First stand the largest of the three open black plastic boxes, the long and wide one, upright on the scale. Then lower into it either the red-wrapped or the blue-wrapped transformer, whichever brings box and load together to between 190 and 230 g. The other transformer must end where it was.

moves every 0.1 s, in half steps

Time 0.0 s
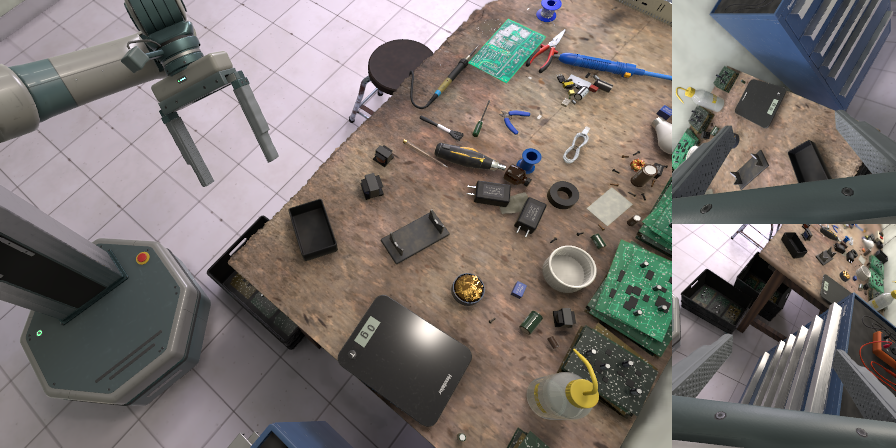C566 R364650208556566549582460459128e258656178 L449652345535565433410543495128e393672436

R497498501 L497498501
L499504502
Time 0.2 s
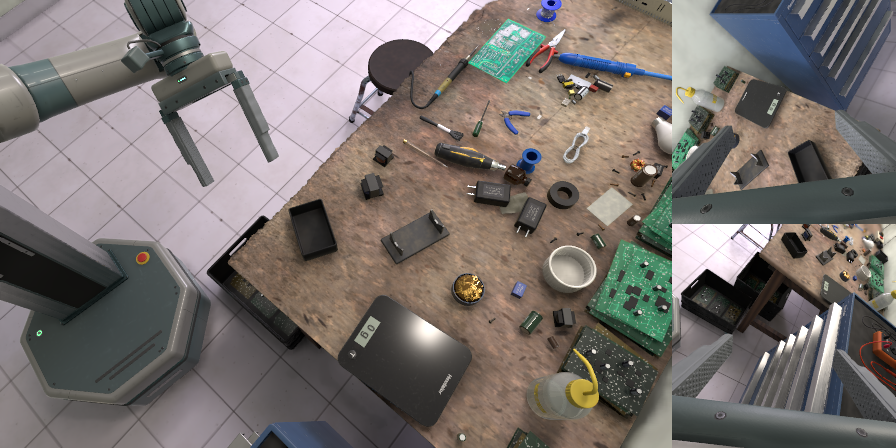C566 R364650208556566549582460459128e258656178 L449652345535565433410543495128e393672436

L503512503500498500492
L512526507497488501500
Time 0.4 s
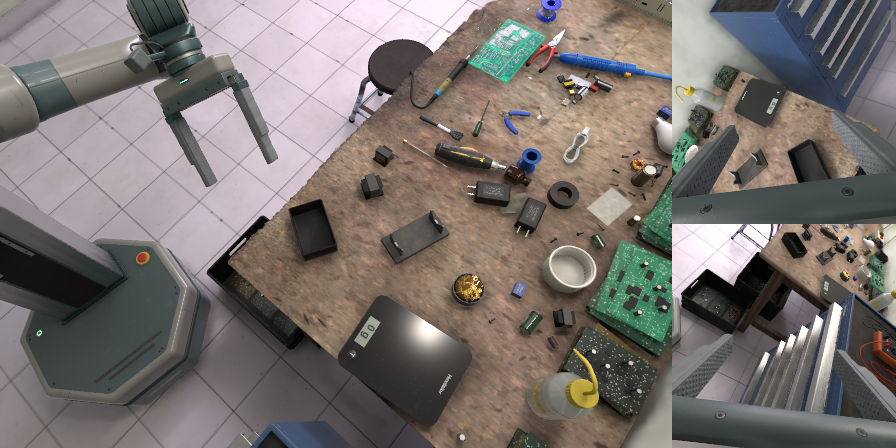C566 R365650208556566549582460459128e258656178 L450654345535565433410543494120e392672436

L520540510495476502493
L524546511492466505500
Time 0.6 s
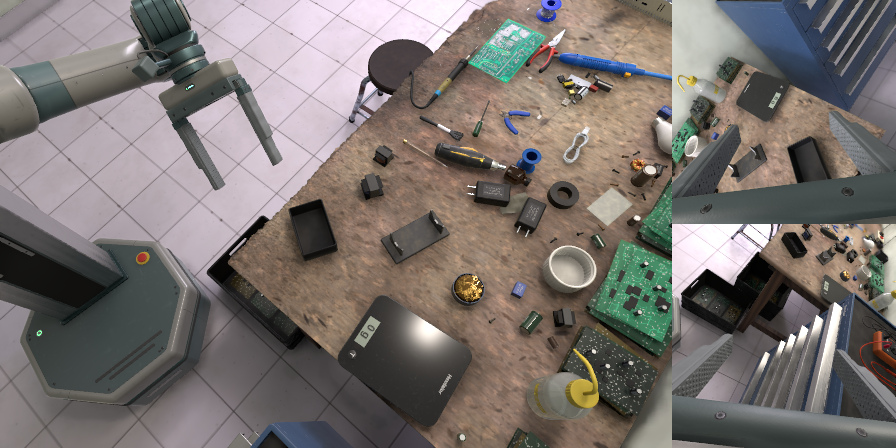C566 R365650208556566549582460459128e258656178 L452658346540565435410542486113e390675436

L524544511489460507493
R496498499 L524538511489456507500
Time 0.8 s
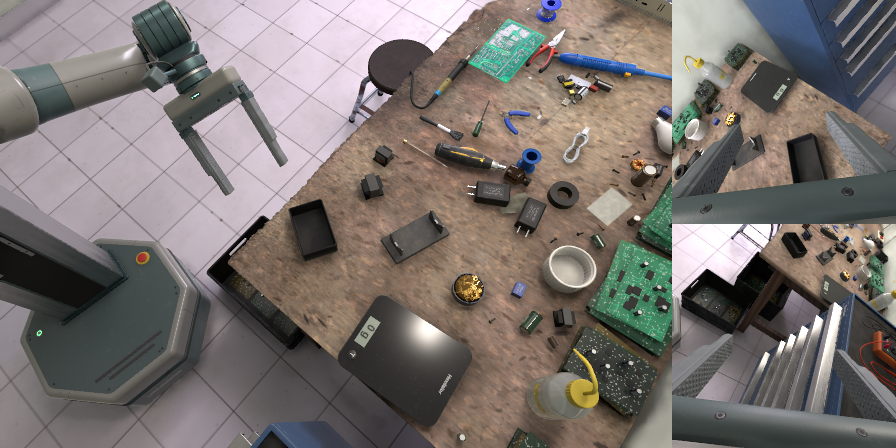C566 R365650208556566549582460459128e258656178 L454662347547563438412539474106e387679436

L521538512489454507493
L519534511490458505500
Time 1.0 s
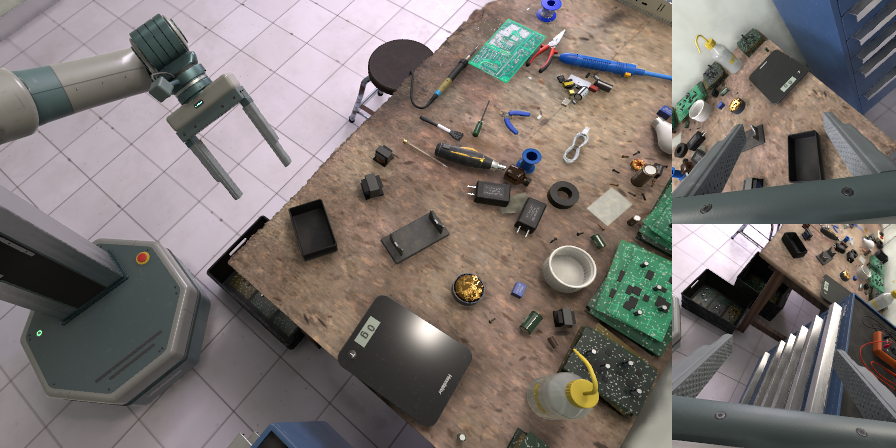C566 R364650208556566549582460459128e258656178 L457666348554563443416536460099e384682435

L517532513492462505500
L515530512492464505493e499554457
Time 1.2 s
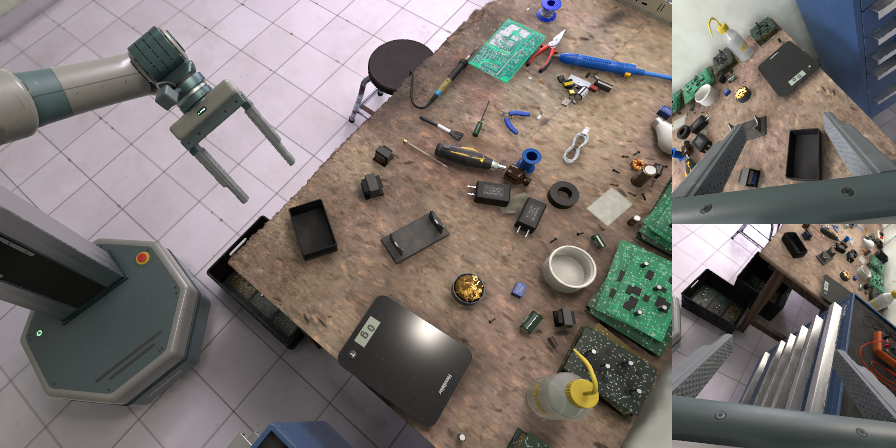C566 R364650208556566549582460459128e258656178 L458669349559562448420534450092e382684435

L515528512492466505500e511590412
L514528509492466505500e520610377
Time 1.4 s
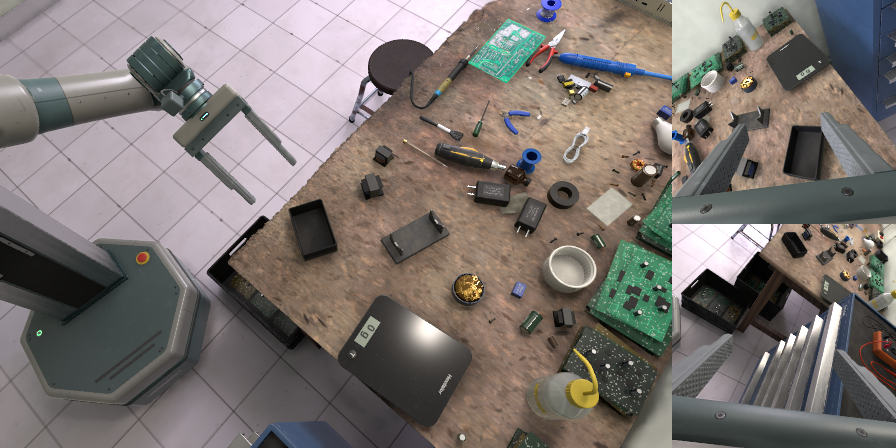C566 R364650208556566549582460459128e258656178 L460672350563562453426531440092e383691429

L514528509493466506493e521604365
L514532509493464506500e517594359
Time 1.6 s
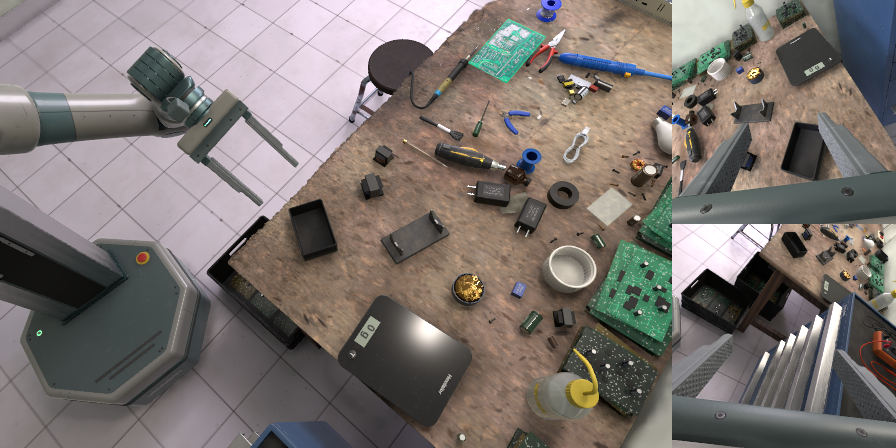C566 R365650208556566549582460459128e258656178 L461674351567562458432528432085e384701417

L513536511492460505492e508584358
L512538513489456507500e501574361
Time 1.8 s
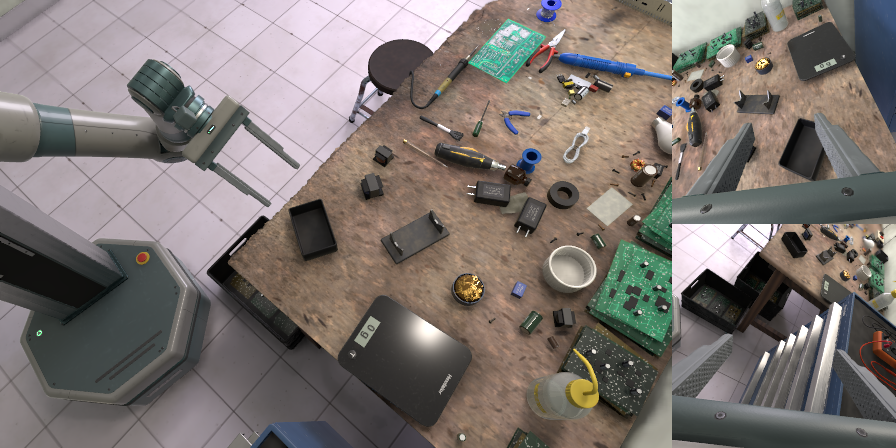C566 R364650208556566549582460459128e258656178 L463678352570562465440525424077e385709404

L511540515489456507493e495560370
L511540515491456507500e491550377
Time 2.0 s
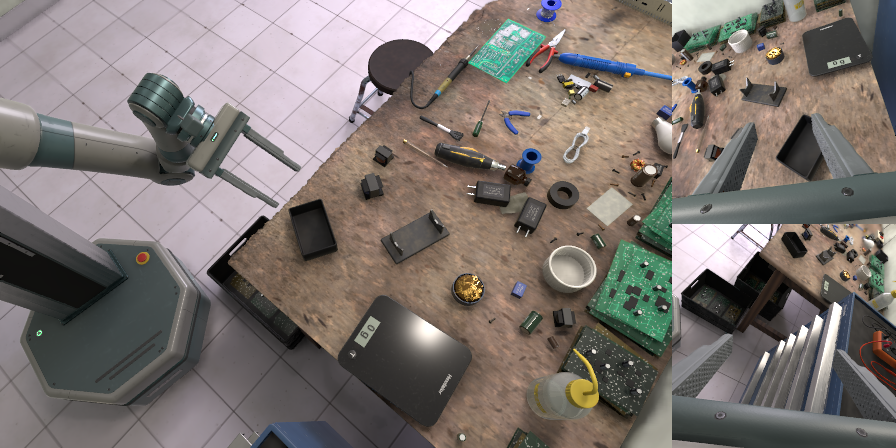C566 R364650208556566549582460459128e258656178 L464682353573562473451520415070e384715392

L511542515491454507493e487542382
L511542515491454507500e485534386
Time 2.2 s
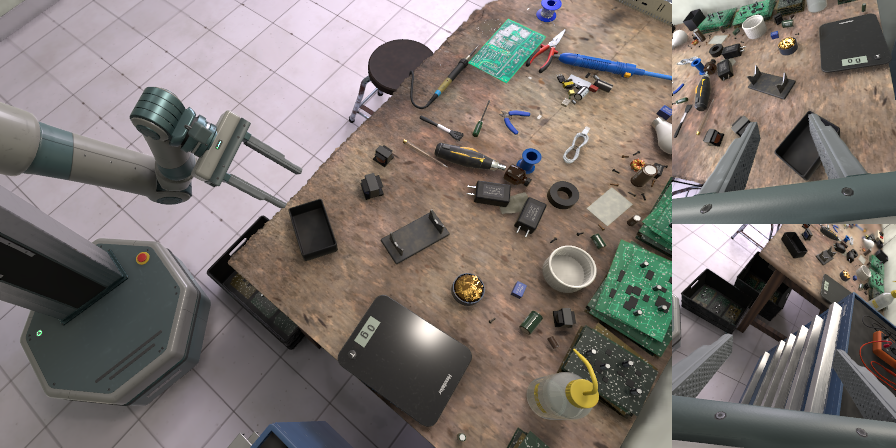C566 R364650208556566549582460459128e258656178 L465686354575563481463517409063e383719382

L509542516491454507493e482528389
L508540518491456507500e480524388
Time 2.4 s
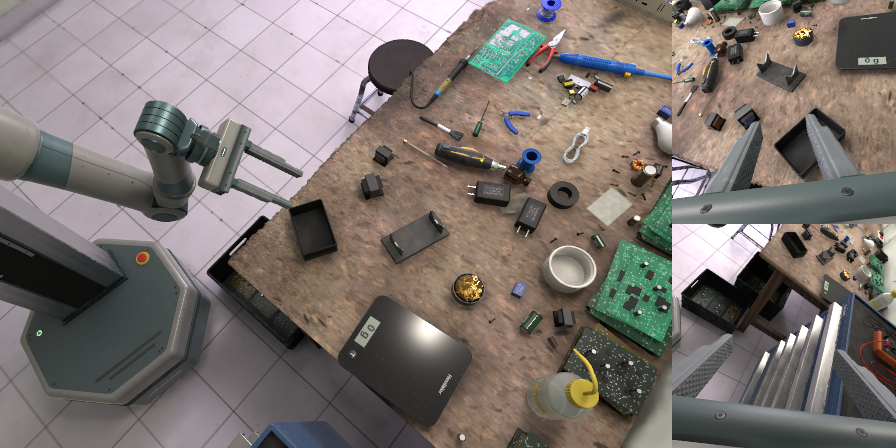C566 R364650207556566549582460459128e258656178 L466690356575565490475513404056e382722372

L508542518489456507493e479518385
L506542517489454507500e478512383
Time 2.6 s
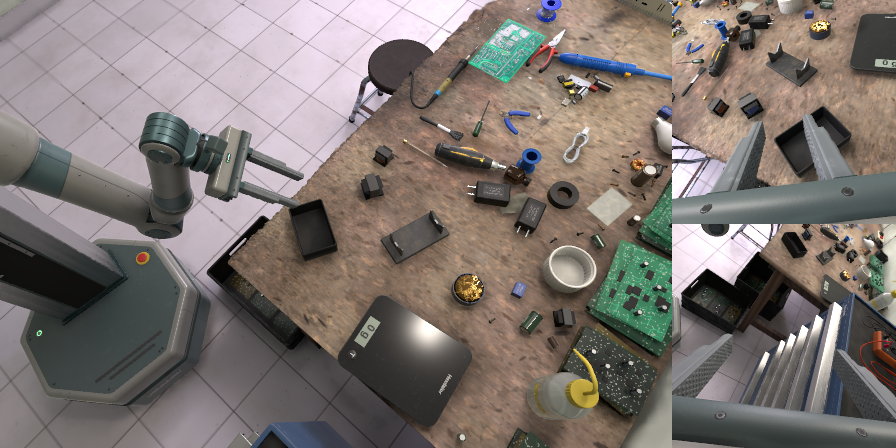C566 R364650208556566549582460459128e258656178 L467693357575566497488509401049e380724362

L507544515491454507495e476506380
L505542515491454507500e478496376
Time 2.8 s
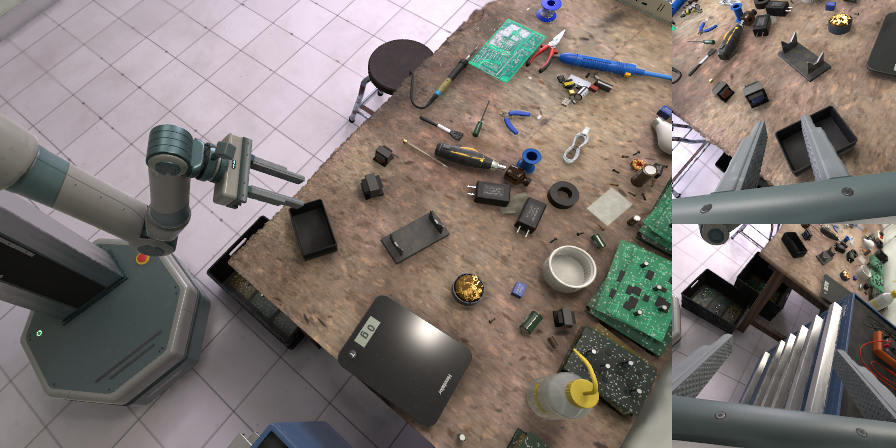C566 R364650207556566549582460459128e258656178 L468697358573568506502506400044e378725351

L506544517491456507500e477490372
L506550519491456507500e474484369
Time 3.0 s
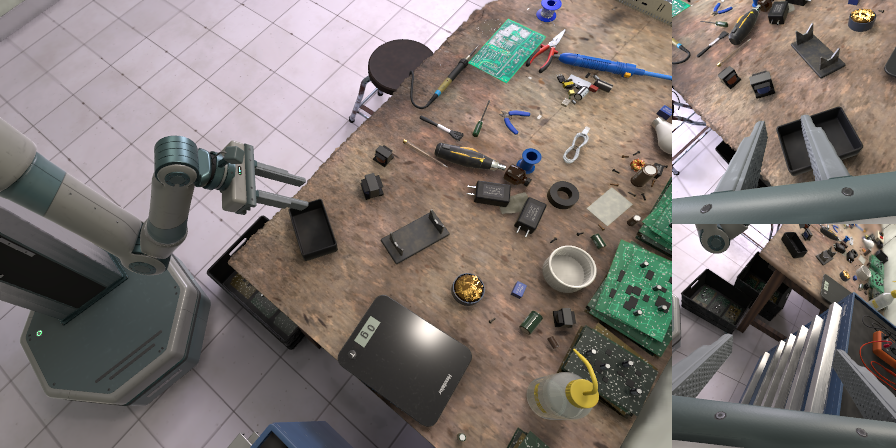C566 R364650207556566549582460459128e258656178 L469701360570570513515503401044e376724340

L504554517492462505500e473480379
L503548514494474504500e475486414
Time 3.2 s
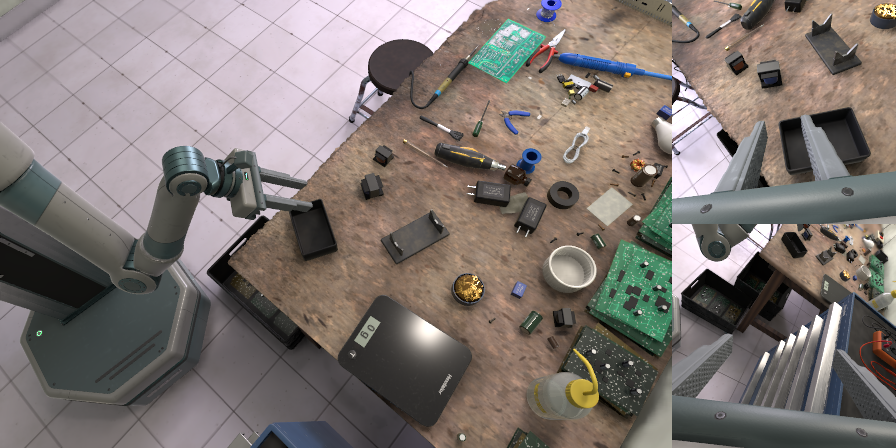C566 R364650207556566549582460459128e258656178 L469706361567572519527500404044e374722329

L503534510e480494452
L502518507500494500500
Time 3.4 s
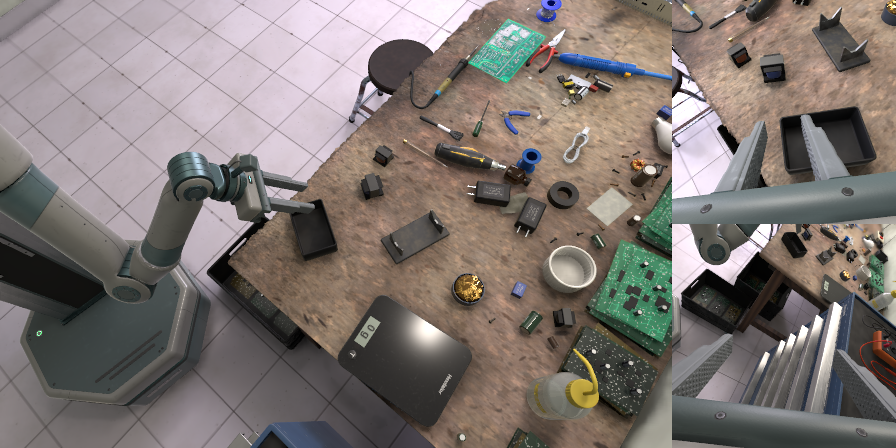C566 R364650207556566549582460459128e258656178 L470709362566572520530500404044e372722324

hold
hold
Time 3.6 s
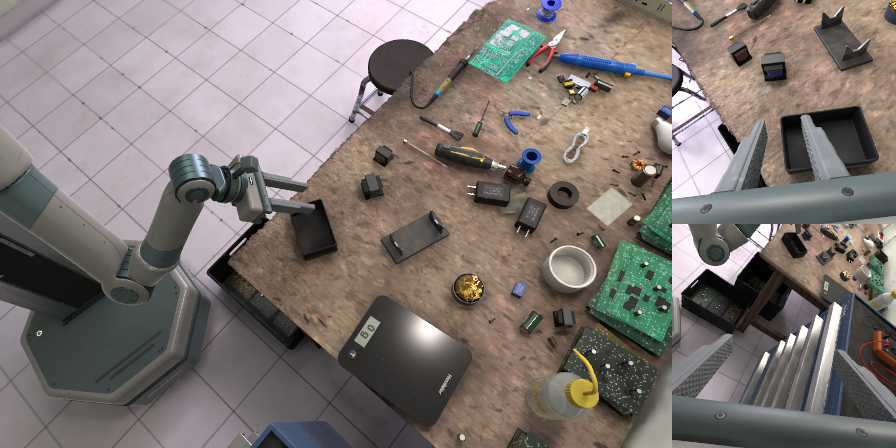C566 R364650207556566549582460459128e258656178 L470710362566572521530500405044e371721323

L499498502
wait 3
L499498504
L499496504
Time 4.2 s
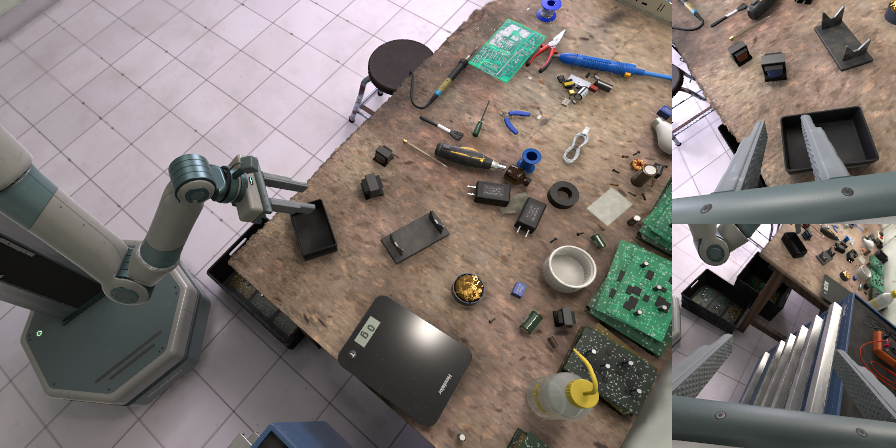C566 R364650207556566549582460459128e258656178 L470710362566572521530500405044e371722323

hold
hold
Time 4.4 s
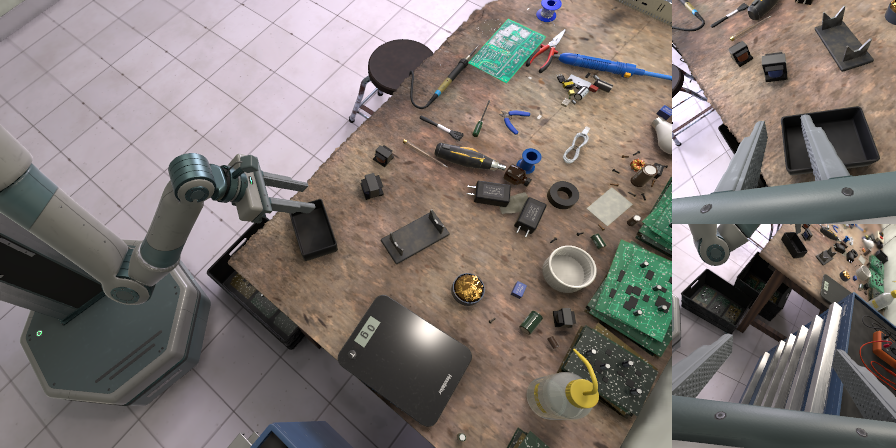C566 R364650207556566549582460459128e258656178 L470710362566572521530500405044e371721323

L499498502
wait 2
L499506504
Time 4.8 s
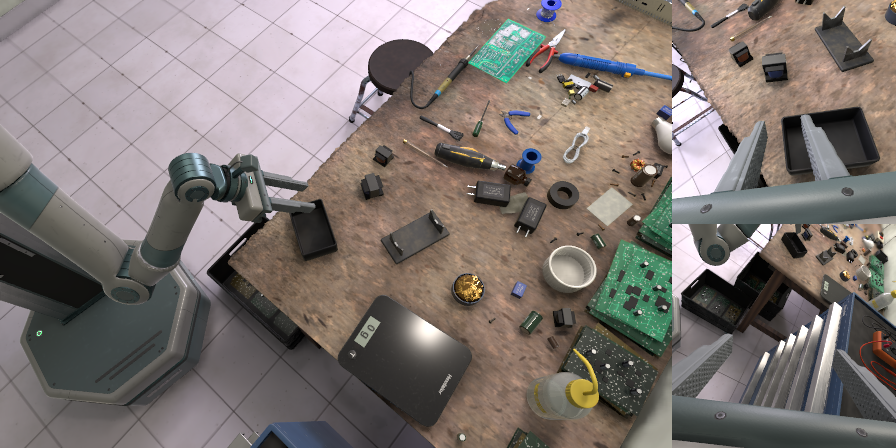C566 R364650207556566549582460459128e258656178 L470710362566572521530500405044e371721323

L498516506500500500495e488500487
L495534507e476498474
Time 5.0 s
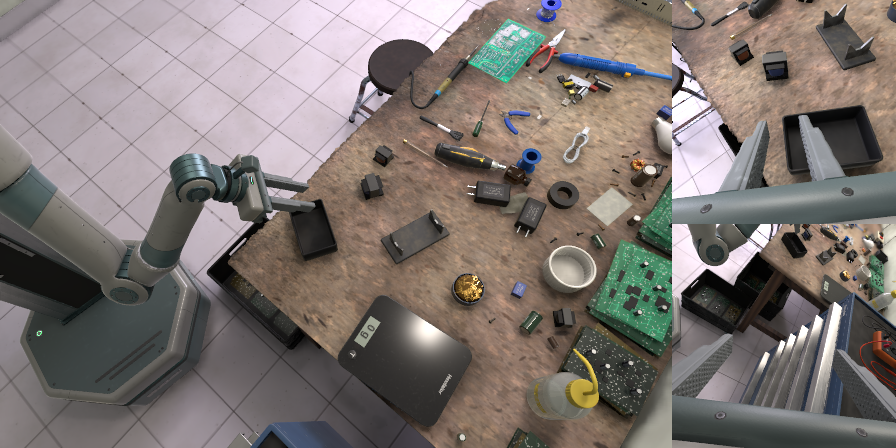C566 R364650207556566549582460459128e258656178 L470712363566572521530500405039e371722323

L495548507e466496460
L495552507e465496461
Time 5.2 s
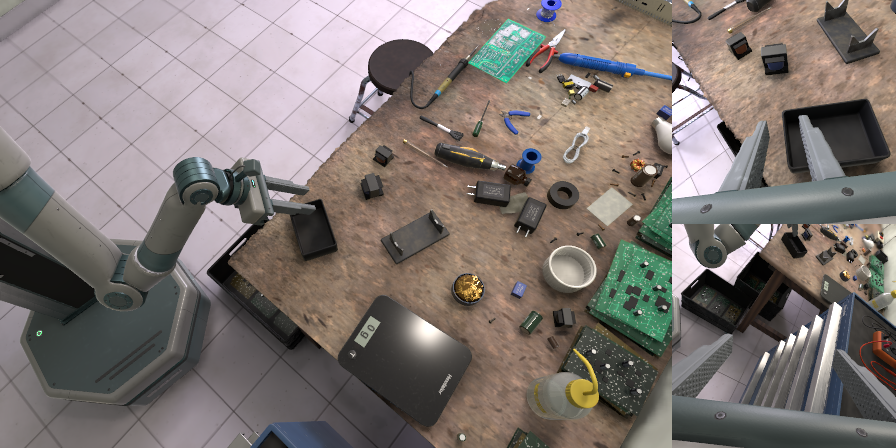C566 R364650207556566549582460459128e258656178 L469716363566572521530500405039e368721320

L496542505e474494467
L497526503e485496477
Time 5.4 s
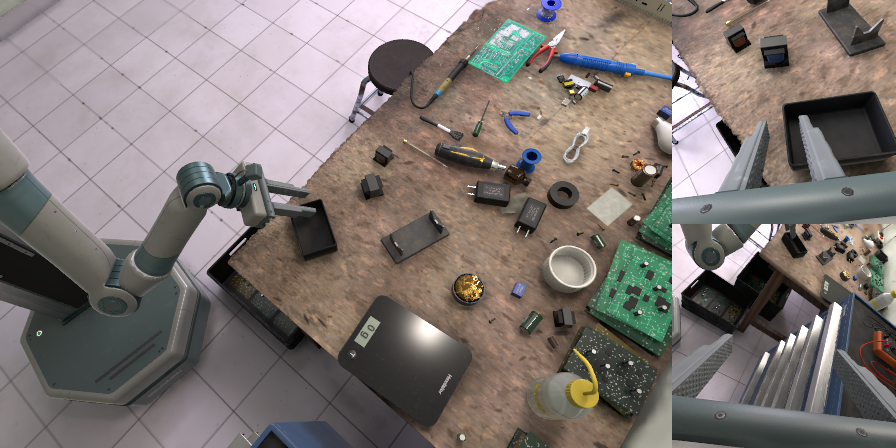C566 R364650207556566549582460459128e258656178 L469720364566572521530500405039e365721317

L497510501500500500497e492496486
L499502502500500500497
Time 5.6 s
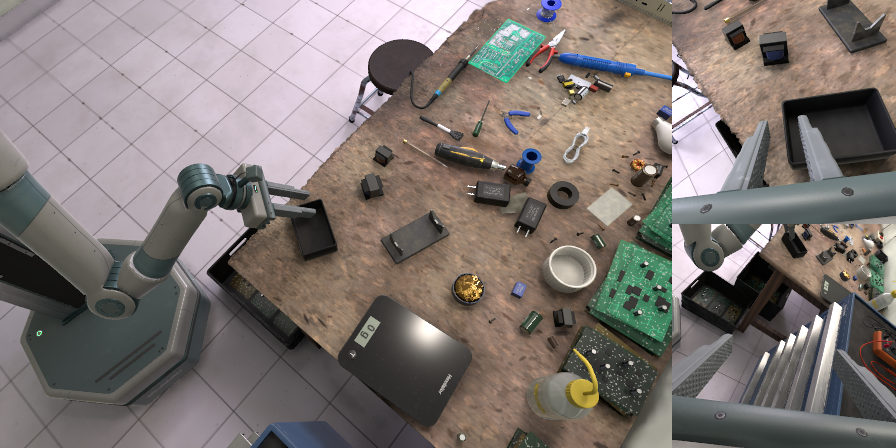C566 R364650207556566549582460459128e258656178 L469721364566572521530500405036e364721315

L499498502500500500463
hold
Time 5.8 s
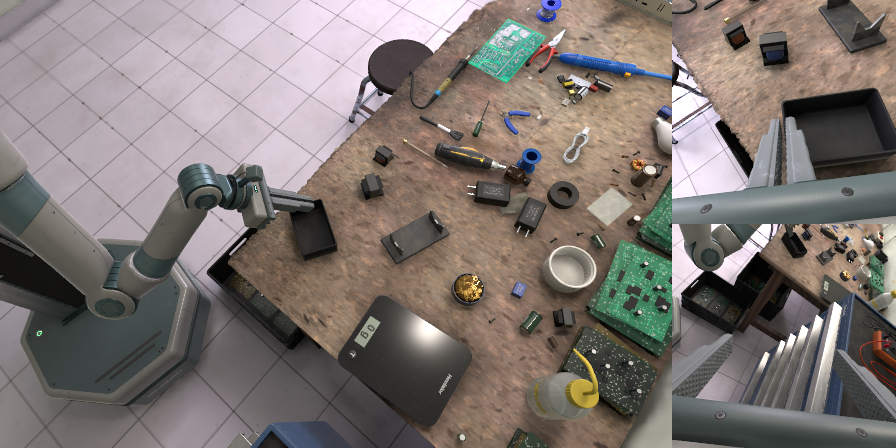C566 R364650207556566549582460459128e258656178 L469721364566572521530500405002e364721315

hold
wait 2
L499492502
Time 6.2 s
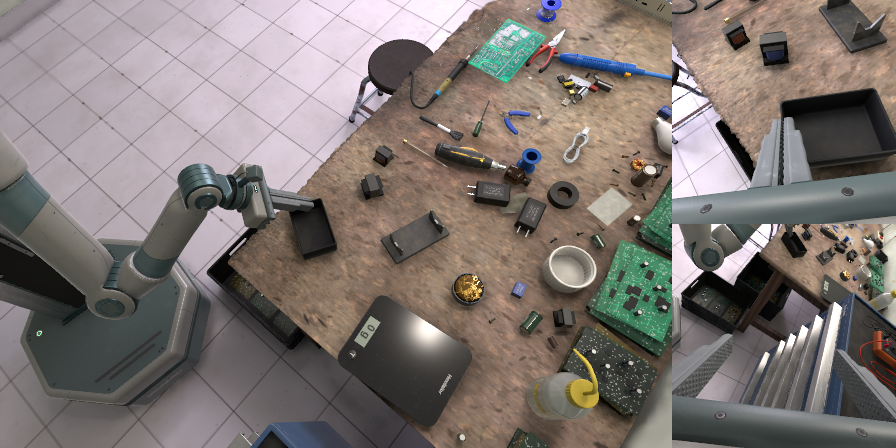C566 R364650207556566549582460459128e258656178 L469721364566572521530500405002e364721315

L499482502e514486480
L500462500e532468454
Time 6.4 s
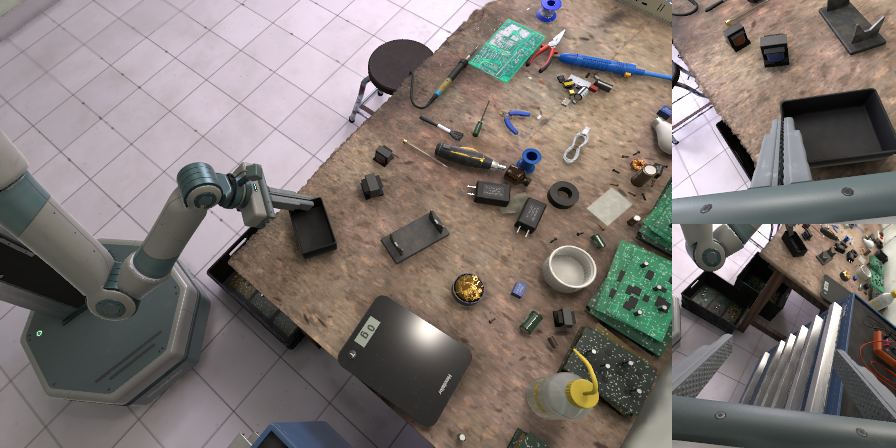C566 R364650207556566549582460459128e258656178 L469719364566572521530500405002e365720315

L503442497e552446430
L512430485500504500500e563426417
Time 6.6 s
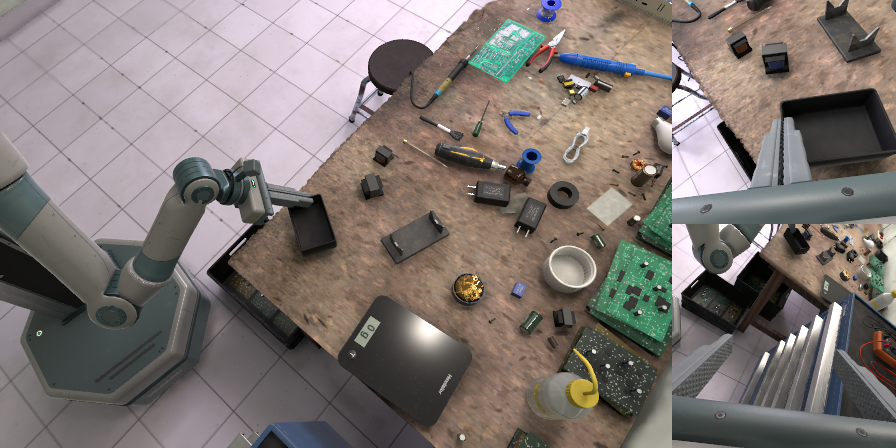C566 R364650207556566549582460459128e258656178 L470714363566572521530500405002e369716309

L525428469500508500500e564420421
L540440449500514500500
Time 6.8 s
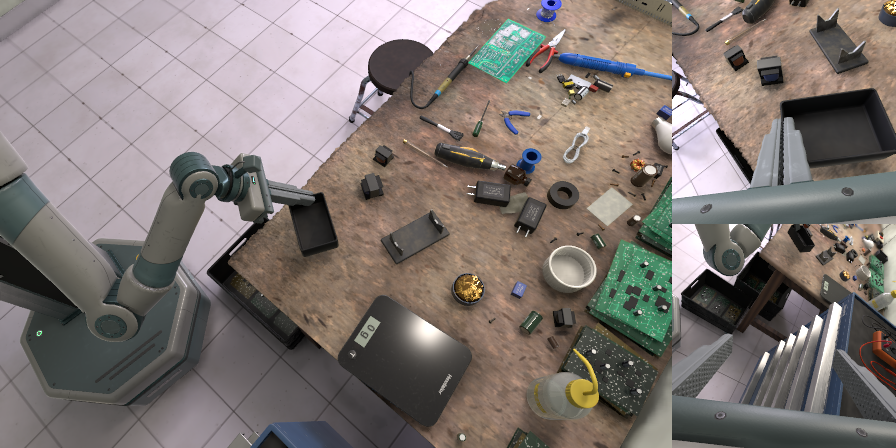C566 R364650207556566549582460459128e258656178 L472708360567572519527500404002e375709302

L558458432500520500500
L569476417500526500500
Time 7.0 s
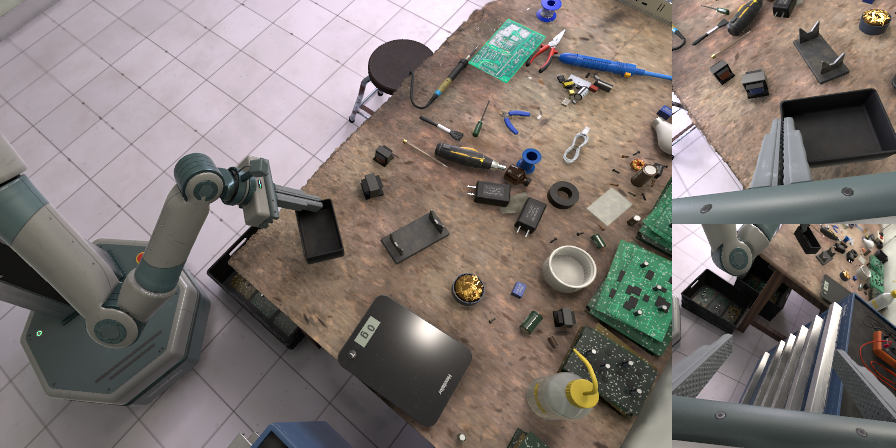C566 R364650207556566549582460459128e258656178 L477704354567572515521501402002e379704298

L577488407498528499500e525478490
L580496402499530497500e523482496
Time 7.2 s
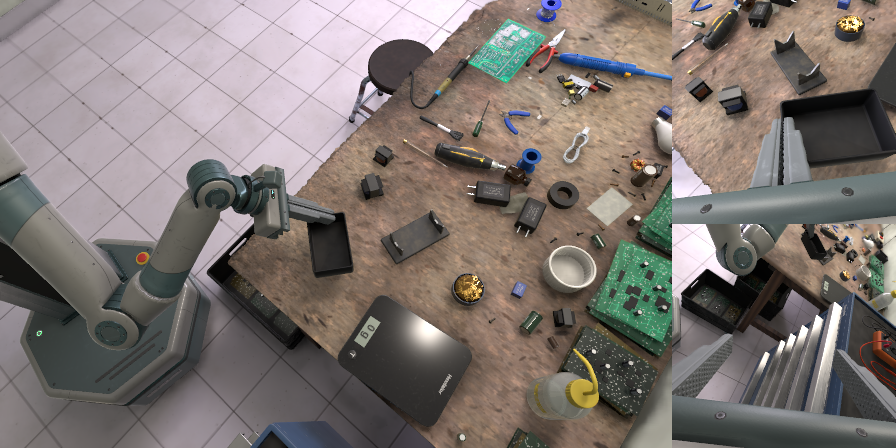C566 R364650207556566549582460459128e258656178 L485704345568573509512501401002e382702297

L580500402499532497500e524484498
L580502400499532497500e528480500
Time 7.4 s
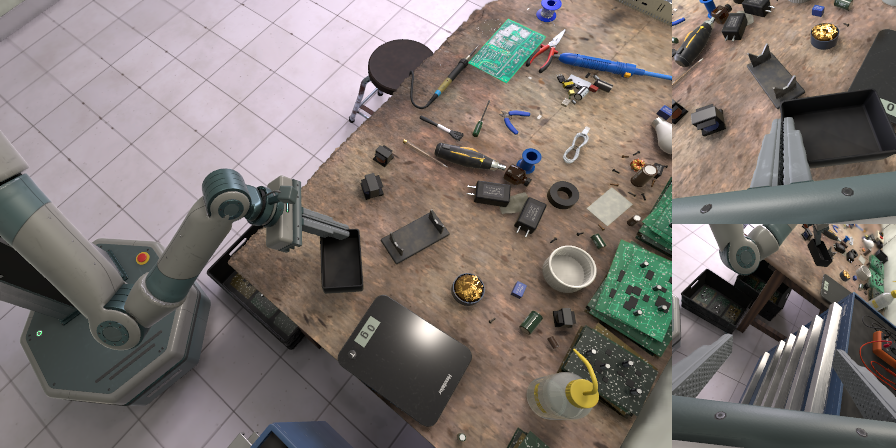C566 R364650207556566549582460459128e258656178 L492704336569572502503501400002e384700297

L580500400498532499500e533478502
L580500400498530499500e537476503
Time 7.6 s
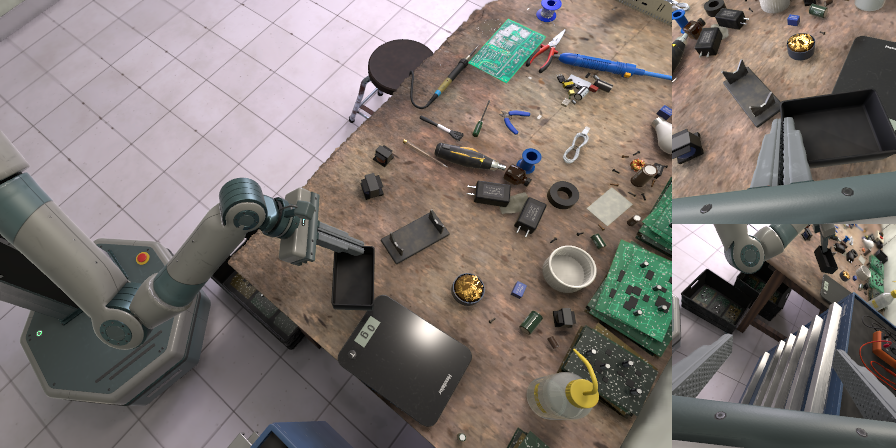C566 R364650207556566549582460459128e258656178 L499704327569572496493501400002e387698297

L578500401498532499500e540474507
L578500401499532497500e542470507
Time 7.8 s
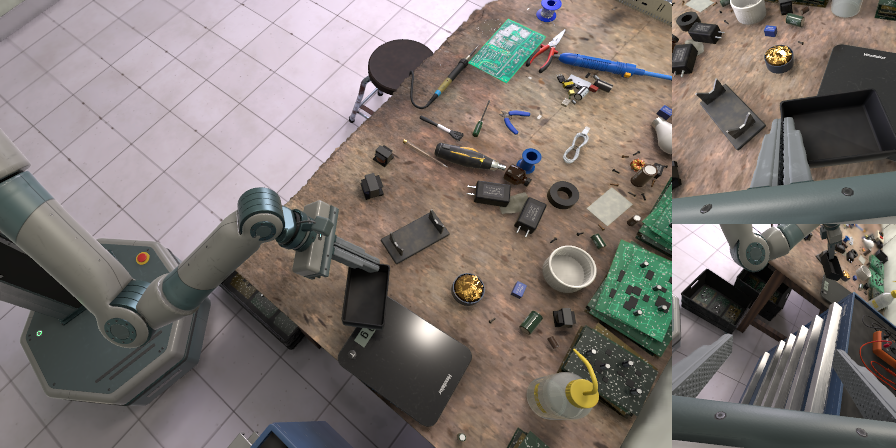C566 R364650207556566549582460459128e258656178 L506704318568572489484501401002e390696297

L578500401498532499500e546466509
L578500401498530499500e550464510
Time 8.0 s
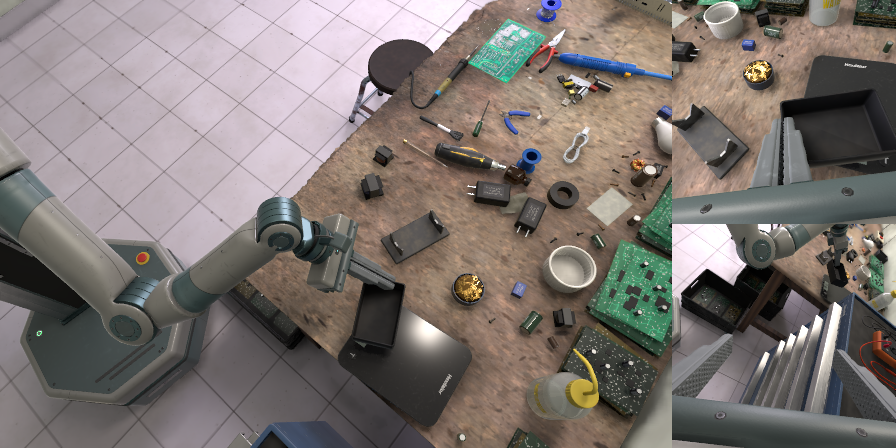C566 R364650207556566549582460459128e258656178 L514705309567572483474501403002e394693298

L577500403498528499500e553460513
L569502413499522497500e547462511
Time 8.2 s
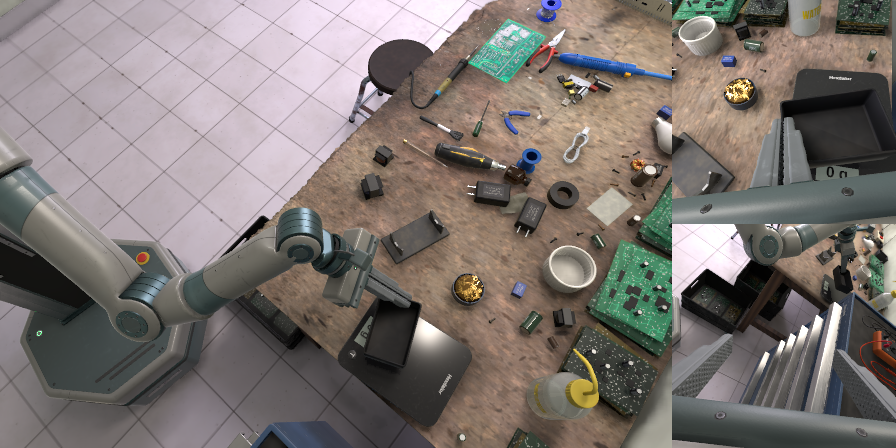C566 R364650207556566549582460459128e258656178 L521705301565573477467501406002e399689299

L558506426499516497500e540466508
L541510447498510499500e528476506
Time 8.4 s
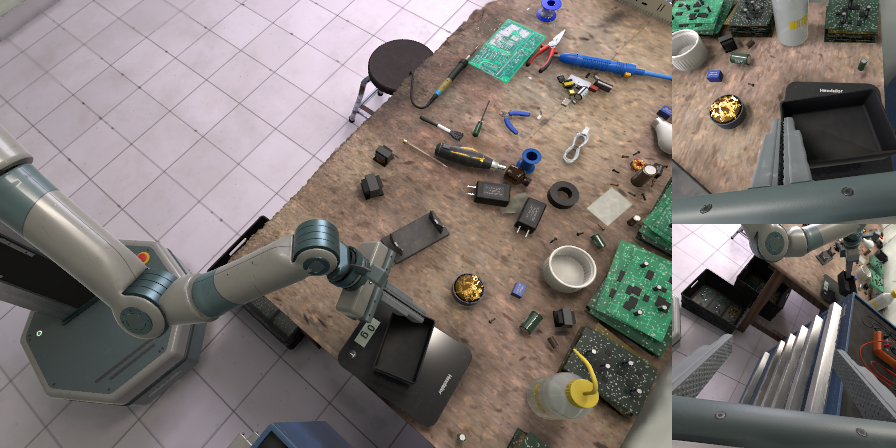C566 R364650207556566549582460459128e258656178 L526706294564572475462501407002e403686300

L525512467e517486506
L512508485
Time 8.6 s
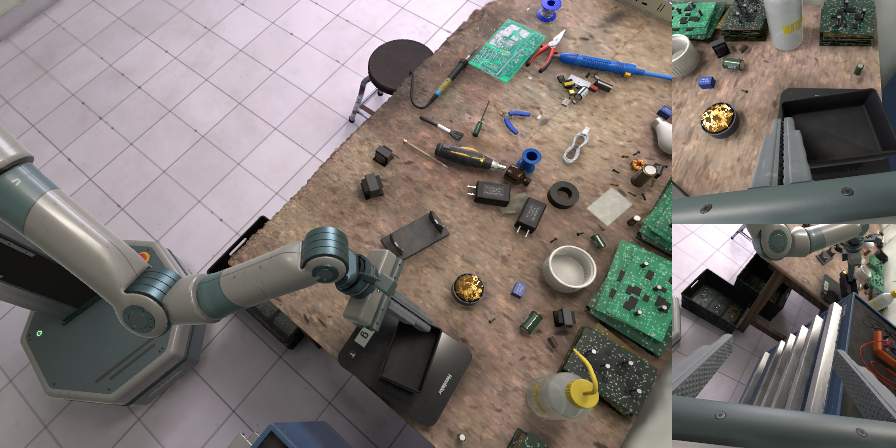C566 R364650207556566549582460459128e258656178 L528707292564572474461500408002e405684300

hold
hold
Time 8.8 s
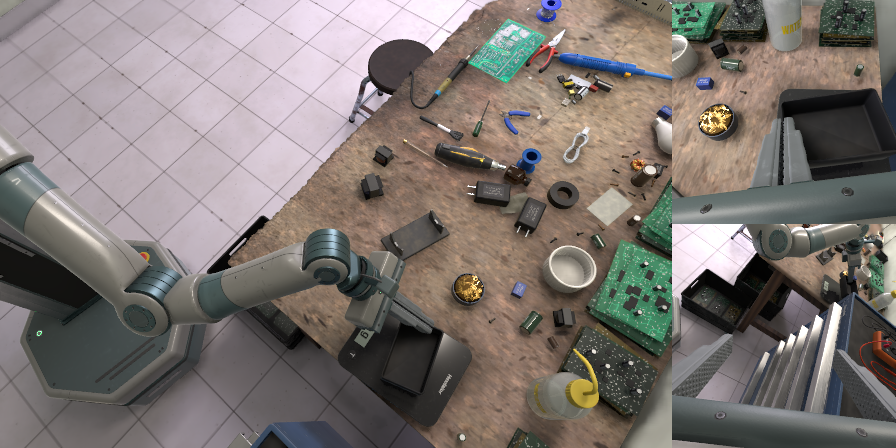C566 R364650208556566549582460459128e258656178 L528708291564572473461500408002e405684300

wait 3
L498498499
L496498499
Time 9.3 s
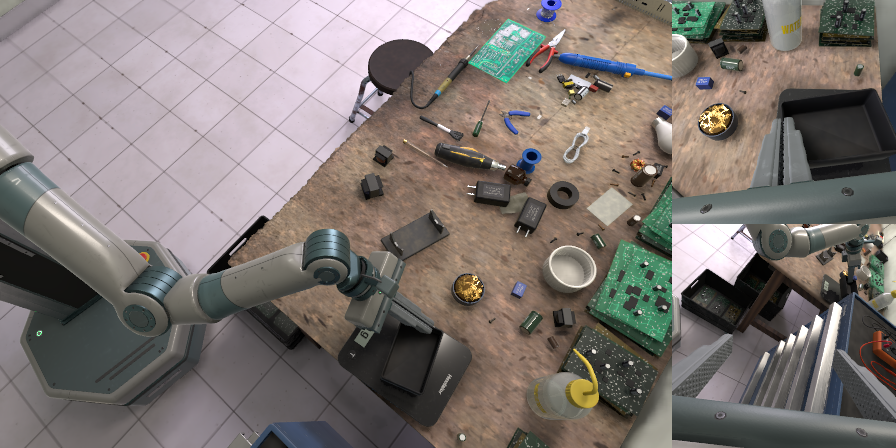C566 R364650207556566549582460459128e258656178 L528708291564572473461500408002e405684300

hold
hold
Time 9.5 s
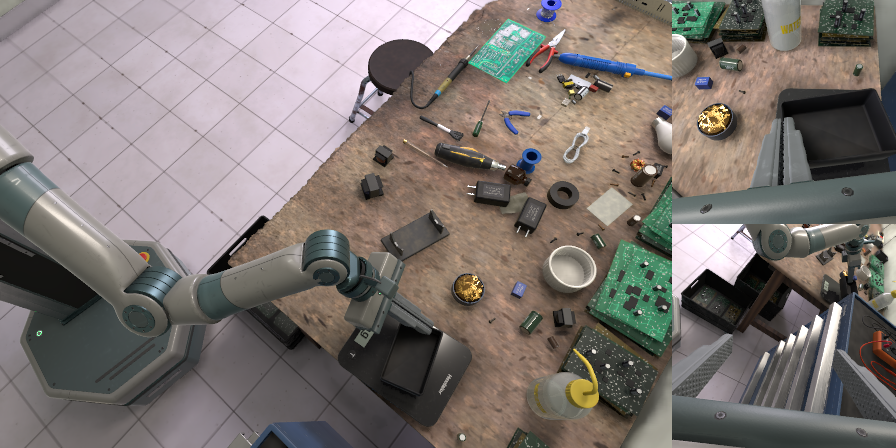C566 R364650207556566549582460459128e258656178 L528708291564572473461500408002e405684300

hold
L499506502
L499518502
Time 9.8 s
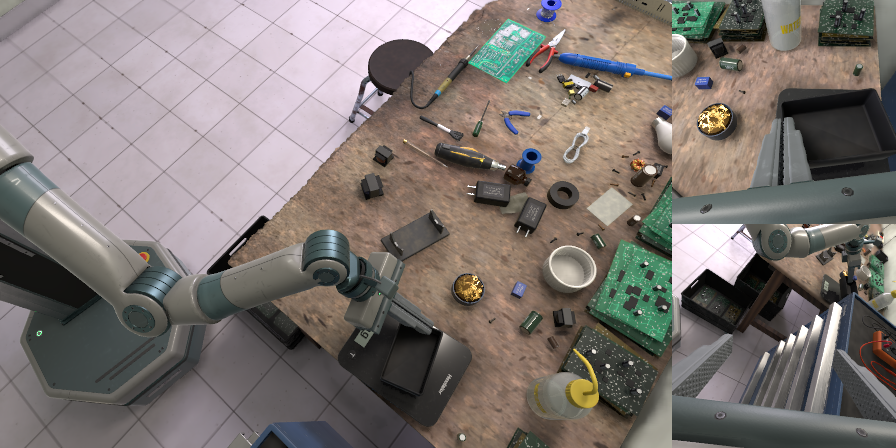C566 R364650207556566549582460459128e258656178 L528708291564572473461500408002e404685300

L499534502
L497540501
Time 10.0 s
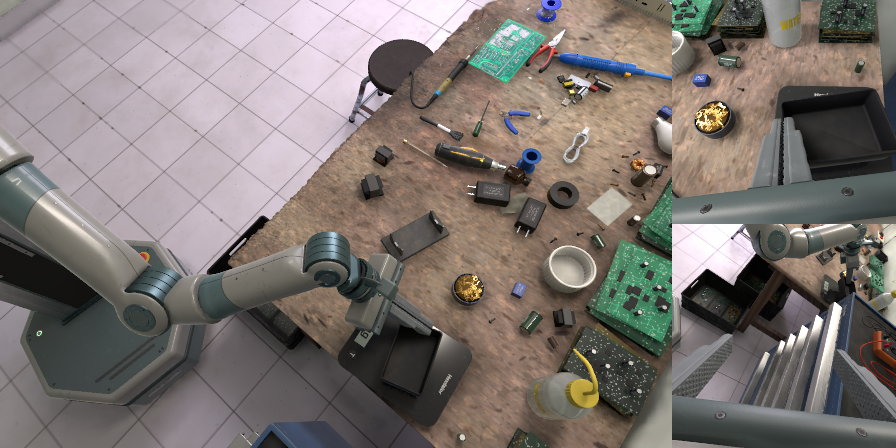C566 R364650207556566549582460459128e258656178 L528711291564572473461500408002e404686301

L497536501
L497526501
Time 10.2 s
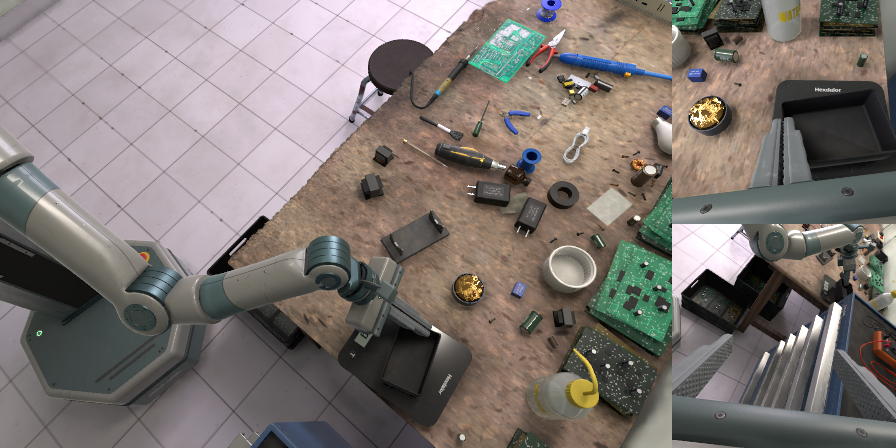C566 R364650207556566549582460459128e258656178 L528715291564572473461500408002e403687301

L497514501
hold
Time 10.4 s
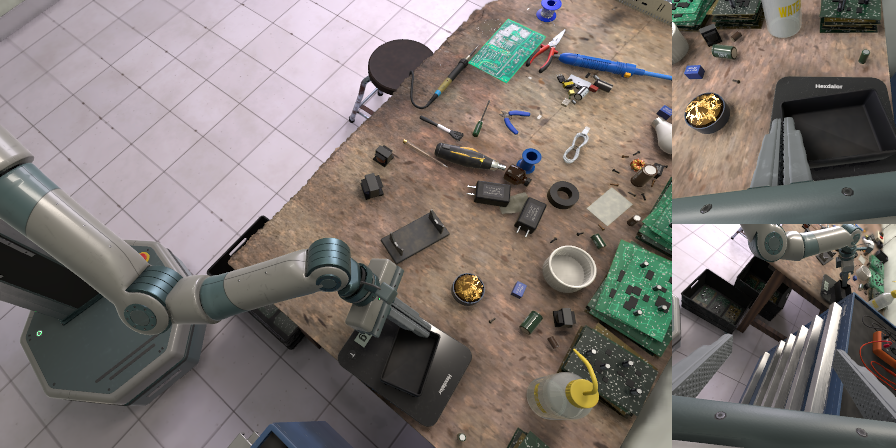C566 R364650207556566549582460459128e258656178 L528716291564572473461500408002e403688302

hold
hold
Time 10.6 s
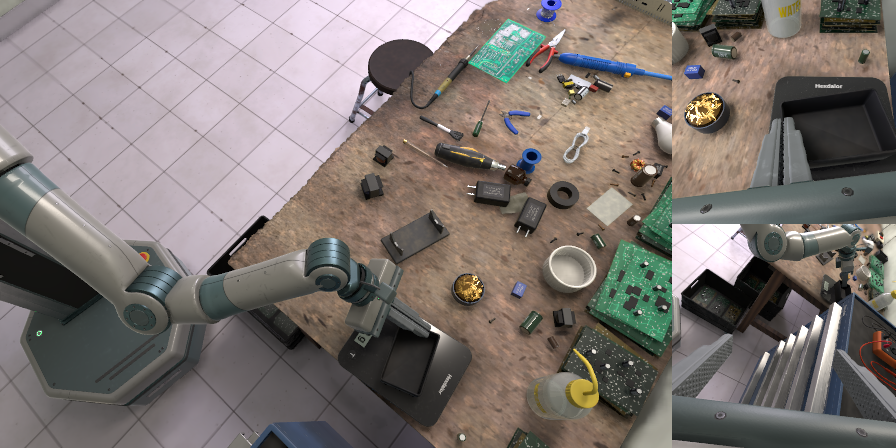C566 R364650207556566549582460459128e258656178 L528716291564572473461500408002e403688302

L499500502500500500530
hold
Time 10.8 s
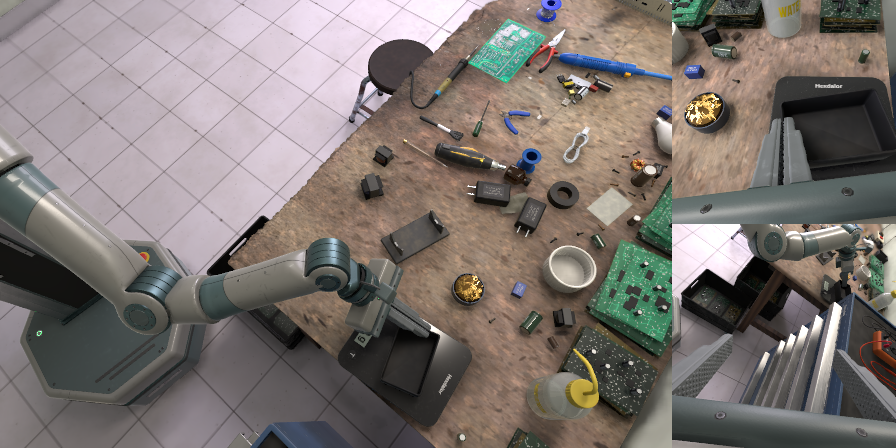C566 R364650207556566549582460459128e258656178 L528717291564572473461500408004e403688302

hold
hold
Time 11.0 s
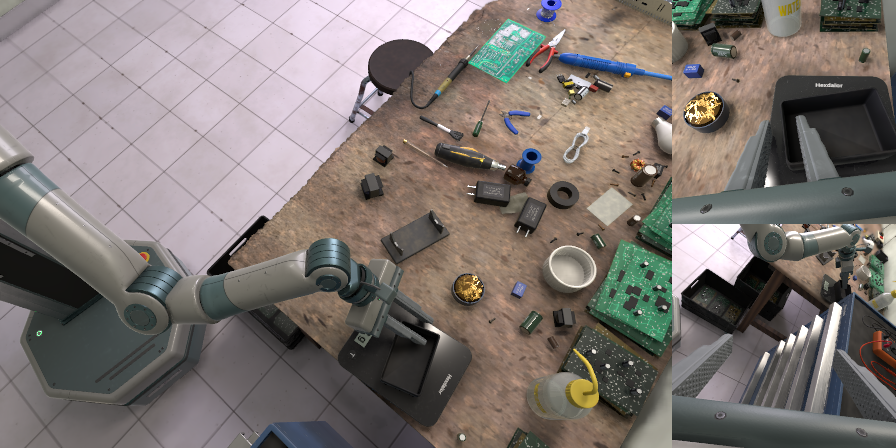C566 R364650207556566549582460459128e258656178 L528717291564572473461500408032e403688302

hold
L497486501
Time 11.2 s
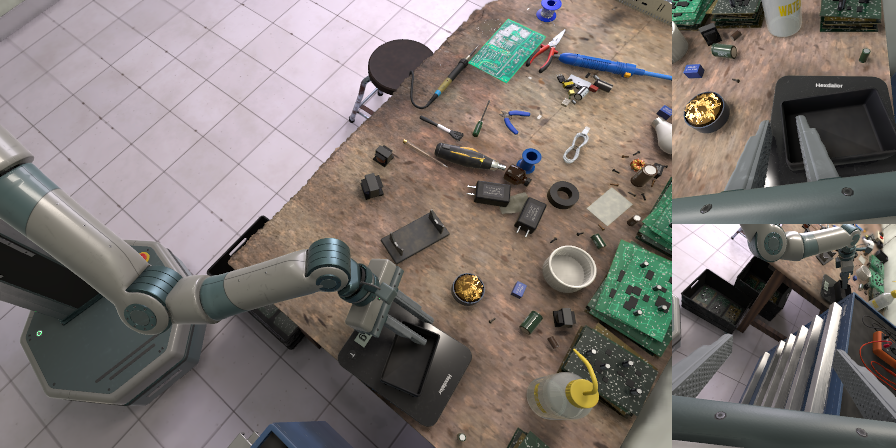C566 R364650207556566549582460459128e258656178 L528717291564572473461500408032e403688302

L497474501
L497452501
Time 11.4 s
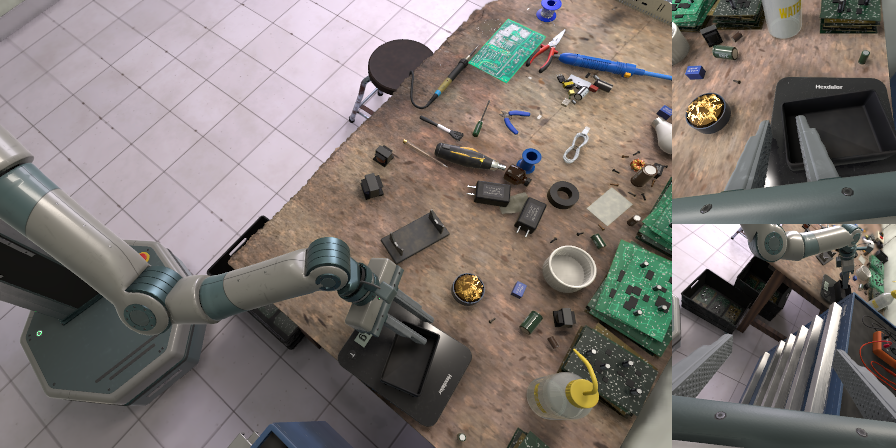C566 R364650207556566549582460459128e258656178 L528715291564572473461500408032e403687301

L498434506
L493428525500498500500
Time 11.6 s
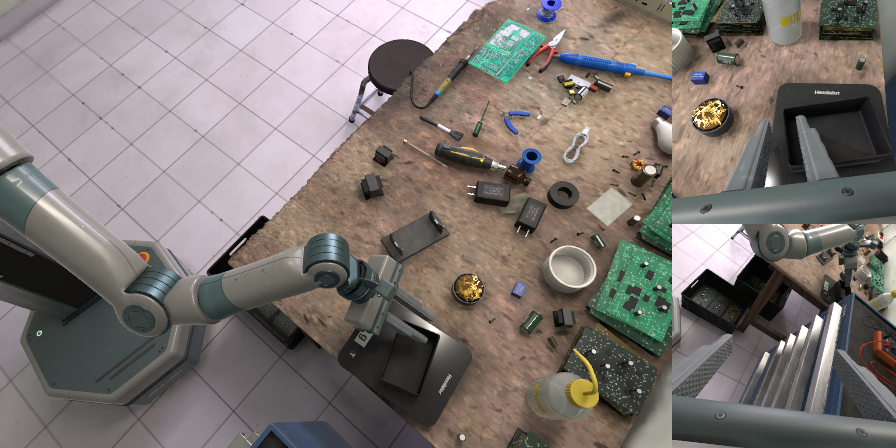C566 R364650207556566549582460459128e258656178 L528710291564572473461500408032e404685300

L485436552500494500503
L476458587500486500500e501510509
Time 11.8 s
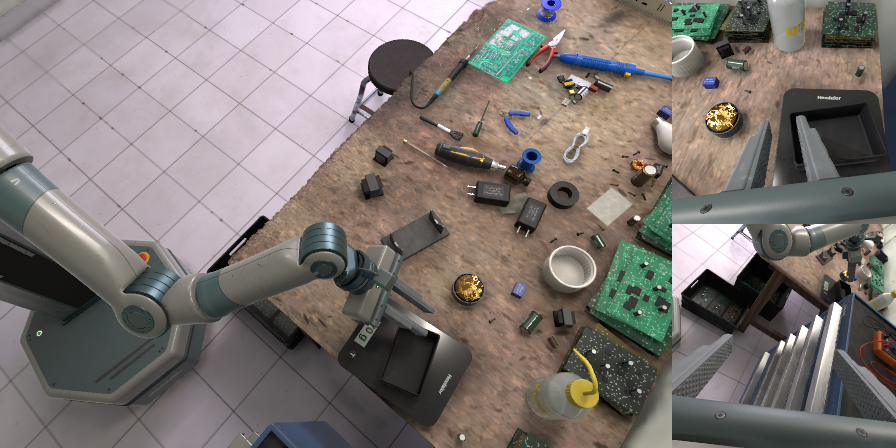C566 R364650207556566549582460459128e258656178 L527704295564572474462500407035e405684300

L469474610500478500507e494522515
L465490628501472503500e491528518
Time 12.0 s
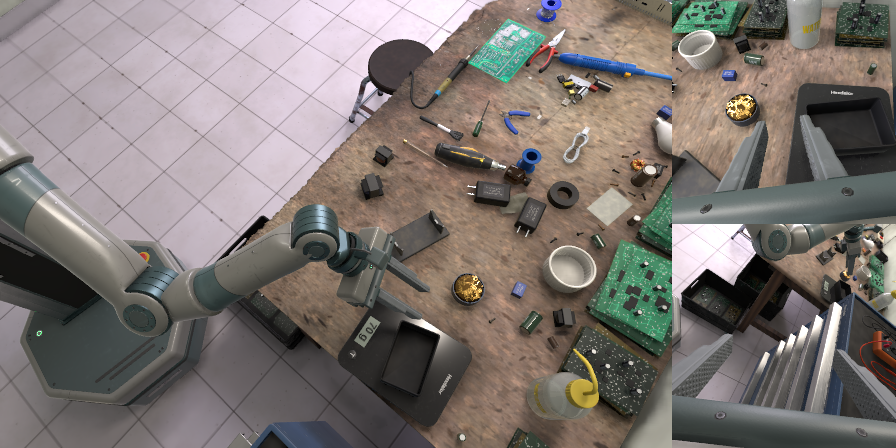C566 R364650207556566549582460459128e258656178 L525702304566572478468500405042e404686301

L464498632499468502507e491526518
L464502636499466502500e491526518
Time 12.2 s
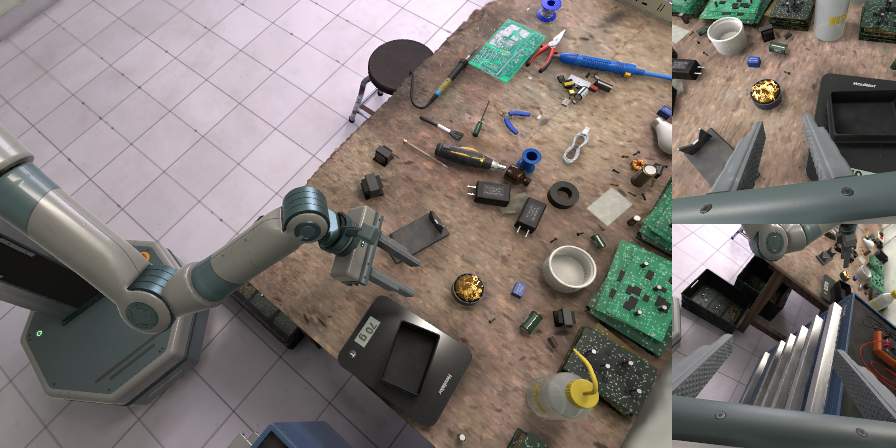C566 R364650208556566549582460459128e258656178 L522701316567572484477500403049e403688302

L464504636500466500508e492524521
L464502636502466501500e496522522
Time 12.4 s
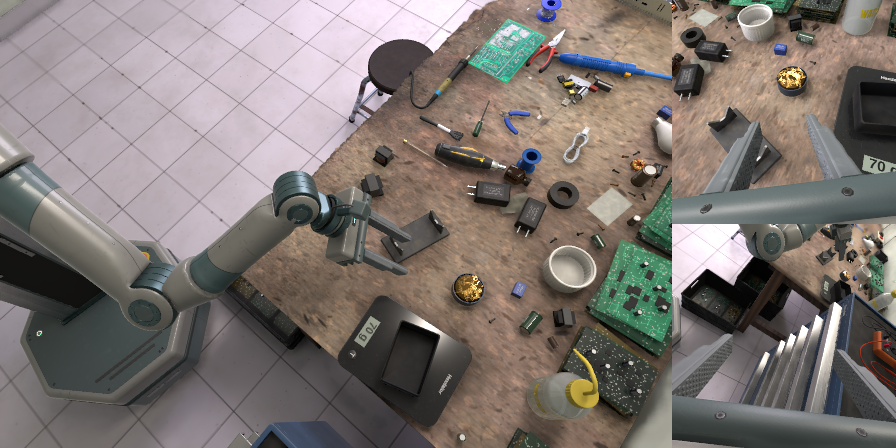C566 R364650207556566549582460459128e258656178 L519702325568572489485499401057e403691304

L462504635502468501507e499520525
L460502635501466503500e503518527
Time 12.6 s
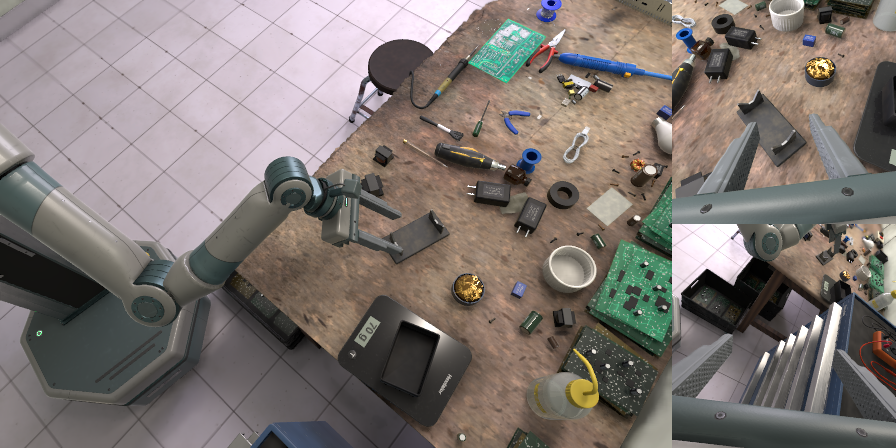C566 R364650207556566549582460459128e258656178 L515702340569572498497500400064e402693306

L460502635501466503506
L462504635501466503500
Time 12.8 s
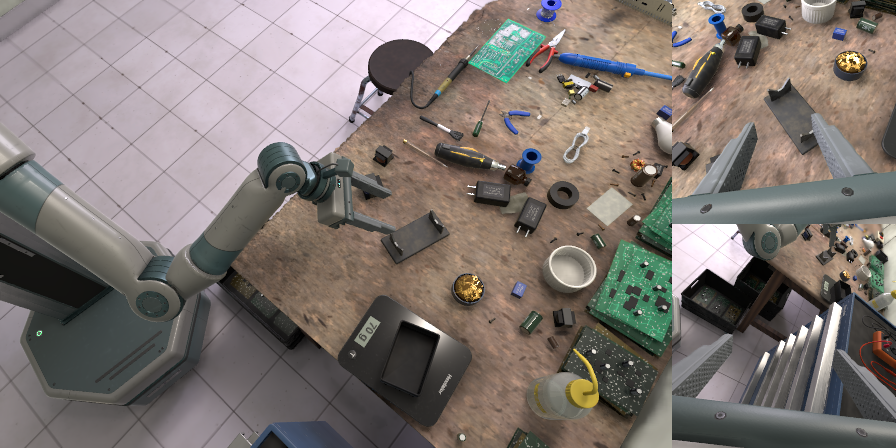C566 R364650208556566549582460459128e258656178 L512702352568573505508500400070e403694309

L464508630500468500500e514492509
L466518613500476500500e511494506
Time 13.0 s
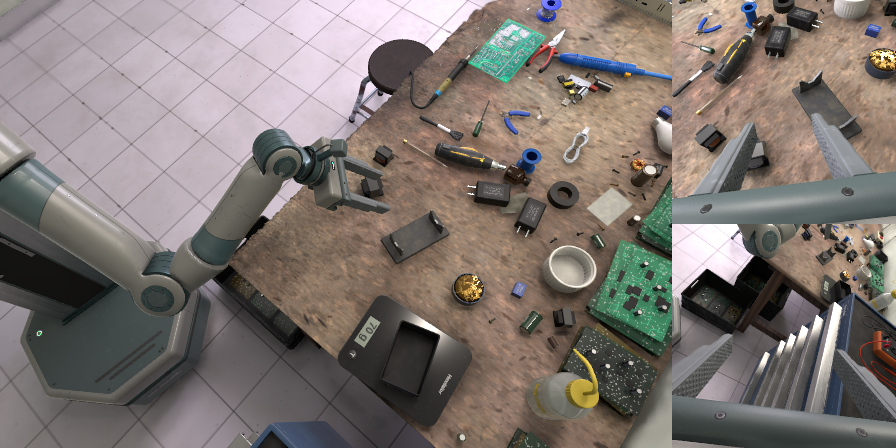C566 R364650208556566549582460459128e258656178 L509703363567573512517500402070e404694311

L472526592502482501500e505502510
L479530561
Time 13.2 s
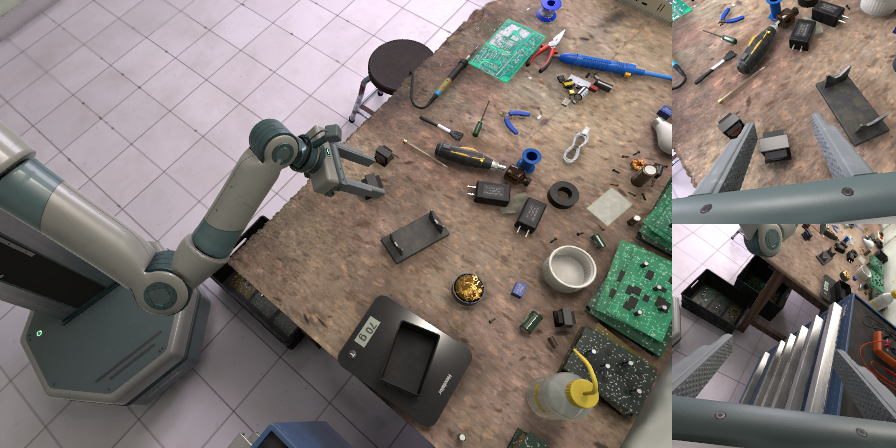C566 R364650208556566549582460459128e258656178 L507705370567573515522499402070e405694312

L490526533
L496516511500498500500
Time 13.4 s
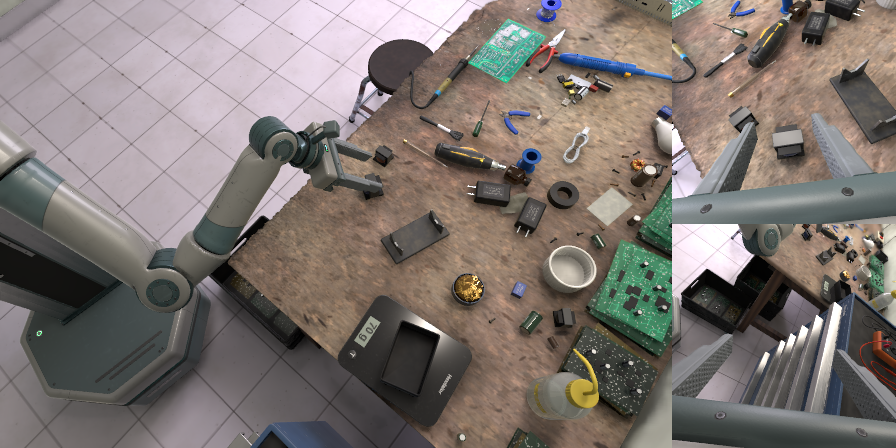C566 R364650208556566549582460459128e258656178 L505708376566573517525500403070e404695313

L497508503
hold
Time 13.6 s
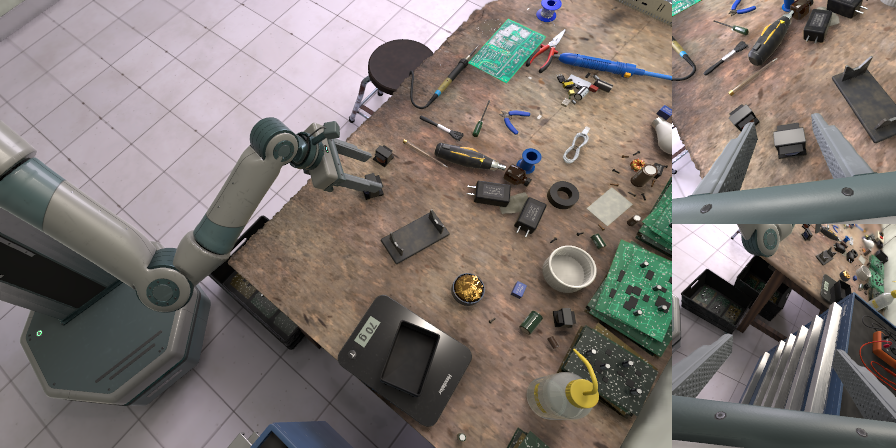C566 R364650208556566549582460459128e258656178 L505709376566573517525500403070e404696313

hold
hold
L498504499
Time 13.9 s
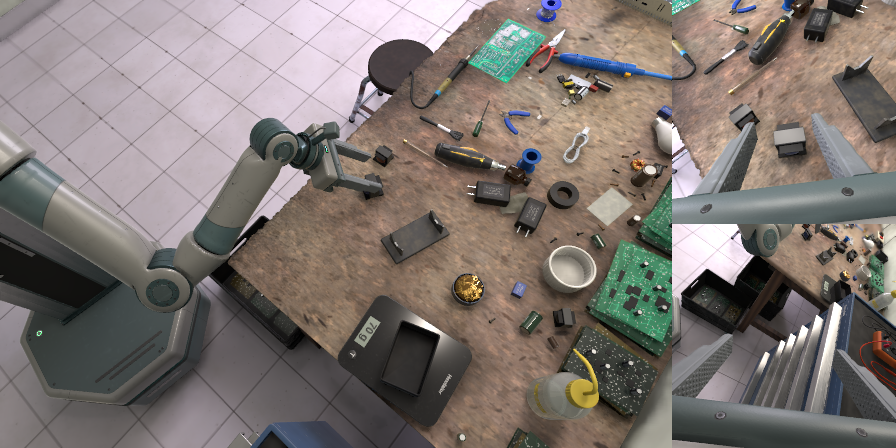C566 R364650208556566549582460459128e258656178 L505710376566573518526500403070e404696313

L500512500
L500528500
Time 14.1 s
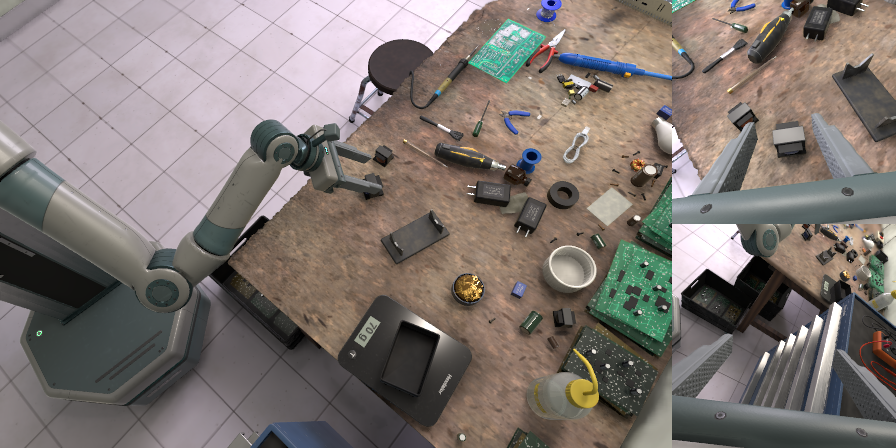C566 R364650208556566549582460459128e258656178 L505711376566573518526500403070e403696313

L500542500500500500495
L498548499
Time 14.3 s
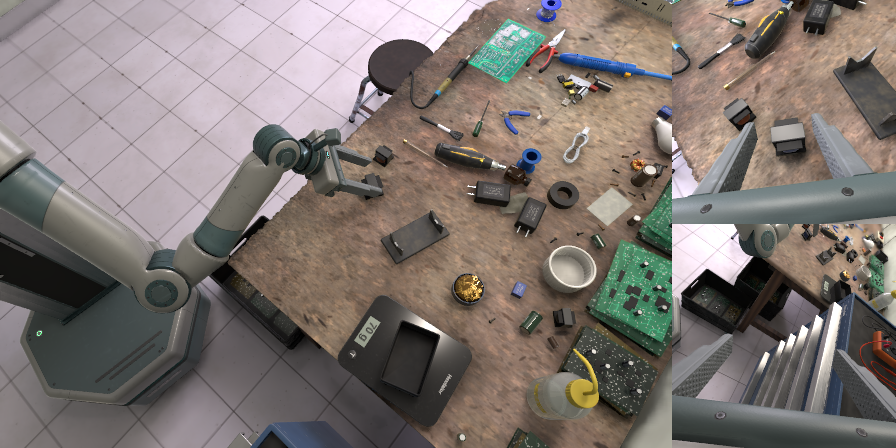C566 R364650208556566549582460459128e258656178 L505715376566573518525500403065e402697313

L500546500500498500493e479522505
L498536499
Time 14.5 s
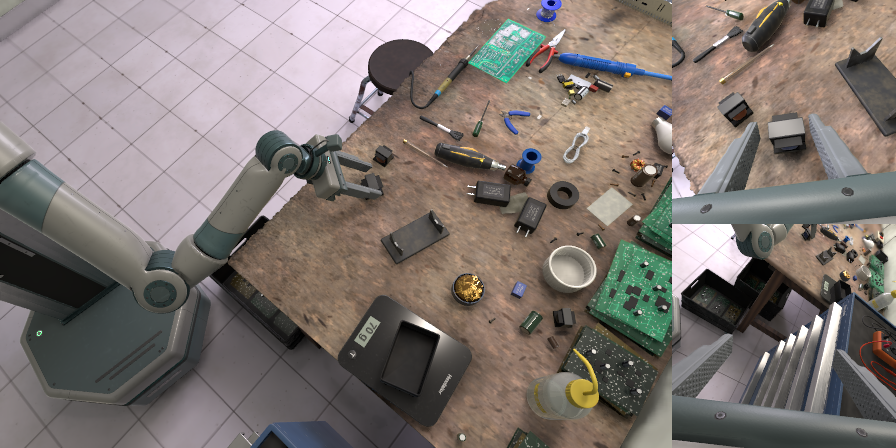C566 R364650208556566549582460459128e258656178 L505719376566573518526500403063e400699314

L498524499
L498512499
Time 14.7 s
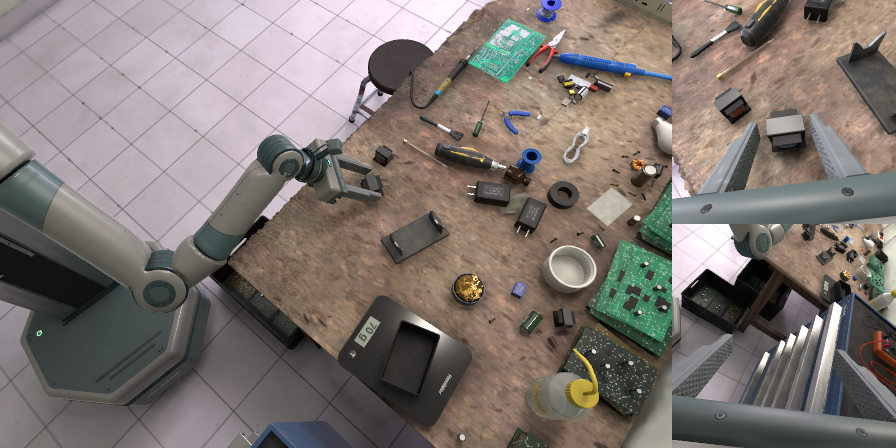C566 R364650208556566549582460459128e258656178 L505722376565573518526500404063e399701314

hold
hold
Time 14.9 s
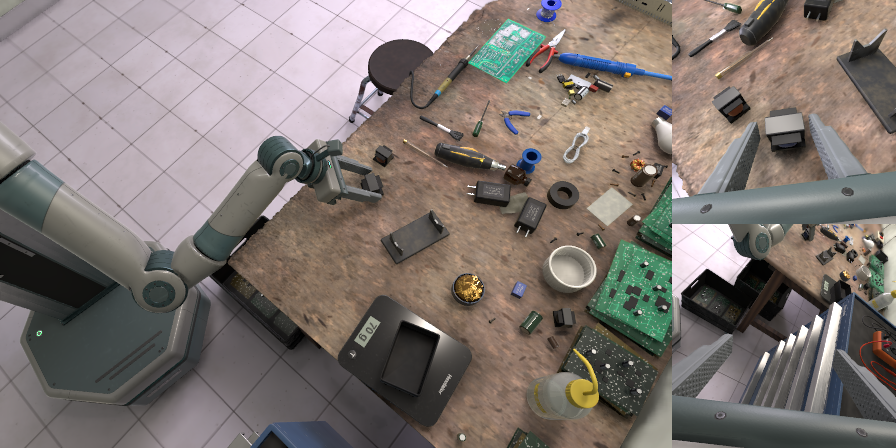C566 R364650207556566549582460459128e258656178 L505722376566573518526500404063e399701314

L497498501500500500460
L497496501500500500460
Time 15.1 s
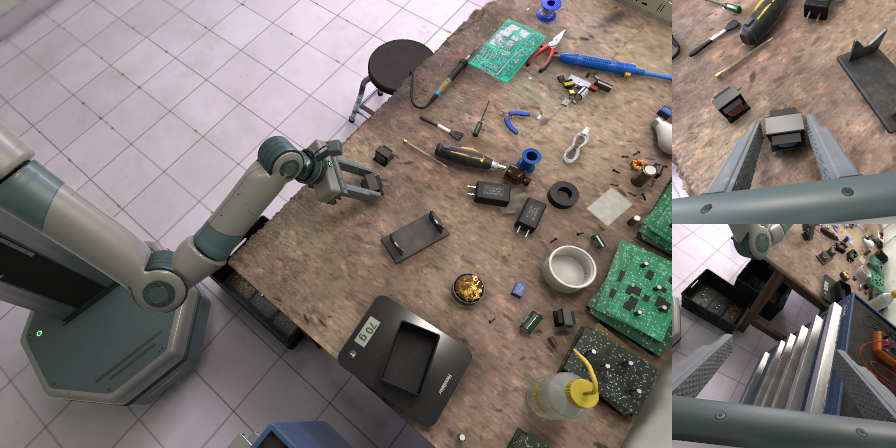C566 R364650208556566549582460459128e258656178 L505722376565573518526500404055e399701314

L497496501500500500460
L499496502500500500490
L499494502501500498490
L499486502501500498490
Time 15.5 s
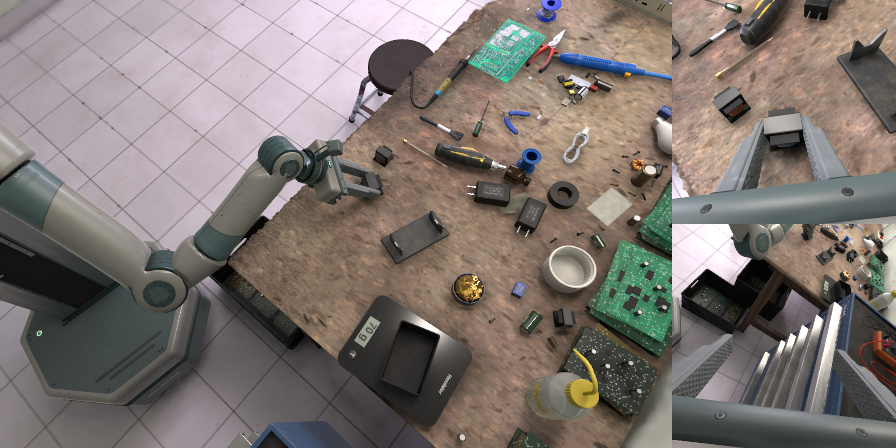C566 R364650208556566549582460459128e258656178 L505722376565573518526500404044e399701314

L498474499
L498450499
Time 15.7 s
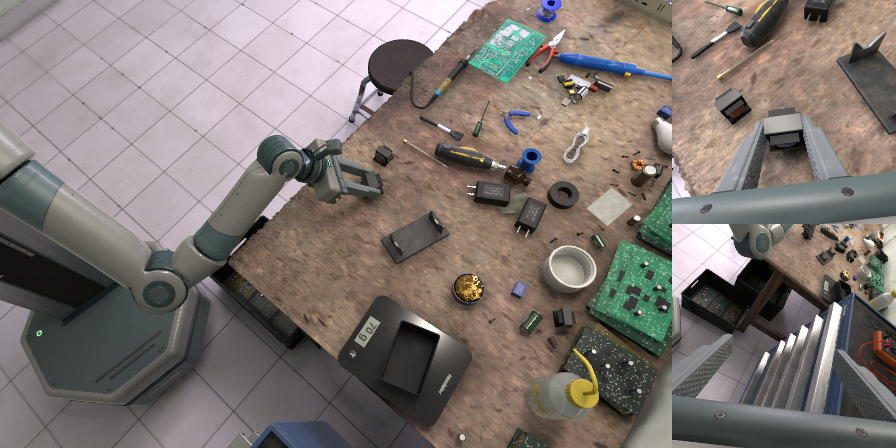C566 R364650208556566549582460459128e258656178 L505721376566573518526501404044e399700314

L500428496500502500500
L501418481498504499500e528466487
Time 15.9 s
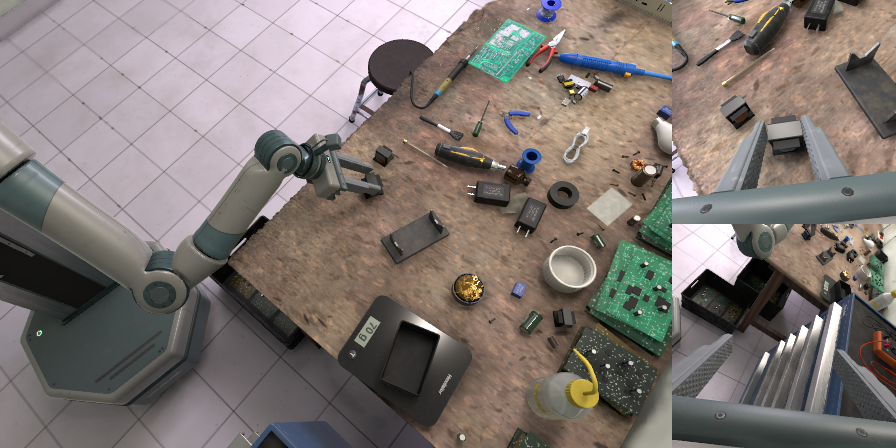C566 R364650208556566549582460459128e258656178 L506715376566573518526501403044e401698313

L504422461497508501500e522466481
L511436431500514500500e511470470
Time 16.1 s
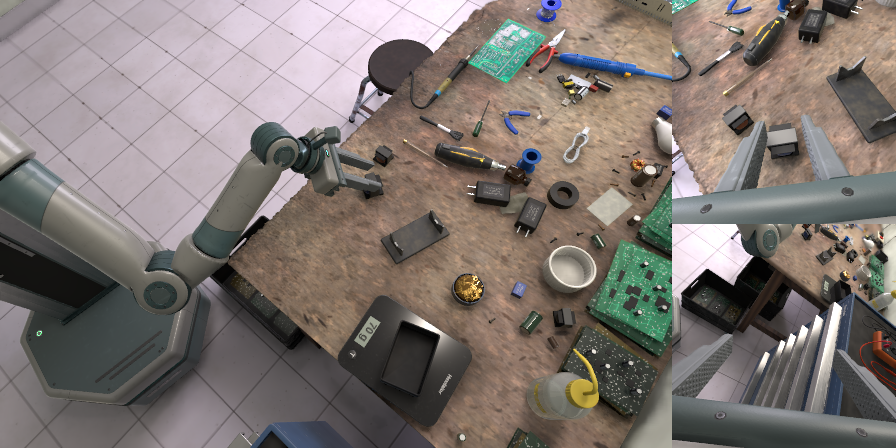C566 R364650208556566549582460459128e258656178 L506708373566573517524500403036e404695312

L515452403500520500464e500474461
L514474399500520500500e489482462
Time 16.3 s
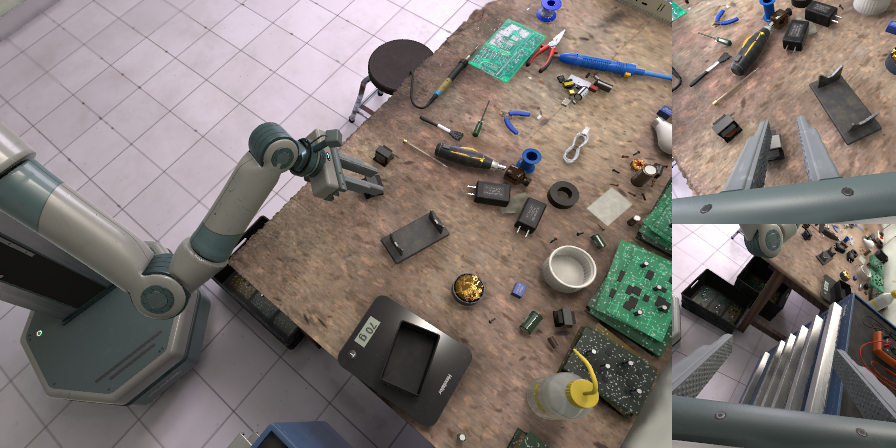C566 R364650208556566549582460459128e258656178 L507703365567573513519500402029e404692308

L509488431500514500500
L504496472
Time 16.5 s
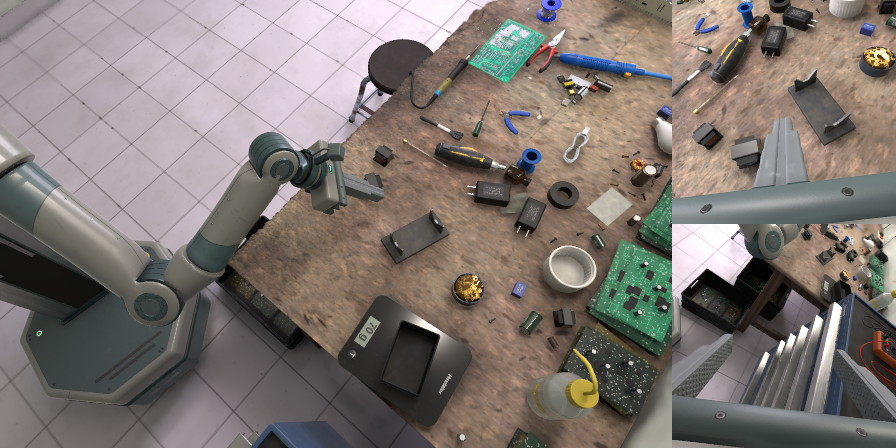C566 R364650207556566549582460459128e258656178 L508702357567573510514501401000e403691305

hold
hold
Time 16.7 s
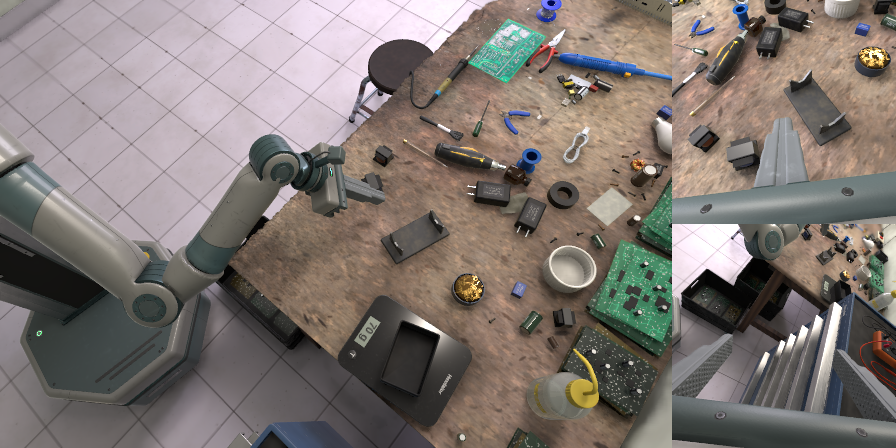C566 R364650207556566549582460459128e258656178 L509702356568573509513501401000e403691305

L496502509500498500510
L494506521500496500540
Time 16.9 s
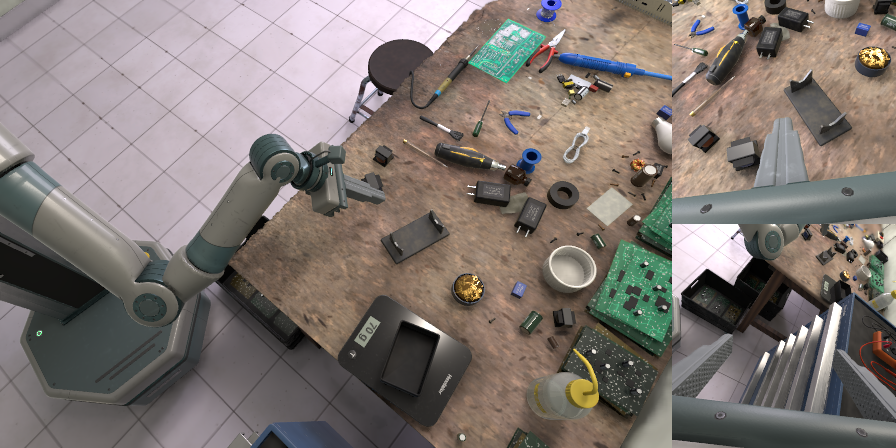C566 R364650208556566549582460459128e258656178 L509702357567573509513501401000e403691306

L491514546500492500540
L490522567498486499540
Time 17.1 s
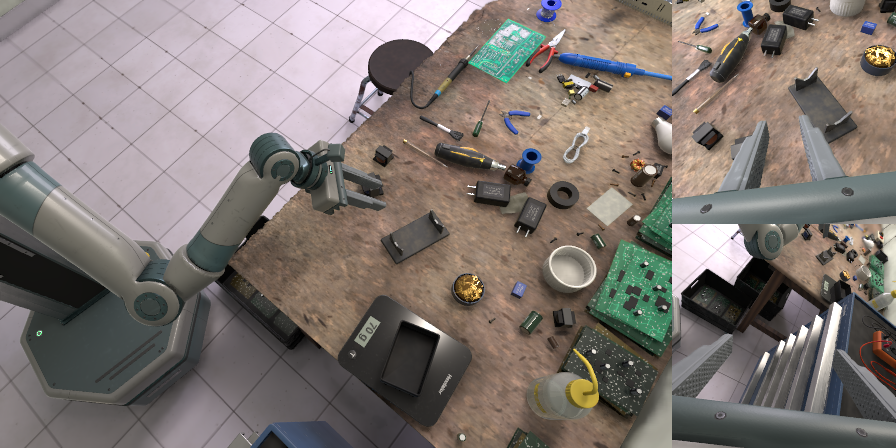C566 R364650207556566549582460459128e258656178 L508704360567573511515501401040e403692307

L487528581498482499529
L486530582498482499500e501520530
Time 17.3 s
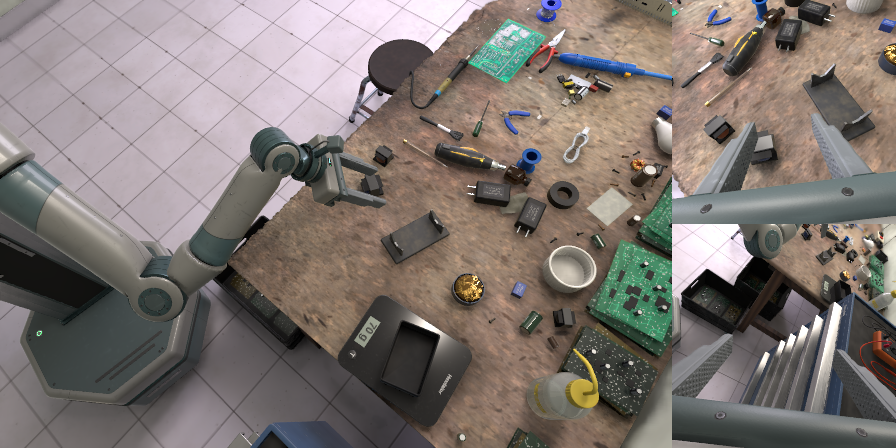C566 R364650208556566549582460459128e258656178 L507706367567573514520500402069e404693309

L489524564500486500500
L492514544
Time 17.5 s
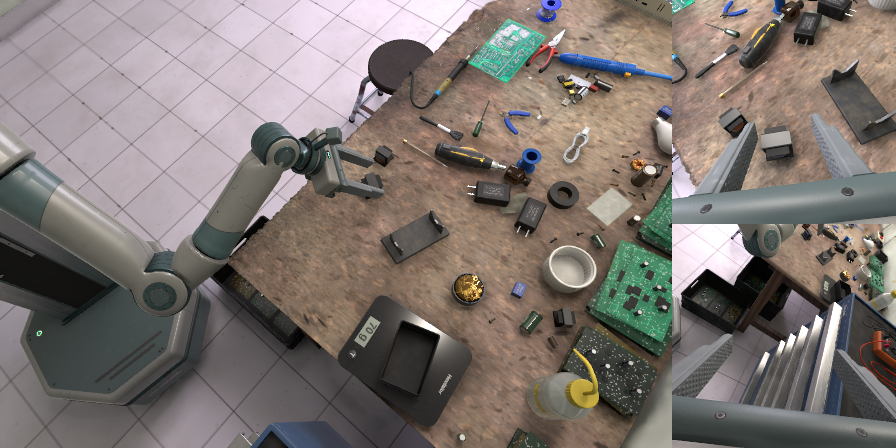C566 R364650208556566549582460459128e258656178 L506708372566573516524500403069e404695312

L496504522
L496500511
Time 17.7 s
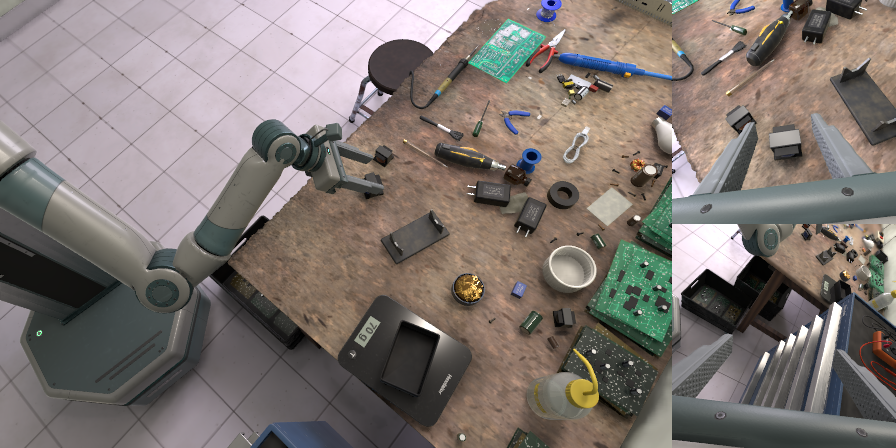C566 R364650208556566549582460459128e258656178 L506710376566573518526500403069e404695313

hold
hold
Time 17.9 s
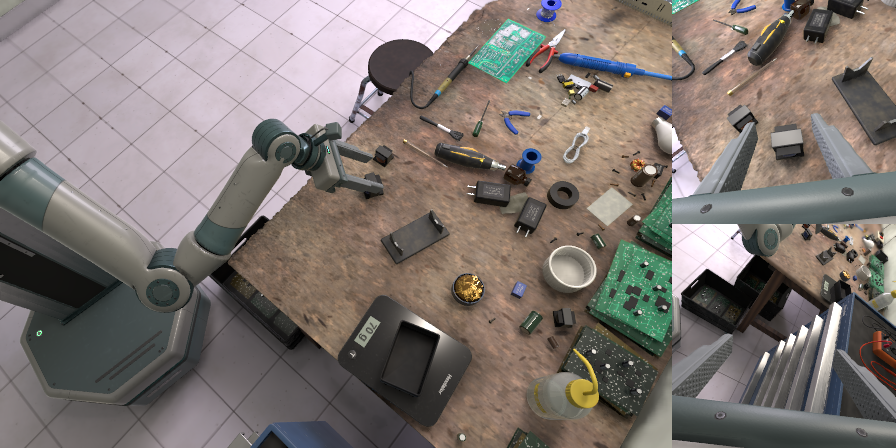C566 R364650207556566549582460459128e258656178 L506710376566573518526500403069e404695313

hold
L498504499
L498514499
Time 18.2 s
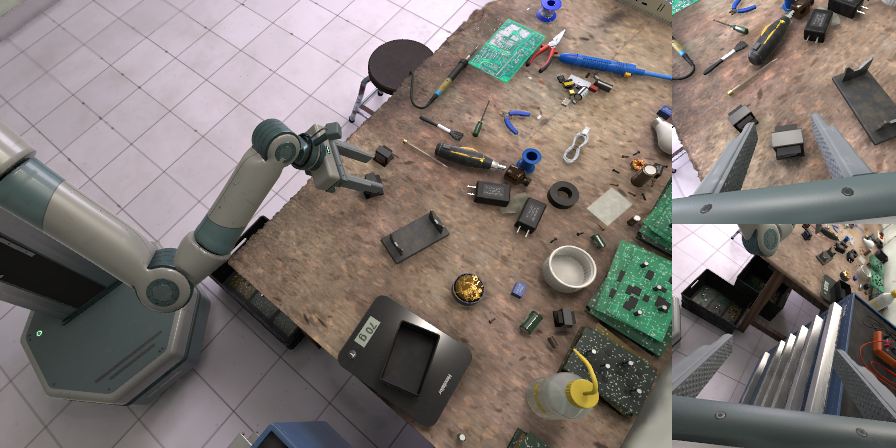C566 R364650208556566549582460459128e258656178 L506710376566573518526500403069e404695313

L497530501
L499542502500500500495
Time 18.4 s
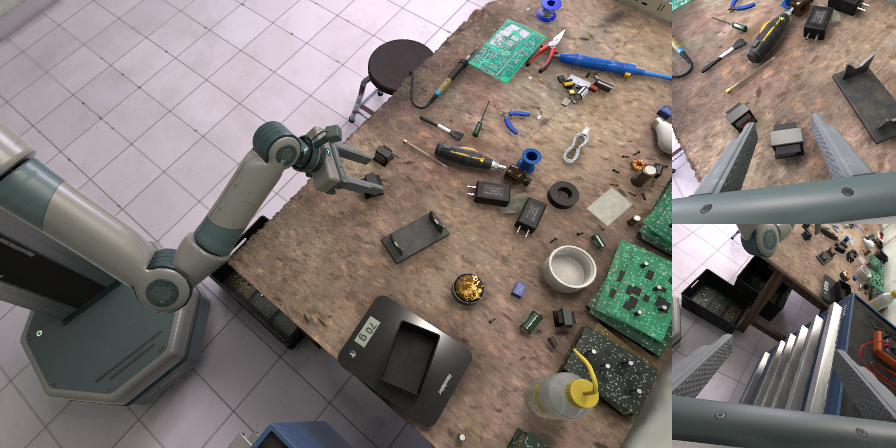C566 R364650208556566549582460459128e258656178 L506712376566573518526500403069e403696313

L499548502
L499546502e479522505
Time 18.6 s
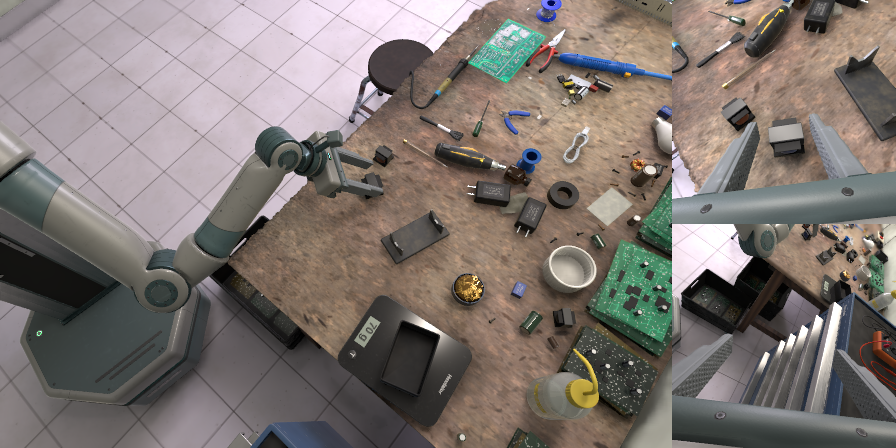C566 R364650208556566549582460459128e258656178 L506717376566573518526500403064e402698313

L497536501e483520506
L497524501
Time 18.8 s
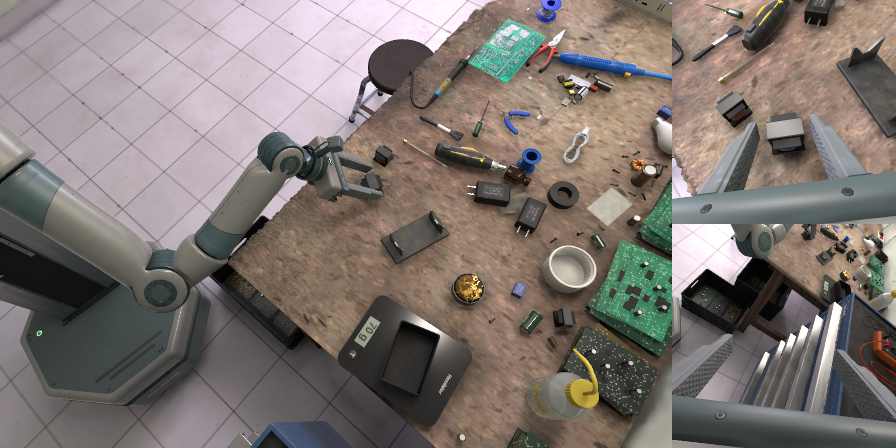C566 R364650208556566549582460459128e258656178 L506721376566573518526500403064e400700314

L498512499
hold
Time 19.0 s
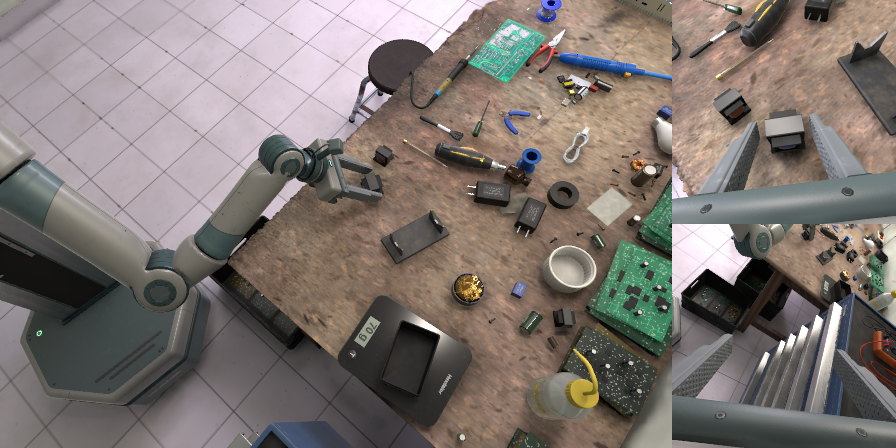C566 R364650208556566549582460459128e258656178 L506722376566573518526500403064e399701315

hold
L497498501500500500460
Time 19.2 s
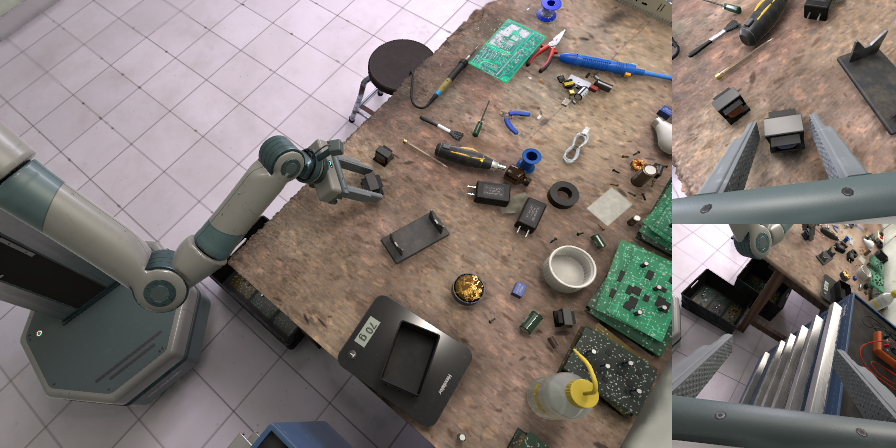C566 R364650207556566549582460459128e258656178 L506723376566573518526500403064e399701314

L497498501500500500460
L497498501500500500460
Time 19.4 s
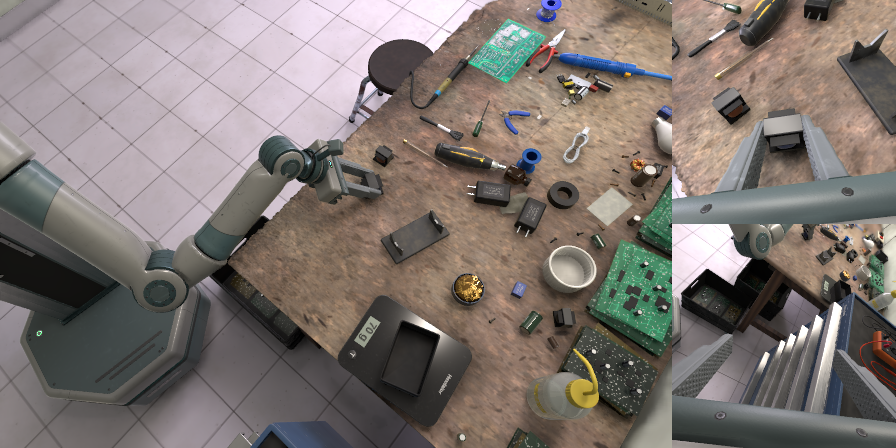C566 R364650207556566549582460459128e258656178 L506723376566573518526500403043e399701314

L499498502500500500490
L499498502500500500490
L499498502500500500490
L497496501
L497488501
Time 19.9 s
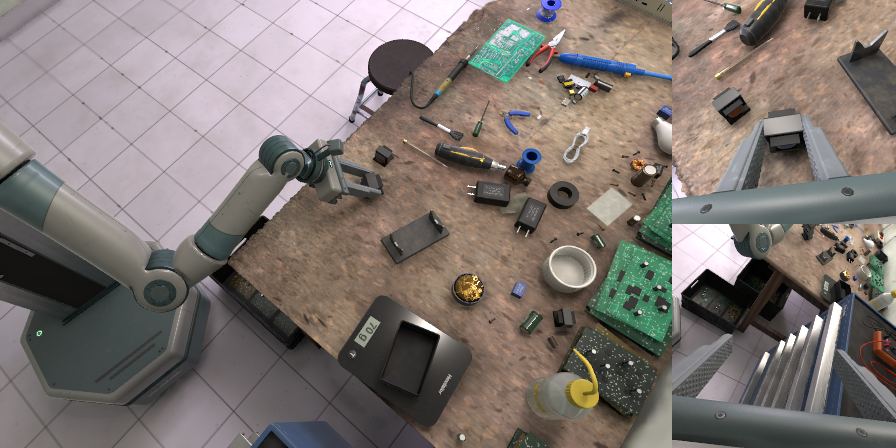C566 R364650207556566549582460459128e258656178 L506723376566573518526500403043e399701315

L498474499
L500448500
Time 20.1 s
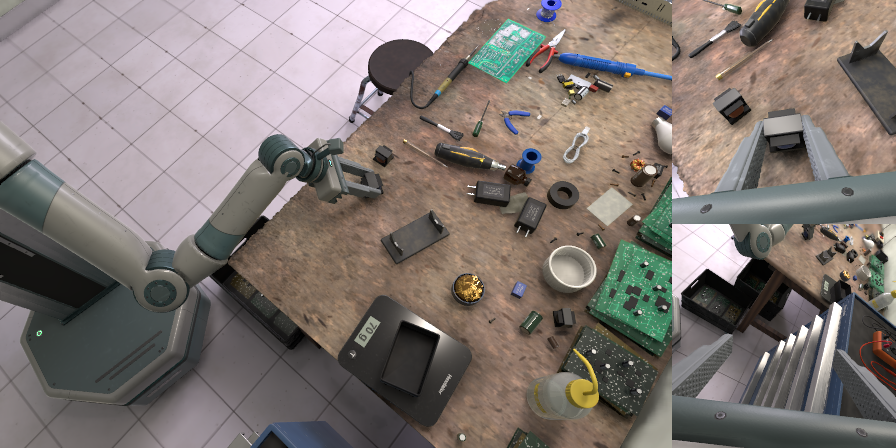C566 R364650208556566549582460459128e258656178 L506721376565573518526500403043e400700314

L500426496
L501416481501502498500e525466486
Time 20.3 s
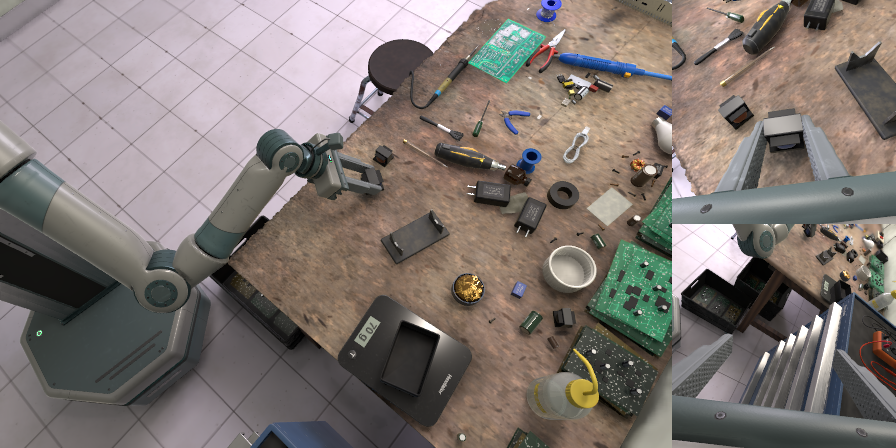C566 R364650208556566549582460459128e258656178 L506716376566573518526500403043e402697313

L504418461501506498500e518468479
L511434430500514500500e509472471
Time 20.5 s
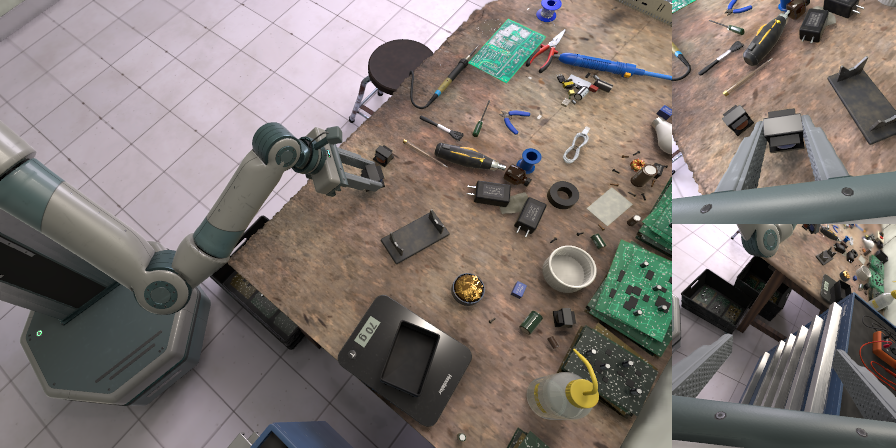C566 R364650208556566549582460459128e258656178 L506708373566573517525500403043e404695312

L515452403500520500500e499474463
L518472383500524500500e488482459
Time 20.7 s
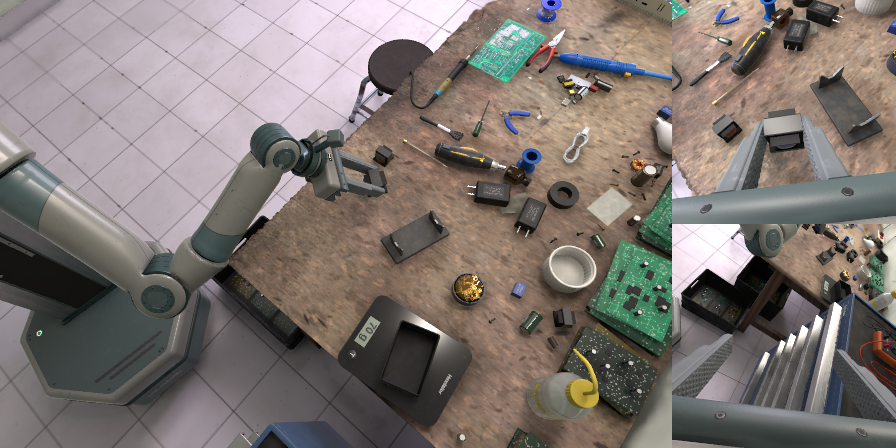C566 R364650208556566549582460459128e258656178 L508704365567573513519500402043e404692309

L520486371498528499500
L520494367498530499500
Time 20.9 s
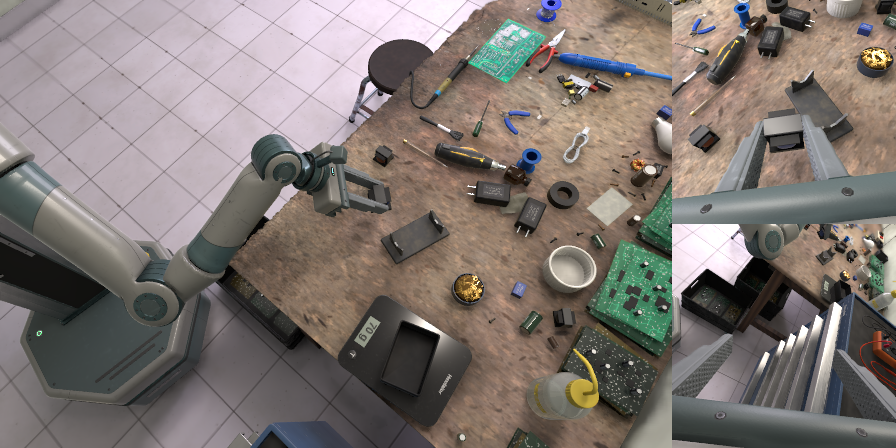C566 R364650207556566549582460459128e258656178 L510702354567573508512500401043e403691305

L521496365498530499500
L520496367501528498500e479490464
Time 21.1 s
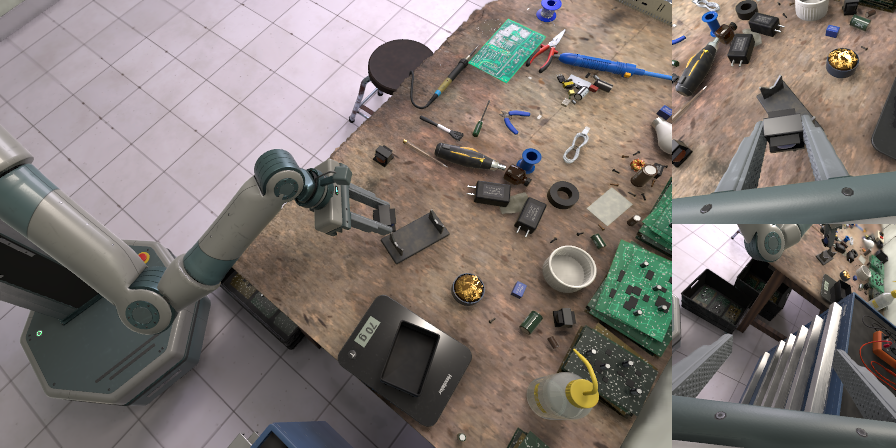C566 R364650207556566549582460459128e258656178 L512703342568574502502500400043e401689301

L518494366499528497500e483488470
L518496366498530499500e486488474
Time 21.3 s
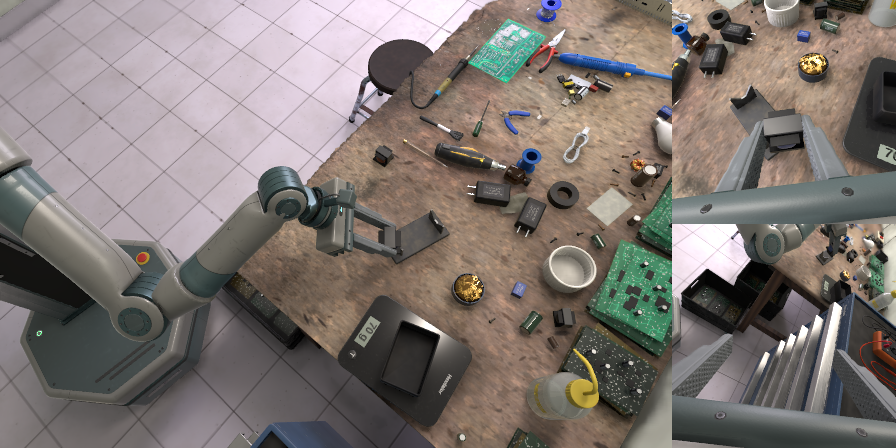C566 R364650207556566549582460459128e258656178 L514702330568573496494500400043e399689298

L518496366498530499500e491482473
L518498366500530500500e495480474
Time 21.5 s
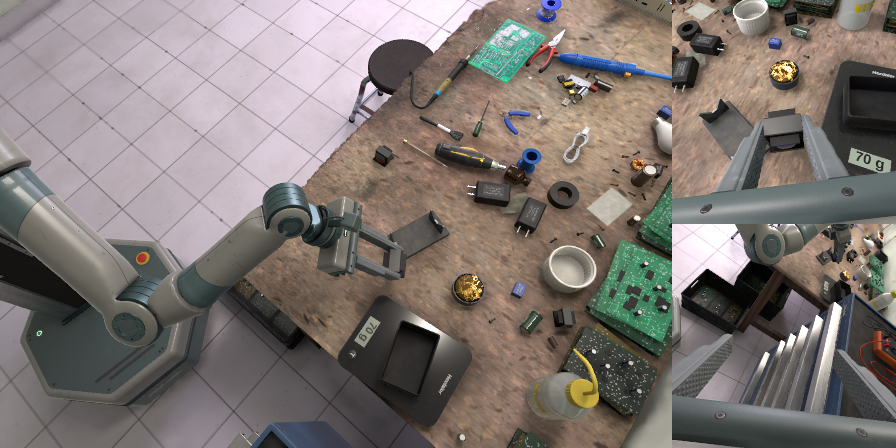C566 R364650207556566549582460459128e258656178 L516702318567573489485500401043e398687296

L518496366500530500500e498478478
L518494366498528499500
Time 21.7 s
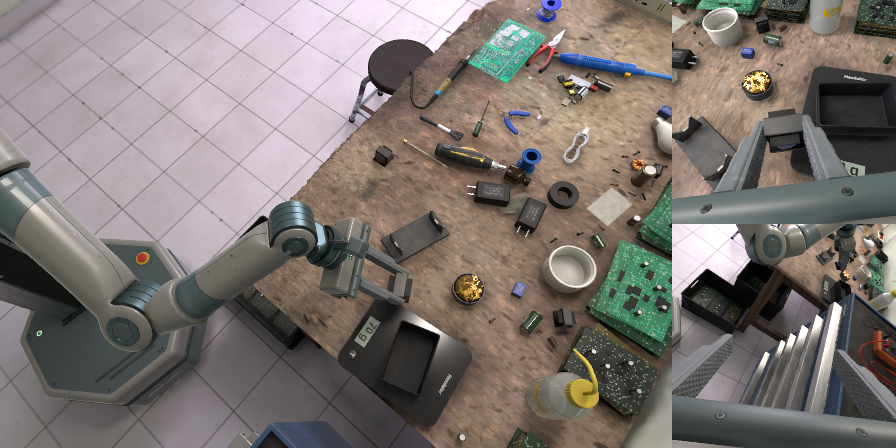C566 R364650207556566549582460459128e258656178 L518702306566574484476500403043e398685294

L519496370498526499500
L516498384498520499500
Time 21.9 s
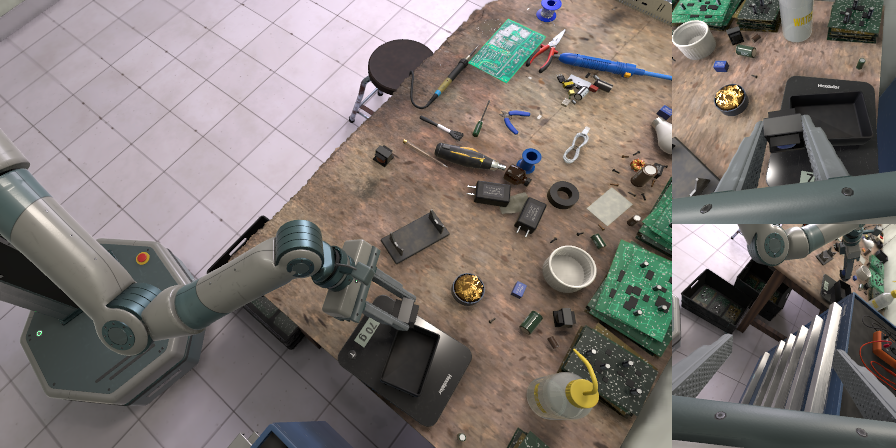C566 R364650207556566549582460459128e258656178 L519702294564574478468500405043e398682292

L512502404501514498500
L507508434499508497500
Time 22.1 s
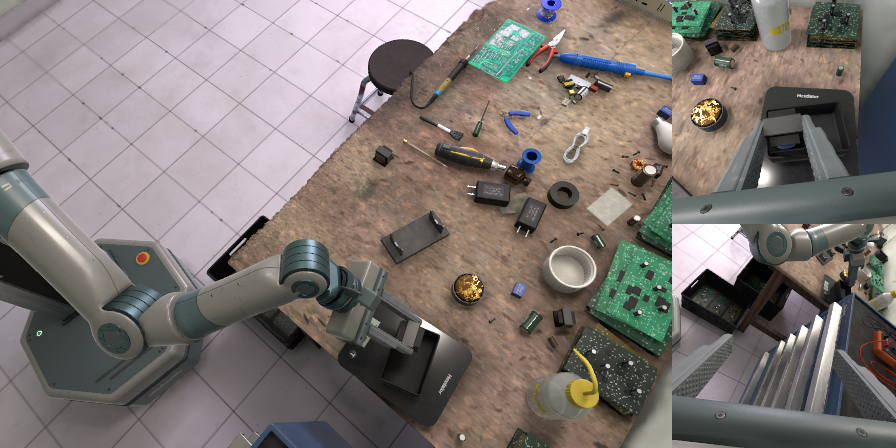C566 R364650207556566549582460459128e258656178 L521703284563574475463500407043e398680290

L504510461
L502508484
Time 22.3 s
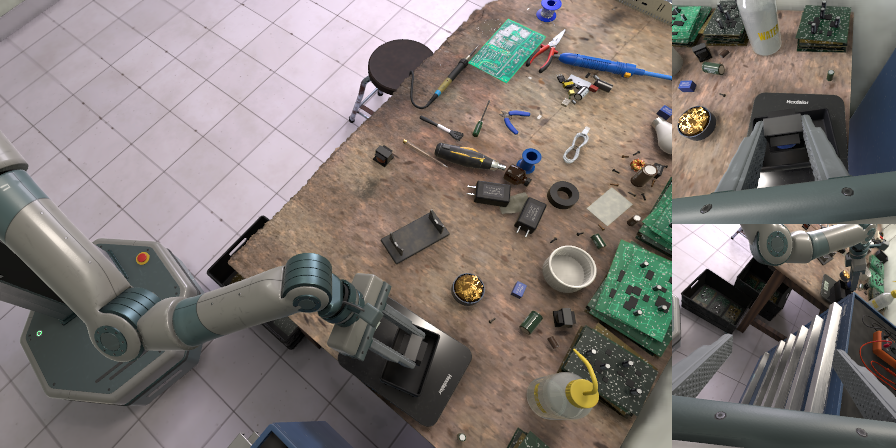C566 R364650207556566549582460459128e258656178 L521704280563573474462500408043e398680289

hold
L497498501500500500500
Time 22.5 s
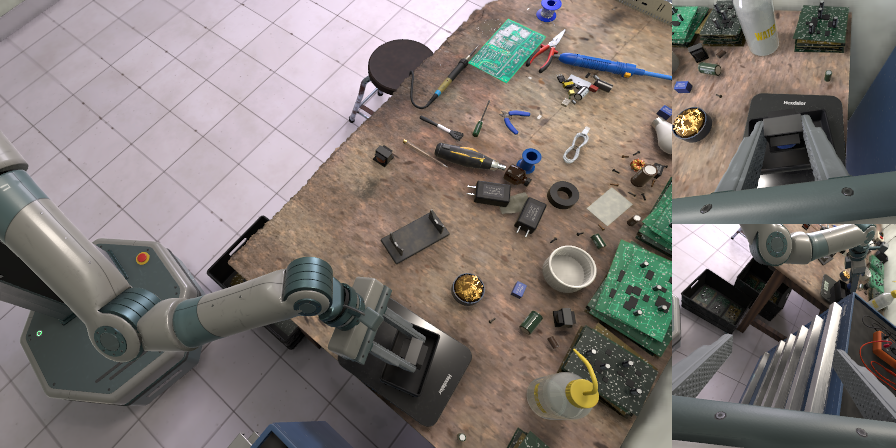C566 R364650207556566549582460459128e258656178 L522705279563573474462500408043e398680289

L497496501
hold
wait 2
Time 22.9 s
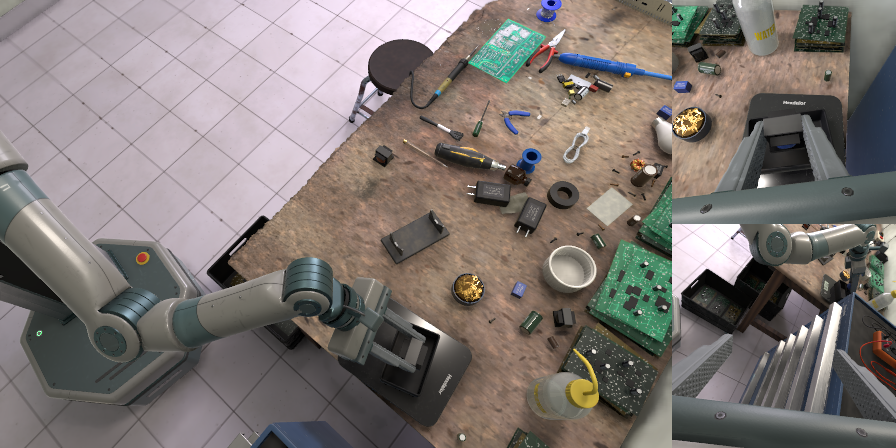C566 R364650207556566549582460459128e258656178 L522705279563573474462500408043e398680289

L499496502
L500496504
hold
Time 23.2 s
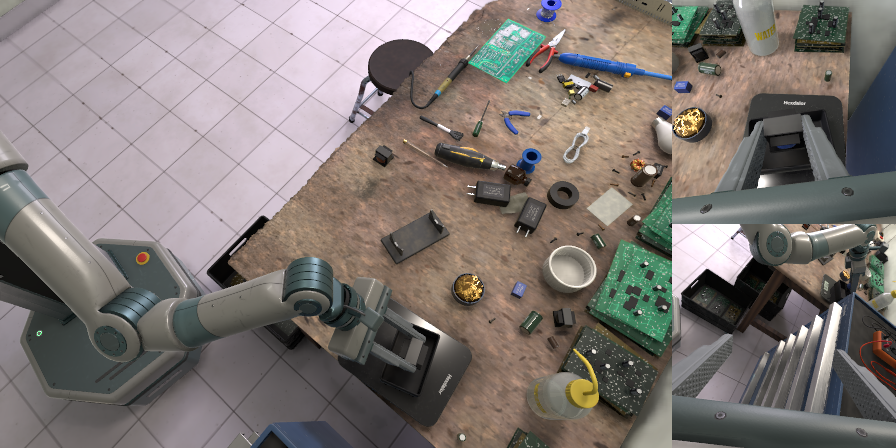C566 R364650207556566549582460459128e258656178 L522705279563573474462500408043e398680289

hold
L497496501
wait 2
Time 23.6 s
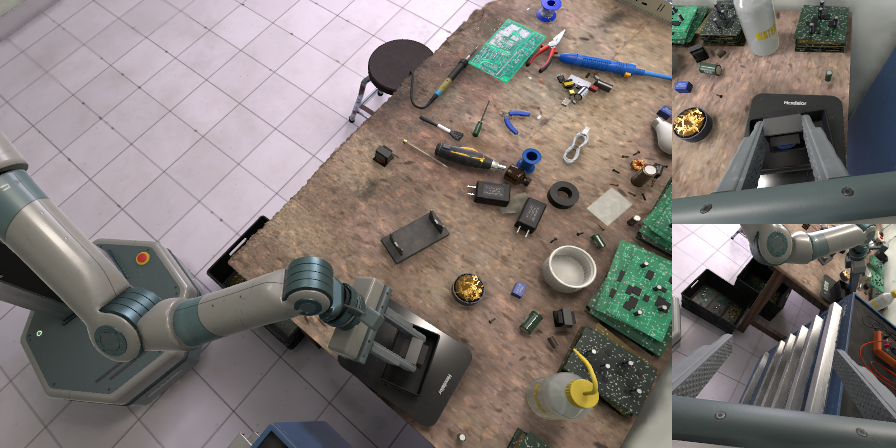C566 R364650207556566549582460459128e258656178 L522704279563573474462500408043e398680289

L497504501
L497514501
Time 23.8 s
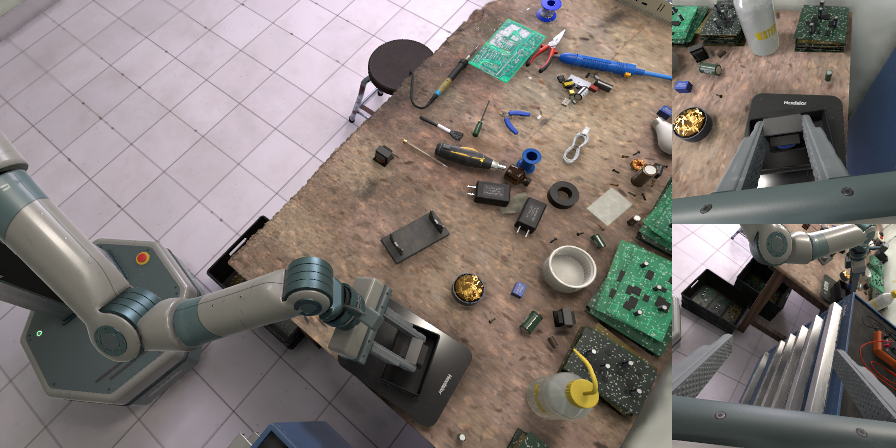C566 R364650207556566549582460459128e258656178 L522705279563573474462500408043e398680289

L498534499
L498546499
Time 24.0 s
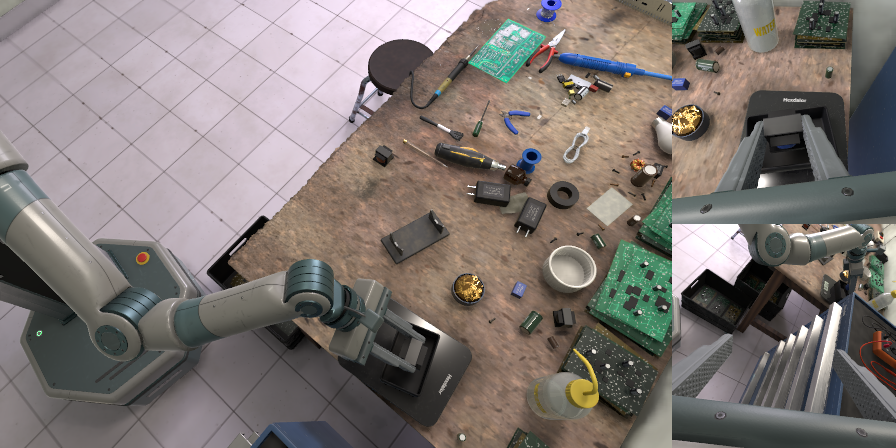C566 R364650207556566549582460459128e258656178 L522708279563573474462500408043e398681290

L498550499
L497544501e496524516
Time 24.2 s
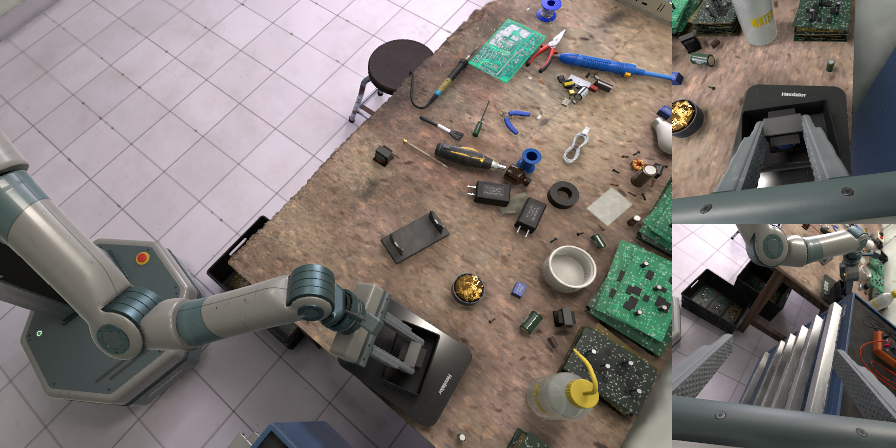C566 R364650207556566549582460459128e258656178 L522713279563573474462500408043e397683290

L497532501
L499520502
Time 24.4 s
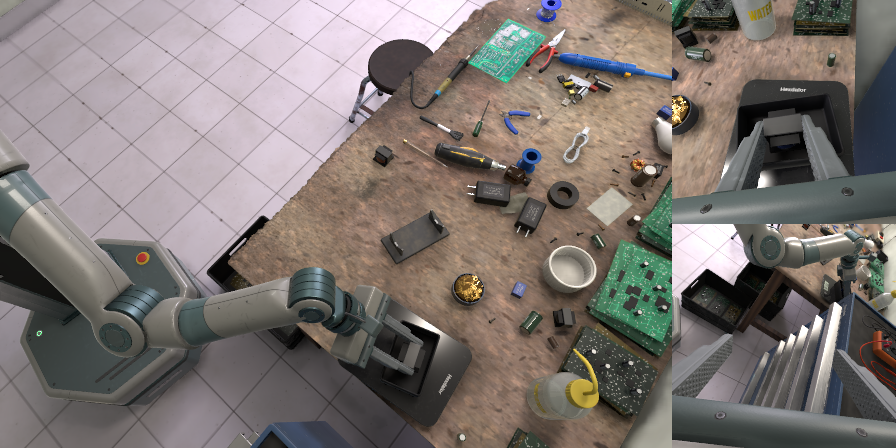C566 R364650207556566549582460459128e258656178 L522716279563573474462500408043e396685292

hold
L497502501
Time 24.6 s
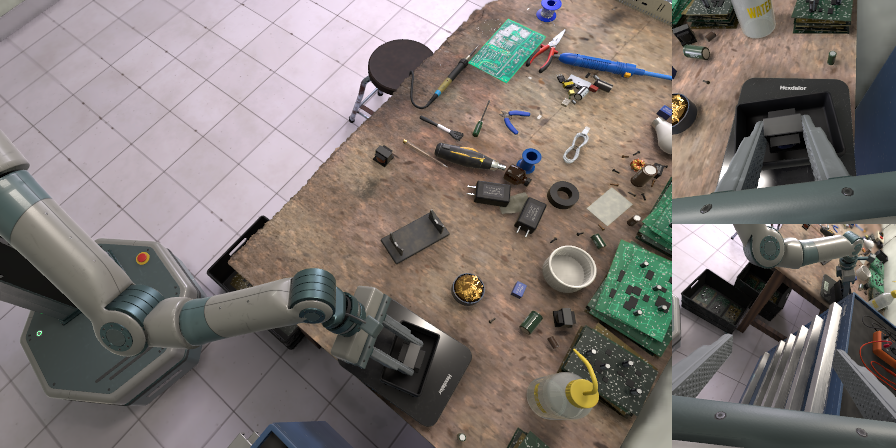C566 R364650207556566549582460459128e258656178 L522717279563573474462500408043e396686292

hold
hold
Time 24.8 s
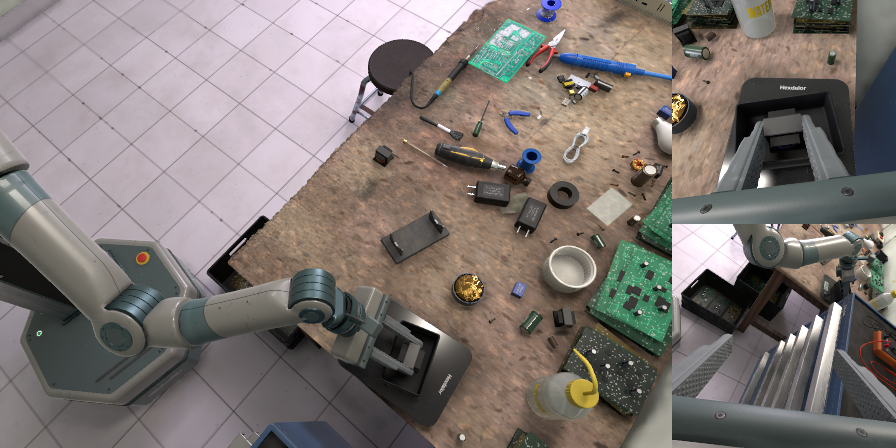C566 R364650207556566549582460459128e258656178 L522717279563573474462500408043e396686292

hold
L499500502500500500515
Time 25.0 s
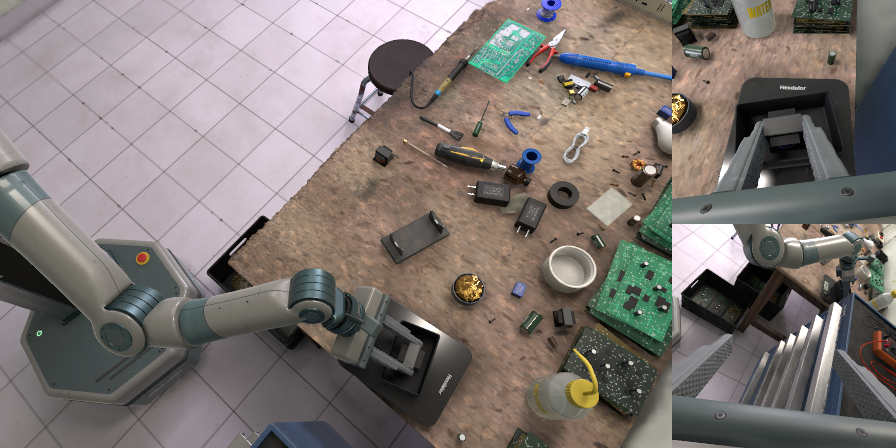C566 R364650207556566549582460459128e258656178 L522717279563573474462500408044e396686292

hold
hold
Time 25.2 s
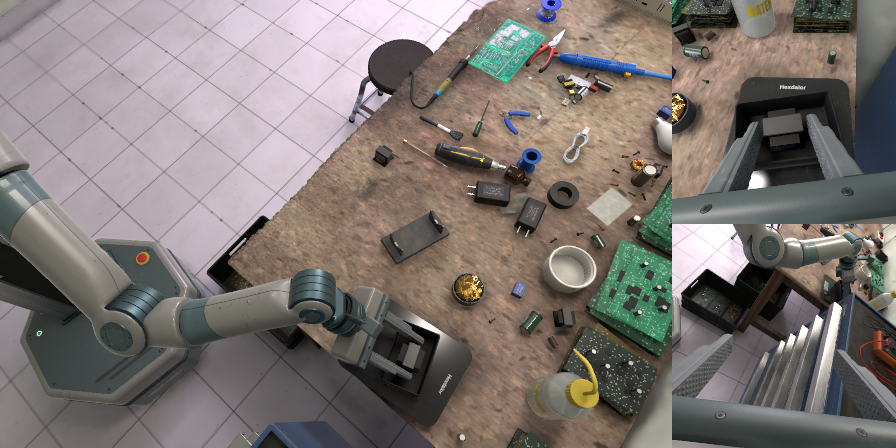C566 R364650207556566549582460459128e258656178 L522717279563573474462500408058e396686292

hold
L497496501
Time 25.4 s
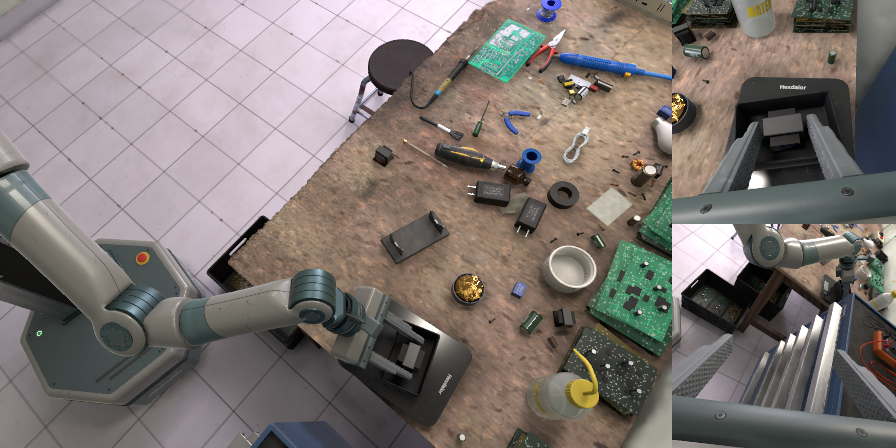C566 R364650207556566549582460459128e258656178 L522717279563573474462500408058e396686292

L497488501
L497480501
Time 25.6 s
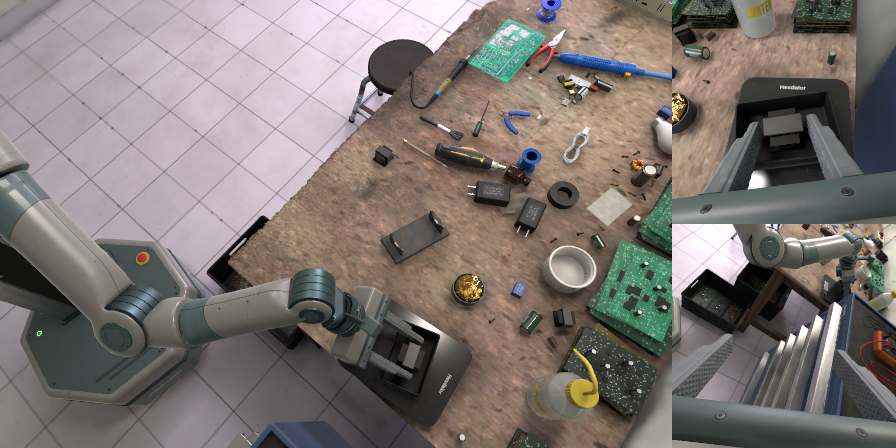C566 R364650207556566549582460459128e258656178 L522717279563573474462500408058e396686292

L499462502
L497446501500500500504
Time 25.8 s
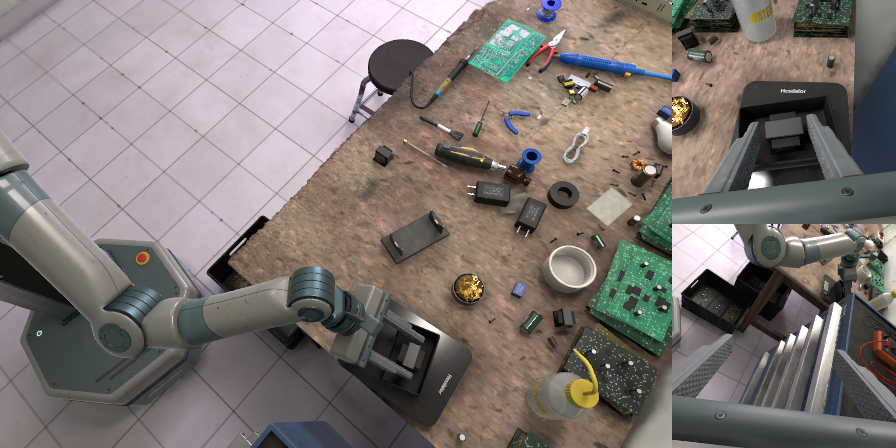C566 R364650207556566549582460459128e258656178 L522713279563573474462500408059e396685291

L494426504
L485414507500500500517
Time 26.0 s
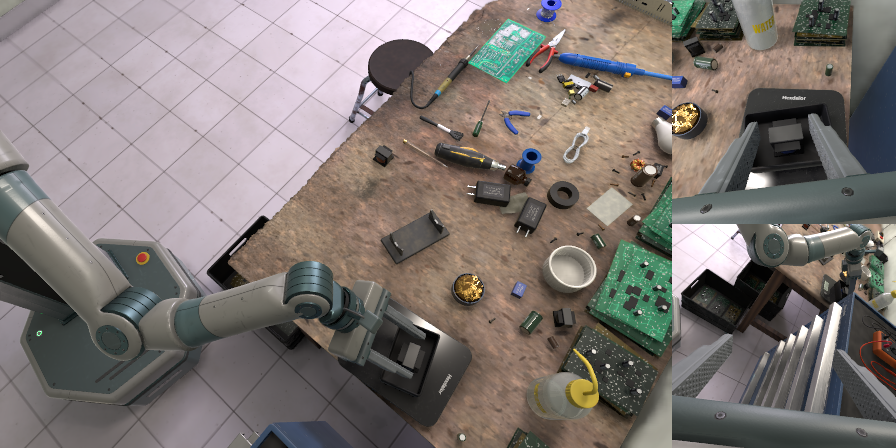C566 R364650207556566549582460459128e258656178 L521707279563573474462500408076e397682290

L465414515
L447422521500500500510
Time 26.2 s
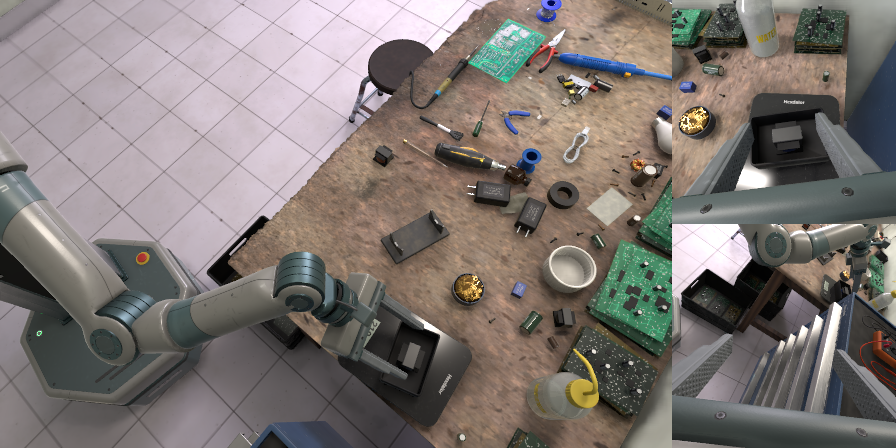C566 R364650207556566549582460459128e258656178 L518699280563573474462500408089e397680288

L440438524
L444454524e480504486
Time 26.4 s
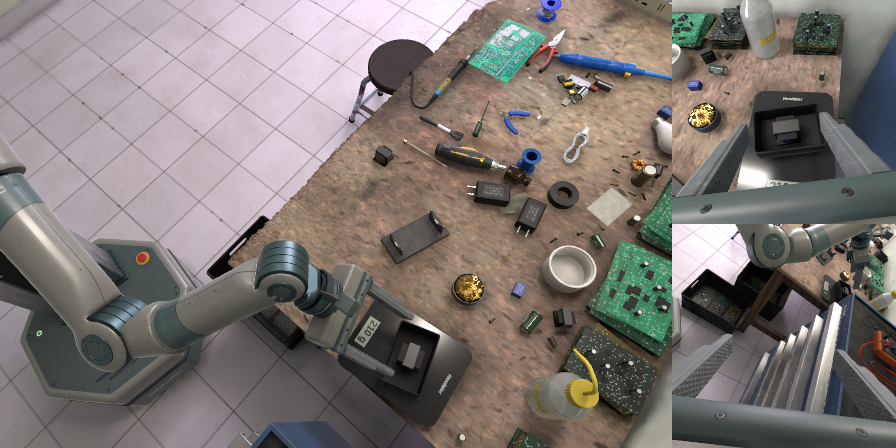C566 R364650207556566550582460459128e258656178 L514695282563573474462500408090e394679285

L458472521
L471484515
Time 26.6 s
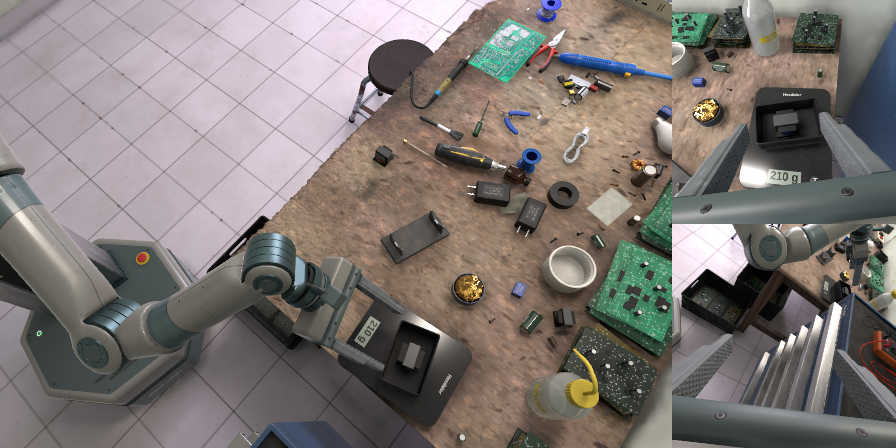C566 R364650207556566550582460459128e258656178 L509692284563573474462500408090e392680284

hold
hold
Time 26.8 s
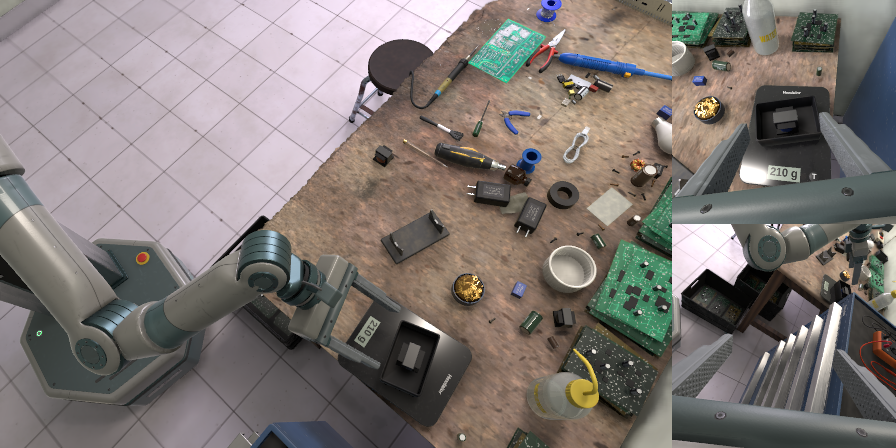C566 R364650207556566549582460459128e258656178 L508691284563573474462500408090e392680284

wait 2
L499496504
hold
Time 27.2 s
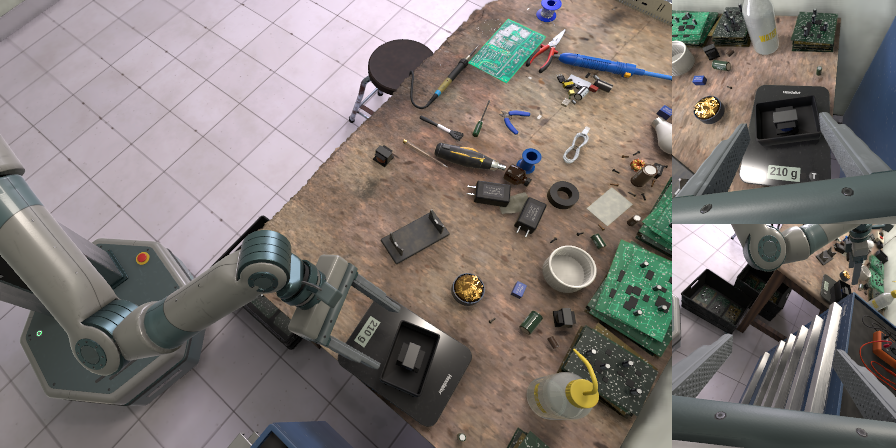C566 R364650207556566549582460459128e258656178 L508691284563573474462500408090e392680284

hold
L499498502
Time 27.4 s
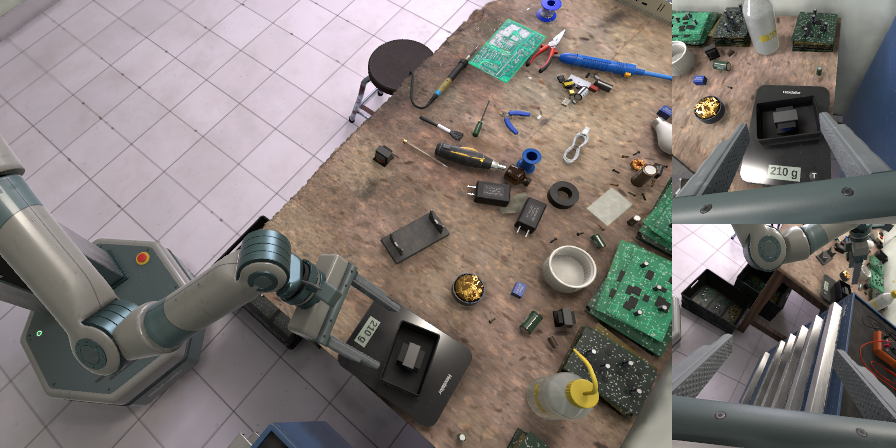C566 R364650207556566549582460459128e258656178 L508691284563573474462500408090e392680284

hold
hold
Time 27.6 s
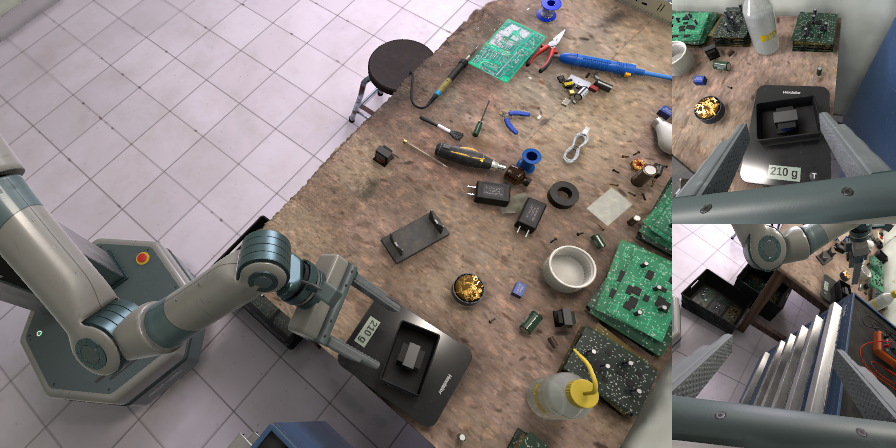C566 R364650207556566549582460459128e258656178 L508691284563573474462500408090e392680284

hold
hold
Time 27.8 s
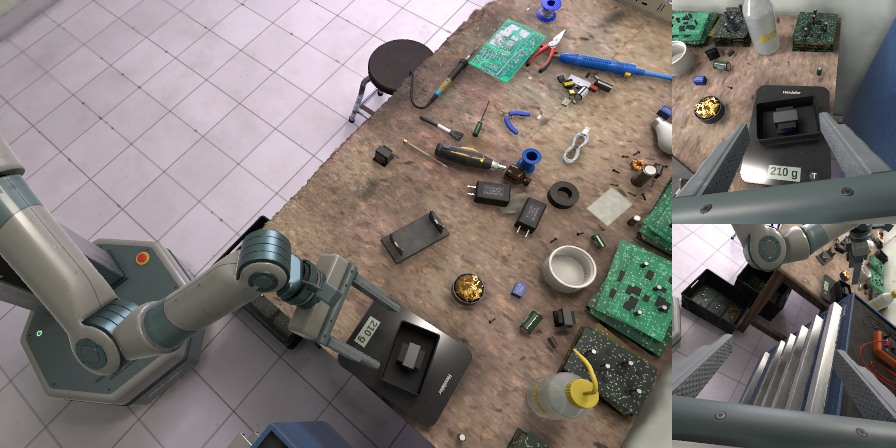C566 R364650207556566549582460459128e258656178 L508691284563573474462500408090e392680284

hold
hold
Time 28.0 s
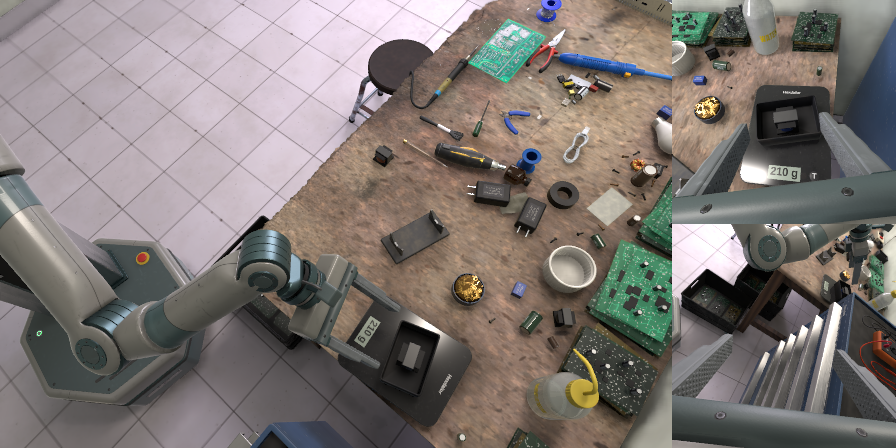C566 R364650207556566549582460459128e258656178 L508691284563573474462500408090e392680284

done
